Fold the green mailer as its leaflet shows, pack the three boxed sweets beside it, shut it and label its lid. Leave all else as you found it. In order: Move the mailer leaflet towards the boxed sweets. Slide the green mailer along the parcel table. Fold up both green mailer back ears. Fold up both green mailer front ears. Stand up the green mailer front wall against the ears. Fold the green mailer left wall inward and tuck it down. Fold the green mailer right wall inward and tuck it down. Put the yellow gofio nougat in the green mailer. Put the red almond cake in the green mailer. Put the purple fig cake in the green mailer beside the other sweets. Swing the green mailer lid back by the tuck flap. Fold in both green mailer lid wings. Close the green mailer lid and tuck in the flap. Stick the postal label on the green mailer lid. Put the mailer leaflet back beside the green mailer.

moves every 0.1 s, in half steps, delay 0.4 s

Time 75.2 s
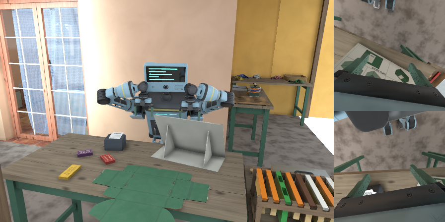C516 R459628675500600499600500491110e385595684 L540626635500600500600500491110e607594664

hold
R500498500 L500498500
R500490500e505510488 L500490500e497508492
R500480502e508512479 L500478502e497508486
R500472500e510504479 L500470500e495500486
R500464500e510492483 L500464500e493488491
R500456500498500500500e511486487 L500456500498500500500e493482493
R500448500e513480487 L500448500e489478493
R502448502e513476489 L500448500e489474495
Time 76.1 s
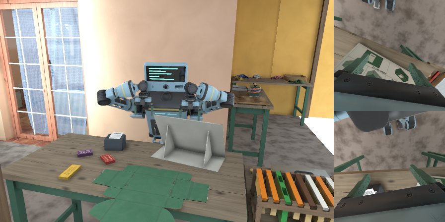C516 R459626675500600499600500491110e386597682 L540624635500600500600500491110e607595663

R502454500e511474493 L500454500e492470497
R500456500e510472495 L500456500e494468499
R500456500e508470497 L500456500e494466501
R500460500e506470499 L500458500e496466502
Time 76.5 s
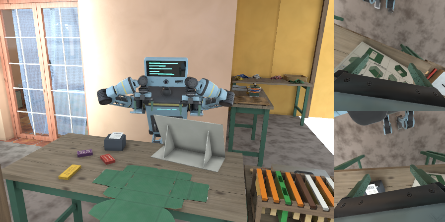C516 R459616675500600498600500491110e389594679 L540614635500600499600500491110e605591661

R500458500e504468502 L500460500e496464502
R500458500e502462504 L500458500e496462504
R500460500e501462506 L500460502e498460504
R500458500e501458508 L500458502e499458506
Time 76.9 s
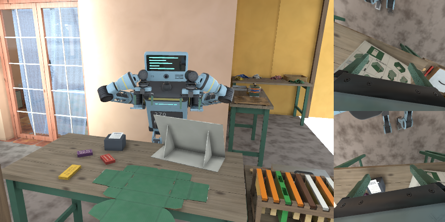C516 R459606675500600498600500491110e391588678 L540604635500600499600500491110e603584660

R500460500e499460508 L500460500e499460506
R500464502e499464508 L500462500e499462506
R500464500e501464506 L500462500e499462506
R500458500498500500500e501458508 L500458500e499458506
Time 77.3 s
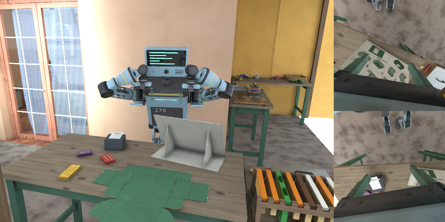C516 R459596675500600498600500491110e391578679 L540594636500600499600500491110e603574662

R500454500e501454510 L500454500498500500500e499454508
R500452502e501452512 L500452502e497452508
R500454502e501454512 L500454502e497454510
R500460500e499460512 L500460500e497460508
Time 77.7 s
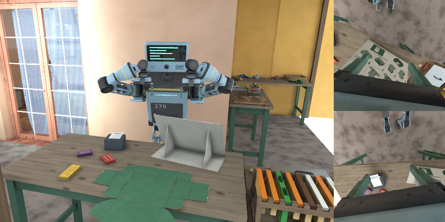C516 R459589676500600499600500491110e391572680 L540587636500600499600500491110e602568663

R500464500e499462512 L500464500e497462508
R500462500e501460514 L500462500e497460510
R500464500e501464514 L500462500e495462512
R500466500e501466516 L500464500e495464512
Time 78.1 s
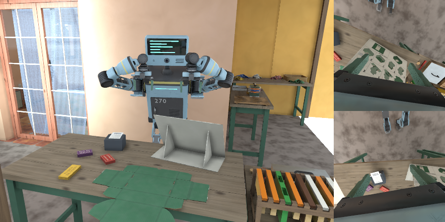C516 R459578676500600498600500491110e392560683 L540575636500600499600500491110e602556665

R500464500e502460520 L498464500e493462515
R500468500e502464522 L500470498e491466515
R500478498e500470524 L500480498502500500500e492470519
R500486496502500500500e500476522 L500488498e493476517
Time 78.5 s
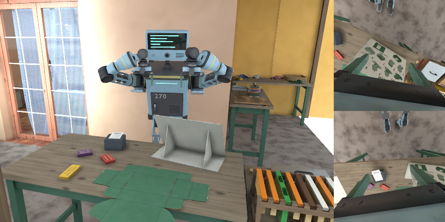C516 R459571676500600498600500491110e392554685 L540568636500600499600500491110e601549667

R500498496 L500502496502500500500
R500506496 L500510496
R500500498500500500500
hold
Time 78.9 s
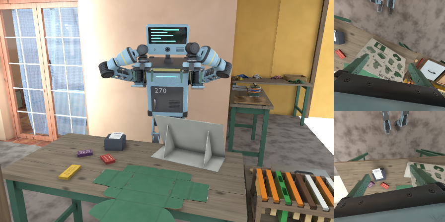C516 R459564676500600498600500491110e392546690 L540562636500600499600500491110e599542670

L500492502500500500500
R502498502500502500491 L502496502500500500492
R527510489510524499500e514478497 L529508507e532494517
R566528476522554496482e535452493 L568522516500500500483e572486542
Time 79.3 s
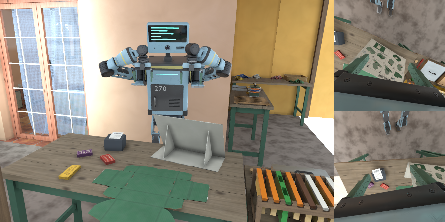C516 R459564675500600500600500491110e392545691 L539563635500600500600500491110e599541671

R591536468530574495500e551440487 L596530521e594484560
R599538465532580495491e560464476 L603534525500500500492e593486568
R597540461532582495500e563496466 L599536525e584502567
R597538461532580493491e561514464 L595532523498500500492e576520563
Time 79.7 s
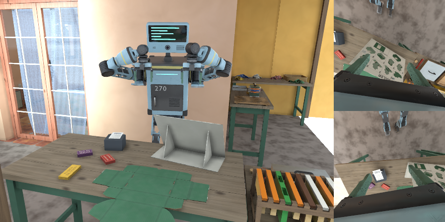C516 R461565674501600503599500485101e393544690 L541563636500600500600500491102e601541672

R597540459532580493500e557524467 L597536523e570534560
R601540459532580493491e556528471 L599536523500500500491e566538558
R603538458532582493500 L599532523e558536563
R601538459532580493491 L597534523500500500492e552534566
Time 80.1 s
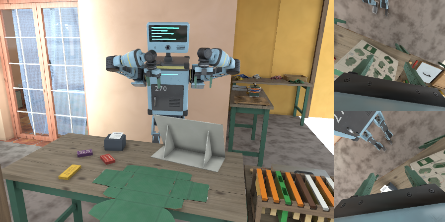C516 R483575666513596524570508429076e409537684 L565572641500600500600500491079e624541689

R598538457532580493500 L597534523
R600538455532580493495 L597534523
R591534460528572493500 L570524518
R573528465522558496500 L529510507
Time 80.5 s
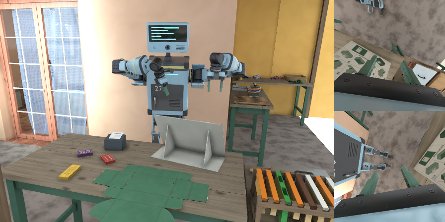C516 R502582658532589532527524407064e418542679 L583578646499600500600501491068e634547699

R544516478514536497500
R517506490506516497500 L496498498
hold
hold
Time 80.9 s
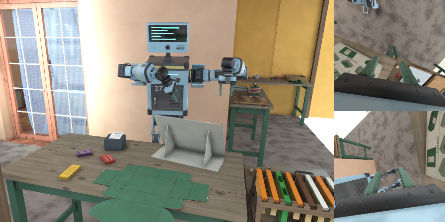C516 R522590649552581527476545414050e428548675 L602586651499600500600501491060e642554712

hold
hold
B501500500
B508501500
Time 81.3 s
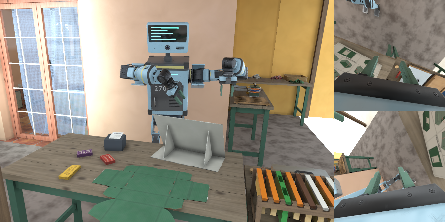C516 R528592646558578523463550422050e431549675 L602586651500600500600500491060e643554712

B519501500
R499502494 B532502500
B542503500
B552504500
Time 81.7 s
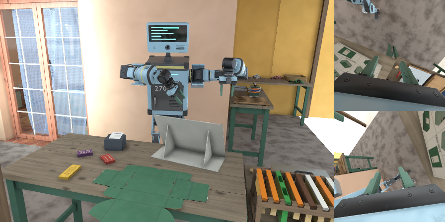C516 R528592646558578523463550422050e431549674 L602585650500600500600500491060e643554712

B559504500
B564504500
B565504500
B565505500
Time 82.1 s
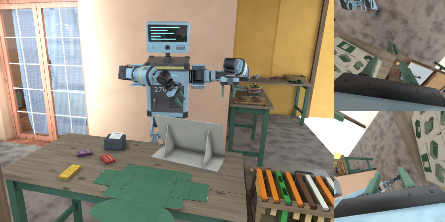C516 R527592628558578523463550422050e431549657 L602586633500600500600500491060e642554694

B563505500
B559504499
B553503499
B543503500
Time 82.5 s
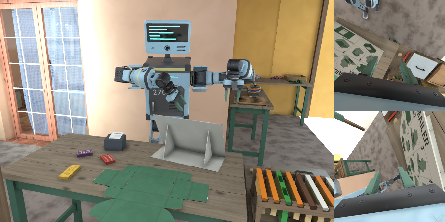C516 R526593603558578523463550422050e430549636 L601586608500600500600500491060e642554673

B533502500
B522502500
B510501500
hold
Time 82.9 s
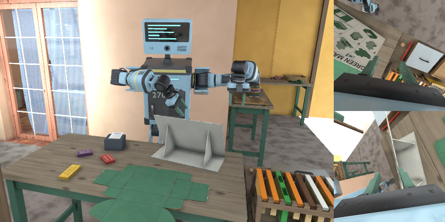C516 R526593576558578523463550422050e429549606 L600586580500600500600500491060e641554643

hold
hold
hold
hold
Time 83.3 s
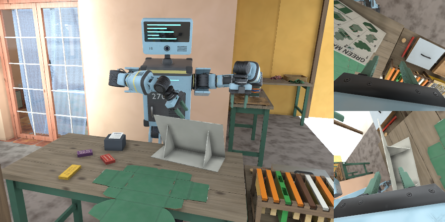C516 R526593570558578523463550422050e429549600 L600586575500600500600500491060e641554637

hold
hold
R512532521500500500488
R524566538498500500480
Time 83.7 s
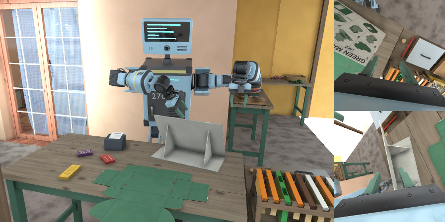C516 R526592571558578523463550422050e429549600 L600585576500600500600500491060e641554637

R526576542
R519564534500500500491
R513548527
R508534519
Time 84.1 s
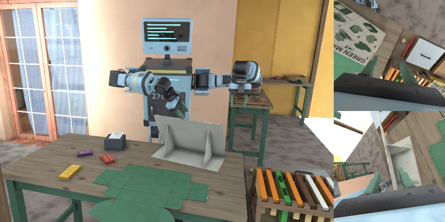C516 R527597574557579523463550422042e429550600 L600585576500600500600500491060e641554637

R505516510
R500506502
hold
R500500500500500500474
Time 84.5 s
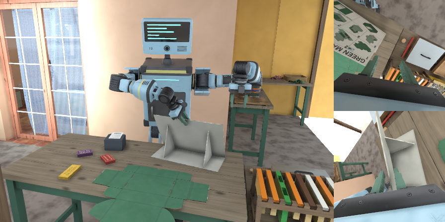C516 R531610580557579523463550421026e430556599 L600585576500600500600500491060e641554637

hold
hold
hold
R500498500
R500490500
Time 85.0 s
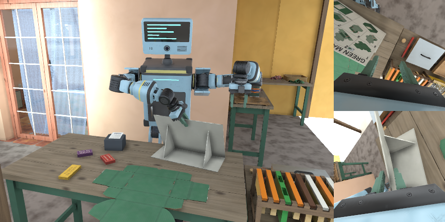C516 R532611581557579523463550421018e430557599 L600585576500600500600500491060e641554637

R500484500
R500486500
hold
hold
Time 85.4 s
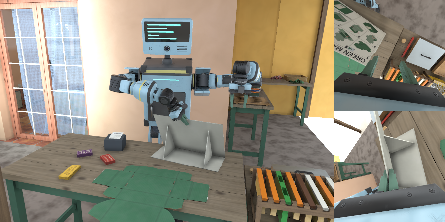C516 R532611581557579523463549421003e430557599 L600585576500600500600500491060e641554637

R481452494500502500500
R461408488502506500500
R430402478500514498500
R405430475500518498500e414456528
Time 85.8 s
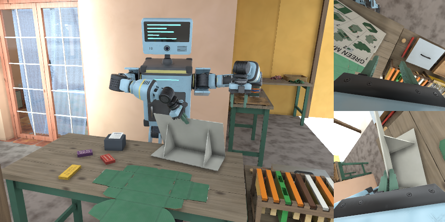C516 R532609581557579522463549421003e430555599 L600585576500600500600500491060e641554637

R389444468500520500500
R385452470502522500500
R383464475502522498500
R380478479500522500500
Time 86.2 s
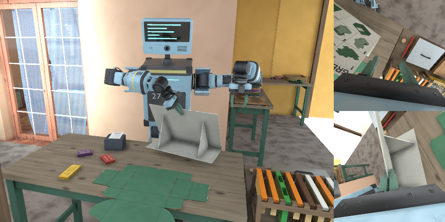C516 R521593578559579518458549424003e422548601 L601585576499600500600500491060e641554637

R376488483500522500500
R374492485500522500500e413502564
R373496490502522500500e420506568
R375496493502522500500e426508571
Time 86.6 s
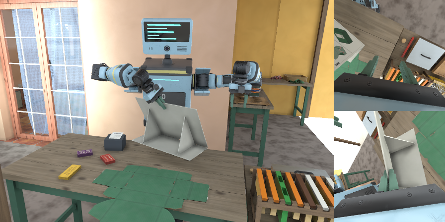C516 R493584571561579508445549433003e397542613 L600585576500600500600500491060e641554637

R373500498502524500500
R374498504500524500500
R374498507500522498500
R374498509500522498500
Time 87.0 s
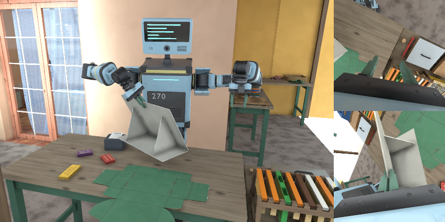C516 R465583569561579497434549443003e379544627 L600585576500600500600500491060e641554637

R375498511500522500500
R375498515500522500500e463520576
R375498519500522500500e467518579
R376500525502524498500e473522577
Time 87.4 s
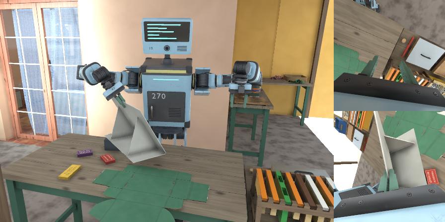C516 R441583570560579488427549454003e369547640 L600585576500600500600500491060e641554637

R376496531500524498500e477526576
R379498535500522500500e482526572
R379500537500522500500e486526568
R381498539500522498500
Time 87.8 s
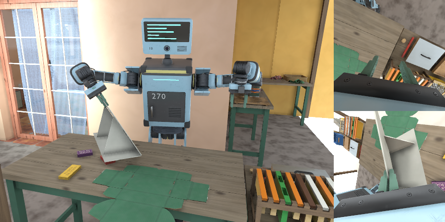C516 R414583574557579478419549467003e360552656 L600586576500600500600500491060e641554637

R381498543500524498500
R382500547500524500500
R384502551500522500500
R387504557500522500500
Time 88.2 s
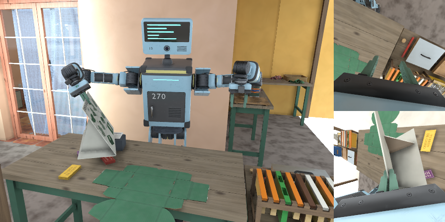C516 R385583583552579468415549482003e356559675 L600586576500600500600500491060e641554637

R389504558500524500500
R391508562500524500500
R394516566500522498500
R396524568500522498500
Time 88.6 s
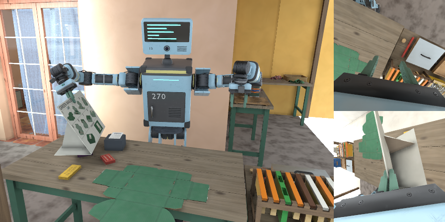C516 R362584592547579461413549495003e356563684 L600585576500600500600500491060e641554637

R400532569498522500500e505522534
R406542571500522500500e507526533
R412554570500520500500e506522526
R421562563500518500500
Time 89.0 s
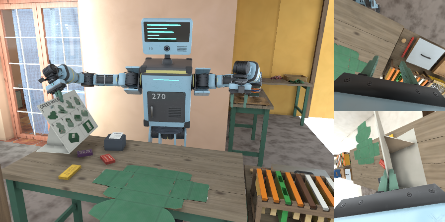C516 R339587606540579454414549510003e356566693 L600585576500600500600500491060e641554637

R450572543502512500500
R478566520500506498500
R494550505
R500536502
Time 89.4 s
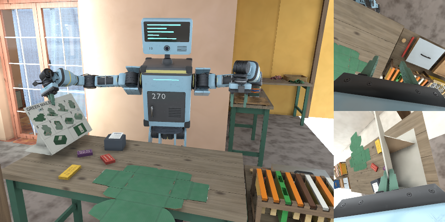C516 R319597621532579447416549523003e358571699 L600585576500600500600500491060e641554637

R502516500
hold
R500500500502500500500
hold
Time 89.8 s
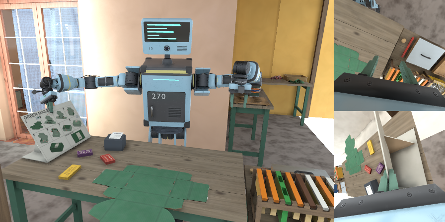C516 R314611625530579446417549527003e359573702 L600585576500600500600500491060e641554637

hold
R502502500
R502504500502500500527
R500506500
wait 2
R496490502
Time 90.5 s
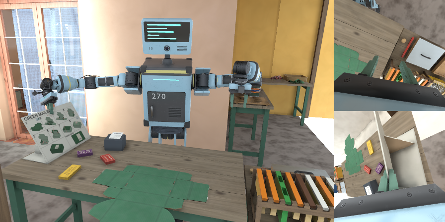C516 R314611625530578446417550526003e359573702 L600585576500600500600500491060e641554637

R475446508
R453402508500498502500
R462388479499486510500
R485396443500472518497
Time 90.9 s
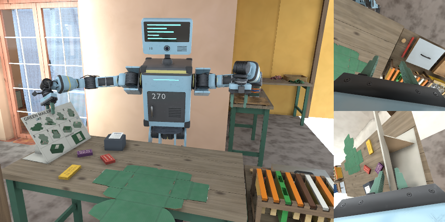C516 R314612625530579446417550527030e359573702 L600586576500600500600500491060e641554637

R512416411500460524500
R532432389499452528497 L496502496500500500495
R547450379499448528500 L470510483
R557464378499446528500e517450402 L443516467500498502495
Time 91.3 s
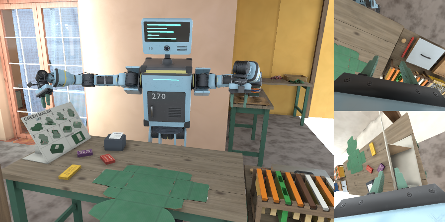C516 R307593623530580448414546521029e356563687 L600585576500600500600500491060e641554637

R563476380499446528500 L430520458
R568480383496444526496 L428520456500498502495
R576496387496444524500 L430522458
R584506390496444524500 L430520460500500502495
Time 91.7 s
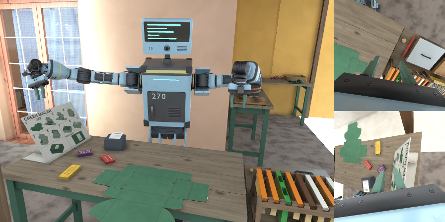C516 R313580604530585456405530492024e357556671 L598586574500600500600500491055e640553635

R589514395496444522500 L430520460500498504500
R593518401496442522495 L428520460500498504495e453492448
R600520407498442520500 L430522458e449492448
R604522412498444518500 L428520458500498502495e447494451
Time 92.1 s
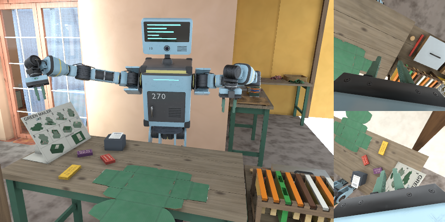C516 R328577578529590467412511453020e363548651 L583591565499600500600501493045e632552623

R609528416498444518500 L430522458
R612526424495444516496 L430520460500498502495
R614528429495444514500 L430520460
R617532437497444514500 L430520460500498502496
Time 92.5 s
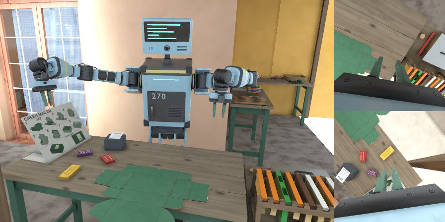C516 R351581555525594478443496418015e375547630 L566596555497600501600503494030e619550608

R621534443497444514500 L430520458
R624534449497444514500 L428520458500498504495
R624536454497446512500 L430522460
R629538462497444510497 L430520460498500502495
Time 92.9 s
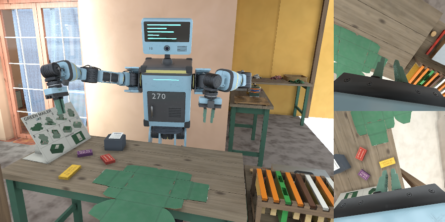C516 R372586540521596484478489403011e384548621 L553600548496600502600504495025e610551601

R630540468499444510500 L430520460498500502500
R630540474499446510500 L428520458500498502497
R631540482497446508500 L430522458500498502500
R629540488497446506495 L430522460500498502500
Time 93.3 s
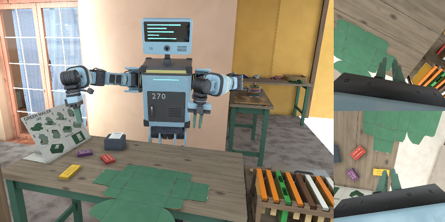C516 R402594528516598491525487404010e402551608 L536605538494600502600506496011e590554591

R628540494499446506500 L434518464
R622538499499450506500 L441516467500498502493
R599530503498460504500 L455514472
R571522504498470504500 L466510479
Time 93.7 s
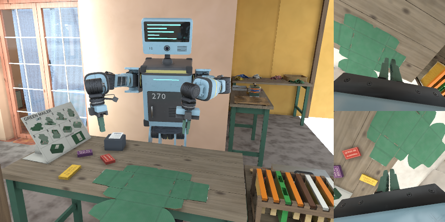C516 R427602523512599495558489420005e414554603 L523609530493600502600507497007e576556587

R536512503500484502500 L481506488
R512504501500496500500 L492502497
R500500500
hold
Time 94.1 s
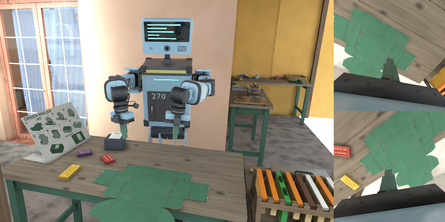C516 R454611523509600498585491448000e431559599 L509613522492600503600508498000e550559588

L502502498
R498514500502500500500e491504495 L500514498e511508493
R500532500e477520488 L500532500502500500500e526524482
R500548500504500500500e458538482 L502548500504500500500e541540470
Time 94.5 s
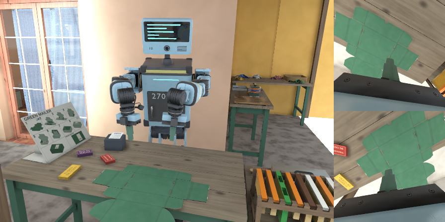C516 R457612523508600498587492452000e432559599 L508613521492600502600508498000e548560588

R500548498e450546478 L500548498e549548465
R498552500e452554480 L500550498e547554468
R500546500e461552486 L500544500e538552474
R500538500e469546487 L500538500e528546479
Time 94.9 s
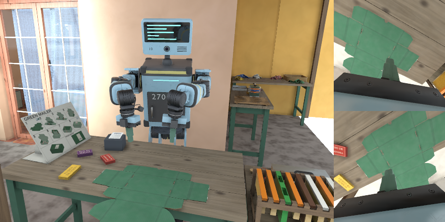C516 R457617523508600499587492452000e428563596 L508619521492600504600508499000e552565585

R500536500e473546488 L500536500e522546482
R500538502e477548490 L500538500e521548484
R500534500e479546492 L500536500e517546486
R500536500e483546491 L500536500e515546489
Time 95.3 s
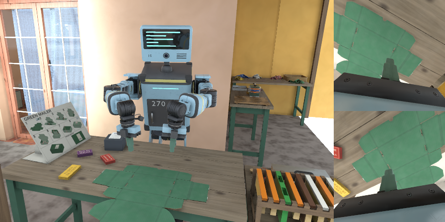C516 R457628523508600500587493452000e419575593 L508630521492600504600508498000e561576579

R500538500e485550493 L500538500e515548489
R502538500498500500500e485552493 L500538500498500500500e513550489
R500536498e488548495 L500536500e511546491
R500536500e489544495 L500534500e509542493
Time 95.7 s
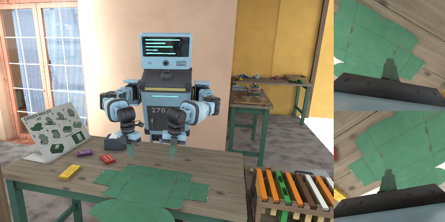C516 R457635523508600500587492452000e416582591 L508637521492600504600508498000e564584576

R500536500e491544495 L500536500e507544493
R500540500e491548495 L500540500e507548493
R500538500e491550495 L500538498e507548493
R500532500498500500500e491548495 L500532498498500500500e507544493
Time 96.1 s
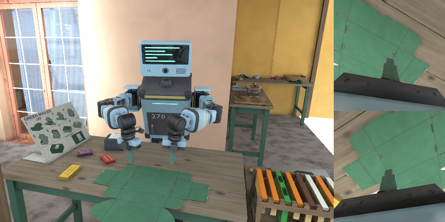C516 R457644523508600499587492452000e412593590 L508645521492600503600508499000e566594574

R500520498e494536497 L500522500e506534495
Re498520498 Le502518498
L500500500
hold
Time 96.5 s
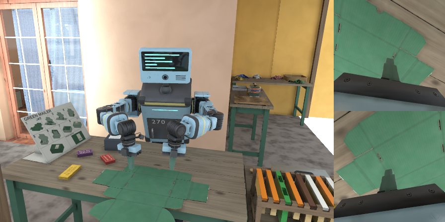C516 R457653523508600499587492452000e410606588 L508654521492600503600508498000e568606572

hold
hold
R497532490 L499534490
R492560481 L498564480
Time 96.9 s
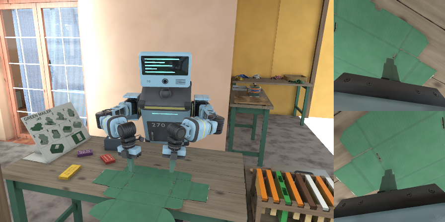C516 R457654523508600498587492452000e410608588 L508656521492600502600508499000e569609572

R492564481 L498568478
R495548484 L498550482
R497532490 L499534490
R495524494 L499524494
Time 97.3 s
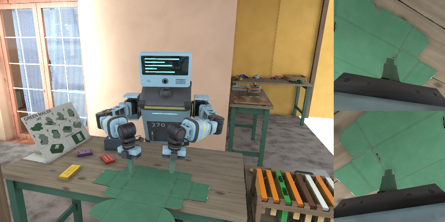C516 R456656522508600498587492452000e411609588 L508658520492600502600508498000e568610572

R498512496 L500514496
hold
hold
R505508508500498500500 L503510514500498500500
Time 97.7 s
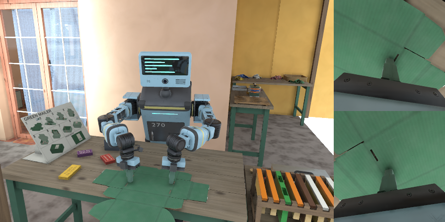C516 R455667519508600498587492452000e413614587 L507669517492600502600508498000e564615572

R510508517500496498500 L509510527500496500500
R513508527502494498500 L514510539502494500500
R515508529502492500500 L514510541504492500500
R515508529502492500500 L514510541504492500500
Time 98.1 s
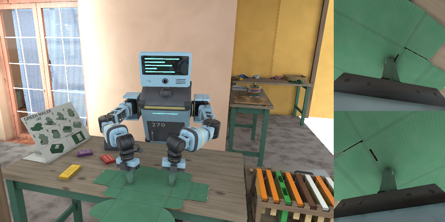C516 R455668519508600498587492452000e413615587 L507670516492600502600508499000e565615572

R515508529502494500500 L514510541502494500500
R515508529502494500500 L516510541502494500500
R515508529502492500500 L516510541504494500500
R515510529502494500500 L514510541504494500500
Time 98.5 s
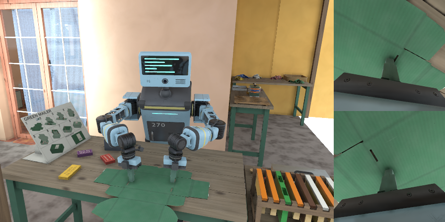C516 R457668523509600497589491456000e409615589 L510670523491600501600509503000e574616573

R514510527502494498500 L514510541502492500500
R515508529502492498500 L514510541502492498500
R515508529504492500500 L514510539504494498500
R515510529504494500500 L514510541504494500500
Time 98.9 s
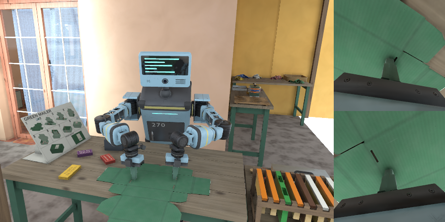C516 R459668528508600498591491460000e407616590 L512670530491600500599509507000e580617574

R515510529502494500500 L516510541502494500500
R515510529502494500500 L514510541502494500500
R514508527502494500500 L513510537502494500500
R510504519 L510506525
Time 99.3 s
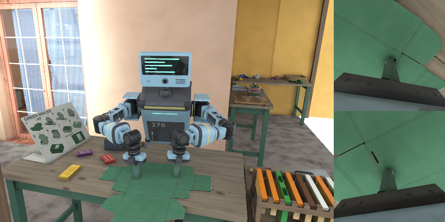C516 R462668533509600498593491465000e405616591 L515670539491600500599508512000e588618576

R503494508502498498510 L507496509502498498511
R493466493502494500500 L507464489502504498500
R484438477500490500536 L511434465500510498536
R472446460498482502500 L522448436498520498500
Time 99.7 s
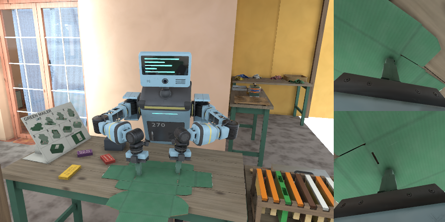C516 R465668538508600498594492468000e404616591 L517670545491600500598509516000e592618577

R459476448498474504540 L530480411498528498540
R454498440498470504500 L535500396500530496528
R454502438498470504533 L533502397498530496532
R459504444498474504500 L530502413498526496500
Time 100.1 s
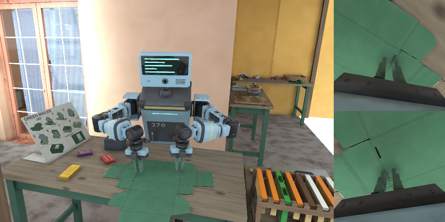C516 R464661537509600500596492473023e404613591 L519663543492600501599508514024e592614577

R466502455498478502500 L524502434498520498500
R480502474498486502500 L512502461498512498500
R493500489
hold
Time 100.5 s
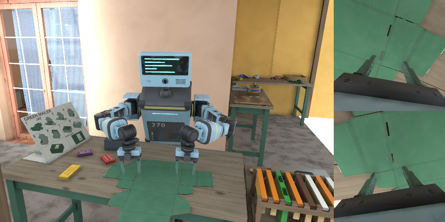C516 R454658525506600500600494493077e408610589 L525661522494600501600506492080e584612574

L502500500
R500506500 L500502496498502500500
R496530498498506500500 L490516475498508500500
R493554495500512500500 L478532458500512500500
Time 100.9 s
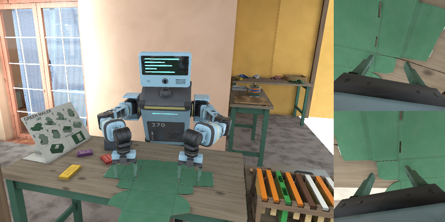C516 R450659518505600500600495504084e413610587 L529661513496600501598505482084e579611573

R493554493500512500500 L479540464500510500500
R497536494 L488540483500506500500
R500516500500504500500 L498532496
R500508500500502500500 L498524500
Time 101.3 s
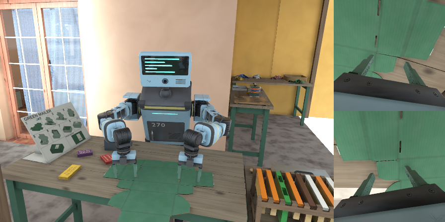C516 R449663518505600499600495501084e413613587 L528663510496600500598504479084e572612572

L498514498
hold
hold
R514506499 L486506501
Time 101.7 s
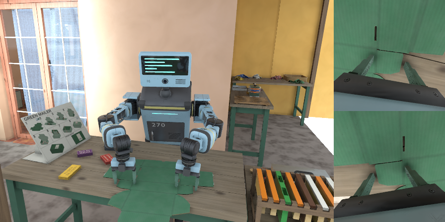C516 R449668517504600499600496496084e413614587 L525670506496600501597505475084e567615572

R524504498498500496500 L476502502498500504500
R524502498486500497500 L476500502485500507500
R514500499472502501500 L488500501470498507500
R514498499464500503500 L490496501465500507500
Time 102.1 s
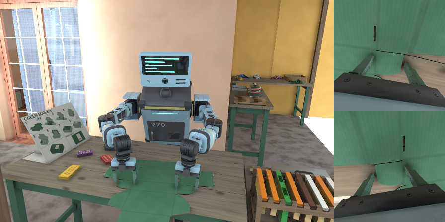C516 R449668517503600499600497496084e414614587 L525670506497600500597503475084e567615572

R514498499464502503500 L490496501465498507500
R514496495472512503500 L486496499472488505500
R513496491482522502500 L486494495482478504500
R511492489490524501500 L485492491490476505500
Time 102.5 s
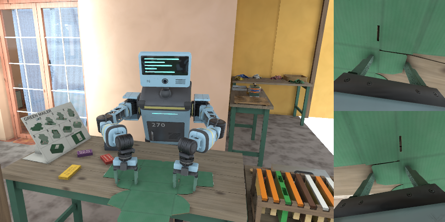C516 R450668517501599485600498495086e406614590 L523670506495599486597501476086e577615573

R511488491496520496500 L487488493497480506500
R512478495497512484500 L486480497501488516500
R516472497498504474500 L484472501506496524500
R520468498505498469500 L480470506514502527500
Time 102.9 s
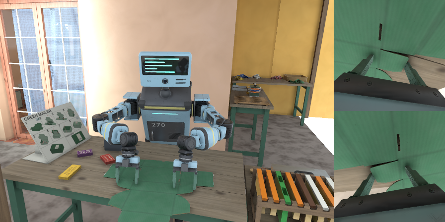C516 R451667515494595468599501483086e404614591 L523669505497595468599498488086e582615574

R524466500515492468500 L476468506523508528500
R530466499521488470500 L471468509530512523500
R536468499526484474500 L465468511532516519500
R544470498526482476500 L455468512534518517500
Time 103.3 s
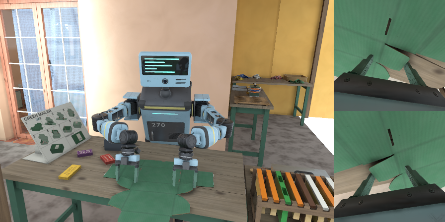C516 R451663514499594467597493475086e402614592 L522665504493595468600506495086e583615574

R546468498524484476482 L455470512532516515481
R542476498514488481500 L459478512519512514500
R534488497503492488468 L467488509507508511465
R532504497 L470502507
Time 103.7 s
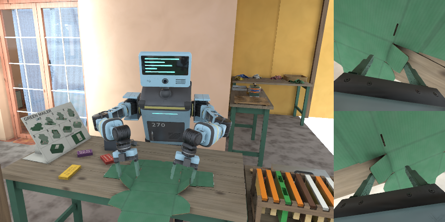C516 R455656514519597482595477480084e406612590 L518658506477597488597522491084e577613573

R530516495498500498475 L470514505498502502476
R528526495 L472526505
R526532496500500500494 L474534504500500500493
R524538498 L476540504
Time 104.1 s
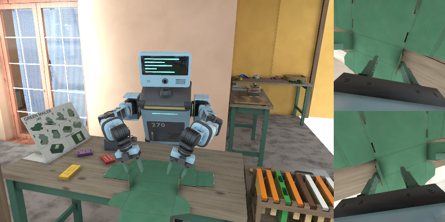C516 R464652514533594495593466486046e416611586 L509654508467594505593534486046e564611572

R524540498 L476540502
R520542496 L480542502
R512534497 L488534501
R490490501 L510490499
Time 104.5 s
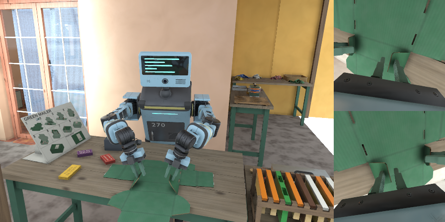C516 R470657513534594495593466486026e420614586 L503659509467594505593534486026e561614572

R468442505500500502500 L532442495500500498500
R455422508501500514500 L546422496497500486500
R455432514504500526513 L546432502496500474514
R461452536505500528500 L548452522495500472500
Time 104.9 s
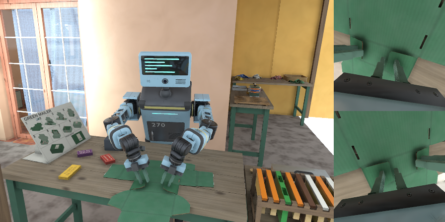C516 R474664513534594495593466486026e423617585 L500666509467594505593534486026e558617572

R465470559504500524523 L552470545498500476526
R471486579504500518500 L552486566498498480500
R478500590503500512500e422494529 L547498580499498486500
R483512600503502508510 L546512588499498492509e594506518
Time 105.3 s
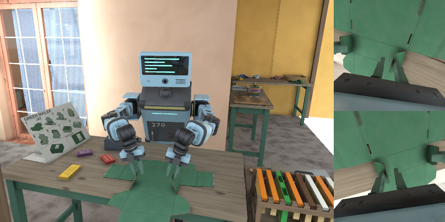C516 R465650515522597496596478486038e417607586 L509652509478598503596522485036e565607572

R487520604503506506500 L543522593501496494500
R491524603502508504509 L541524595502492496509
R491528603504508504500 L539530595502492496500
R493530603504508502508 L537530593502492498508
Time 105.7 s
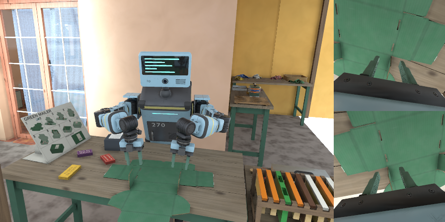C516 R459648532510599498598490485060e401606592 L520650524491600501599509486061e584607574

R493534603504508502500 L535534593502492498500
R496544587502506502500 L529544580502492498503
R499560556502504502500 L517560553
R503564528 L506564526502498500500e511526509
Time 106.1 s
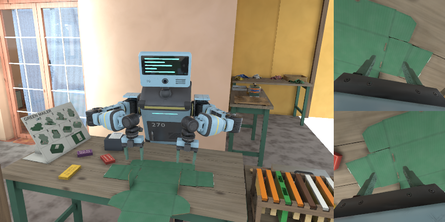C516 R457653554506600498598494480079e389609599 L528655544494600500599506491079e600611581

R503552510 L501552508e502520504
R502532504502500500503 L498534502e498512500
R502512500 L498514500500500500500
R500506500
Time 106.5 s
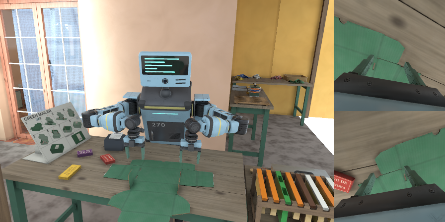C516 R456663569504600499597495475081e384615603 L533665558495600500600505495084e608616585

hold
hold
hold
hold
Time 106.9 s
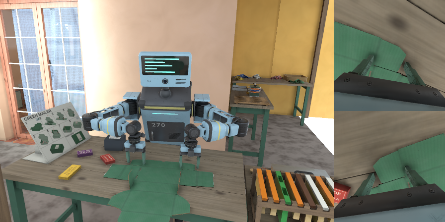C516 R456668570504600499597496475084e385617603 L533670559496600500600504496084e608617585

R514504497500500496500 L486504501
R525504492502500496500 L474504502502500504500
R523502492516500495500 L476502502516500503500
R514500495530500493500 L488500501530502499500
R512498497535498491500 L488498501536502497500
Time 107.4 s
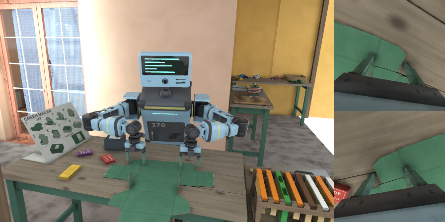C516 R457668569504600499597496475086e385617603 L533670559497600500600503496085e607617584

R512498499535496493500 L488498503536504495500
R514498503528486495500 L487496509530514495500
R515496507518476496500e528498481 L487496513520526498500
R513494511510472495500e517492488 L489494513510528501500
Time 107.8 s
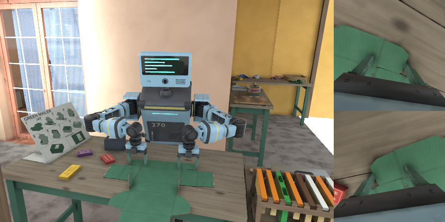C516 R459668569506598517597499475087e390618599 L531670559500598517600501496086e601617581

R513488511501476494500e508496495 L491488511503524506500
R512480505497486484500e492498505 L489480509501516516500
R516474501496494474500 L486474505502506526500
R518468498487502471500 L482468504495500533500
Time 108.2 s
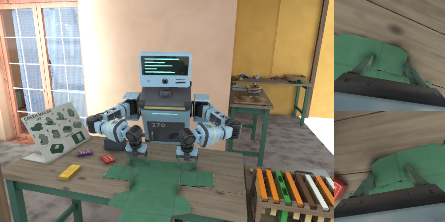C516 R459667570502595532599501489087e394617596 L531669560507594532598498482087e595618578

R522466496477506472500 L478466504487496533500
R530466495470508477500 L472466503479492532500
R535468493468512481500 L464468503476488528500
R541468490468516481500 L458468504474484526500
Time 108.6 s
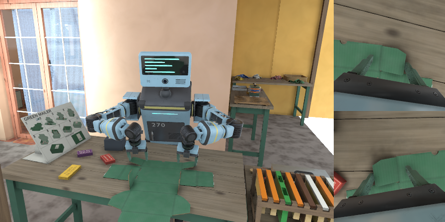C516 R460663571510595530599491495087e392617597 L530665561499595532597508476087e597617579

R543468488470516483481 L456468502476482524481
R539476490481512486500 L460476502486488519500e506494503
R532488493493508489468 L468490503497494512465
R530504493 L470504503
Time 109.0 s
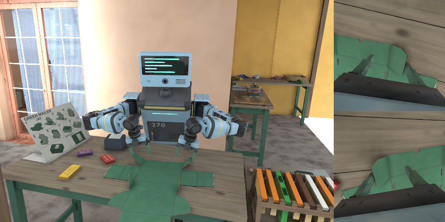C516 R466655569526596505596474490085e385615603 L524657562476596512595526482084e607616584

R530516495500500496475 L470516503500498504476
R528526495 L474526504500500502500
R524532498500500500493 L476534504500500500493
R524538498 L474538504
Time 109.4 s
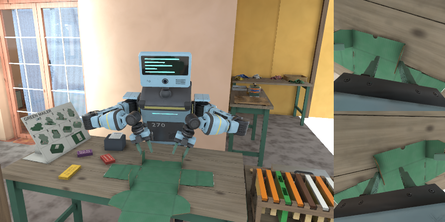C516 R473652568533594494593466486047e385615602 L517654562467594505593533486046e607616584

R524540496e515514491 L474540502
R520540496 L480540502
R514538499 L486540501
R508526499 L494524501
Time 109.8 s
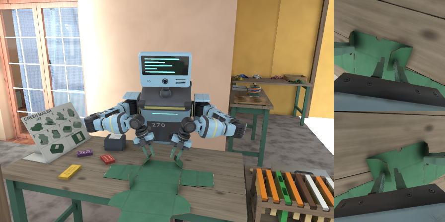C516 R479657567534594494593466486026e389618599 L511660563466594505593534486026e603618582

L498510500
hold
hold
R484472501 L516474499
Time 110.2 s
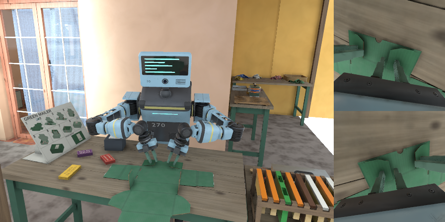C516 R482665566534594494593466486026e393622598 L508667563467594504593534486026e600623581

R466438505502500502497 L534440495502500500500
R447416511505508516500 L540428494499500490500
R441422515509516531491 L538440495496500478504e499446494
R446444519513532527500 L539450486495500472500
R454472524514550517494 L540458474495500472512
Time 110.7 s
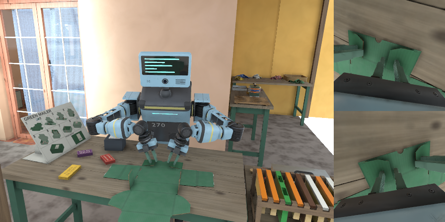C516 R480661566533594495593466486025e390618599 L510663563467594505593534486026e602620582

R462492528511558507500e476484518 L536476457498500474500
R472498529510558503494e478486518 L528492437498500476511
R480504528510558501500e481492516 L505504427498500482500
R487508529510558499500 L479510428497500488512
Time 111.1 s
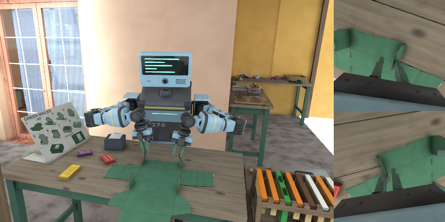C516 R470648569518598497594481473014e389609599 L517652561479598503597521486030e602612581

R493510533508560499500 L456518440497500492500
R499510534508560501500 L441520451497500494510
R503514532508560501500 L433528468
R507520530510560501500 L430536482498500500506
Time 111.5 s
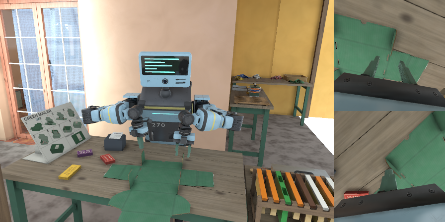C516 R464647575514599498575488434000e385606602 L523649549495600501599505485053e595607578

R512528523510558501500e504502496 L447550495
R516534517508558501500 L468556499
R520538504506554501500 L486550499
R520542498506548501500 L492542501500500500500
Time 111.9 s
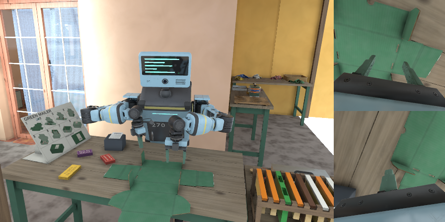C516 R463650582513599497539493408000e383607604 L512653538500600500599500485075e580607573

R514526495504528500500 L496522500
R504510500500510500500 L498506500500500500503
R500500500
hold
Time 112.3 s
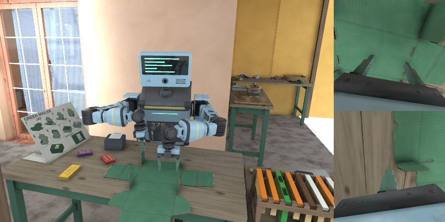C516 R467658586511599498494499400000e386610601 L504665538500600500599500485082e572613572

hold
hold
R504500496 L502516500
R505502491502498500500 L504532500
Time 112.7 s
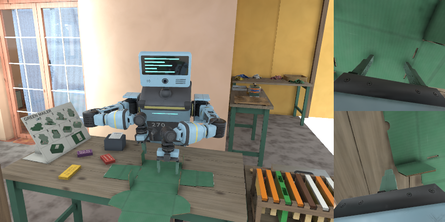C516 R468660585510599498485499401000e387611601 L503667538500600500599500485085e572614572

R503504488 L502542500500500498500
R499502484500500500500 L500540500
R498494478 L500544500
R495486468 L502544500502500496500
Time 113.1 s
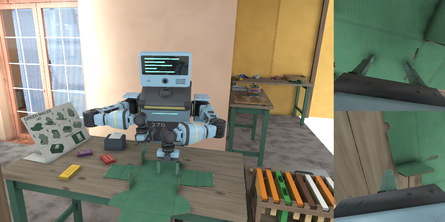C516 R468660584510599498486500401000e387611600 L503670538500600500599500485085e572615572

R495476466
R495472462
R492472457
R491474451
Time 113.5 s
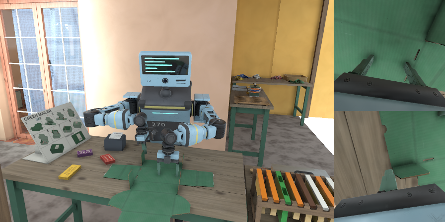C516 R468659582510599498486500401000e388611600 L503670538500600499599500485085e572616573

R491478445
R491486441
R490494437
R490502435e509494493
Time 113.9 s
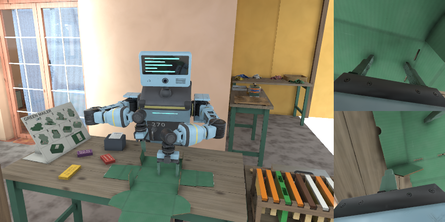C516 R467652576511599499486501401000e389608600 L503670538500600499599500485084e572616572

R490512439
R491518447
R492522455
R490520457500500502521
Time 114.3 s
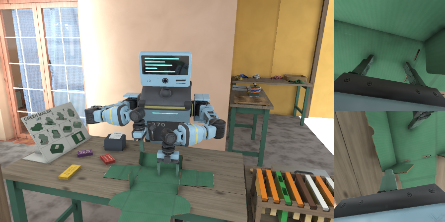C516 R466648564511599499486500401000e391605598 L503670538500600499599500485084e572616572

R485496447500500500500
R482468431498500500540
R482466413494500501532
R487486403492502499540
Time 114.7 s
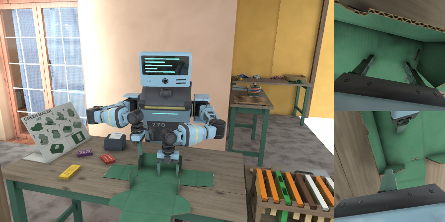C516 R465648556511599498486500401000e393605596 L503670538500600499599500485084e572616572

R487502397492502499532
R486508395492502499540
R489518397490500499530
R489532403488500499521
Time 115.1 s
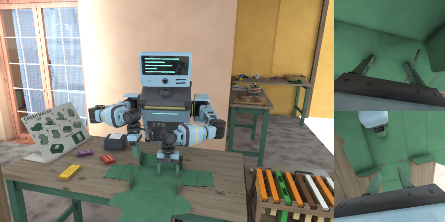C516 R461643541511599496486497401053e398603594 L503670538500600499599500485084e572616572

R494560432490502499500
R497584462490502501500
R499582484492502501500
R499562494494500501500
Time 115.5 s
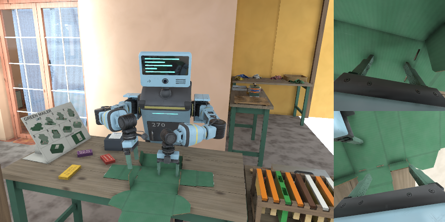C516 R459645521512599490485492402110e408603589 L503670538500600499599500485084e572616572

R500534498
hold
R500504496
hold
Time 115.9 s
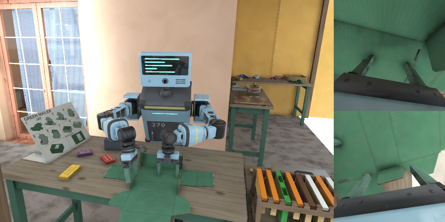C516 R458661514512598483484485402110e411612588 L503670538500600499599500485084e572616572

hold
hold
R499506494
R497508490
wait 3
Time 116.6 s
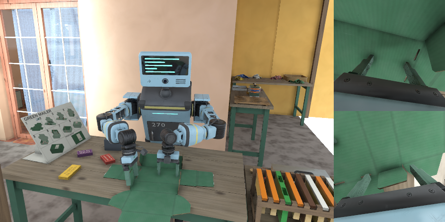C516 R458662514512598482484484403110e410612588 L503670538500600499599500485084e572616572

R499504508
R498502518
R498494524504500500500e475488510
R504484526508500499500
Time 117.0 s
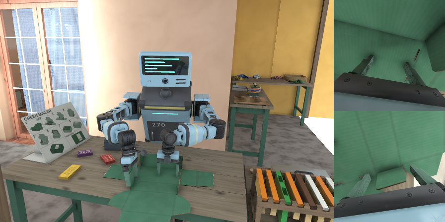C516 R458663514512598483484485403110e411613588 L503670538500600499599500485084e572616572

R506474524510500499500
R509472527512500499500
R511470533516500497500
R511470537518500496500
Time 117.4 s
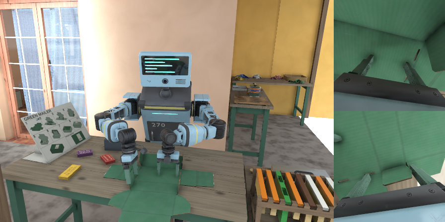C516 R458661518512598483484485402110e407612589 L503670538500600499599500485084e572616572

R510476543518500500500
R510480547516502503500
R511488551514502503500
R509496551514502503500
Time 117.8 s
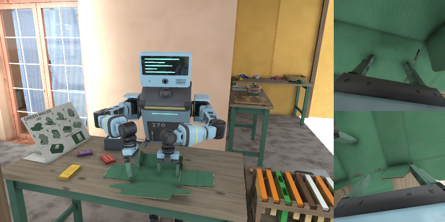C516 R459653523513599490483492402110e406608590 L503670538500600499599500485084e572616572

R509502551516502505500
R509510551517504507500
R509516551514502505500
R506522546512502505500
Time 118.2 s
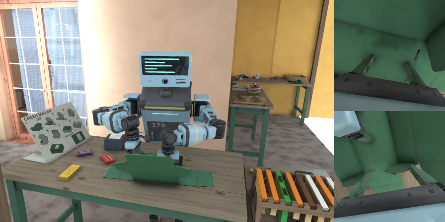C516 R462648535511599498481500402110e404605591 L503670538500600499599500485084e572616572

R503518528
R501514510
hold
hold
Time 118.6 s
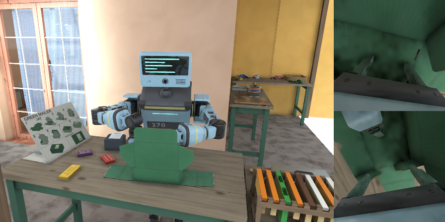C516 R464648545507600505479506402110e402605592 L503670538500600499599500485084e572616572

R502516500512500505500
R502516498517500509500 L500536500
R502518498 L502502500502500498500
R502520500510498501500 L502458502502500500485
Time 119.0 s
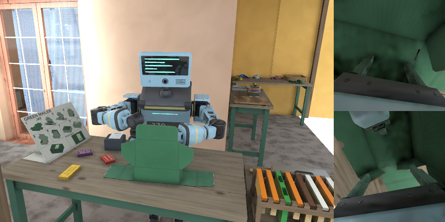C516 R464649546506600504479506402110e401605592 L503670538500600499599500485084e572616572

L507418509
L516400519498500500463
L527410532500500500500
R502520500508502499500 L534420543502500500466e545454510
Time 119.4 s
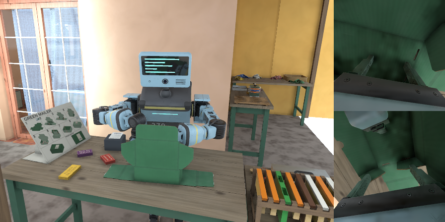C516 R464648546502600509478509403108e404604591 L504669538501600500599499485085e572616572

R508518497510512499500 L543438556
R512518495512524501500 L552458568500500500478
R513518491512530503500 L559486573
R511520491510530503500 L561510571502500500492
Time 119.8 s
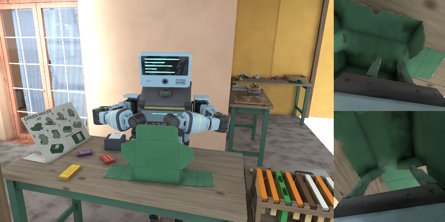C516 R464648546501600509478509403109e405604591 L508649543500600499599500486038e577607573

R505522493508520501500 L549538552
R498522496506510499500 L532556525
L513544493
L497520466
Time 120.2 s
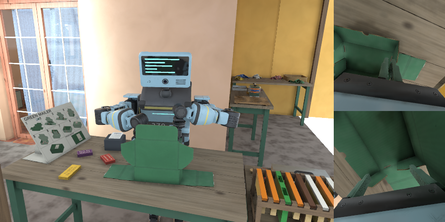C516 R467648545501599511460511409108e409603589 L521642560499600499599500486000e594603578

L490504453
L489504451
R496520498 L491510449
L491516449
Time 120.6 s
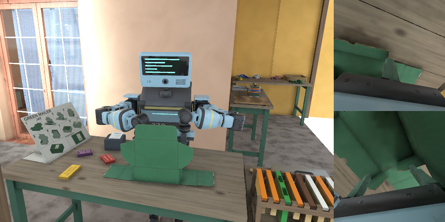C516 R468648545501599510456510411108e409603589 L525650562499600500599501486000e599607580

L492524453
L492528461
L495530468
R496522498 L496530476e490504497
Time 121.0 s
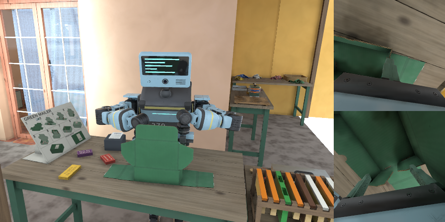C516 R468648545501599510456510411109e409603589 L523649552499600500599501486000e595607578

R496530498496502500500 L499526488
R496538500486502501500 L501518494
R496540500 L516490495502502498500
R496540498502500500500 L537460487
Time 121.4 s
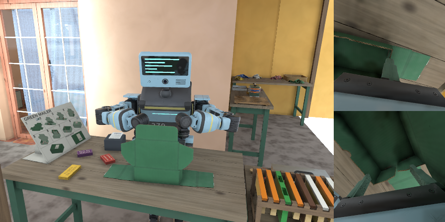C516 R468648545501599510456510411109e409603589 L522651544499600499599501486000e591607576

R496540498 L564454476500506500500
L586476470500508500500
L597492467500508500500
L597498467500508500500
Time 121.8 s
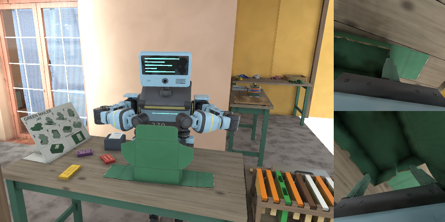C516 R467649545502600503456503410110e406603590 L525647543500600500599500485000e593605577

L595512465500508500500
L591528466500508500500
L579550469502508500500
L568566470500506498500
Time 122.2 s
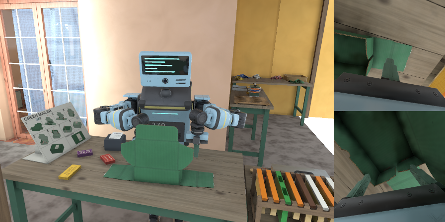C516 R467649545502600503456503410110e406603590 L542643538500600499598500480000e602604581

L552566475500504498500
L538552480
L521530488500502500500
hold
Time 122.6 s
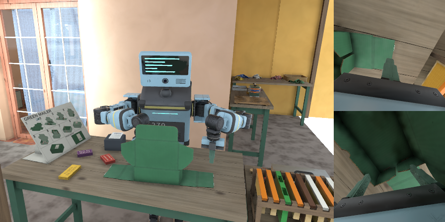C516 R467649545502600503456503410110e406603590 L561651532499600500597501474000e612607587

hold
hold
hold
hold
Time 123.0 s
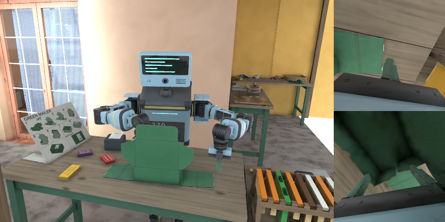C516 R467649545501600503456503410110e406603590 L569660529500600500596500472000e615612590

L497504494
L495504492
hold
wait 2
L497534492e498506498
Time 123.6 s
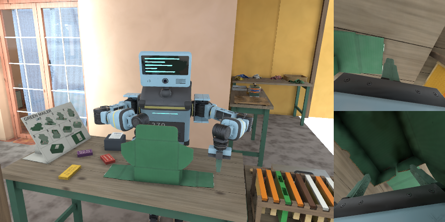C516 R467649545502600503456503410110e406603590 L568660529500600499596500472000e615612590

L495564488502502500500e496516498
L495564490
L493542493500502500500
L486522495
L480508498498500500500
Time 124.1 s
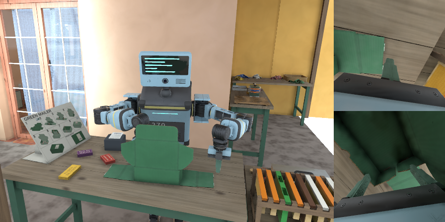C516 R467649545502600503456503410110e406603590 L568664528500600500596500472000e614613589

L484502497486500501500
L492500497470500505500
L494496497463500507500
L494494497465498509500
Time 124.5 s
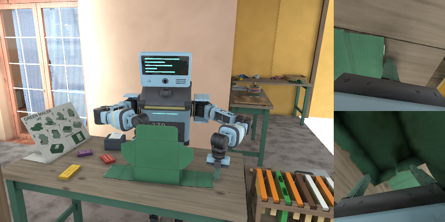C516 R467649545501600503456503410110e406603590 L566671528500600500596500471000e613615588

L492492499475486514500
L490492501486474521500
L490492501498470526500
L490488499505474532500
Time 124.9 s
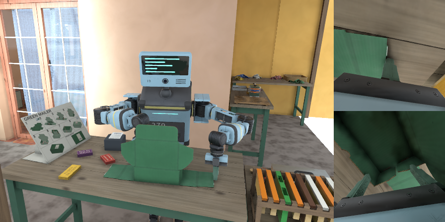C516 R467649545501600503456503410110e406603590 L565670528498598482596497471000e619616593

L490482499507484533500
L484472499507494533500
L472458501509500527500
L460450504508502521500
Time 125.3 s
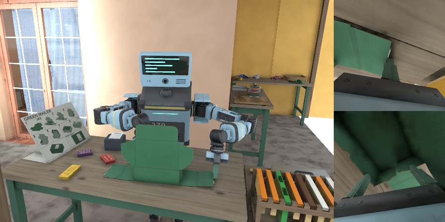C516 R467649545501600503456503410110e406603590 L564669528490594469599506487000e624617599

L450454505512508517500
L448468503515514513500
L450490501519514510500
L452512500523514510500
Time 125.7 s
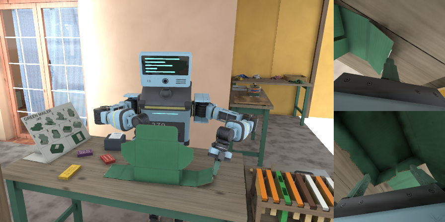C516 R467649545501600503456503410110e406603590 L561661529470591473595530495000e627616601

L462538499523516506500e461510463
L472558497522518498500
L482568496517516488500
L488568495511512485500
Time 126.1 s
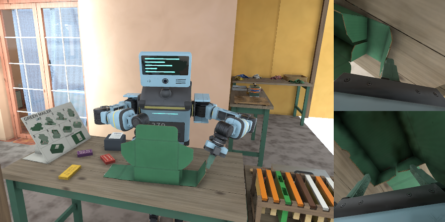C516 R467649545501600503456503410110e406603590 L552655530461591484592538492000e622616597

L493542495505506488500
L498518496
L500504496
hold
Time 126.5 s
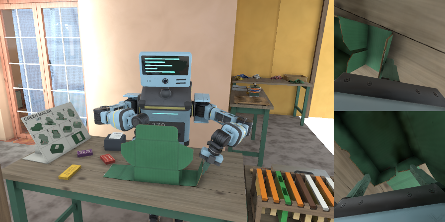C516 R467649545501600503456503410110e406603590 L546667530463593504592537486000e612620588

hold
hold
hold
L502504496
hold
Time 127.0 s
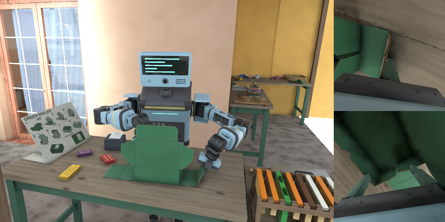C516 R467649545502600503456503410110e406603590 L546670530466594505593534485000e611620588

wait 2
L492504497503500512500
L486500499504500524500
L484484499505500530500
L484466499505500532500
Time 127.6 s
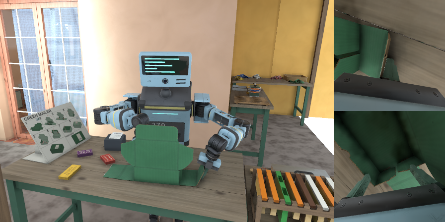C516 R467649545502600503456503410110e406603590 L546670530466594505593534485000e611621588

L480454500505500530500
L476454500504500524500
L470458503
R498542502 L468466503500502504540
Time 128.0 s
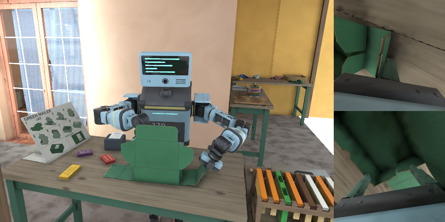C516 R467649545501600503456503410110e406603590 L544668530451587508586550486000e613623589

L476480500500502502540
L488496499502500500540
L496504498502500500531
hold
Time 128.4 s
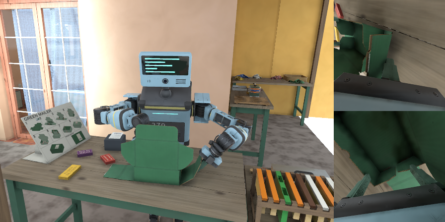C516 R467649545501600503456503410110e406603590 L539658531440579509578561488000e614623590

hold
L490498499500500500507
L456484504e485486485
L421470509500502498509
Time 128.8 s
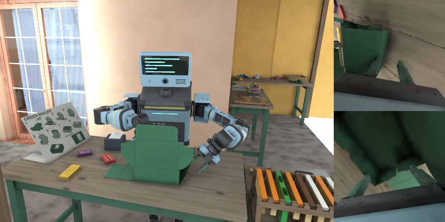C516 R467649545501600503456503410110e406603590 L537657531439579510578562488047e613622589

L411470512499502486500
L401486515495502470500
L417518510494500458500
L438538506494500454500
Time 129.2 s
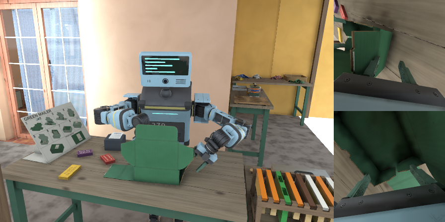C516 R467649545501600504456503410110e406603590 L533655532440579509578561488057e612621588

L456542502492498455500
L464540501492498455500
L488544497494496452500
L489562495494498454491
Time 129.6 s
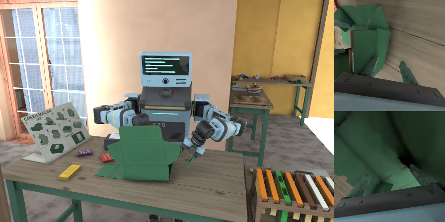C516 R464650543495600497452495412110e405603590 L520652534457590507589543485057e600614580

L495576488486498457500
L500594482476496462482
R499506490502500500500 L499508490502500502507
L507508489
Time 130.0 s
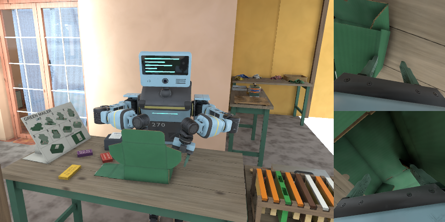C516 R465650544496600497453496412110e406603590 L516652535481598501597519484060e589608576

R499506492504500498500
R500508502
hold
hold
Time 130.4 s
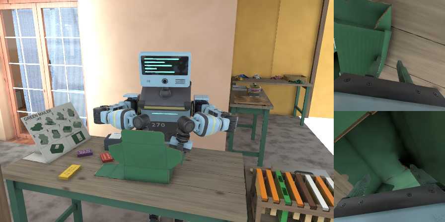C516 R465650543494600495453493412110e406603590 L514651534480598502596520483042e588608576

hold
hold
hold
hold
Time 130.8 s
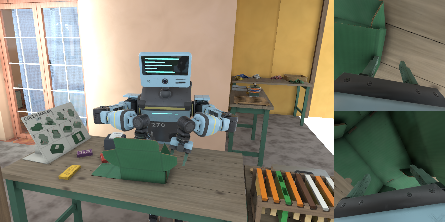C516 R465651543495600497453495412110e406603590 L515652534482598501597518483058e589607576

hold
hold
hold
R496452496 L511452505500500500504
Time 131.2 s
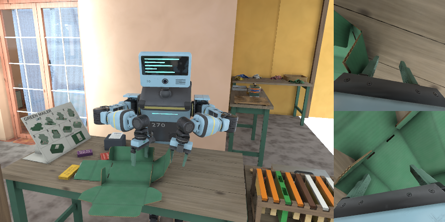C516 R465651543496600498453496412110e406603590 L515652534483599500597517483058e588607575

R485404491 L517404510
R461394490 L498380518498498498500
R431420490 L464398525498496496500
R400448487500498498500 L422434521493490495500
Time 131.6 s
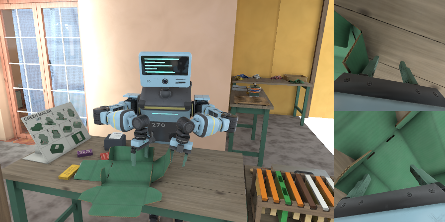C516 R465648543496600498453497412110e406601590 L515649534483599501597517483062e589606576

R388470488502492496500 L393474514489484491500
R385486494501480490500 L379498511489484491500e391472490
R385494498502466482500 L376510509489486493513e385478496
R386500502502456476500 L378526507491490495500
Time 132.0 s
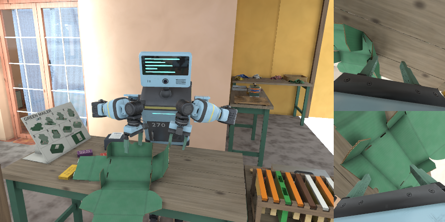C516 R455630541497600498454496411110e403594593 L512629538484599498598515485061e586597576

R394502504502456474500 L382540507496496496522
R436502502501472484500 L396560503500500498500
R478502500499488494500 L416580502502500498500
L452604500503500494500
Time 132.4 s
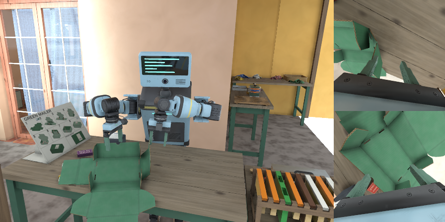C516 R430627540507600499471502404110e388595601 L486629540491599489600508495068e564591574

L480616500505500491500
L496606498505500491500
L500584498505500491500
L500568500509500493500
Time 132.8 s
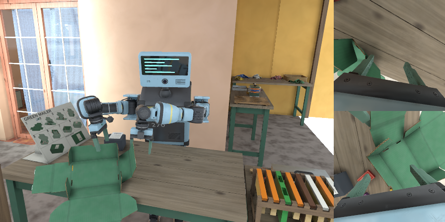C516 R418628540518598501488504401110e381599607 L466643541494599489600505496083e541595576

L500560502514500495500
R500500500 L502554500510500497500
L506546497504500500500
L528530497
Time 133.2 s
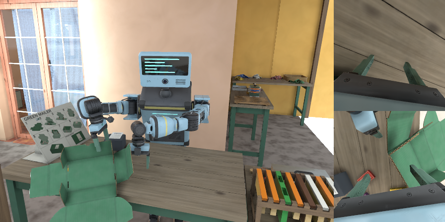C516 R419628540518598501488504401110e381599607 L464663540501600493600499496083e534606577

R506504495 L556528497500502496500
R532508481498500502500 L578528497501502494500
R569508468492500503500 L586526496501502494500
R587508460490500503500e539494466 L588526496501502494500
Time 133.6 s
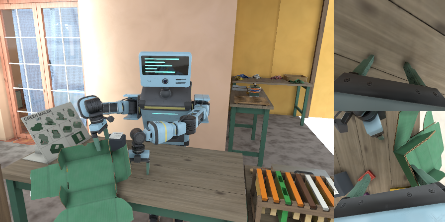C516 R419627541518598501488503401110e381599607 L465671541500600499600500496079e533612577

R585508460490500503500e545492466 L588524494499502494500
R583508460490500501500e547494466 L586524494499502494500
R583510460490500501500 L584524496499504494500
R583512462488500503500 L582522497
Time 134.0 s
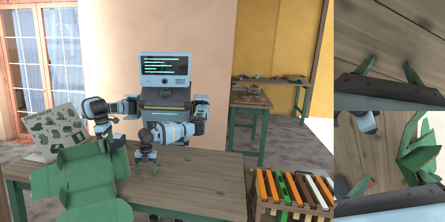C516 R427629536517599498488500401110e384599604 L476671541500600500600500494080e544612574

R581518464488498503500 L578522497501502494500
R566538472492498501500 L566522498
R546556480494500501500 L554524497
R523560490 L536536499
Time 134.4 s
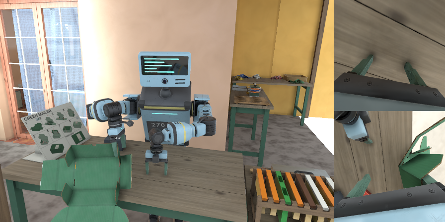C516 R447631527515598490488491401110e398598595 L491671540500600499600500491084e562611572

R508552497 L524550500499502490500
R502530498 L520552498
L516554501
hold
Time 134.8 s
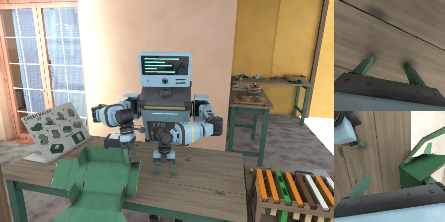C516 R457640523514598485489487402110e404601591 L499671540500600499600500491081e569611572

L516554501501500490500
hold
hold
hold
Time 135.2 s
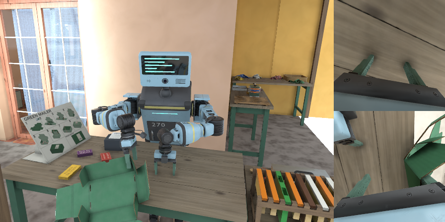C516 R458645524514598485489487402110e403604591 L499671540500600499600500491084e569612572

R501500494
hold
R501502494
hold
hold
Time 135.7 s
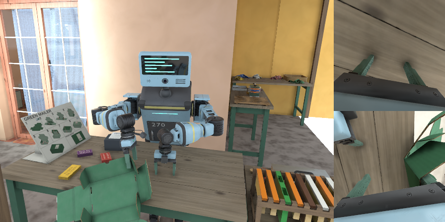C516 R457644524514598485489487402110e403604591 L499671540500600499600500491084e569612572

R499502490500500500484 L516524501501500492500
R499502484502500500466 L518492498501500494500
R498500480 L532452497
R503496484500500500461 L542416494498500496496
R498494482498500500500 L554410493
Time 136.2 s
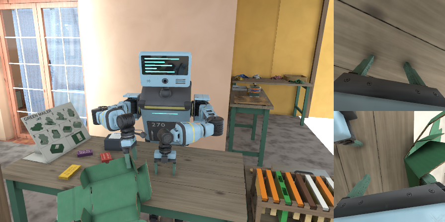C516 R457644523514598485489487402110e403604591 L499671540500600500600500491084e569612572

R496498480498500500472 L567426490502500498494e551456511
R498500478 L581442487
R498500480500500500478 L589452486504500500494
R498498480 L591460486
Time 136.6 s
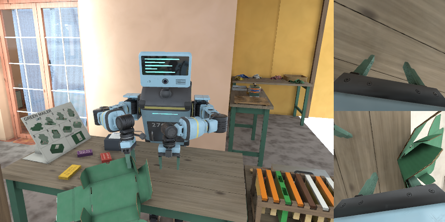C516 R457644519514598486489487401057e407603590 L508657539502600500600498491079e576604573

R498498482500500500481 L591460486504500500494
R499498484 L593458485
R499498486500500500491 L593458485504500498494
L593458485
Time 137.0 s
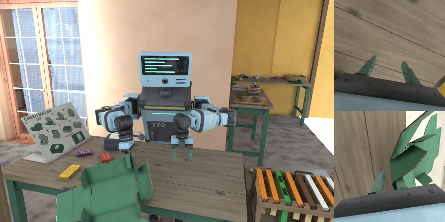C516 R457643514514598485489487402022e411603588 L526646536502600502600498491068e589599577

L591460486504500500494
L591460486504500500500e539474527
R498502500 L585462486e533464527
L553476491e518472516
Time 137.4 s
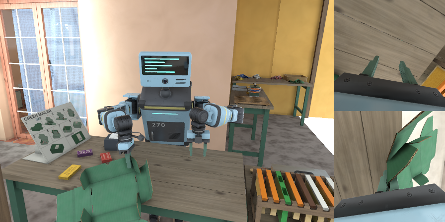C516 R456643512514598485489487401005e413602587 L544638533503600504600497491056e598597580

Le507492507
L500500500
hold
hold
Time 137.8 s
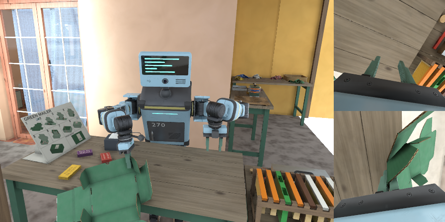C516 R456643512514598485490486401004e414602587 L562630530503600506600498491050e606592586

L500502500502500500500
R504498502502502504500
R510494499501502514500
R514492501502500522500
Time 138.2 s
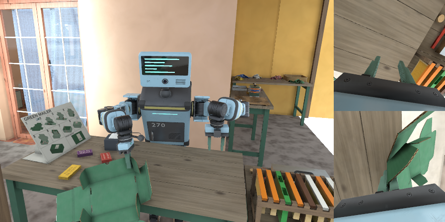C516 R456643511514598485490486401004e414603587 L563630530503600506600497491050e607591587

R516490501500500526500
R523492506496500524500
R533498513492502523500
R542504524488502517500
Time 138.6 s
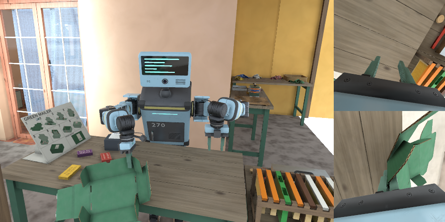C516 R457642511508599486490487401003e416601587 L563630530503600507600497491050e607591587

R551508531483502514500
R553510535481502510500
R556514539483502508500
R554518543486502505500
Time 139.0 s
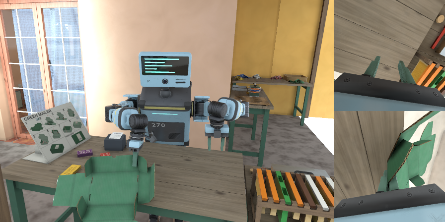C516 R464642514488597481491480402003e424598585 L563630530503600507600497491050e607591587

R555520547490500503500
R553520547492498501500
R553522547490498501500
R552522545488500501500
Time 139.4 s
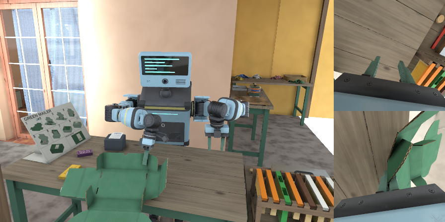C516 R475644521482594469491467406003e424597586 L563630530503600507600497491050e607591587

R553522547490500501500e522500498
R553522549492500499500e526498498
R551522548492500499500e528504497
R551522548490500499500
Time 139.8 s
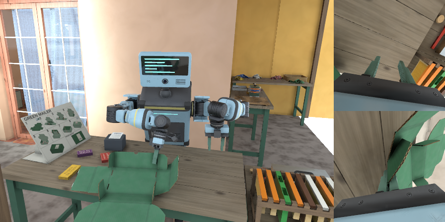C516 R487649532480590461491459409003e427599585 L563630530503600507600497491050e607591587

R553520547490500499500
R551522550492500499500
R551522550492500499500
R547526548490498501500
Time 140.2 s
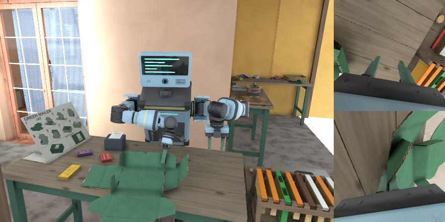C516 R497653541480587455492453412003e432599584 L563630530503600507600497491050e607591587

R542528544490498501500
R534526537492500499500
R522520526496500498500
R514512517498500498500
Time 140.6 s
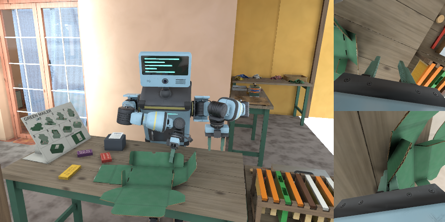C516 R509658553479583448492445417003e444601584 L563630530503600507600497491050e607590587

hold
R502502502
hold
hold
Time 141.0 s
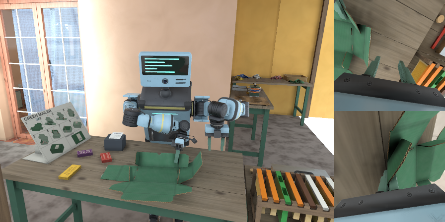C516 R514662559479580444493442419003e450604585 L563630530503600507600497491050e607590587

hold
hold
R500500504
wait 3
L458498504504500500503
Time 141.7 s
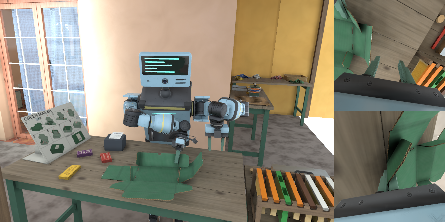C516 R514663560479580444492441419003e451604585 L563630530503600507600497491050e607590587

L416498508508498501506
R498500500 L394498508510498501500e429482468
L396498509510498501504e425474473
L399500511510498501500
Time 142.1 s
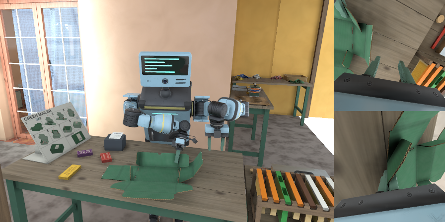C516 R515663560479580444492441419003e451604585 L560630530503600508600498491051e605590585

L401504511510498501504
L401508511508500501500
L401512513506500501504
L401518515506500501500
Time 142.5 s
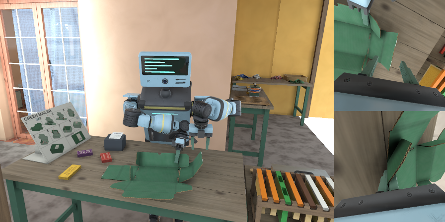C516 R514663560479580444492441419003e450604585 L538629532502599515600499492060e589587579

L405526517504500500507
L419548515504500500500
L437568514502500500507e455528492
L461586512e481536494
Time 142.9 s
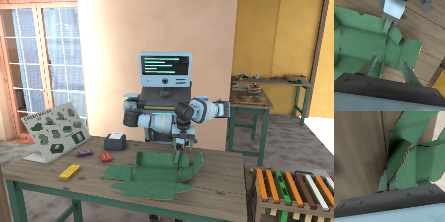C516 R514663560479580444492441419003e451604585 L517632535502598521600500493068e572589575

L479594512e495540492
L491596509
L495590507
L497574506
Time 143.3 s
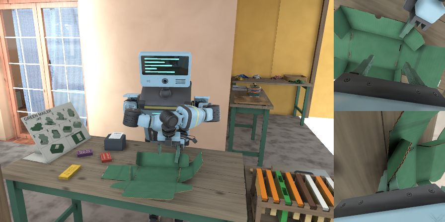C516 R514663560479580444492441419003e451604585 L503643538502597523600499492082e563593573

L498554504
L500544502
L500538500
L500528500
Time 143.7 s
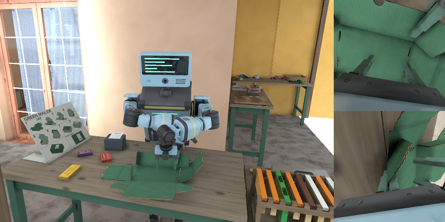C516 R514663560479580444492441419003e451604585 L501664540502597523600499492082e563604572

R500496500500500498511 L500524500
L500526500502500500500
hold
R500500498500500500500
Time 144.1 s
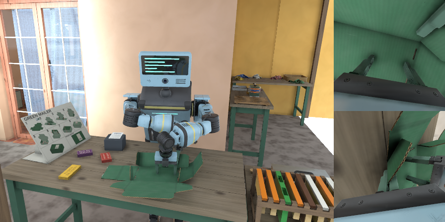C516 R514663560479580444492442419003e450604585 L501670540502597522600500492082e563607572

R500500496500500500510
R492498501
R479490508
R456468524
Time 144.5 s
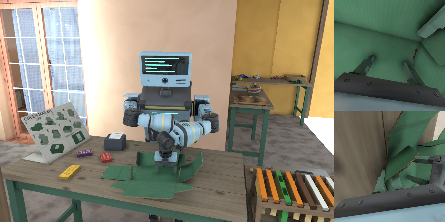C516 R514662560479580444492442419014e450604585 L501670540502597522600500492082e562607572

R441452538e450442501
R456466528e468444505 Le502512500
R483488510
hold
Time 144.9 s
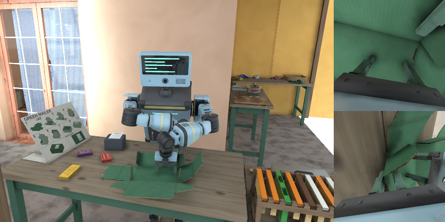C516 R511661562479580444492441419024e448603584 L501670540502597522600500492082e562607572

R499500494
R500500498500500500503
R509490505497492490500
R517480514496482480505
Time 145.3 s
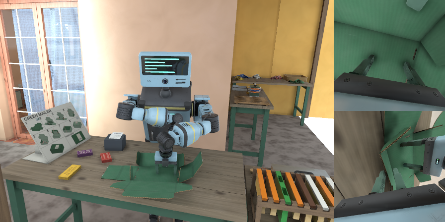C516 R504654567480580444492441419024e441595585 L501670540502597522600500492082e562607572

R528478516494478474500
R537480511493478472511
R556486503495478472500
R570492492497478472506
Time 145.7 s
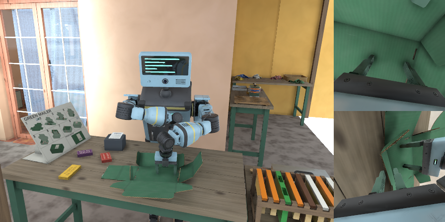C516 R506653568486580442493440420024e440594585 L501670540502597522600500492082e562607572

R579502483500480474500
R576512475500482476503
R555534461499488484500e514530497
R528550451499494494514e508530497
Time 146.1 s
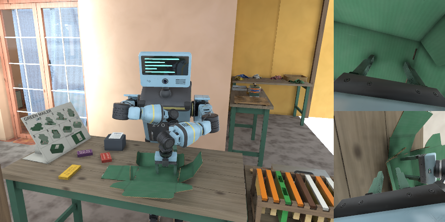C516 R515649571511578438494438421040e435595585 L501670540502597522600500492082e562607572

R486536461500502504500
R450512478501510512500
R431498488502514518500
R429502494502516520492
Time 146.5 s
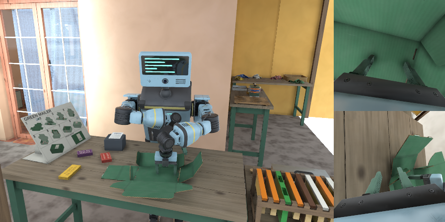C516 R529654563529574440494439421057e438603584 L501670540502597522600500492082e562607572

R432508502502518522500
R439512510502518522470
R451514511502516520500
R463514509501512516460
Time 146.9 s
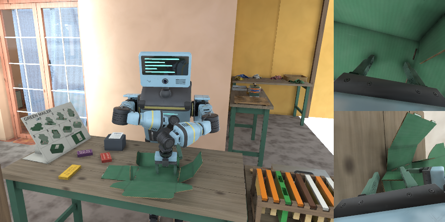C516 R517656561515577438494439421058e434601584 L501670540502597522600500492082e562607572

R478512506501506510461
R490510503
hold
R500504500502502500517
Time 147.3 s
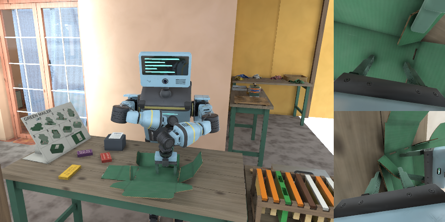C516 R506658563497579438494438422033e434599584 L501670540502597522600500492082e562607572

R504496498504502500500
R506482497
R495458516504500500500e492468505 Le500514500
R475438538508500497500
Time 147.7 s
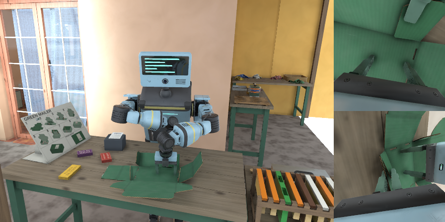C516 R505659564495578438494438422017e434599584 L501670540502597522600500492082e562607572

R445440531516500497500
R419456509526500494500
R407464494532500493500
R405468489533500493507
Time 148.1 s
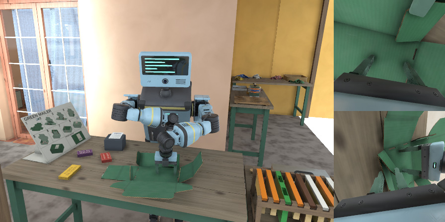C516 R505652567495580440494440421030e434596585 L501670540502597522600500492082e562607572

R411472472529498491500
R415476454525498492518
R426482436522500494500
R435488426520500494512
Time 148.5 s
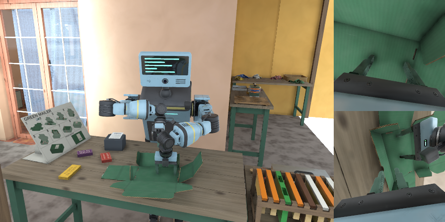C516 R488642570499590455492456411029e415592589 L501670540502597522600500492082e562607572

R438492417518500494500
R442494415514498495519e490506505 L500526500500500500500
R455500408510498495500 L500528500490500501500
R469506400506500495526 L502530500478500502500
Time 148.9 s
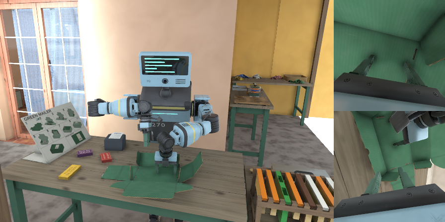C516 R471637560505596472490473404054e396594596 L501670540502597522600500492082e562607572

R480512395504500496500 L500532500474500502500
R487518397502500498517 L500532500476500500500
R492542416500500498500 L500534500484500499500
R495566440 L502534500492500499500
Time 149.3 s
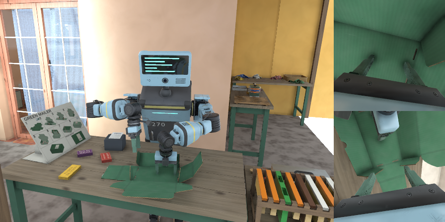C516 R459636539510598483490484402093e395597596 L501670540501599514600500492082e565606572

R497570470
R501556490
R502532498
R500514498 L500534500502500496500
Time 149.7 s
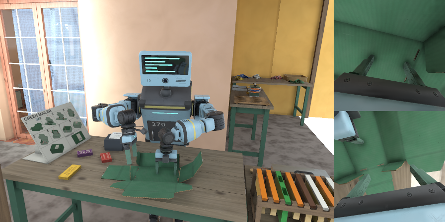C516 R457642523512598484490485402110e403600592 L501670540500600500600500492082e569604572

hold
hold
hold
hold
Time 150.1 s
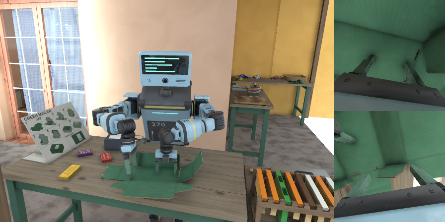C516 R457651521512598483490485402110e404605591 L501670540500600500600500492082e570604572

R499504494
R499504492
R499504492
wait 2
R499506506506498497500 L502538500
R498508518514498497500 L502540498
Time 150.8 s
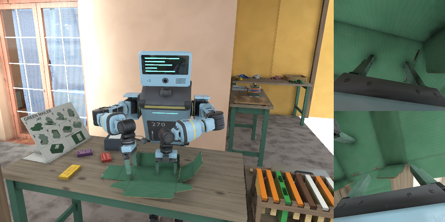C516 R457651521512598483490484402110e404606591 L501670540500600500600500492082e570604572

R503502528520500498500
R509494531522502500500
R509490529516504503500
R505494528512504503500
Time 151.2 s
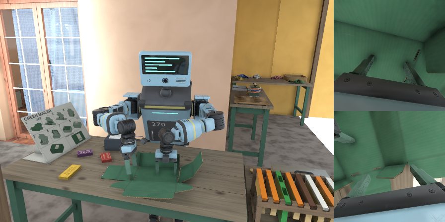C516 R457651522512598485490486401110e404606591 L501670540500600500600500492082e570604572

R503498530510502503500
R503500532510502503500
R503504536510502503500
R501508536511502505500e492492503
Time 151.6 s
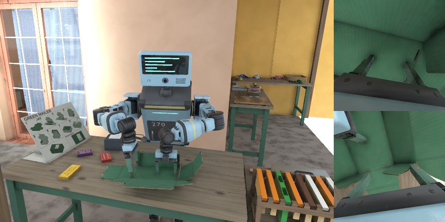C516 R459649529512599497489499401110e405604591 L501670540500600500600500492082e570604572

R501510536511502505500
R501514536511502505500
R501518534511502505500
R501520530
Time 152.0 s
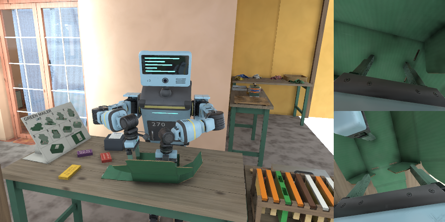C516 R460647536511599501487502401110e403604591 L501670540500600500600500492082e570604572

R500518518506500501500
R499514506506500501500
hold
hold
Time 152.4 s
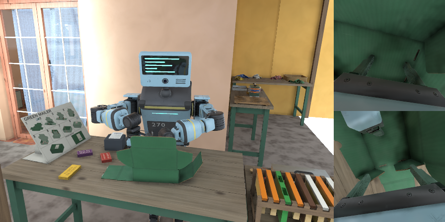C516 R460648545506600506486507401110e400603593 L501670540500600500600500492082e570604572

R500516500511500505500
R500516500515500509500 L502534498
R500516500513500507500 L502500498502500498500
R500518500 L502462502502500498489e504468504
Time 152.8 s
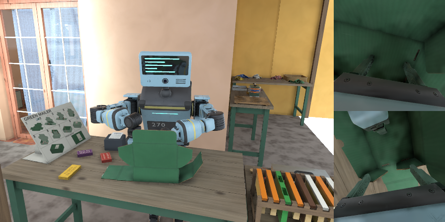C516 R461648546506600506486507401110e400603593 L501670540500600500600500492082e570604572

L507422509500500500500
L514404519498500500472
L521412528500500500500
R500518500508502501500 L528420540502500500466
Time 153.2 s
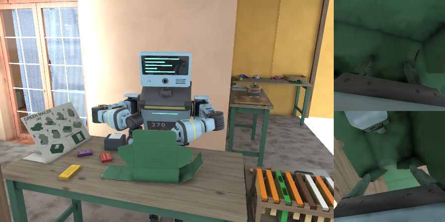C516 R461648546501600509485509402109e403602592 L501669540501600501600499492081e570602572

R506518497510512501500 L537434551
R512518495510524503500 L548452560500500500476
R511518493510532503500 L556474565
R509520493508532503500 L558498565502500500490e568492524
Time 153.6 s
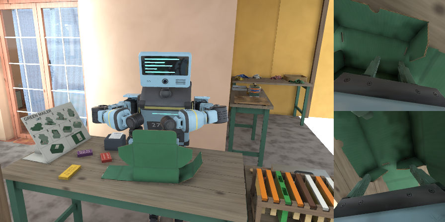C516 R461648546501600509485509402109e403602591 L504652544500600500600500492046e574594574

R503520494506522501500 L548532546e552506517
L534554521
L515546491
L499524470
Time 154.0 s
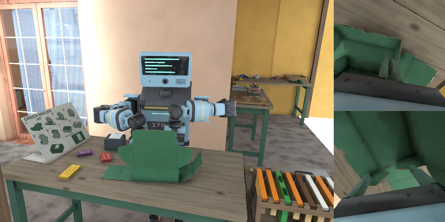C516 R464648545501599511468511406108e407601590 L515641559500600500600500492001e591587580

L490510461
R494520501508502499500 L490508461
L492512461
L494518458
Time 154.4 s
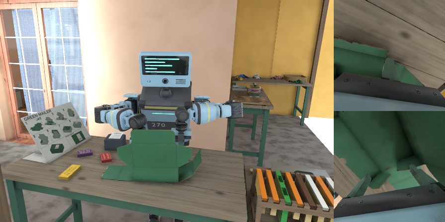C516 R465648544501599511462511408109e407601590 L521649563500600500600500492000e596591581

L495522462
L495524468
L496526476
R496522500506502499500 L498526482
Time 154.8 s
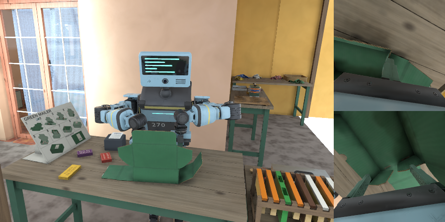C516 R464648544501599511462511408109e407601590 L520649555500600500600500492000e593592579

R496530500496502500500 L499526490
R496538500486500501500 L500516496502500498510
R496540500492500501500 L508482497502500500506
R496540500 L519446492501500506507e526472516
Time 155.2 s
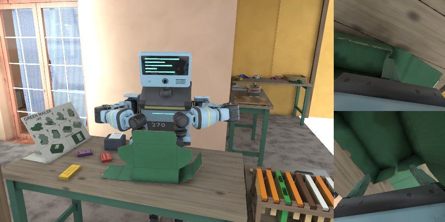C516 R464648544501599511462511408109e407601590 L519651548499600500600501492000e590594578

L547430484499500516500
L572444477502500524516
L586460472505500528500
L586466472503500528511
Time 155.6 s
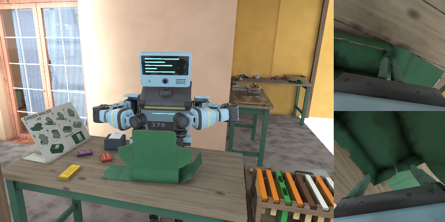C516 R464649545501600503462503408110e404601591 L520648547499600501600501492002e592591579

L586480470503500530500
L586496470503500534511e568530546
L581512468505500536500e561532547
L570524472503500536511
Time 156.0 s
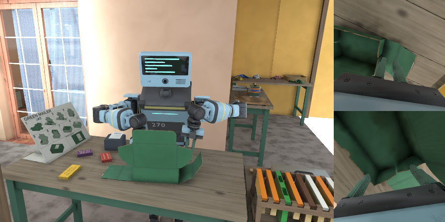C516 R464649545501600504462503408110e404601591 L536636543481598502598519493026e610593588

L546554478503500534500
L523574484503500530504
L503576490502500522500
L495562492501500516500
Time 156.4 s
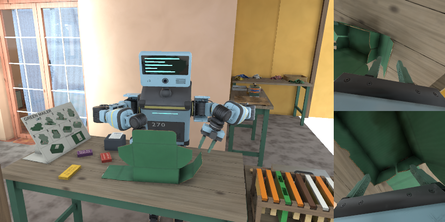C516 R464649545501600504462503408110e404601591 L554636538457590504590543493048e623601597

R496540498500500500500 L493534495
L498514496
hold
hold
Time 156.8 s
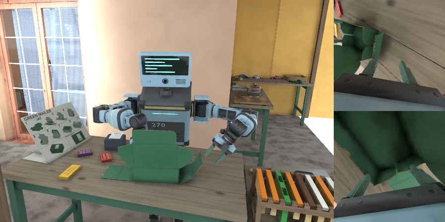C516 R464649545500600504462503408110e404601591 L558650536440580505580560494057e627610601

hold
hold
L498500496
L497500494
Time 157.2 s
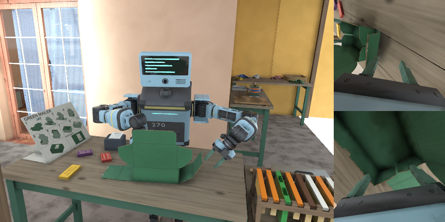C516 R464649545501600503462503408110e404602591 L558652536439579505579561494057e627611601

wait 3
R496542498500500502500 L475504492500502500500
R496544498498500504500 L449504489500504500500
L429502492e471496471
L424500501e471492471
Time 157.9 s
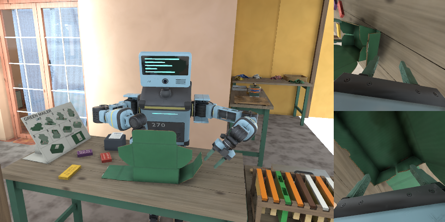C516 R464649545501600503462503408110e404602591 L558652536439579505579561494057e626611601

L424500505e474494474
L426502505e474498476
L430498502e472496476
L440500501e472496476
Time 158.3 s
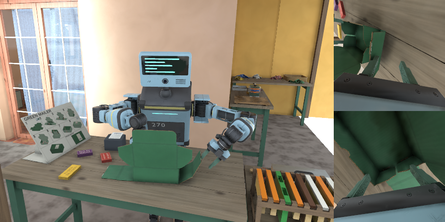C516 R464649545501600503462503408110e404601591 L547652535439579506579561493057e621610595

L464502499
L486504499502500500500
hold
hold
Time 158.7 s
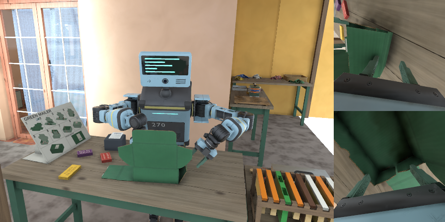C516 R464649545501600503462503408110e404601591 L533651536439579506579561493058e617610591

L480494498
L460486500500500498505
L444490501499500484500
L440504503497500470500
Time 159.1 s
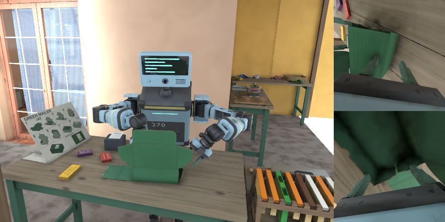C516 R464649545501600503462503408110e404601591 L528651537439579506579562493057e614609589

L448520503497500464500
L464532499497500462500
Re496520500 L478538498497500462500e435468472
L486534497497500464500
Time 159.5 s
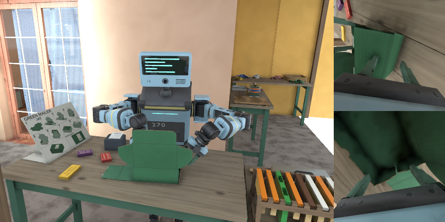C516 R464649545500600503462503408110e404601591 L520649537445583505583555493062e606605584

L492524497498500476500
hold
hold
hold
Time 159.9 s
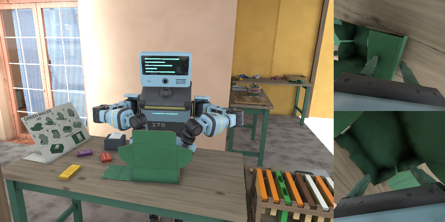C516 R464649545501600503462503408110e404602591 L513654538469595503595532491062e593599578

L500518496501500484497
L501532494497500468489
L503540490487500465500
L505544484477498472490
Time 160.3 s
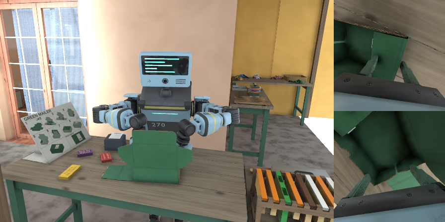C516 R464649545501600503462503408110e404602591 L513656538475597502596525491063e591598577

L508542479472498484500
L506536475470500497494
L508526475470500503500
L504516480472500505486
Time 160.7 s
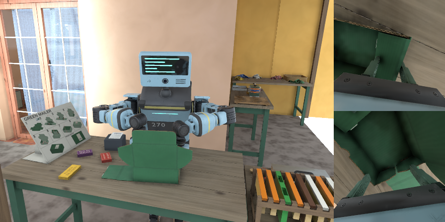C516 R464649545501600503462503408110e404602591 L513660538492600498599508490052e584596575

L507506485482500504500
L505500491494500503490
L507498493500500500490
L505494493500500500491
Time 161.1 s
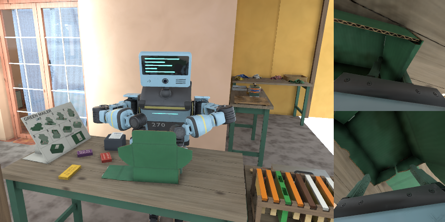C516 R464649545501600503462503408110e404602591 L515666534498597477600500491038e585596576

L503492494500500500492
L500492496500500500495
L498494496500500500495
L498496496500500502495
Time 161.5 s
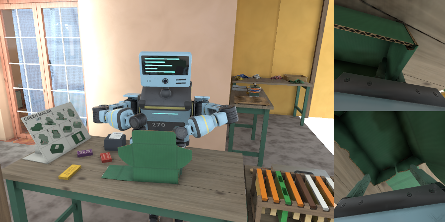C516 R464649545501600503462503408110e404602591 L517666533497595470600500491016e588595577

hold
hold
R492508499498494502495e492492505 L498510496500500502508
R484478499498486502485 L498526496
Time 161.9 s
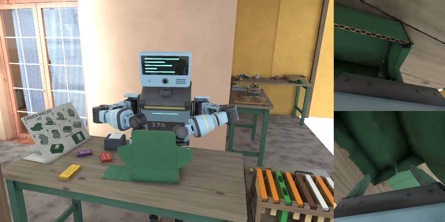C516 R464649545501600503462503408110e404602591 L518665532498595470600499491009e588595577

R472468501498474500500 L502538498
R468470503498466498490 L502542502e495512494
R466486503498462500500 L502544502e494512497
R466494501500462500490 L502550502502500500510e498522496
R466498499500462500500 L502552502
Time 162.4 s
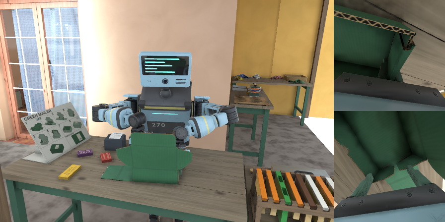C516 R462646545500600503468503405095e403600591 L517667532497595469600500491009e588596577

R466500499500462500490 L504550500
R466502499500464500500
R466502499502464500490 L506550497
R466502499502462500500 L506550497494500497491
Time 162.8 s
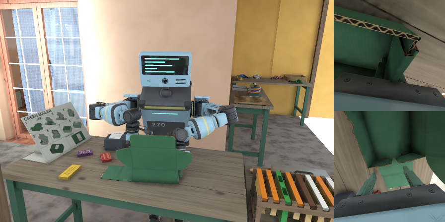C516 R454642546499600502499502400075e397598595 L517669532496596471600501491019e588597576

R466500499500462500490
R466500499500464500500
R468502499500464498490 L504546498496500496500
R466502499502462498500 L504532498
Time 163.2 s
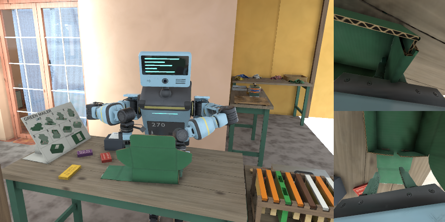C516 R447642547499600502523502403054e393599597 L517669532495596472600502491019e588597576

R466500499500462500490 L504516498496500496496
R466500501500464500500 L504512498493500495500
R466500503500464500492 L504508498493500493500
R466502503500462500500
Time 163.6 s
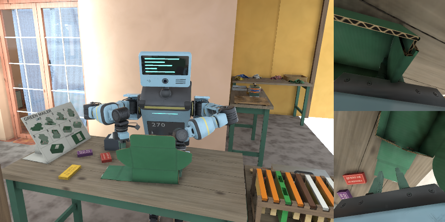C516 R439642548500600501552501415034e387600601 L517669532496596472600501491012e588597576

R466504501500462500493 L502510498495500494500
R466508501500464500500e482498518
R466510501500464500500
R466516501500462500500
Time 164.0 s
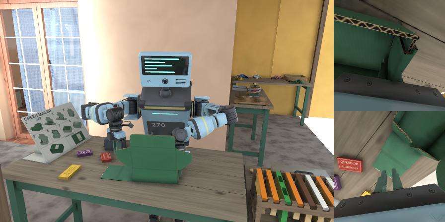C516 R433642548499600501571501430015e383601604 L517669532498596471600499490009e587596576

R466522501502462500493
R466526499500462500500
R466532497500462498500
R466540497500462498500
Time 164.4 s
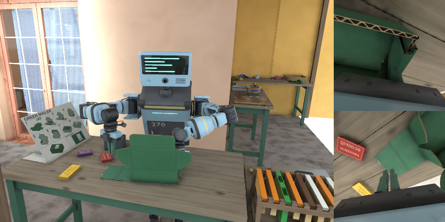C516 R425644549499600501589501455007e378602609 L517669532498596471599499490009e587596576

R465542495500464500500
R465542495500464500500
R470540497500466500500
R480526498500480500500
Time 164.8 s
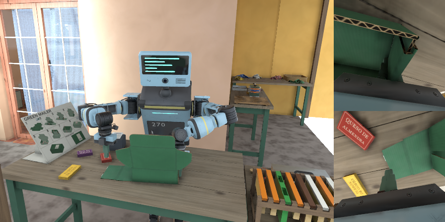C516 R417650548500600501598500482000e375605612 L517669532498596471599499490009e587596576

hold
hold
R502500500500500500500
L504510500496498496500
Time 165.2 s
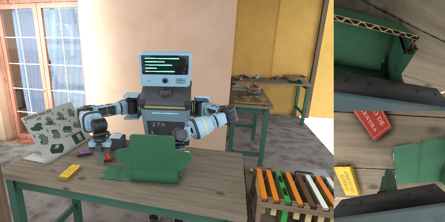C516 R411658548500600501600500503000e373608614 L517669532498596471599498490009e587596576

L504500500496498500500
L504492500496498502517
R500500500 L502492500
L500496500498500500500
hold
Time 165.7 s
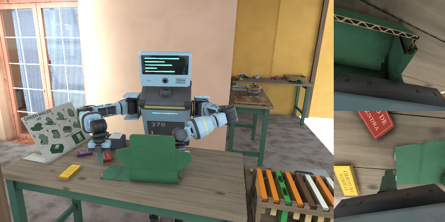C516 R411658548500600501600500504000e373609614 L517668532498596471599499490009e587596576

L500500500500500500497
L496498500
L492498501
L494496501
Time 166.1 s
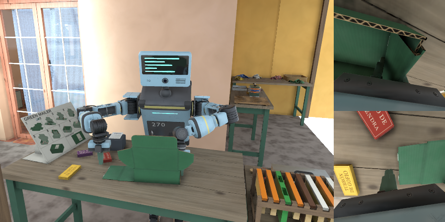C516 R411658548500600501600500504000e373609614 L517667532497595470600500490027e588595577

L498496500500500500490
L504494500500500500490
L506494499500500500492
L506494499500500500492
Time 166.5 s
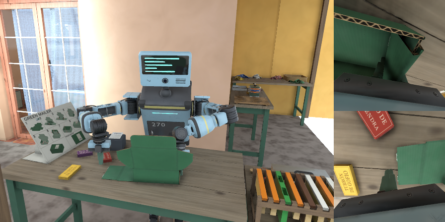C516 R411658548500600501600500504000e373609614 L516667532497595470600500491024e588595577

L504494500500500500493
L502496500500500500495
L500500500500500500497
L500514500
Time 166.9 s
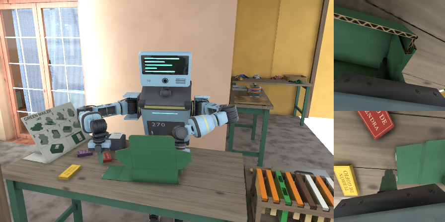C516 R411658548500600501600500504000e373609614 L517666532497595470600500491010e588595577

L500528500
L500534500
L500540502500500500508
L500550502
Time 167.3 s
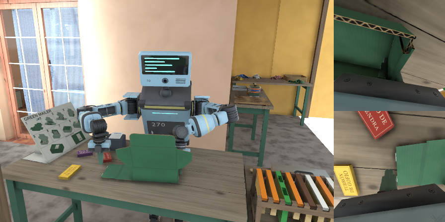C516 R411658548500600501600500504000e373609614 L517665532497595470600500491009e588594577

L500552500500500500510
L500552500
L502552498
hold
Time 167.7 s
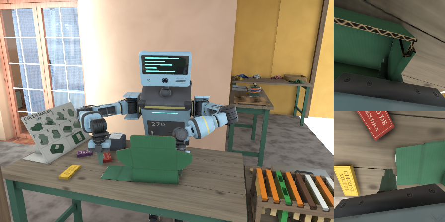C516 R411658548500600500600500504000e373609614 L517668532497595470600500491009e588596576

L504552498
L504552496496500496491
R499502494
hold
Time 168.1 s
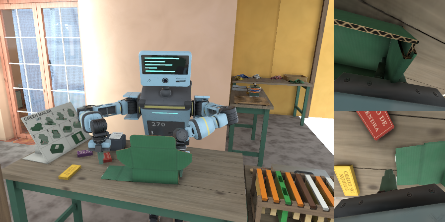C516 R411658548500600500600500504000e373609614 L517669532496596472600502490019e588597576

L506548495
L506532495
L504516496493498495492
L504510496493498493500
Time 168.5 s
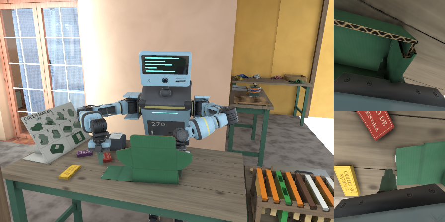C516 R411658548500600500600500504000e373609614 L517669532495596472599502490014e588597576

L500508496493500495500
L500508496493500495500
hold
L502508498493498495507
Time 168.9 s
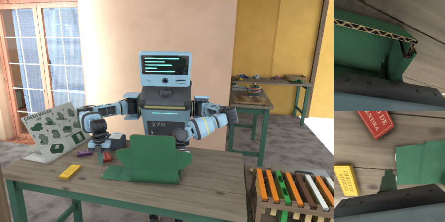C516 R411658548500600501600500504000e373609614 L517669532498596472600499491009e587597576

L502508498
hold
hold
hold
L502500498496498498508
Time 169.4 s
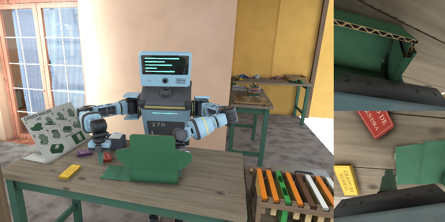C516 R411658548500600501600500504000e373609614 L517669532498596471599499490009e587597576

L502490498496498502517
L502490498496500502500
hold
L500500500498500498497
hold
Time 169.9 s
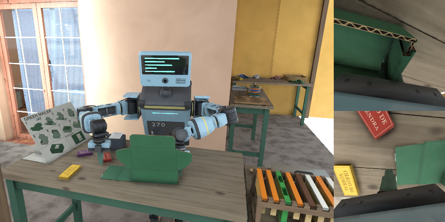C516 R411658548500600501600500504000e373609614 L517668532498596471600500491016e587596576

hold
hold
L496498500
L492496501
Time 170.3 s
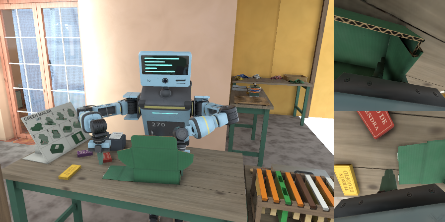C516 R411658548500600501600500504000e373609614 L517667532497595470600500490024e588596577

L494496501
L498496500500500500490
L504494500500500500490
L506494499500500500491
L506494499500500500492
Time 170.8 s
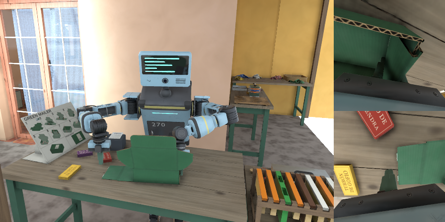C516 R411658548500600501600500504000e373609614 L517667532497595470600500490024e588596576

L504494500500500500495
L500496500500500500495
L500502500500500502497
L500514500e500502500
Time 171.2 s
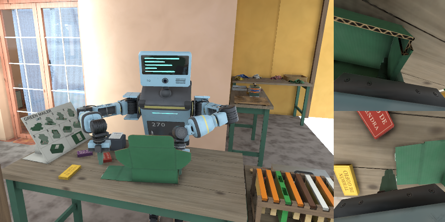C516 R411658548500600501600500504000e373609614 L517666532497595470600500490009e588595577

L500528500e498506498
L500534500
L498538500500500500508
L500550500
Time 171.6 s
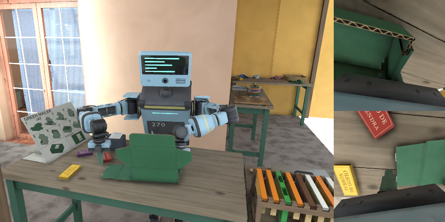C516 R411658548500600501600500504000e373609614 L517665532497595470600500490009e588595577

L500554500500500500510
L500554498
L502554498
hold
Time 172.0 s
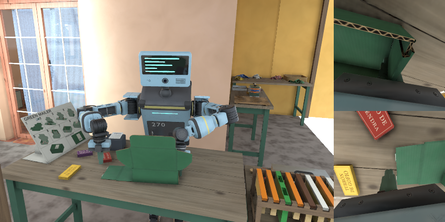C516 R411658548500600500600500504000e373609614 L518668532497595470600500490009e588596577

L502554496
L504554496494498497491
hold
hold
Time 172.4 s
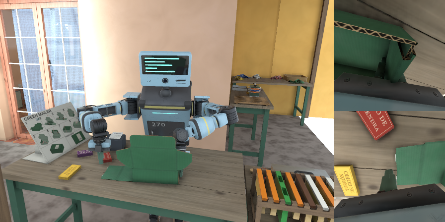C516 R411658548500600500600500504000e373609614 L517669532495596472599502490019e588597576

L504550496
L504534496
L504516496493498495492
L504510496493498491500
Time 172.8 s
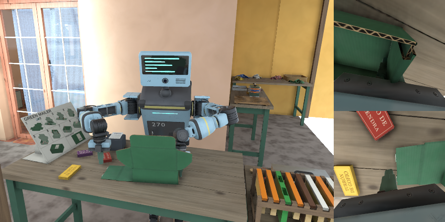C516 R411658548500600500600500504000e373609614 L517669533495596472599502490014e588597576

L500508496493500493500
hold
hold
L502508496493498495507
hold
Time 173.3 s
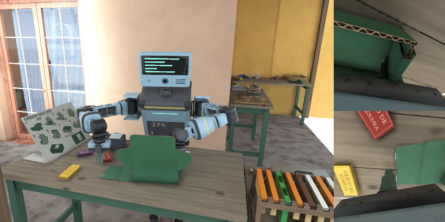C516 R411658548500600501600500504000e373609614 L517669532498596472600499490009e587596576

hold
hold
L499514494490500499490
L497518490486500503500
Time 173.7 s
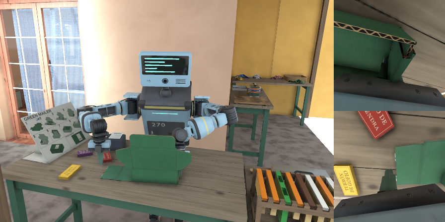C516 R411658548500600501600500504000e373609614 L517669532498596472599499490009e587596576

L499524486484500503500
L499530484478500504500
L498534482474500502500
L500538482474500502500
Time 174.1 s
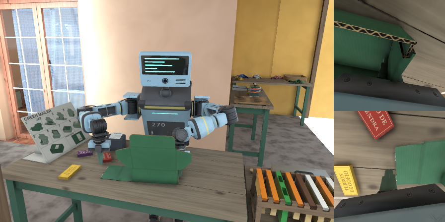C516 R411658548500600501600500504000e373609614 L517669532498596471599499490009e587596576

hold
hold
hold
hold
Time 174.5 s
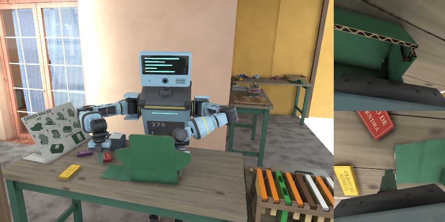C516 R411658548500600500600500504000e373609614 L517669531496594467599500488009e588596576

hold
L503540486482496502510
L503542486484496501506
L503548488
L505552489
L505558491
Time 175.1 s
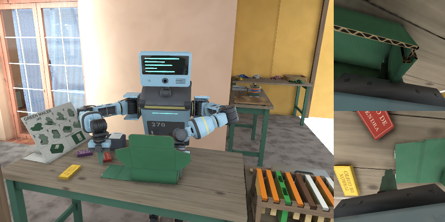C516 R411658548500600500600500504000e373609614 L517668531496594466599500488009e588596576

L505560491
hold
hold
hold
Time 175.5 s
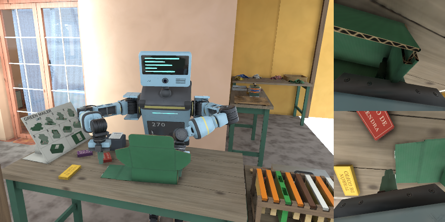C516 R411657548500600500600500504000e373609614 L516668531494593463599502489015e589596577

L504548496496500496500
L502536500501504494492
L502526500501502492500
L500518498499500492500
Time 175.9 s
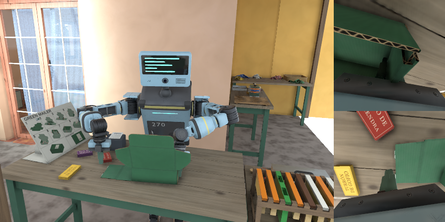C516 R411658548500600500600500504000e373609614 L516668531494593463599502489015e589597577

L498516498499500494500
L500516498497500494500
L500516498496500496497
hold
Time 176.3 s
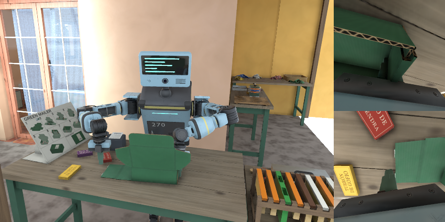C516 R411658548500600501600500504000e373609614 L516669532497595468599499487009e587596576

hold
R500534504500502500500
R503562510498504500500
R503562512500504500500
R503540508
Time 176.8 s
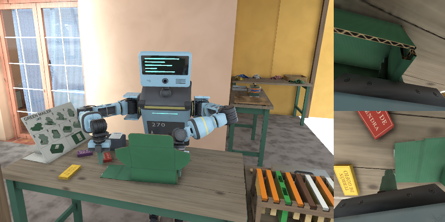C516 R411658548500600501600500504000e373609614 L516669532497595468599499487009e587596576

R510520503500502500500
R518508498496502500500e503496494
R516502497484500501500 Le490500497
R510498497472498503500
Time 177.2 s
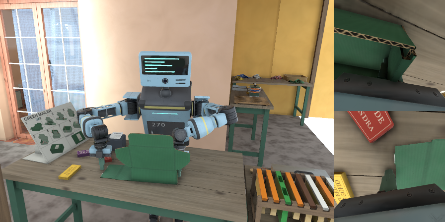C516 R412668550500600500600500502000e372613615 L516669532497595468599499487009e587596576

R506496497464498503500
R508492499464502501500
R510490499471514493500
R512490499480526484500
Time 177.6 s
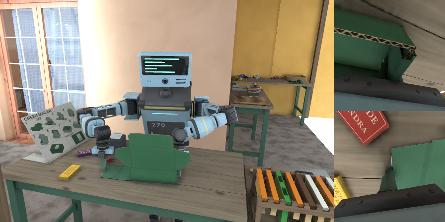C516 R414669550498599489600502501000e370612618 L516669532497595468599499487009e587596576

R510490499490530475500
R510488499495526468500
R512480497497516464500
R516472497497506466500
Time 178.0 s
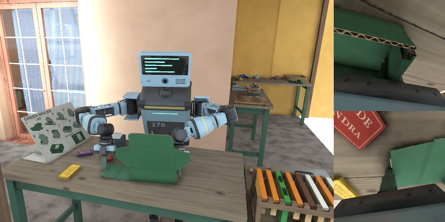C516 R414667550497595470600501493000e366613624 L516669532497595468599499487009e587596576

R528458493497500472500
R539448492502496476500
R549452489506492479500
R549468489510488483500
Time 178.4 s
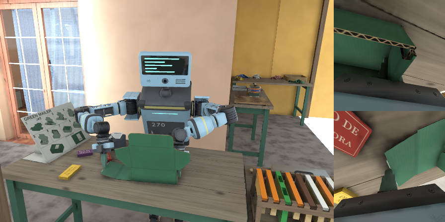C516 R415663550515592465594476477000e362614632 L516669532497595468599499487009e587596576

R549488487515486485500
R545510488517486486500
R535536489519484490500
R523556492522482496500e528512457
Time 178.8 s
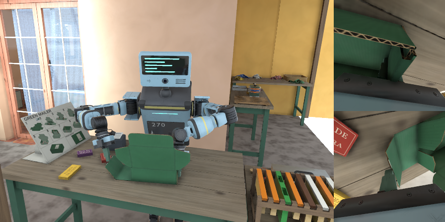C516 R423654549528591468591464480000e363613630 L516669532497595468599499487009e587596576

R517568492520484504500
R509568493515488511500
R504542498507494509500
hold
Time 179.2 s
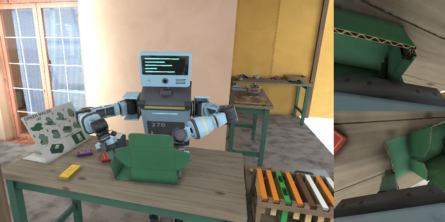C516 R431659547539591487590460486000e369615619 L516669532497595468599499487009e587596576

R500502498
hold
R502502498500500498500
R508502497499500490500
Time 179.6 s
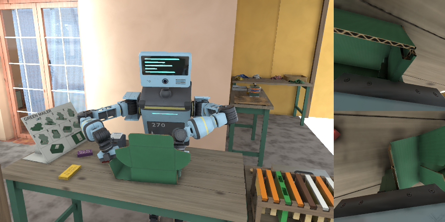C516 R432668546534594495593465488000e373617614 L516669532497595468599499487009e587596576

R514498495498500478500
R516482497497500470500
R518464496495500466500
R522456496495500470500
R524454494498502478500
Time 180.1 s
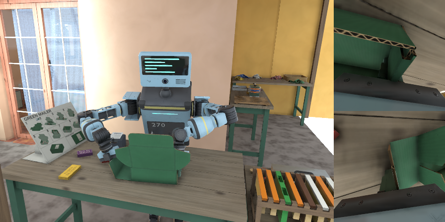C516 R433668546539592495591461488000e372618616 L516669532497595468599499487009e587596576

R530458493499500488500
R532464493
R520480494500500498500
hold
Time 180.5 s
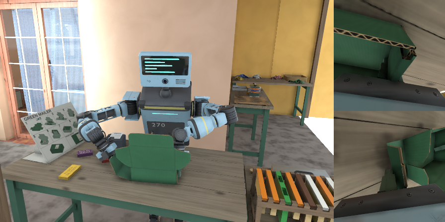C516 R436662546556582493582443490000e370620619 L516669532497595468599499487009e587596576

R502502498
hold
R500500498500500500530
R500494498
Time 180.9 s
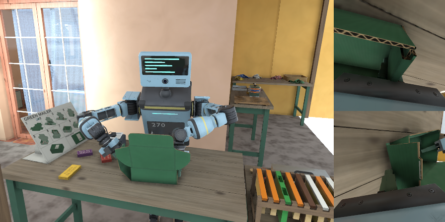C516 R442654545561579492578439490000e372619617 L516669532497595468599499487009e587596576

R500486498500500500540
R500482498500500500540
R506482497
R524482496
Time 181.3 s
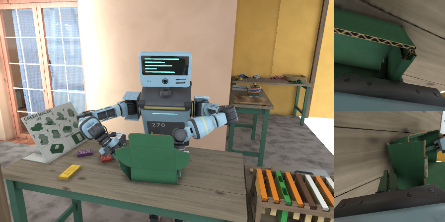C516 R442654545561579492578438490018e372619617 L516669532497595468599499487009e587596576

R541482492
R549484491e520484474
R551486491500500502504e522486474
R555494491501500516500e535478461
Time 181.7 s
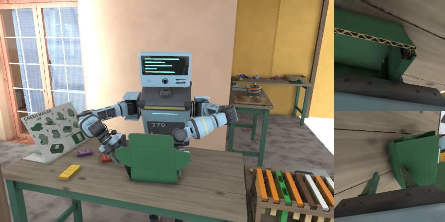C516 R443650545561579492578439490058e372618616 L516669532497595468599499487009e587596576

R557506491503500530500
R550520493505500536500
R536530495505500536500
R522536496505500538500
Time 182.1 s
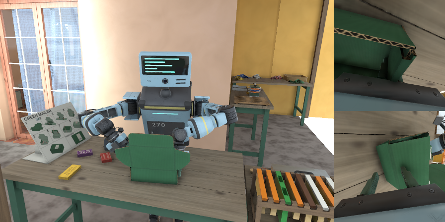C516 R453647544559580492579440490062e376615611 L516669532497595468599499487009e587596576

R512534497505500536500
R504522498504500524500
hold
hold
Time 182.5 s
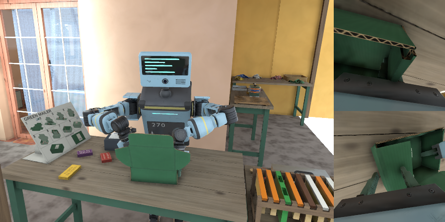C516 R463652542534594495593466488062e390608599 L516669532497595468599499487009e587596576

hold
hold
R500516498501500516497
R498530498503500530490
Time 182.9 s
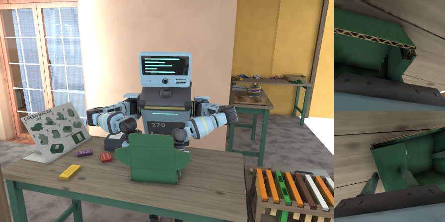C516 R464654542524597497596476487062e394607596 L516669532497595468599499487009e587596576

R495536494495500535500
R489538489485502532490
R487534485476502520500
R488528481471500509495
R486520483470500505500
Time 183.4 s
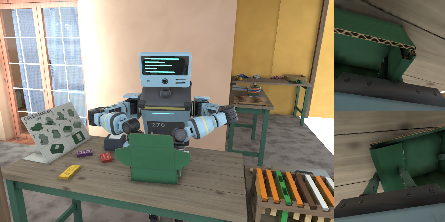C516 R464657542514599498598486487052e398606594 L516669532497595468599499487009e587596576

R491510485472500503486
R489502489482500502500
R487498493494500501490
R486496495498500502490e492492505
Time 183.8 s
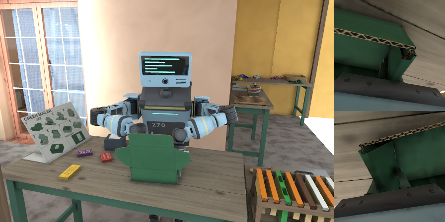C516 R461663540498598482599500487038e399606593 L516669532497595468599499487009e587596576

R486494497500502502490e494486505
R490494497500502502490e498490502
R494494497500500502491
R496496498500500502492
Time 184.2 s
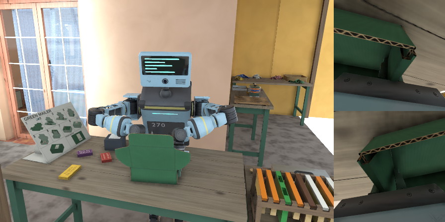C516 R459664538497595469599499487024e396606595 L516669532497595468599499488009e586596576

R500496498500500500494
R502496498500500500495
R502496498500500498495
R502498498500500498497
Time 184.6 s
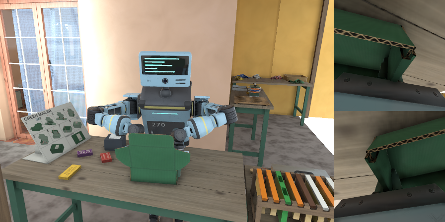C516 R457663538496595469599500487011e395604596 L516669532497595468599499488009e586596576

R502510500498502498500
R502524502496502498500
R502534500492500499508
R502544498490500501510
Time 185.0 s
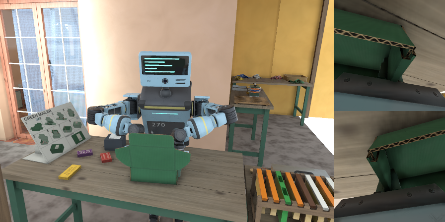C516 R457663538495595469599501487009e395604595 L516669532497595468599499488009e586596576

R502540496490500501505
R499540494490500501500
R498548496492500503500
R498552496492500503500
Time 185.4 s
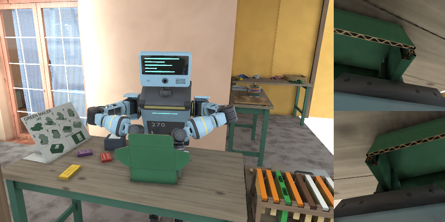C516 R457666538496594465599500487016e394606596 L516669532498595468599498488009e586596576

R498556496
R496556498
R496556498
hold
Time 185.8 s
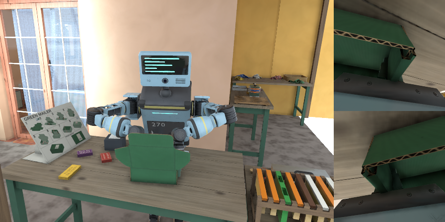C516 R458666537496592461599499487015e394607596 L516669532498595468599498488009e586596576

hold
R496552496494502505500
R496536502502502504500
R497520506508502503500
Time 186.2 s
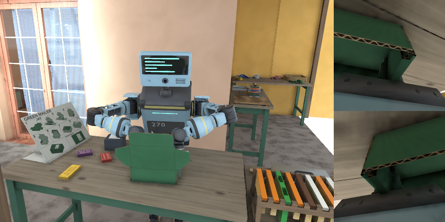C516 R458666537497592462599498488015e394607596 L516669532498595468599498488009e586596576

R498514504504502502500
hold
hold
hold
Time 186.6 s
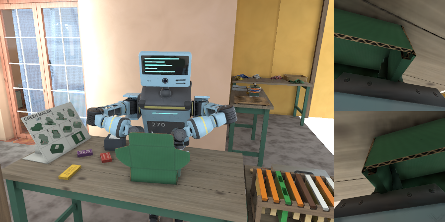C516 R458666538497594466599499487015e394607596 L516669532498595468599498488009e586596576

R498514500498500502500 L502520500498500500506
L500524500498500502500
L500530496494500503500
L499536492488500501500
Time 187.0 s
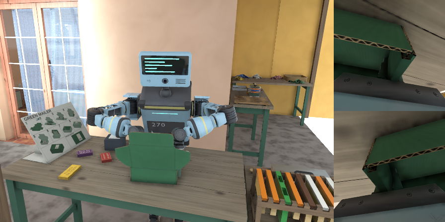C516 R458666538497595467599499487015e394606596 L516669532498595468599498488009e586596576

L501542492486500499500
R500516500 L501550492486500499500
L501554494488500499500
L501556494
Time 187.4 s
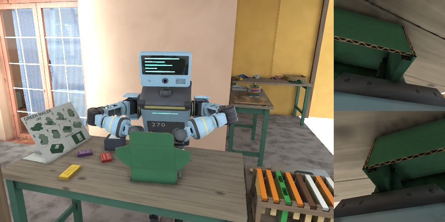C516 R458666538496594467599499487015e394606596 L515668531495594466599501488015e587596576

hold
L504554496
L504546498498498496500
L504538502504498496500
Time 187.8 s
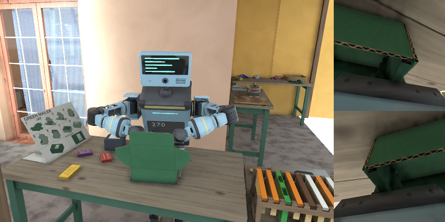C516 R458666538496594467599499487015e394606596 L515668531494593463599502488015e588596576

L504526504504500496500
L504518502504500496500
L502516500
hold
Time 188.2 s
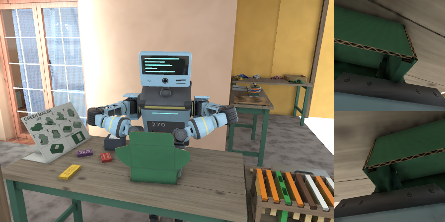C516 R458666538496595468599499487015e394606596 L515669531494594466599502488015e587596576

hold
R495510492502498502507 L501510492498500498507
R495506488504496500500 L501504486
R495502488502498500500 L501500486
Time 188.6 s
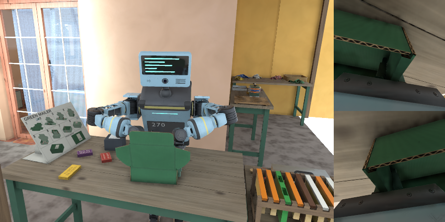C516 R458666538496594467599499487015e394606596 L515669532496595470599501488015e587596576

R496490496502500500500 L501488494500498500500
R499458506510500501500 L502458504510500499500
R501424512522500498500 L503424512522500498500
R503404516530500497500 L503404516530500495500e487454507
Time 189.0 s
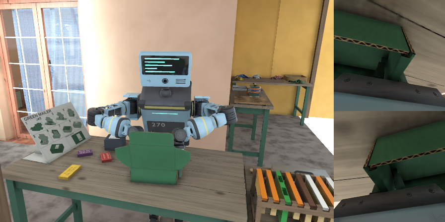C516 R457666537497595469599500488022e395606595 L515668530496595470599500488022e586596576

R495404514530500497508 L503398516528500495496
R459426510520500498500 L516396505508502499500
R418456503510502499513e460478528 L535402491484500501494
R390488500504504500500e438496542 L554408481464500503500
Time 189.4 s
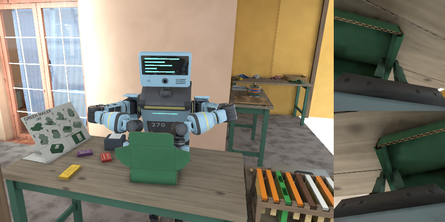C516 R457652539498598483599500488022e397600595 L516655532498599483599500489022e585590577

R375508499504504500509e434510546 L564412476456500506496
R374522502504504500500e438518546 L570416476454500506500
R371520500504504500510e444518545 L570414476452500506500
R371518500504504500500e452512545 L566412476452500506500e575498549
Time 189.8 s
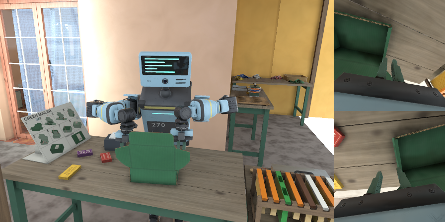C516 R442641540499600492599500487040e390595600 L523633531497597475599500488013e591580582

R372518502504504500509 L562420478456500506492e566516540
R373520500 L553436481466498503500e551518531
R371518500504502502509 L539452486474498502500e534514523
R371520500504504502500 L519474492486500501500e519514510
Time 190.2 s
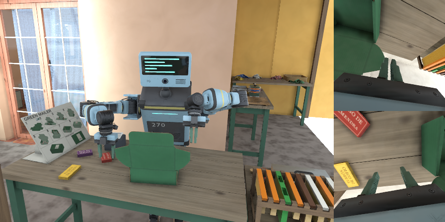C516 R418645540500600495599499485059e380598607 L536616526493585447599500488008e605577591

R378518501504504502506 Le506508501
R398514499
R424510499502502500500
R460506500
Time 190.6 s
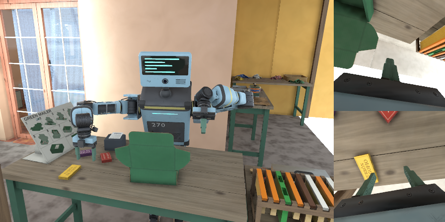C516 R391648540500600498599500483077e373600615 L546604523492570429599500488000e616580598

hold
R500500500
hold
hold
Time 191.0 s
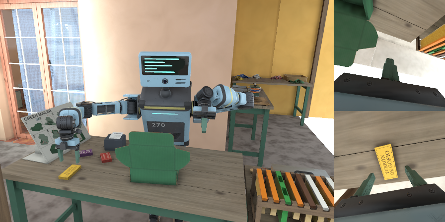C516 R371651540501600500598499481083e371602617 L546603523491570429599500488000e617581598

hold
R502500502 L500500502
R502498504 L502500504
hold
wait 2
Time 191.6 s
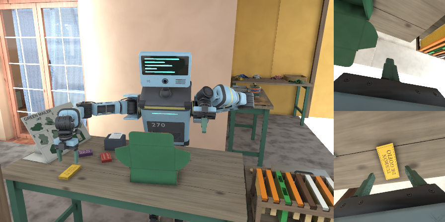C516 R371651541500600500598500481083e371602618 L546604523491570429599500488000e617581598

R502534502500500500495
R502564504
R500568504 L498500500
R500552502500500500495
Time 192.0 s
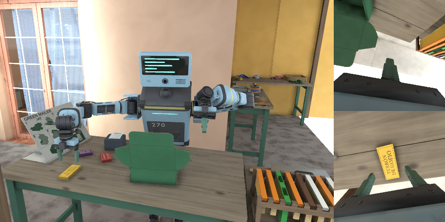C516 R371651541500600500598500481083e370602618 L546603523491570429599500488000e617581598

R502540502
R502528500500498500495
R500516500
R500504500500500500495
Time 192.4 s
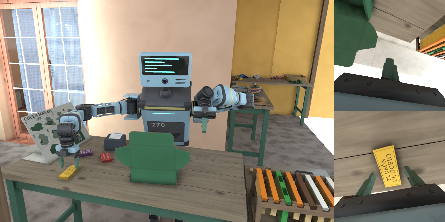C516 R371664542500600500598500481073e370607619 L546603523491570429599500488000e617581598

hold
R500500500500500500495
R500500500
R500500500500500500495
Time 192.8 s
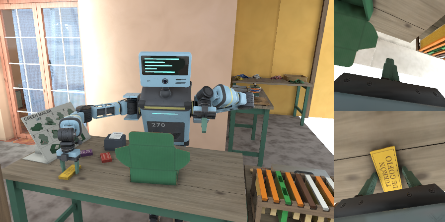C516 R371668542500600500598500481063e370609618 L546603523491570429599500488000e617581598

hold
R502492500498500500497
R510450501
R526406502500500500500
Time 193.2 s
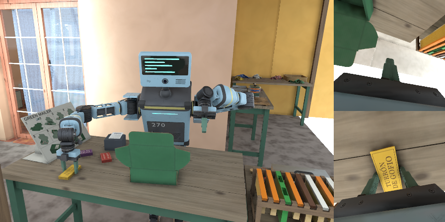C516 R371668542500600500598500481055e370609619 L546603523491570429599500488000e617581598

R563406506
R599432509500498500500e506468495
R616452512e509474487
R622458513502498500500e518478480
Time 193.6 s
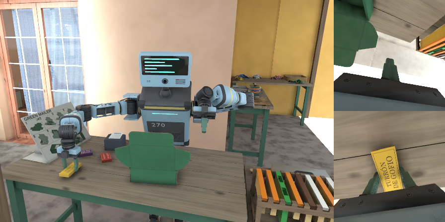C516 R373661542500600499598500481054e369608619 L546603523491570429599500488000e617581598

R624462513502498500500e526478472
R622462511
R622464511500498498500
R623468509500496498500
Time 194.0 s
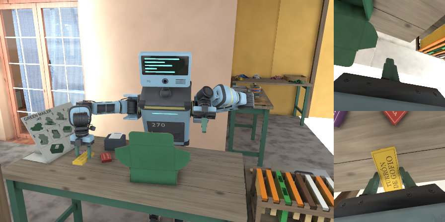C516 R393647544500600499598500482054e371601618 L546603523491570429599500488000e617581598

R625478501
R625490489e567480446
R627502480500498500500
R624506477
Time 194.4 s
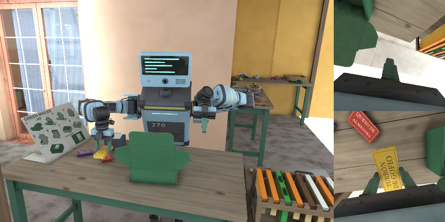C516 R420639546500600500599500484054e377596611 L546603523492570429599500488000e617581598

R624508477500498498500
R626510476500496498500
R624512475
R624510475500498500500
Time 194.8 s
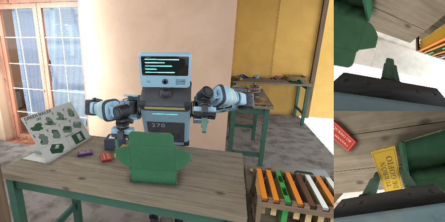C516 R450637543499600500599501485054e396593597 L546603523491570429599500488000e617581598

R622510475e618500473
R618510477498498500500e621500481
R597508481498498500500e602500493
R571506485e582506497
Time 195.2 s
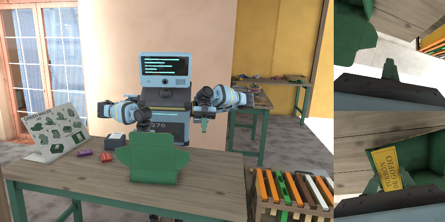C516 R477640538500600500599500487054e418594587 L546603523492570429599500488000e617581598

R537500489e542504502
hold
hold
hold
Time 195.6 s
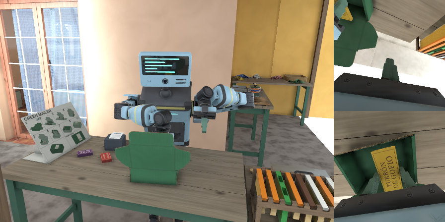C516 R497642534499600500599501488054e437594585 L546604523492570429599500488000e617581598

hold
hold
R502536500
R504572500500498500500
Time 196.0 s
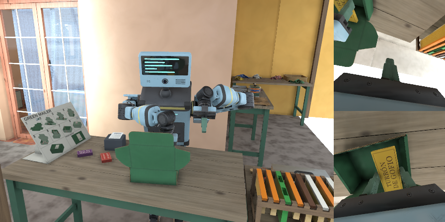C516 R500642533500600500599500488054e443595585 L546603523491570429599500488000e617581598

R506588499
R506578497
R506564501
R504550502
R502534500
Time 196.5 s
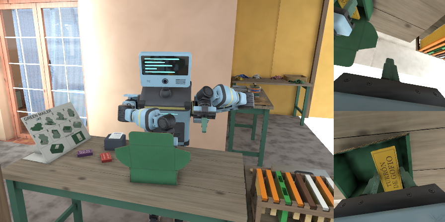C516 R500652533500600500599500489054e442601584 L546603523491570429599500488000e617581598

R502524500500500500508
R500514500
hold
hold
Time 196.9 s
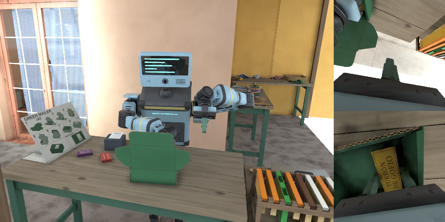C516 R501664533500600500599500489054e443606584 L546603523491570429599500488000e617581598

R500490500
R500444500
R498396500
R492374503
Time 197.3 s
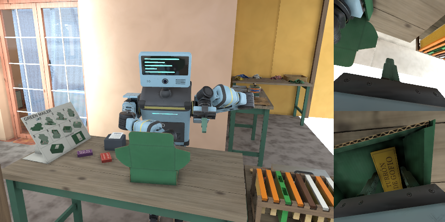C516 R501667533500600500599500489062e443608584 L546603523491570429599500488000e617581598

R481384510500498500504
R450424527500492500500
R420470543502488500507
R398502553502486500500e373492516
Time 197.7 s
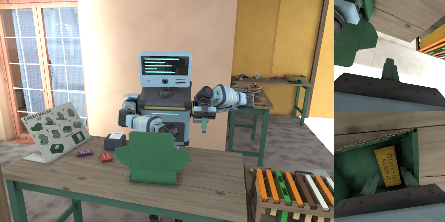C516 R501656533500600500599500489062e443602584 L546603523491570429599500488000e617581598

R391514560502484500510
R385520565502482500500
R385520565502482500503
R385520563502484500500
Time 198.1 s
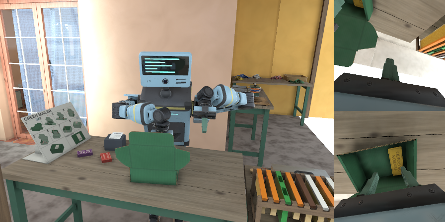C516 R491639538500600499600500494062e431593585 L546603523491570429599500488000e617581598

R385520563502484500503
R385522563502482500500e392516574
R385520563502482500503e401516581
R385520565502484500500e408516591
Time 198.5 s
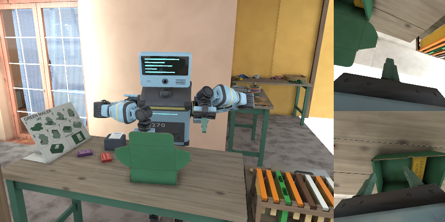C516 R465642553500600499600500508075e397595596 L546603523491570429599500488000e617581598

R387520565502484502503e416518596
R389518562500484502500e425518603
R389518560500484500500
R404516551500486500500
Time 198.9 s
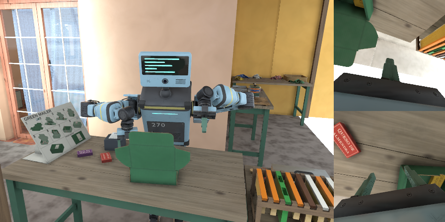C516 R443646564500600499598500519081e380598608 L546603523491570429599500488000e617580598

R423512541502488500500
R456508524502492502500
R483504510500498502503
hold
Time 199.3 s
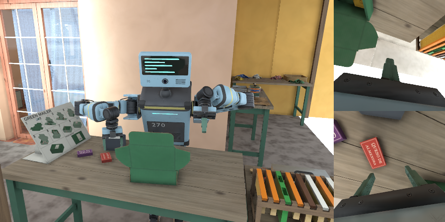C516 R419650577500600499595500531084e363602630 L546603523491570429599500488000e617581598

hold
hold
hold
R500532500500500500495
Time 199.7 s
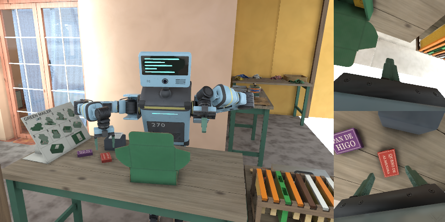C516 R408651583500600500593500536087e358605642 L546603523491570429599500488000e617581598

R500562502
R500566504
R500552502500500498495
R500538502
R500528500500500500495
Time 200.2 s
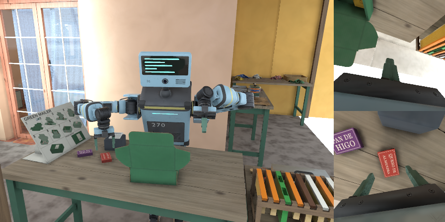C516 R408654583500600499593501536085e358605641 L546603523491570429599500488000e617581598

R500514500
R500504500500500500495
hold
R500500500500500500495
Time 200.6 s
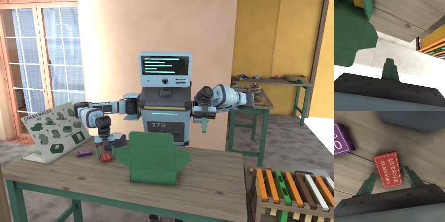C516 R408666584500600500593500536072e358609642 L546603523491570429599500488000e617581598

hold
R500500500500500500495
hold
R502490498500502500497e502490496
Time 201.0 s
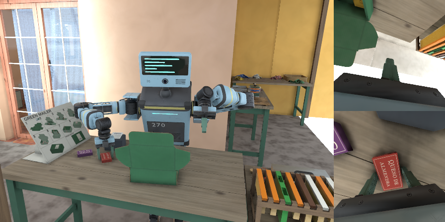C516 R408668584500600500593500536067e358610642 L546603523491570429599500488000e617581598

R505450491e505478488
R510408479500504500500e508466477
R526404449500510500500e523468444
R543424420500514500500e540470412
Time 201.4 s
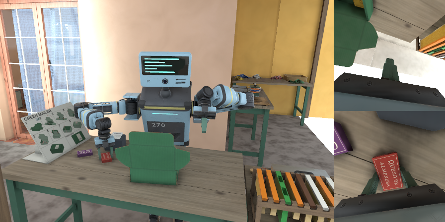C516 R408668584500600500593500536058e358610642 L546603523491570429599500488000e617581598

R553442401500518500500e555472397
R557450396500518500500e563470400
R559454400500520502500e572470405
R565456404500520502500e580468410
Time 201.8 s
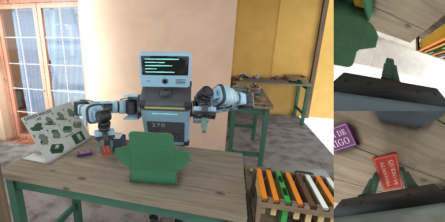C516 R412651576500600500595500531057e363602631 L546603523491570429599500488000e617581598

R581472420500520500500
R601488437498520500500
R614508455498520500500
R621514465498518500500
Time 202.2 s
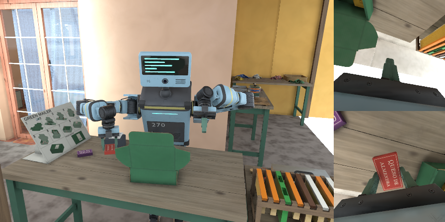C516 R425640555500600501599500517057e378596610 L546604523492570429599500488000e617581598

R620516469498518500500
R614514474498518500500
R594512477498516500500e579496469
R571510483500510498500
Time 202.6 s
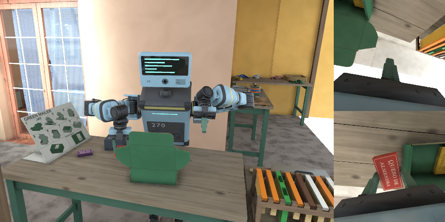C516 R447638542500600501600500502057e397595596 L546603523492570429599500488000e617581598

R537504491500506498500
hold
hold
hold
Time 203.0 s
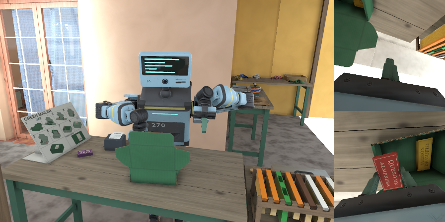C516 R469641537499600500600501490057e414594588 L546603523492570429599500488000e617580598

hold
hold
R498536500
R496572502
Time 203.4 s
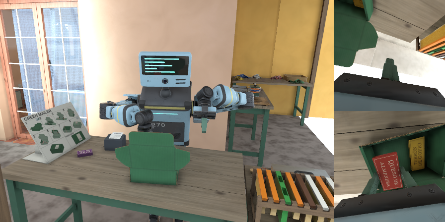C516 R472642536500600500599500488057e415595588 L546603523491570429599500488000e617580598

R494588503
R494580501
R496566500
R496550502
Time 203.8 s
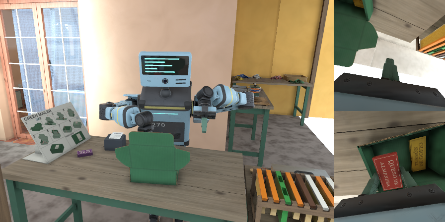C516 R472647536500600500599500489057e415596588 L546603523491570429599500488000e617580598

R496534502
R498524500500500500508
R498512500
R500504500
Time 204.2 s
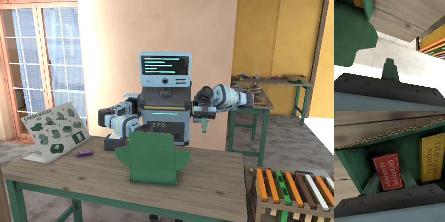C516 R471664536500600500599500489057e413606587 L546603523491570429599500488000e617580598

hold
R500492500
R500448500
R498402498
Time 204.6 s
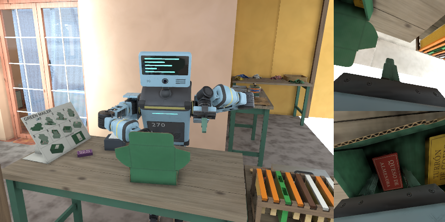C516 R470667537500600500599500489065e413608587 L546603523491570429599500488000e617580598

R496380500500502500500e501432506
R487384507500510502505
R460420524500532504500
R431460540500552504504
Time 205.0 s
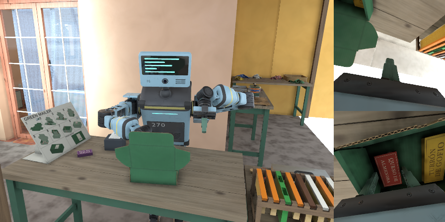C516 R471660536500600500599500489065e413606587 L546603523491570429599500488000e617580598

R414492548500564504500
R414506550500566504504
R416512550500566504500
R416512550501566506504
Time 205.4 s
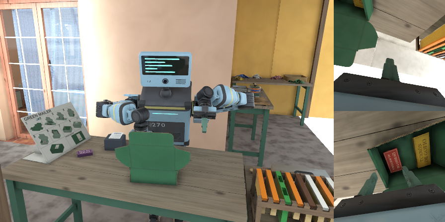C516 R462639541498600500595502467074e405593592 L546603523491570429599500488000e617581598

R414512550501566506500
R414512550501566506504e433500558
R414512550500566504500e437498562
R416512552500566504505
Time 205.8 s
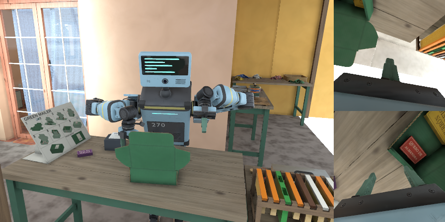C516 R446640550496600501572503431082e392593599 L546603523491570429599500488000e617581598

R416512552501566506500
R414512550501566506504
R414514550501566506500
R416514550501566506504
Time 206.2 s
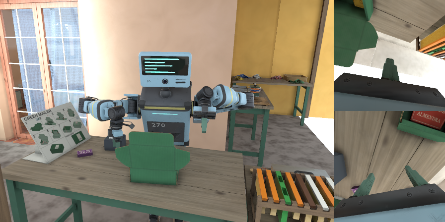C516 R428643561493600503531505405091e378593611 L546603523491570429599500488000e617581598

R416512550499566506500
R418510550498564504504
R416512550500564504500e471514577
R416512550501564506504
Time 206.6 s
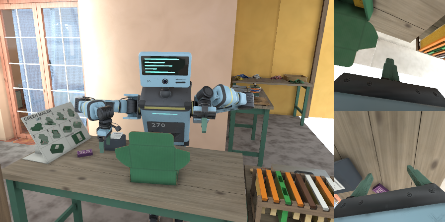C516 R407646574492599507476505403099e364597630 L546603523491570429599500488000e617581598

R416512550501566506500
R420512549500564504503
R430510543500556504500
R443508535500544504500
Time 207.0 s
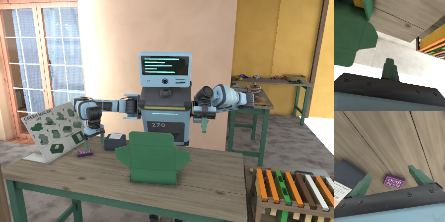C516 R391649583493599510438503421107e358600642 L546603523491570429599500488000e617581598

R468504519500526504500
R488502505
hold
hold
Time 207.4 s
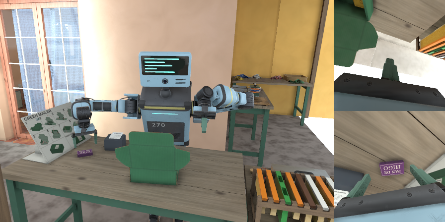C516 R375651593495599513410501456110e355605658 L546603523491570429599500488000e617581598

R499532506500498500497
R497562514500498500495
R497566516
R499552512
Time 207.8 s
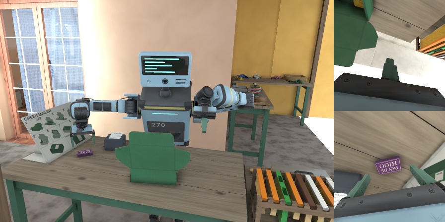C516 R373651594495599513407500463110e354606661 L546603523491570429599500488000e617581598

R499538508
R499528506498500498495
hold
R500504500500500500495
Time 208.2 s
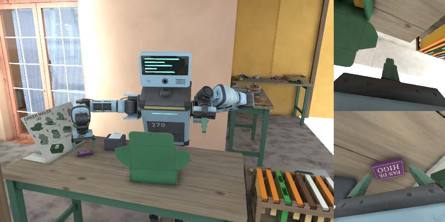C516 R372663597494599513408500462105e354608663 L546603523491570429599500488000e617581598

hold
R500500500500500500495
R500500500
R502492500500500500497
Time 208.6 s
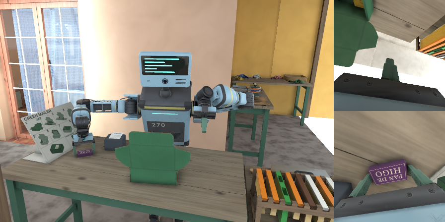C516 R372668598495599513407500462095e354609665 L546603523491570429599500488000e617581598

R505452493500498500500
R516412482500494500500
R543414460500486500500
R569440439500480500500e510464415 Le500500500
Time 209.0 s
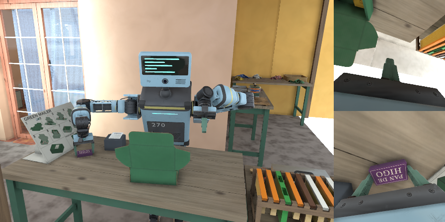C516 R372667598495599513407500462089e354609665 L546603523491570429599500488000e617581598

R582462426502476502500
R585468422500474502500
R587474422500472500500
R585474422500472498500
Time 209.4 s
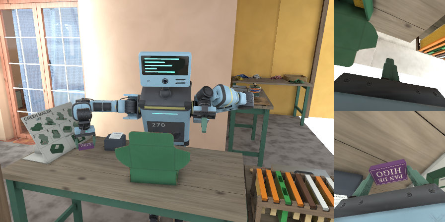C516 R378653592494599512410500455088e354607660 L546603523492570429599500488000e617581598

R585472422500474498500e551468403
R587472422500474500500e560466406
R587472422498472500500e568468409
R589474422498472500500
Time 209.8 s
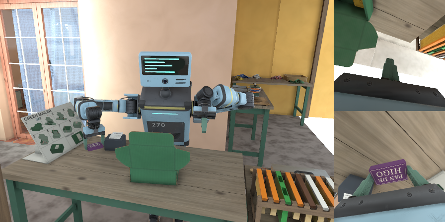C516 R397646575491599511421500439088e360599638 L546603523492570429599500488000e617581598

R590476426500474500500
R594480433500472500500
R604492448498472500500
R611502462498472500500
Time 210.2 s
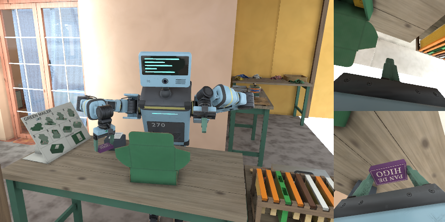C516 R418639557489599509437500423088e377591613 L546604523492570429599500488000e617581598

R614508472498474498500e584498448
R616510475500474498500e586498456
R616512477500474500500e593502459
R616512477498472500500e595504465
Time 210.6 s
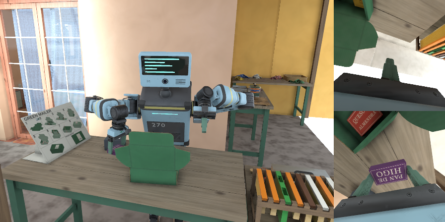C516 R437637546487599507452500412088e391589601 L546603523492570429599500488000e617581598

R614510475498472500500e600508471
R608510478500476500500e600508479
R589508482500480500500
R567506486500484500500
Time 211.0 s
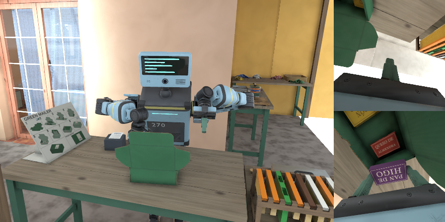C516 R465639540486599504472500404088e415590589 L546603523492570429599500488000e617581598

R535504493
hold
R498498500498500498500
hold
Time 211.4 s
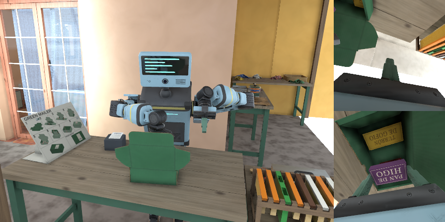C516 R485641536486599502488500401088e434591585 L546603523492570429599500488000e617581598

hold
R502536500499500494500
R502572502499500488500
R500588502499500490500
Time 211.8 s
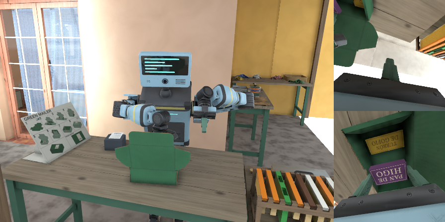C516 R486641536486599501489500401088e435592585 L546603523491570429599500488000e617581598

R500580502499500494500
R502566502500500496500
R500550502
R498534500
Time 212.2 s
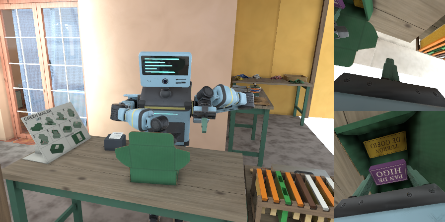C516 R486651536491600501489500401088e432596585 L546603523491570429599500488000e617581598

R500524500500500500508
R500512500
R500504500
hold
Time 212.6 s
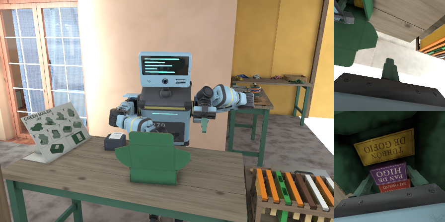C516 R486665536494600500489500401088e430604584 L546603523491570429599500488000e617581598

R500492500
R500446500
R500396500500500500497
R490372503500500498500
R478376502499500494488 L494496497
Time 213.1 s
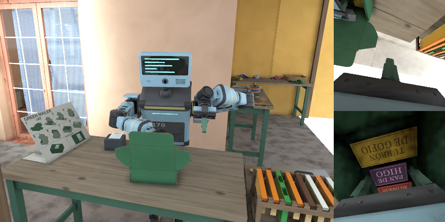C516 R486667536494600501489500401096e430605584 L546603523491570429599500488000e617581598

R454386500499500486500 L460476476498498498500
R430400500498500480489e420458525 L421454453496496496500
R409412494498500476500e407470533 L400442441496496496500
R403422489496500474489e409484534 L398444439496496496500
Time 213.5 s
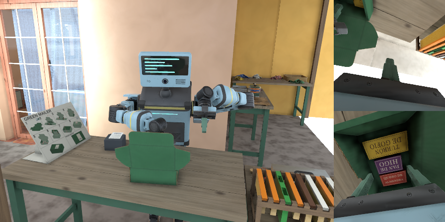C516 R485649536494600500489500401093e429597585 L546603523491570429599500488000e617581598

R400432483496500474500e419492534 L398458437496494496500
R398438477496500474488 L395474433494494497500
R394446465498500474500 L393494431494496497500
R399456455498500474487 L397506431494496499500
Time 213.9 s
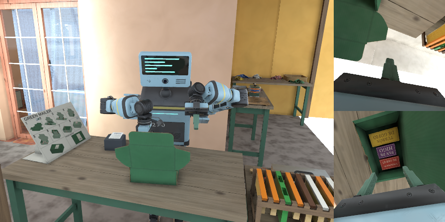C516 R472627536508600498489499401073e414587590 L533595515494568427599498490000e602574590

R425476445496500476500 L414516440496496498500
R450494440496500478500 L433522452
R464502437496500482500 L442526459496498498500
R483518445497502488500 L457538468
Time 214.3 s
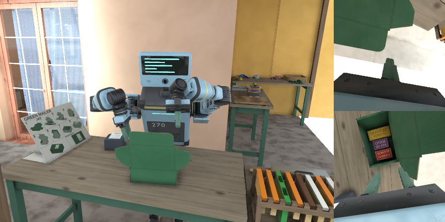C516 R447611530530595495489498401043e398587597 L508589499499566425600495494000e567571581

R504538459497502492500 L472550480
R510534477500500496497 L489540491
R507514491500500500500 L498516496
hold
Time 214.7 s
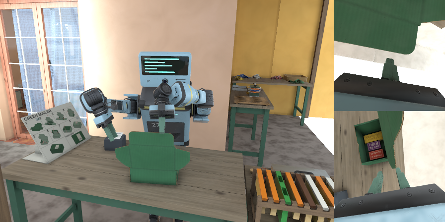C516 R437610519543590493489498401036e403588594 L494593490501565424600494496000e551575580

hold
hold
hold
hold
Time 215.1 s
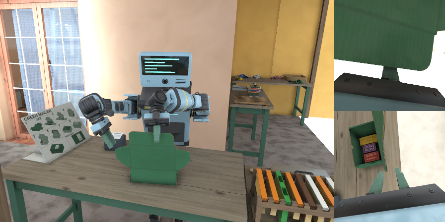C516 R437615513547588493488498401033e409591591 L491601487502564423600493497000e547579579

R500500500
hold
L500500502
L506490524496500500500
L513478549492500501500
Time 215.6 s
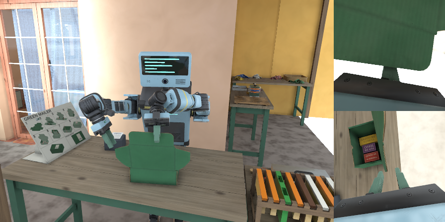C516 R437615513546588492488498401033e409590591 L491601487502564423600493497000e547579579

L516472567484500501500
L513476571478500502500
L508484566470500503500
L505492558466500505500
L505502552464498505500
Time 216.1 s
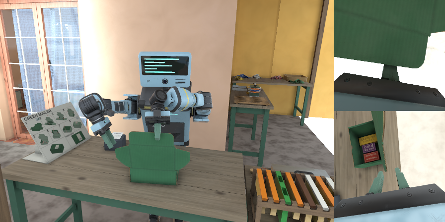C516 R437615513546588492488498401033e409590591 L492599492501562421600493497000e554576579

L504512546466498503500e519490506
L503518530478500502500
hold
hold
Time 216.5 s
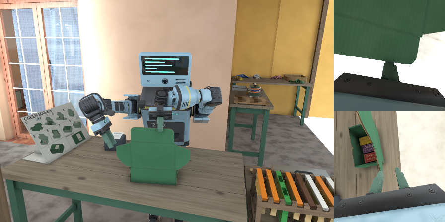C516 R437615513546588492488498401033e409590591 L494594506500544410600495498000e567570581

hold
L498526502
L501532510
L501538514
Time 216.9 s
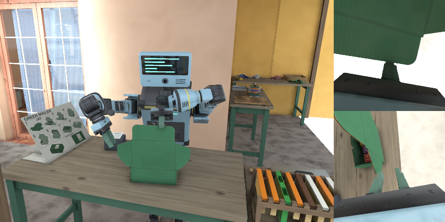C516 R437615514546588492488497401033e409590591 L495593513500525403600498499000e570569582

L501542510
L500540500506500497500
hold
hold
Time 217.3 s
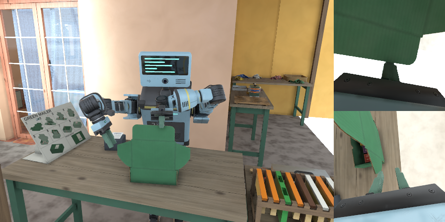C516 R437615514546588492488497401033e409590591 L495593516500525403600498499000e570568583

hold
L499520510492500501500
L500532522484500501500
L500548526484500501500
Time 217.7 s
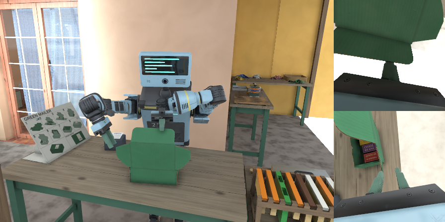C516 R437615513546588492488498401033e409591591 L495598517500526404600497499000e570569582

L500552522486500501500
L497552512
L494544503502500498500
L496538496510500497500
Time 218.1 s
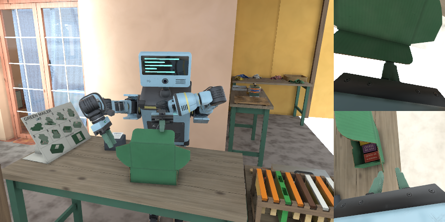C516 R437615513546588492488498401033e409590591 L495601520499519402600498499000e570571581

L496532496514500499500
L498526498514500499500
L500524498512500497500
L500502502518500496500
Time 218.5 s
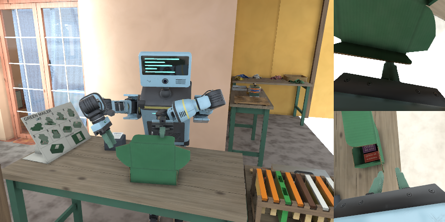C516 R437615513546588492488498401033e409590591 L495609523499514401600499499000e568575579

L503474508526500496500
L501438510532500495500
L501422514536500499510
L517450512540496520506
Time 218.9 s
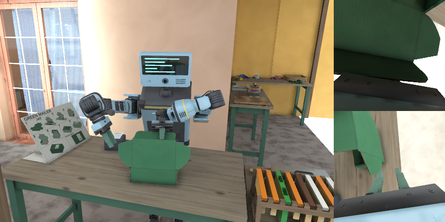C516 R437615514546588492488497401033e409590591 L495611524499521402600498499000e569575579

L539490506540490543505
L553514503541486552500
L553512503539486553500
L551512503541484552500
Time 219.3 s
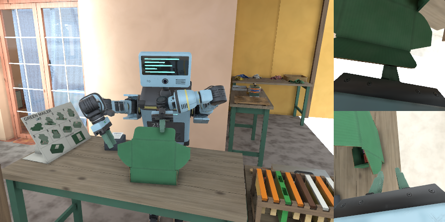C516 R437615513546588492488498401033e409590591 L496601525500540409600497499003e571568583

L550510501541482552506
L552512495543478550500e561536510
L549514489546476544505e547530510
L549514482548472540500e531526505
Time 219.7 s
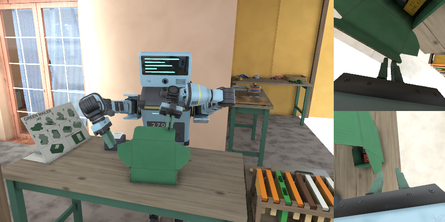C516 R437615513546588492488498401033e409590591 L505600527489564424595530511006e586573583

L548514476549470536505
L545516470551468529500
L545516464553468527505
L539518462553466525500
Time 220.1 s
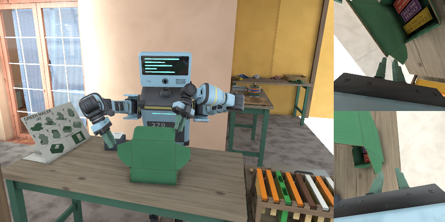C516 R437615513546588492488498401033e409590591 L516603526473578444575554539017e599581585

L533522461552464523504
L520528458552460519500
L510534455550458516503
L498534456545460512500
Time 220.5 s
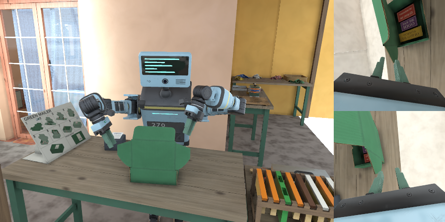C516 R437615513546588492488498401033e409590591 L526606520464587468548547574027e601586584

L494532460537466509500
L496520476520480504500
L499508492506492501500
hold
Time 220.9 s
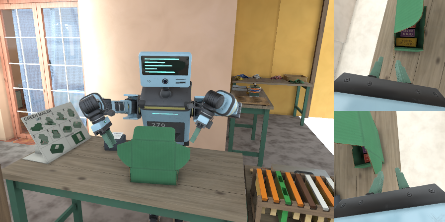C516 R437615513546588492488498401033e409590591 L531613510455589493514515598034e587590578

hold
hold
hold
R502498518498500500500 L501500514496500500500
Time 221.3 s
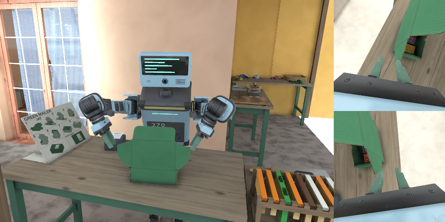C516 R437615513546588492488498401033e409590591 L530616506453588499501502600034e582591576

R504496540496498500500 L503500528494502501500
R501494552494498501500 L505500536494502501500
R504500546 L501502534496502500500
R509510533498500498500 L496510526
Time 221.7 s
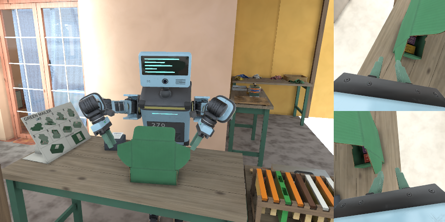C516 R438615514546588492488497401033e406591592 L530616507453588498501503600034e584591576

R516524517 L489524515
R520538504 L482538506
R524546496502500500494 L476546500500502500494
R524546494 L474546498
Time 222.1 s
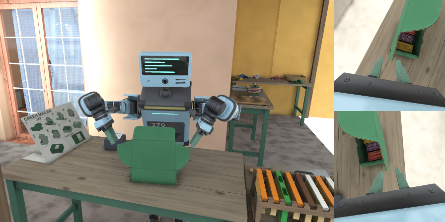C516 R439615524546588489489494401033e392594599 L530617514453588495502507600034e594593579

R518534496 L480536498500500500494
R508518499 L492516499
hold
hold
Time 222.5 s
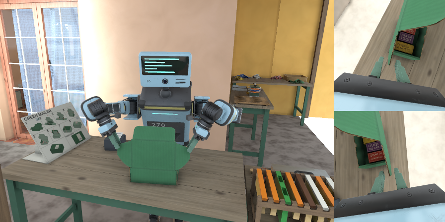C516 R443623524546588490489494401027e391597599 L526625515453588496503506600028e594596579

R500498500500500500494 L500500500500500500494
hold
R500500500498500500494 L500500500500500500494
hold
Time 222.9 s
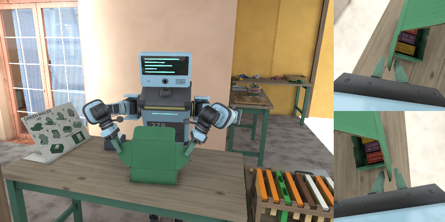C516 R444626524546588490489494401027e392600598 L525628515453588496503506600027e593598578

R500500500500500500495 L500500500500500500495
hold
R500500500500500500497 L500500500500500500497
R500500500 L500500500
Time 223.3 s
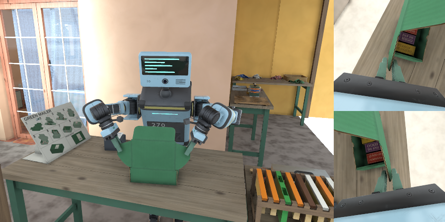C516 R444626523546588489489493401015e391600598 L524628514453588496503506600015e593598578

R500500500500500500497 L500500500500500500497
hold
hold
L500500500500500500504
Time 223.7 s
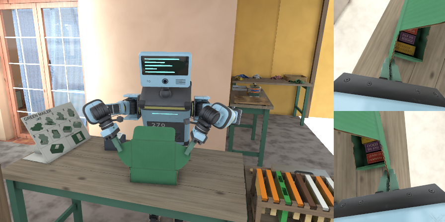C516 R444626523546588489489494401004e391600598 L524628514453588496503506600003e593598578

R500500504500508500500 L500500502500492500500e510494503
R503500510500522498504 L501500508500478502500e525490512
R503500516500532498500e466494525 L499500514500468502500
R506500518500536496500 L499500516500466502500
R505500516502536496500 L497500514500466502500
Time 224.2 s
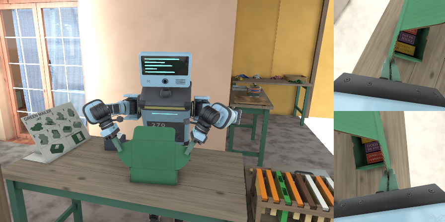C516 R444626523546588489488494401002e391600599 L524628515453588496502506600002e594598578

R507500515502536496500 L495502514500464502500
R507500515500536498500 L495500514500464502500
R509500515500538498500 L495500514500466502500
R509500513502536498500 L493500513500466502500
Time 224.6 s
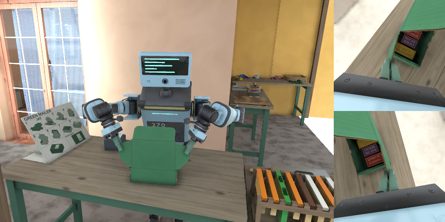C516 R445626526544588479468493405002e385599603 L524628517453587486483506598002e600597581

R509502511502536498500 L493502513502464502500
R511500511502536498500 L493500513502464502500
R513500511500538498500 L491502511500466502500
R513500511500538498500e500482504 L491502511500466502500
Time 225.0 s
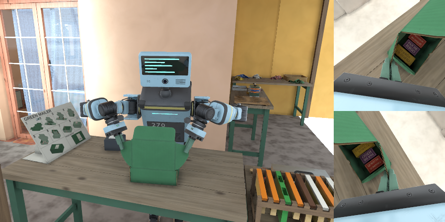C516 R446627529538587468444494418002e381598607 L523628520457586474458506591002e604595584

R513500509500536498500e508480497 L489502511500464502500
R513500509502536498500 L489502509500464502500
R515500507502536496500 L489502509502466502500
R515500507502536498500 L489502509502466502500e479482494
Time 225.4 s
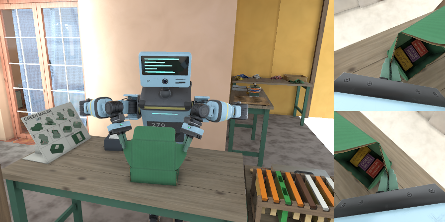C516 R449627531529586458424495436002e380596608 L522629523463586464436504577002e605593585

R514500505502538498500 L489502507500464502500e477478494
R514502505500538498500 L487502507500464502500
R514502505500538498500 L486502505500464502500
R514500503502538498500 L486502505500464502500
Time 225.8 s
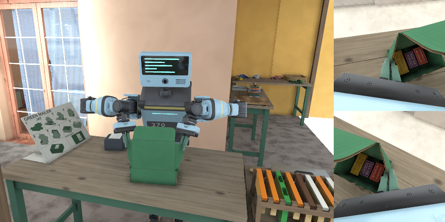C516 R452627533519585452409497458003e382593607 L519629525472585456419503558002e603590584

R514500501502536498500 L486502503502466502500
R514500499502538496500 L486502503502466502500
R514500499500538496500 L486502501500464502500
R510504503494530499500e525488488 L490506505494472503500
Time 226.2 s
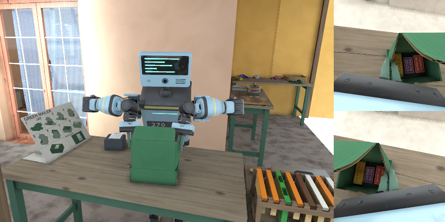C516 R455627534506585448401498485003e387590604 L516629526483585450406502535003e597586582

R505512514482516502500e502490502 L499512512480486504500
R502518520472504503500e485502509 L504518518472496505500
R500518522470502503500 L506520520470498503500e514502505
R500520522470502503500 L506522520470498503500
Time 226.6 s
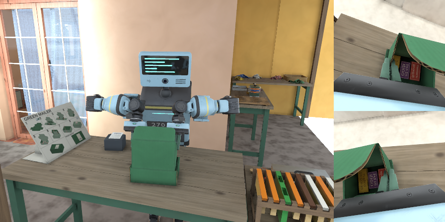C516 R459627534493585448401500514003e395587599 L513629527496585447400500508003e588584580

R500522520470502503500 L506522518468498503500
R502524518470500503500 L505524516468498503500
R502524518470500503500 L505524514470498503500
R500524518470500501500 L503526514470498503500
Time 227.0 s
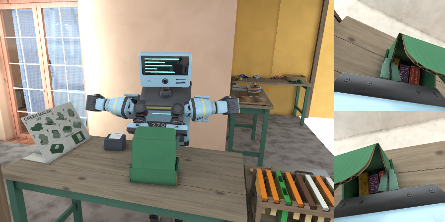C516 R459630538489572432402501518003e392588600 L513632531495572431400498505003e592584581

R499526516470500501500 L503526512470498503500e489522489
R501526514470500501504 L505526512470498503500
R501526514470500503500 L505528510470496503500
R501522512478500500500e513522489 L503522508476496504500e485524487
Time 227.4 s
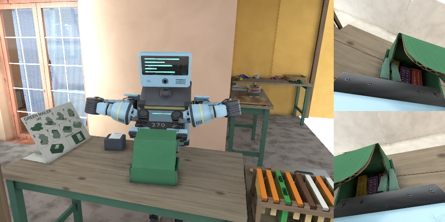C516 R460634541487556418401502517003e392591599 L513636534493556418400497506003e592588580

R501512506490500499500 Le489516493
L502504500
R500500502
hold
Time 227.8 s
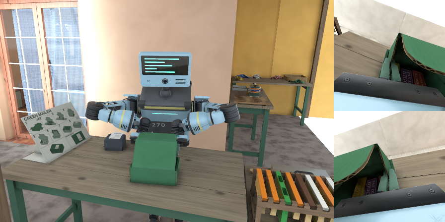C516 R460640544486535408401504516003e394598597 L513641537492536407400496507003e589594577

hold
hold
L504502496500504498512e500488504
L504502496500508496500e507472507
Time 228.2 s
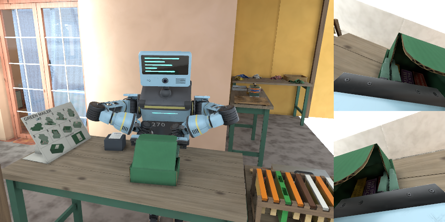C516 R460641544486531406401504516003e395598596 L513643538492531405400495507003e588596576

R500502502500500498500 L506492520500506496500
L508484545500504496500
L509478551500504496500e503480506
L514486543504504496505
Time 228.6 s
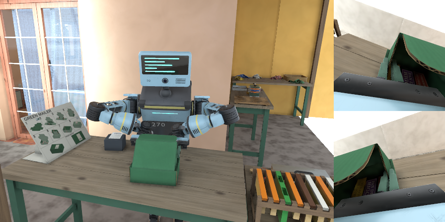C516 R460641544486531406401504516003e395599596 L514643537489530405401496510015e589593577

L544486518525506488500
L574484495548508478510
L577472483555516469500e608432586
R500500500 L557462483553524465511e571436576
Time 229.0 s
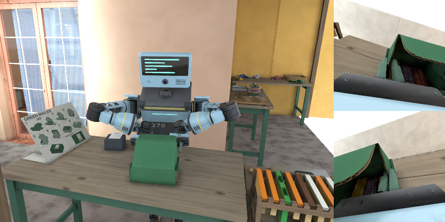C516 R460641545486531406401504516003e395599596 L516640546487531406401499513019e590591578

L533448487549530463500
L513438493543538462513
L498430496539544462500e486474505
L486430501537548464513e472500478
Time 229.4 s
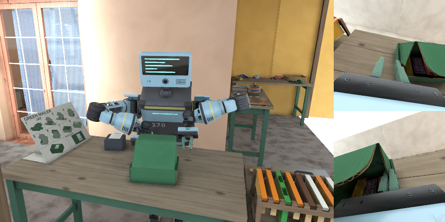C516 R460641545486531406401504516003e395599596 L529635545488561422403511523036e607581590

L474440504537550466500e454516456
L460450504535552471512e435518446
L440470501536556475500e419510447
L422488501534556479511
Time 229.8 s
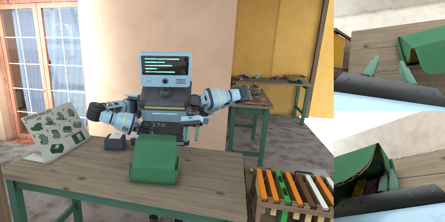C516 R460641545486531406401504516003e395599596 L532621543489584447419523553060e611571598

L408504502533558485500
L400512501533558489511
L398518499533556489500
L401522499533554489506
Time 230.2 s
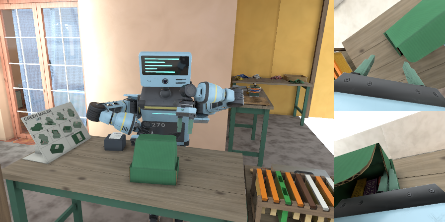C516 R460641545486531406401504516003e395599596 L521612543492597475451518585085e598574588

L416538502529548491500
L434556500522536496500
L462560497512520497500
L486552497504508500500
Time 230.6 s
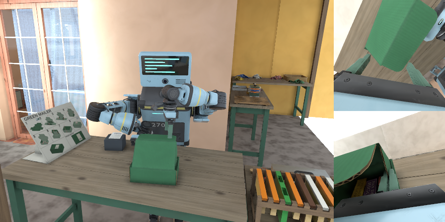C516 R460641545486531406401504516003e395599596 L500614543497600503491497600107e572576579

L500530498
hold
hold
hold
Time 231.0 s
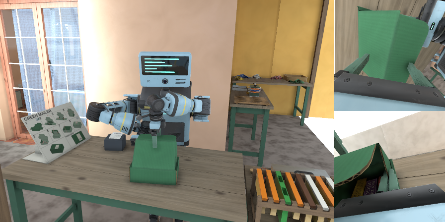C516 R460641545486531406401504516003e395599596 L488625543503598518514482597108e550584577

R500500500500498500512 L496500502498498500500
R498498504 L494500505498494498500
R500490524500496502500
R504482548e504478502 Le498498500
R505482554500496504500e516460501 L498502500
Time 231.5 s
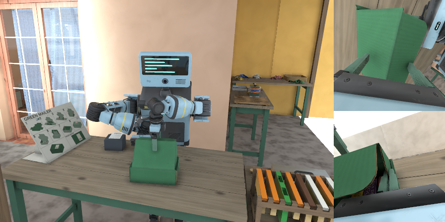C516 R460641545486531406401504516003e395599596 L488628543502598517514482598108e551586576

R502486546502498504500e516454501 Le502498502
R486490527510504501500e503456510
R471492513516510497500e484464520
R462500505522510496500
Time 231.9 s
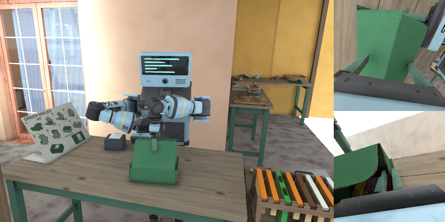C516 R460639550488531406401503514015e395597596 L488628544503599517511483598108e550586576

R462496501522506494500
R462494497517502492500 L500510496
R459494494513498491500 L499522494
R459494490509496489500 L499536490
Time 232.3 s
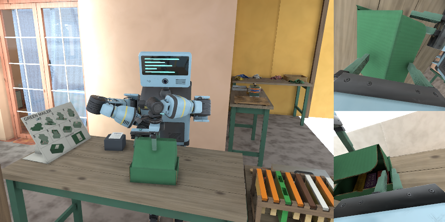C516 R457637557485538409402502517015e393587600 L488628544503599517511483598108e550586576

R457496488507496489500 L499540488498500500491
R457496488507498491500 L499538490490500503500
R457496488509500491500 L499530494480500504488
R459496488511500489500 L500526496476500502500
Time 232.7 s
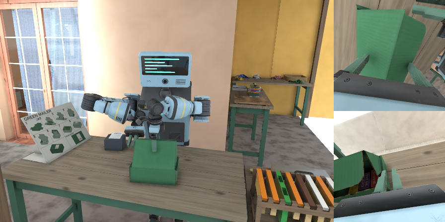C516 R449636556486549414402504518015e383587608 L488630543502599517511483598108e550587576

R459496490509500489500 L500522498476500502500
R473498494505500493500 L500514498484500501500
hold
hold
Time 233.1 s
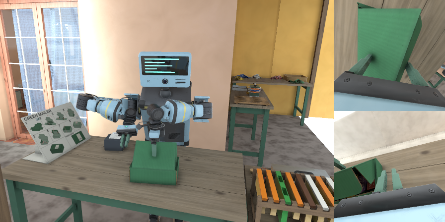C516 R440635554491555417402510517015e372590619 L487637542501600510511490599090e553589575

hold
R482500498501498494504 L499504492494500501497
R466500497503496488506 L499508488490498501492
R457500496503494486500 L499510490486498501500
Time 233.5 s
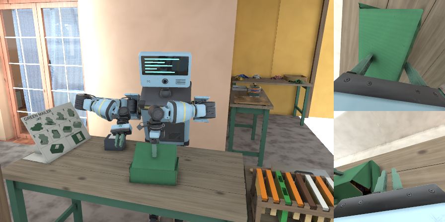C516 R434634552494559420403515518015e367591626 L487640542500600499511501599089e557589574

R461500495503494486500 L499514494482500502495
R461500495503494484500 L502516496482500502500
R461498495503494484505 L502516498482500502500
R459498496503494486500 L502516500484500501500
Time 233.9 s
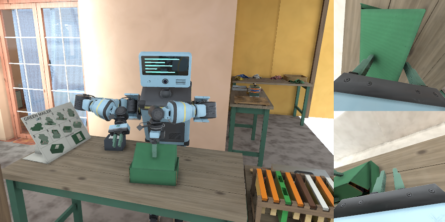C516 R431634552498560420403519517021e364594631 L487640541500600495511505599082e558588574

R461498495503494486500 L500516500486500501500
R461498495503496486500 L500514502
R459500496505494484504 L500512504500500500518
R459500496505494486500 L503510512
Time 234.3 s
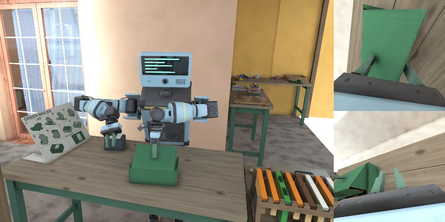C516 R421634551510562422406531512026e357600646 L487643540498598481511519597078e562588574

R463498495503496486500 L504510520504500500528
R478498498 L504508520504500500500e506494501
R492500499500498498500 L502508518504500500500
hold
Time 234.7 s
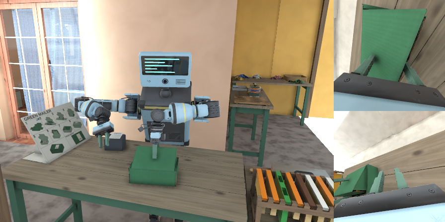C516 R414634551519562424409539509030e356603653 L487645541498597476511524596079e563588574

L501508506
R500500500
hold
R497502506502502498500
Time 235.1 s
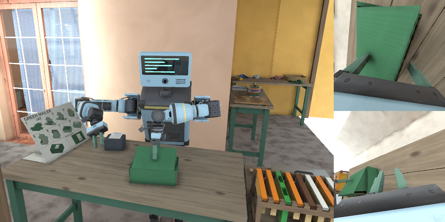C516 R409633550525561425411545508030e355604657 L488646544498597477511523597108e564587575

R479514534511504489500 L501512506
R460526566520508480500 L501520508
R457530584522508474500 L501524508
R468526589521506470500e506542592 L501524506
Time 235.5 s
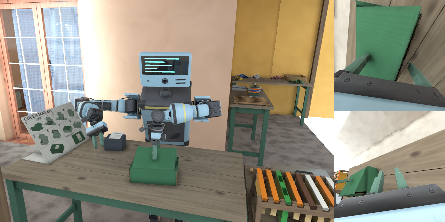C516 R409634551525562425411545508030e355604657 L488647545498597477511523597108e564587575

R480520588519504468500e512548587 L500522504
R490514585517502468500 L500520504
R498508585513500465500 L500516502
R506504584509498463500 L500516500
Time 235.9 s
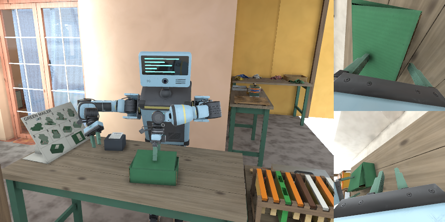C516 R401639565531567432420557519030e354609670 L488650546498597477511523597108e564588574

R513494581505496463500
R517486579503496462500 L500498500502500500497
R521480574498494460500 L504460498504500500500
R523474572494494460500 L513424489504498500478
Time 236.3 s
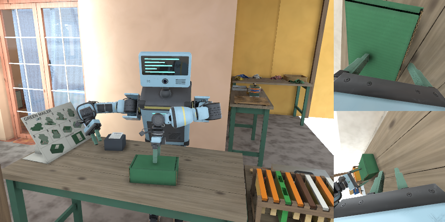C516 R400642583547564439436573526030e358619689 L488653546498597478511522597108e564590574

R525464572490494459500 L537424466502492502500
R524462566488494461500e554530559 L561452444504488504469
R516476539492496477500e534512537 L576476429506486503500
Re511502513 L579486422506486503468
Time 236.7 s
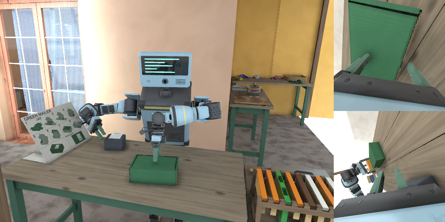C516 R403638600565547441459588524030e366628706 L488648546498598479511521597098e564589574

R500498500 L577492423504486504500
L577492425504486504468
L580490426504484504500
L578490429504484504476
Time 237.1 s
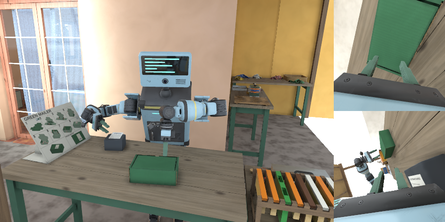C516 R407632611575528440478596517030e377634718 L502638533497598482502518598054e572586575

L565492438502488504500
L550494451502490504500
L528498473
hold
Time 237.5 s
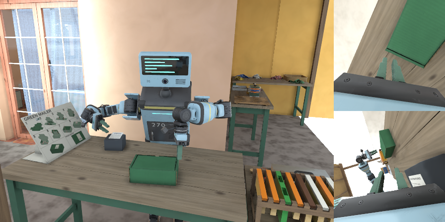C516 R407632611576528441478596517030e376634718 L519637517496599485490514599008e579588576

hold
hold
B499500499
B495503490
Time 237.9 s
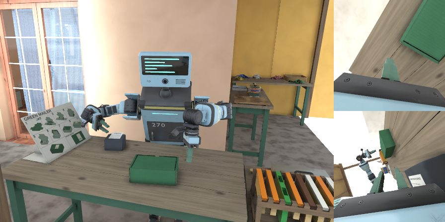C516 R407632611576528441478596517030e376634718 L528636509495599487484512598000e579590575

B487509473
B478515455
B471519443
B469520439
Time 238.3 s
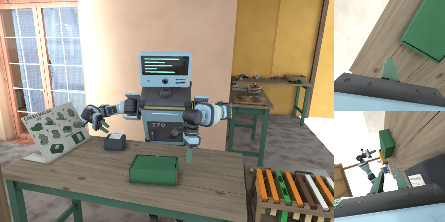C516 R407632612575528441478596517030e376634719 L527636509495599487484512598000e579590576

B471519442
B477516453
R500502496 B485510469
B494504487
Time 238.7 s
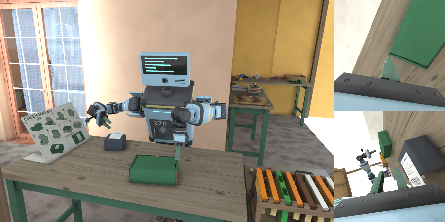C516 R406632635567528431481596520030e388634740 L511636516493599488498512599000e573590575

hold
hold
hold
hold
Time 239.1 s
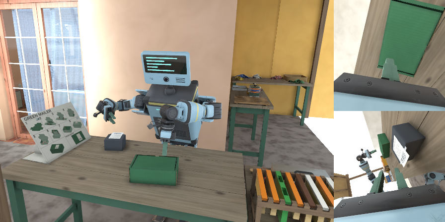C516 R409632655557528423483596522030e407634767 L498635525492599488511513599000e565590575

hold
hold
hold
hold
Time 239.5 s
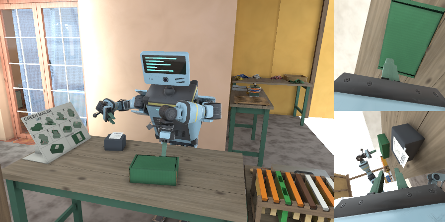C516 R408632654558528423483596522030e406634766 L498636524492599488510513599000e565590575

R506532497491498493500e509502505
R509562493483498488497e511500505
R511574487481500486500e504500502
R514568483483500488496e491498495
R520550478489500491500e481494488
R524528474493500495500e474490484
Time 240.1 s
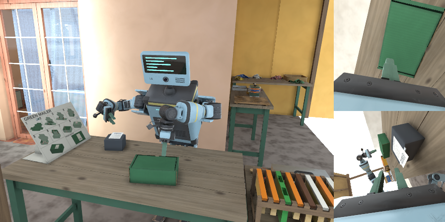C516 R409637654559523423486597518030e408634767 L498636525492599488510512599000e565590575

R520512474
R514504481498500498500
R509500489
R504500498500500500497
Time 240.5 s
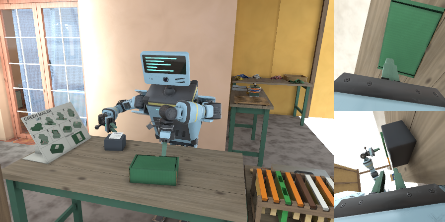C516 R412649650561509421495600507024e404633765 L498636525492599488510513599000e565590575

R500500500500500500497
R500500500500500500477
hold
hold
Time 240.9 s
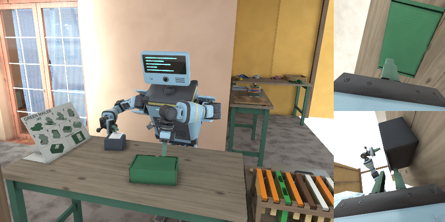C516 R415650646561507421496600505024e402634763 L498636524492599488510512599000e565590575

hold
hold
R500496504
R499486510
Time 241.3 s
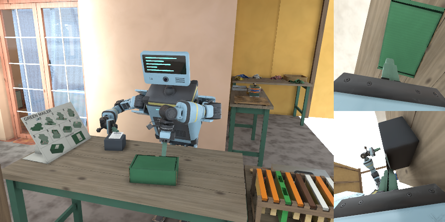C516 R415650646561507421496600505000e402633763 L498636525492599488510512599000e565590575

R500454518
R499422516502500502500
R493416485506500503500e477466494
R483430445509502505500e440468461
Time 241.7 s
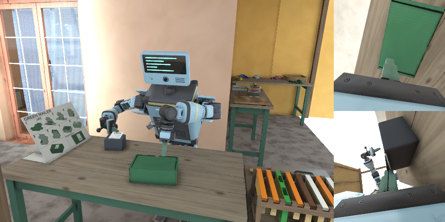C516 R415650646561507421496600505000e402633763 L498636524492599488510512599000e565590575

R478450418511502507500e416460435
R481468405511502507500e410454416
R489488399509502507500e417460409
R497506396507504509500e427462400
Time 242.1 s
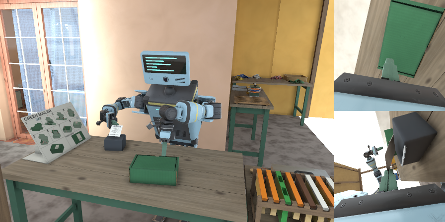C516 R415636648561510421495600508000e402628765 L498636525492599488510513599000e565590575

R504512395505504508500e436462393
R512514394505504506500
R523508396503504506500
R527508405501504506500
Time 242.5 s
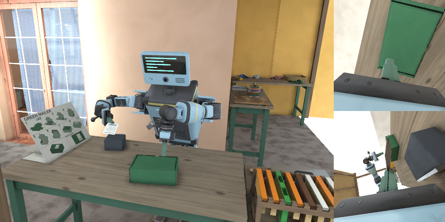C516 R411629628559519422489598515000e384619748 L498636525492599488510512599000e565590575

R519506440
R506504479500502502500
hold
hold
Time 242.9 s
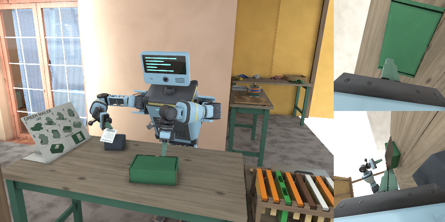C516 R415631603556524421484597519000e371609720 L498636524492599488510513599000e565590575

hold
hold
R498500500
R498500500
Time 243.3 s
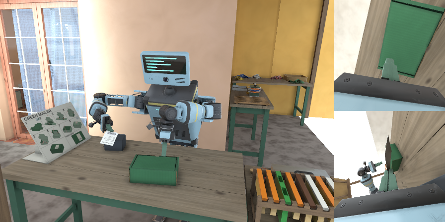C516 R417631598555525420483597519000e370609717 L498636525492599488510513599000e565590575

hold
R500502498
hold
hold
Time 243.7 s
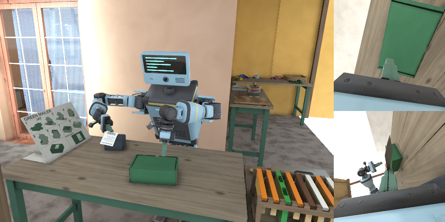C516 R416631598555525420483597519000e370609717 L498636524492599488510512599000e565590575

R518494460
R539488422498502502500
R556486405496502502500
R560486410494502501500
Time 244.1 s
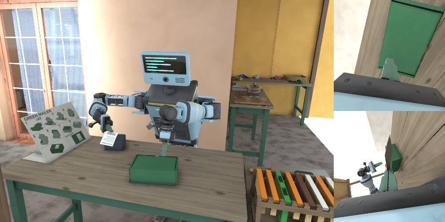C516 R416631598555525420483597519000e370609716 L498636524492599488510512599000e565590575

R567490418494502499500
R571492421494502497500
R580498426494500497500
R584504432494500497500
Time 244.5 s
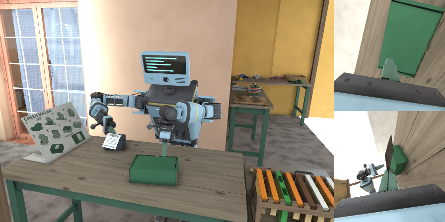C516 R425629582554524420483597517000e369604701 L498636524492599488510512599000e565590575

R589506438495502494500
R591506443495502494500
R594510451493500493500
R594516457493500493500
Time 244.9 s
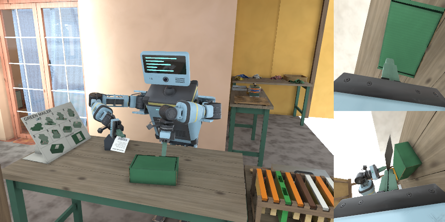C516 R444628564555519418485598512000e374600672 L498636524492599488510512599000e565590575

R595520465495500492500
R594522471495500492500
R576518479497502492500
R557514487497502494500
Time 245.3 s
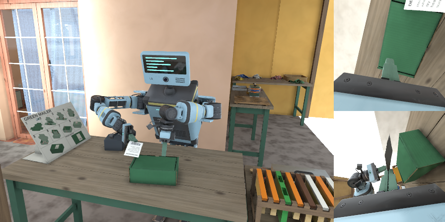C516 R464630553555513418490599509000e384603653 L498636524492599488510512599000e565590575

R530506495498500496500
hold
hold
hold
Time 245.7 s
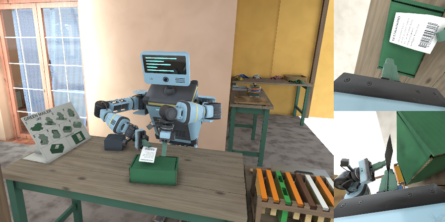C516 R481634548555508417495600506000e393609641 L498636524492599488510512599000e565590575

R500520500 L472508503
R500538498500498500500 L444518505
R498542500504498502500 L430526506
R498532502506500503500 L436530504500498500500
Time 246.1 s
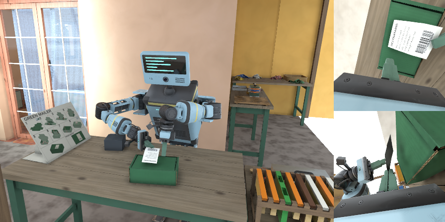C516 R482634548556507417496600506000e394610640 L498636525492599488510512599000e565590575

R502524504507500505500 L452542504
R502518502507500505500 L468554503
R500510500504500504500 L486550499
L494534499
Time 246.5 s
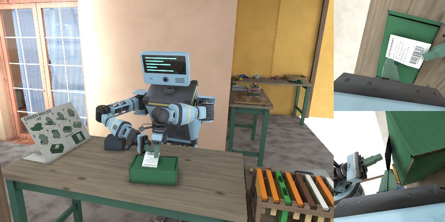C516 R482641548556509418495600508000e394615641 L486640525492599489510512599000e556592576

L500516500500500500500
hold
hold
R500500500502500500516
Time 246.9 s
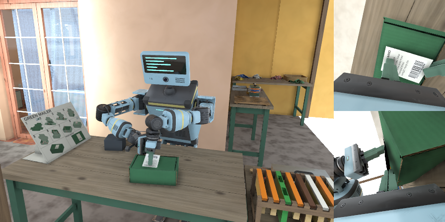C516 R482644548556514418492599511000e395613640 L481650526492599488509512599000e548598577

hold
hold
hold
R501504508
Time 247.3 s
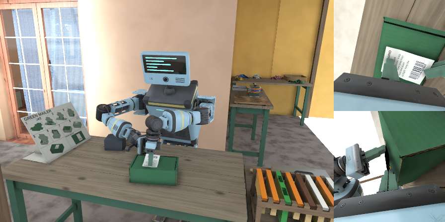C516 R482644548556514418493599512005e395613640 L481650526492599488510513599000e548598576

R502502524
R500496540 L500500500
R492488547 L500482500
R473466539498498502503e467468535 L502474520
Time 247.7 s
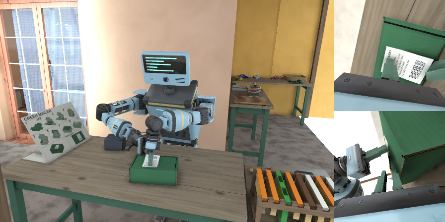C516 R482644548556514418492599512015e395612640 L481650526492599488510513599000e548598577

R446444525494492505500e458462550 L507480556
R429430517492488505505 L510506561
R421428517493488507500 L505528534
R420430521493488509500 L501532508
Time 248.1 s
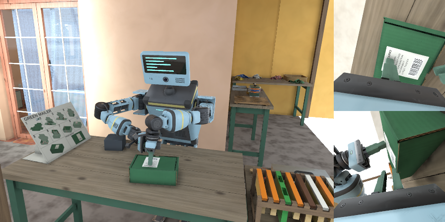C516 R481642556556514418492599512016e392610643 L481648526492599488510512599000e548597577

R420434525493490511500
R419440532493492513505 L500508498
R419446538495492514500
R416452544495492516503
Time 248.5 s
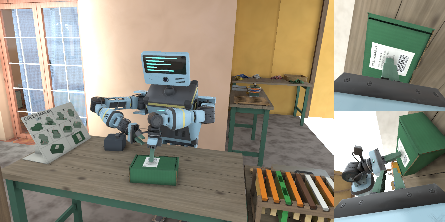C516 R464625561562513423486599505022e379602660 L482650535492599488510512599000e556596575

R414462548498494518500
R413470554500496520500 L500498498
R415476558502496520500 L500480498
R415480562502498520505 L502472518
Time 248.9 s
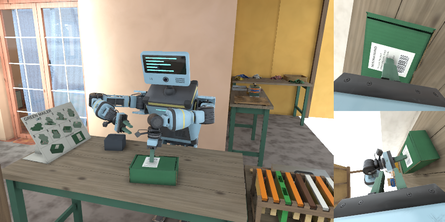C516 R448615568565516425477597500030e374600673 L482650535492599488510512599000e556596575

R416484566504500520500 L505482556
R418488570506502522503 L510506561
R420494572508504521500 L505530534
R422498573510506519500 L501534506e502508500
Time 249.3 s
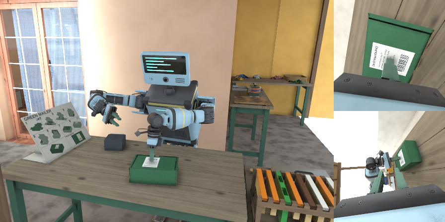C516 R429608580564525427463593499035e370598691 L482648535492599489509512599000e556596575

R423502577510506519500 L500520498
R425506581512508519504
R429514581514508519500
R431518583514510517503
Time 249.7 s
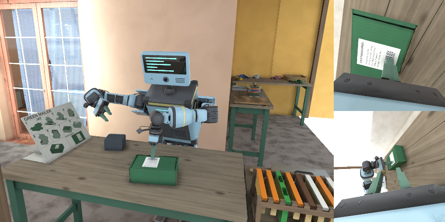C516 R412606596557537427449586504038e369600709 L483650545492599489510512599000e561595575

R435522584516512517500
R438524588515512515500 L504482500500502498500
R442526590517512512500e528522560 L512432501500508498500e500490502
R446526593517514512504e532514563 L541410508500522498510e541458506
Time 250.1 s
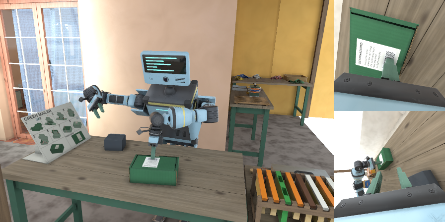C516 R396608614547551428439578515045e372607724 L483650545492599489509512599000e561595575

R451526597519514512500 L584436520500542498500
R460522590517514510500 L615466528500556496517
R469520573515512507500 L625486527501562494500
R478516548511508505500 L627490527501564494508
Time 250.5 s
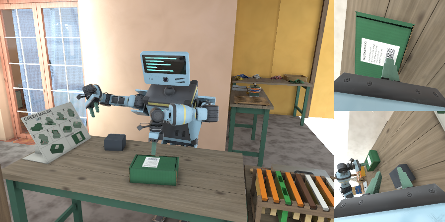C516 R382614633534563430434569530049e377614737 L484642545492599489514512598000e561593575

R490508521 L627492529501566492500
L627492531501566492507e612510536
L627494531501566492500e608510544
L627494529501564494508
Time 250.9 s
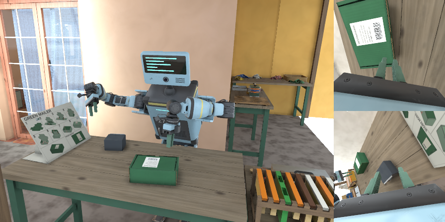C516 R374618651523573435433560543049e384617748 L508635551491599492552511585023e583589576

L627492529501564494500
L627492529499564492508
L627492529499566492500
L627492529501564492508
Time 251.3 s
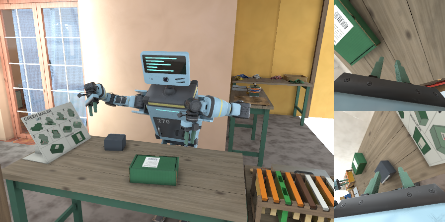C516 R373619652522573436433559544049e385617750 L539633558493600497589508545040e613593587

L625492527501562492500
L613494524501556494504
L592496520501546494500
L559496513502530496500
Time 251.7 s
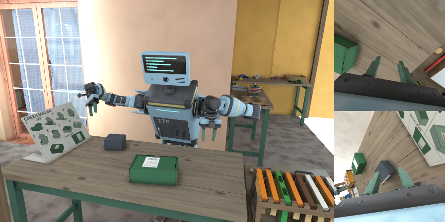C516 R374619652522573436433559544049e385617750 L562631564496600498600504505054e628597597

L525498506502514498500
hold
L500500500500500498500
hold
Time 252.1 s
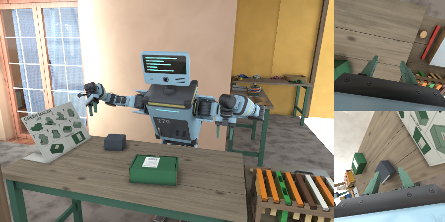C516 R374619652522573436433559544049e385617750 L585629569499600500594501467060e641603613

R500498500 L500496500
R500488500e505470512 L500488498e500490500
R500476502e510440519 L500476500e500482500
R500464502e512426521 L500464500e500476496
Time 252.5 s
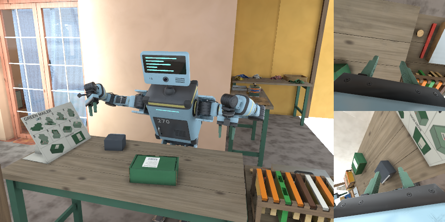C516 R374619652522573436433559545049e385617750 L585629569500600500594500465060e641603614

R500454500498500500500e509426515 L500454500500500500500e497474492
R500454500e507434511 L500456500e498472496
R500460500e505444510 L500462500498500500500e498472498
R500464500e505448508 L500464500e500470500
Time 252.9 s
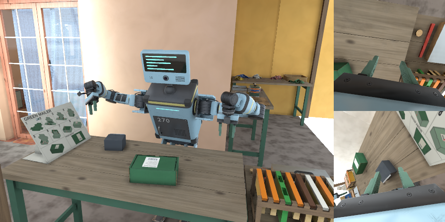C516 R374615653522574436433559545049e386611752 L586626569500600500594500465060e641601613

R500466502e505450508 L500464500e498470500
R500468502e505454508 L500468500e498472500
R500470500e503458506 L500470500e498474500
R500466500498500500500e503454506 L500466500e498472500
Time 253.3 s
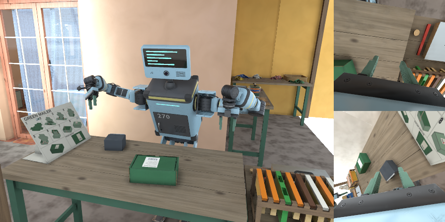C516 R374605652522573435433559544049e387597754 L586616569500600499594500465060e640595612

R500460500e503446508 L500460500e498464502
R500456500e503438508 L500456502e500458504
R500456500e503438508 L500454500e500456504
R500460502e503444506 L500460500498500502500e498462504
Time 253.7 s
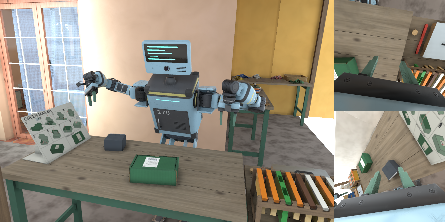C516 R374598653522573435433560544049e388587755 L586609569500600499594500465060e640589612

R500464502e501452506 L500464500e498468504
R500460500e501448506 L500460502e496464504
R500460500e501448506 L500460500e496460502
R500468500e499456506 L500468500e496466502
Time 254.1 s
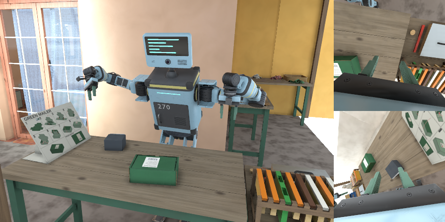C516 R374588653522572435433560543049e389571757 L586598569499600498594500465060e640579613

R500470500e499456506 L500470500e496468504
R500468500e499454506 L500468500e495466507
R500472500e496454504 L500472500502500500500e492468505
R498482498502500500500e494456505 L498482498502500498500e493468509
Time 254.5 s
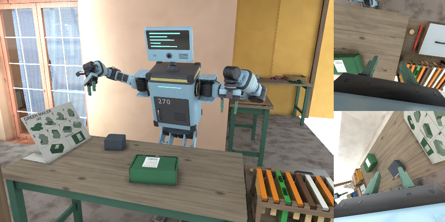C516 R374581653522572435433560543049e389563758 L586591569499600498594500465060e639573614

R498496496e494464501 L498496496504500498500e497478506
R498504496502502500500e498480496 L498504496
Re500494496
R502494500500500500500
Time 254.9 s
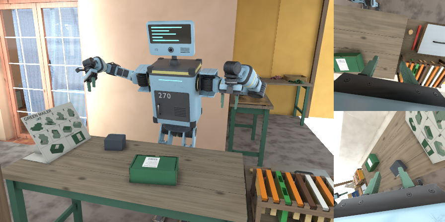C516 R374574653522573435433560544049e388551759 L586585569500600499594500465060e638564615

L502492502
hold
B502499504
B508495516
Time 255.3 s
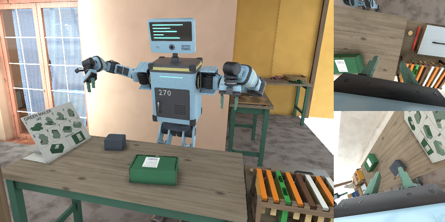C516 R373575652522573436433559545049e387549758 L585586569500600501594500465060e637563615

B517490534
B526486550
B531484560
B532483563
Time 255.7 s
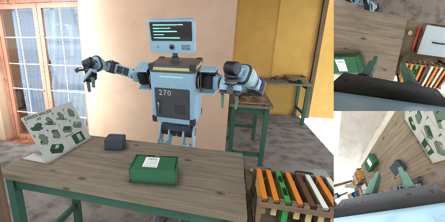C516 R374574651523573436433559544049e387549758 L586585569500600500594500466060e638563615

B529484557
L504498504 B523487545
B514493527
hold
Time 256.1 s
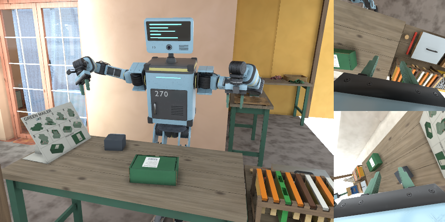C516 R372575621532573440427559534049e372549733 L595585572500600500598500480060e639563625

hold
hold
hold
hold
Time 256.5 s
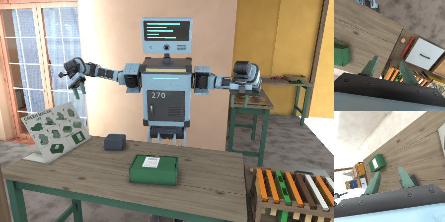C516 R375575597539574445424559525049e359549704 L601585575500600500600500492060e639563634

hold
hold
hold
hold
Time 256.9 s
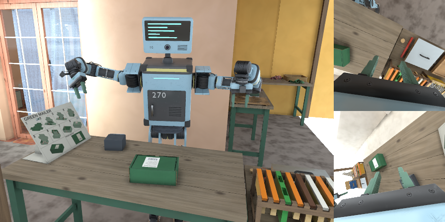C516 R375575599539573444424559525049e360549705 L602585576500600500600500492060e640563634

hold
R448512521500500502500
R396524544500500504500
R373526556501500506500
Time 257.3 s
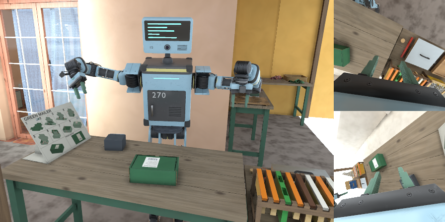C516 R375574599539573444423559525049e360549705 L602585576500600500600500492060e639563634

R375528556503500506500
R374530554503502506500e500510504
R374530554503502508500e495514492
R376528551501500508500 L500500500
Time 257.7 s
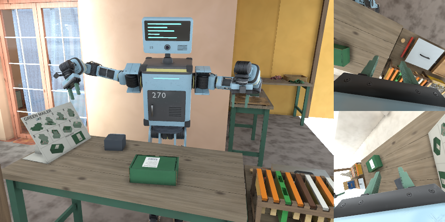C516 R358578606537574444422557525049e361548709 L602585576500600500600500492060e639563634

R374526552501500508500
R382528551503500506500
R390526546503500506500
R409520536503500506500
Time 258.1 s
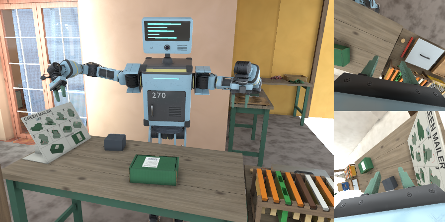C516 R331584618533576445420554526049e361550708 L602585576500600500600500492060e640563634

R430516526503502506500
R459510516
R484504505
hold
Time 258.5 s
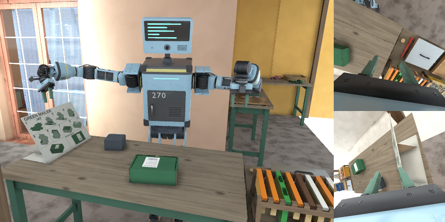C516 R308590628531578446418551526049e357554697 L602585576500600500600500492060e640563634

hold
hold
hold
R520536494500500500490
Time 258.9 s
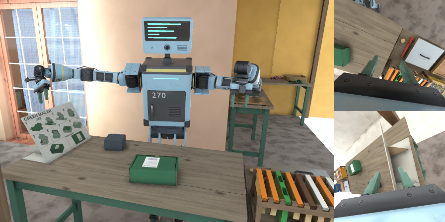C516 R303591630529579446417549527049e356556692 L602585576500600500600500492060e640563634

R539572488500500500481
R545582490500500498500
R541572490500500498496
R531554491
R520536494
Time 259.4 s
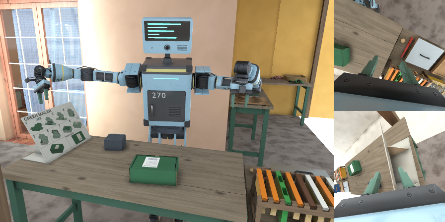C516 R305596629529579446417549527037e357555697 L602585576500600500600500492060e639563634

R510518497
hold
hold
R498498500500500500474
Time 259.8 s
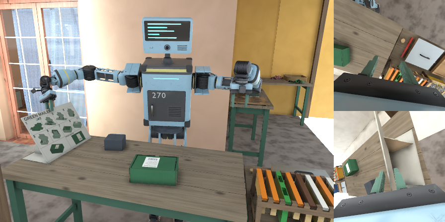C516 R313609626530579446417549527026e358554701 L602585576500600500600500492060e639563634

hold
R500500500
hold
hold
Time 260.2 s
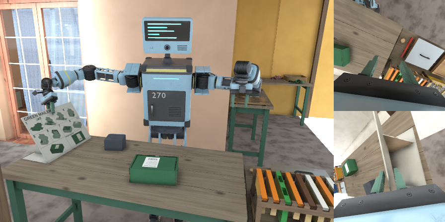C516 R314611626529579446417549527026e358554701 L602585576500600500600500492060e640563634

hold
hold
hold
hold
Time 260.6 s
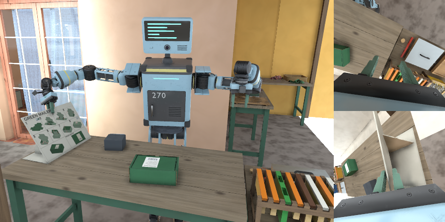C516 R314611626530579446417550527004e358554701 L602585576500600500600500492060e640563634

R500492500
R500486500
R500486500
hold
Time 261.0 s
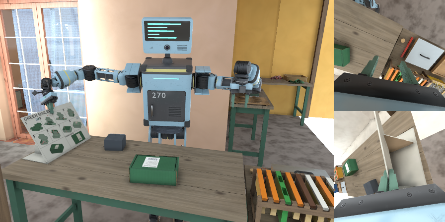C516 R314611626530579446417550527003e358554701 L602585576500600500600500492060e640563634

hold
hold
hold
hold
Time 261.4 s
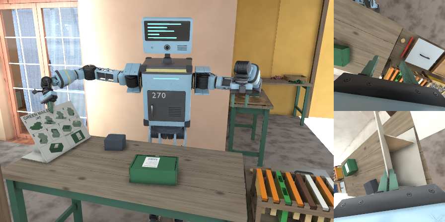C516 R314609626529579446417549527003e358553702 L602585576500600500600500492060e639563634

R502496500
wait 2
R500498502
hold
R502490500
R515452489498496498500
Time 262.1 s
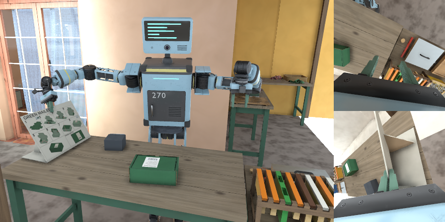C516 R314609626529579446417549527003e359553702 L602585576500600500600500492060e640563634

R532412473498492498500
R556408453498488498500
R577424437498484498500
R588442430498480498500
R594450427498478498500
R600462429496478498500
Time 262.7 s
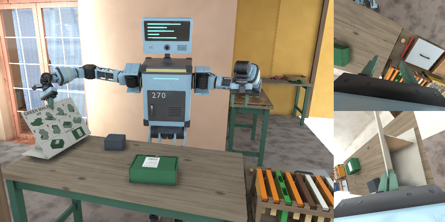C516 R318597623532579448416549524003e359550702 L602585576500600500600500492060e639563634

R604474432498478498500
R608484434498476498500
R613490435498476498500
R613494439498478498500
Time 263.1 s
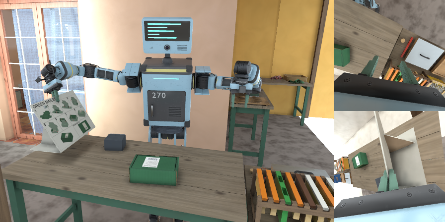C516 R335586610538579452414549513003e358551699 L602585576500600500600500492060e640563634

R613494443500478498500
R616494449500476498500
R620494453498476498500e503538425
R621496457498478496500e507530427
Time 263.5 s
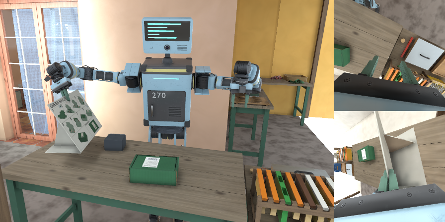C516 R361582594546579460413549496003e356557687 L602585576500600500600500492060e639563634

R621496461498478496500e513528421
R623502463500478498500e518532412
R621494465500478498500e526528407
R624496469500476498500e532522409
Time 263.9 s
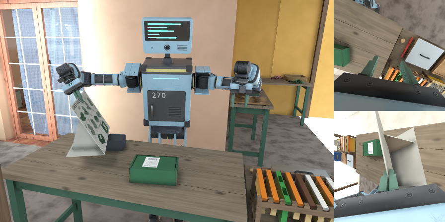C516 R386581583552579468415549481003e356565671 L602585576500600500600500492060e639563635

R624496475500476498500
R625498483500478498500
R625498487500478498500
R625498489500478498500
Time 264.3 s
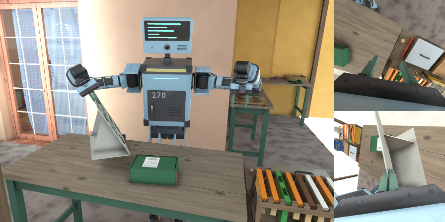C516 R412581575557579477419549468003e362571652 L602585576500600500600500492060e639563634

R627498488500478498500
R626498493500478498500
R626496496500478498500
R627496502500476498500
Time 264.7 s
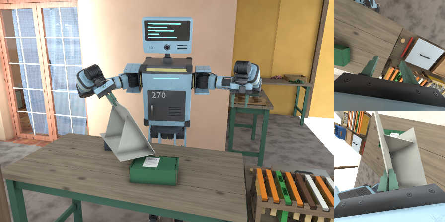C516 R439581571560579487426549455003e372575634 L602585576500600500600500492060e639563634

R625496509500478498500
R624498513500478498500
R624496515500478498500
R624498519500476500500
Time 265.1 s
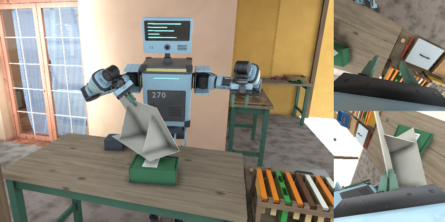C516 R463581570561579496433549444003e383575622 L602585576500600500600500492060e639563634

R625498523500478500500
R623500527500478498500
R619504529500478498500
R613520532500478498500
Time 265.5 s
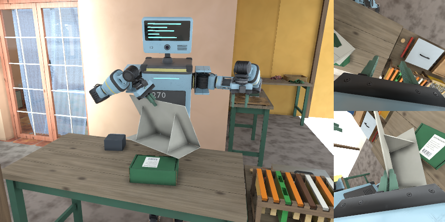C516 R493581572561579507445549432003e406574606 L602585576500600500600500492060e639563634

R601542531502480500500
R562578520502488500500
R525604508
R500602502
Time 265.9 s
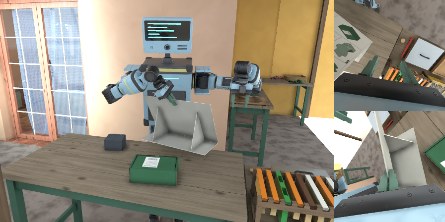C516 R516581577559579516456549425003e422572601 L602585576500600500600500492060e639563634

R496580500
R498556500
R500536500
R498516500
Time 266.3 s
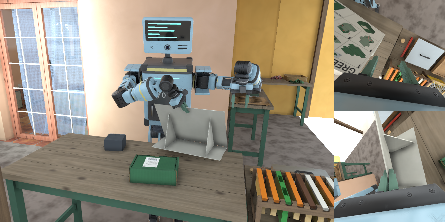C516 R532597582558579521463548421003e434580601 L602586576500600500600500492060e639563634

hold
hold
hold
R502500500500500500529
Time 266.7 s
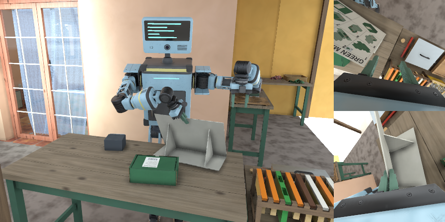C516 R531610582557579522463549421003e432587603 L602585576500600500600500492060e639563634

hold
hold
hold
R498494498500500498509
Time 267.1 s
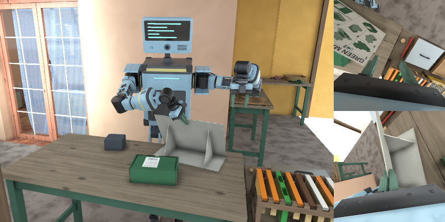C516 R531611582557579522463549421003e433587603 L602585576500600500600500492060e639563634

R490462481
R481426464500498500510
R468410463500494500500
R458414478500488500508
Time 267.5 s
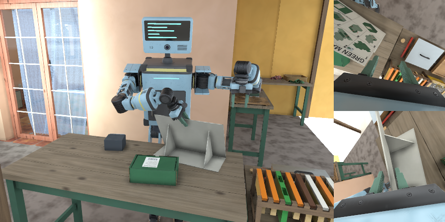C516 R531611582557579522463549421038e432587603 L602585576500600500600500492060e639563634

R439434512500478500500
R424454545500466500507
R415468564500460500500
R418472566500460502504
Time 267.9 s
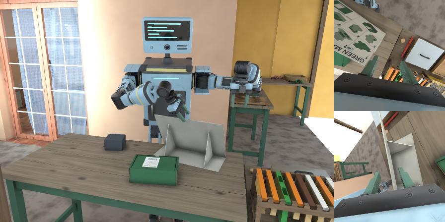C516 R526596576557579524466550420057e432577600 L602585576500600500600500492060e639563634

R429478557502466502500
R444482543502472500500
R468492525500484500500
hold
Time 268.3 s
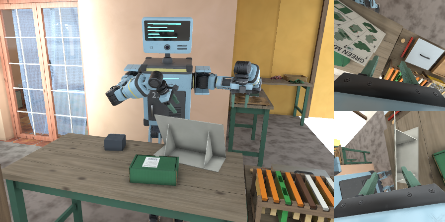C516 R512586583551579535483549415066e424575601 L602585576500600500600500492060e639563634

hold
hold
hold
hold
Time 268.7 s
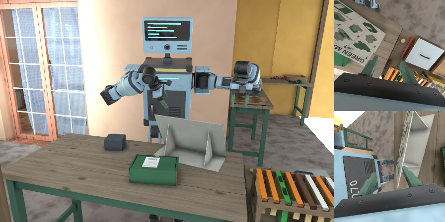C516 R500583592543579544500549413070e417575603 L602585576500600500600500492060e639563634

hold
hold
hold
hold
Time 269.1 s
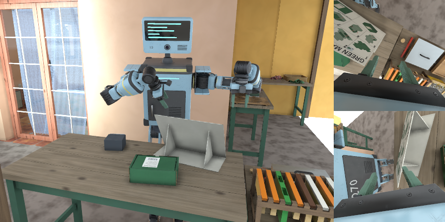C516 R500583592543579544500549413070e417575603 L602585576500600500600500492060e639563634

hold
hold
hold
hold
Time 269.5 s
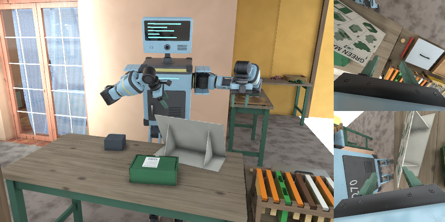C516 R500583592543579544500549413070e417575603 L602585576500600500600500492060e639563634

hold
hold
hold
hold
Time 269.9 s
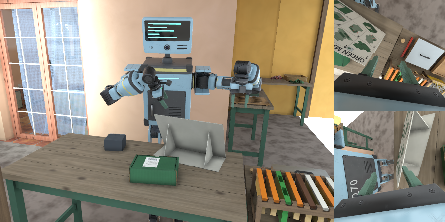C516 R500583592543579544500549413070e417575603 L602585576500600500600500492060e639563634

done
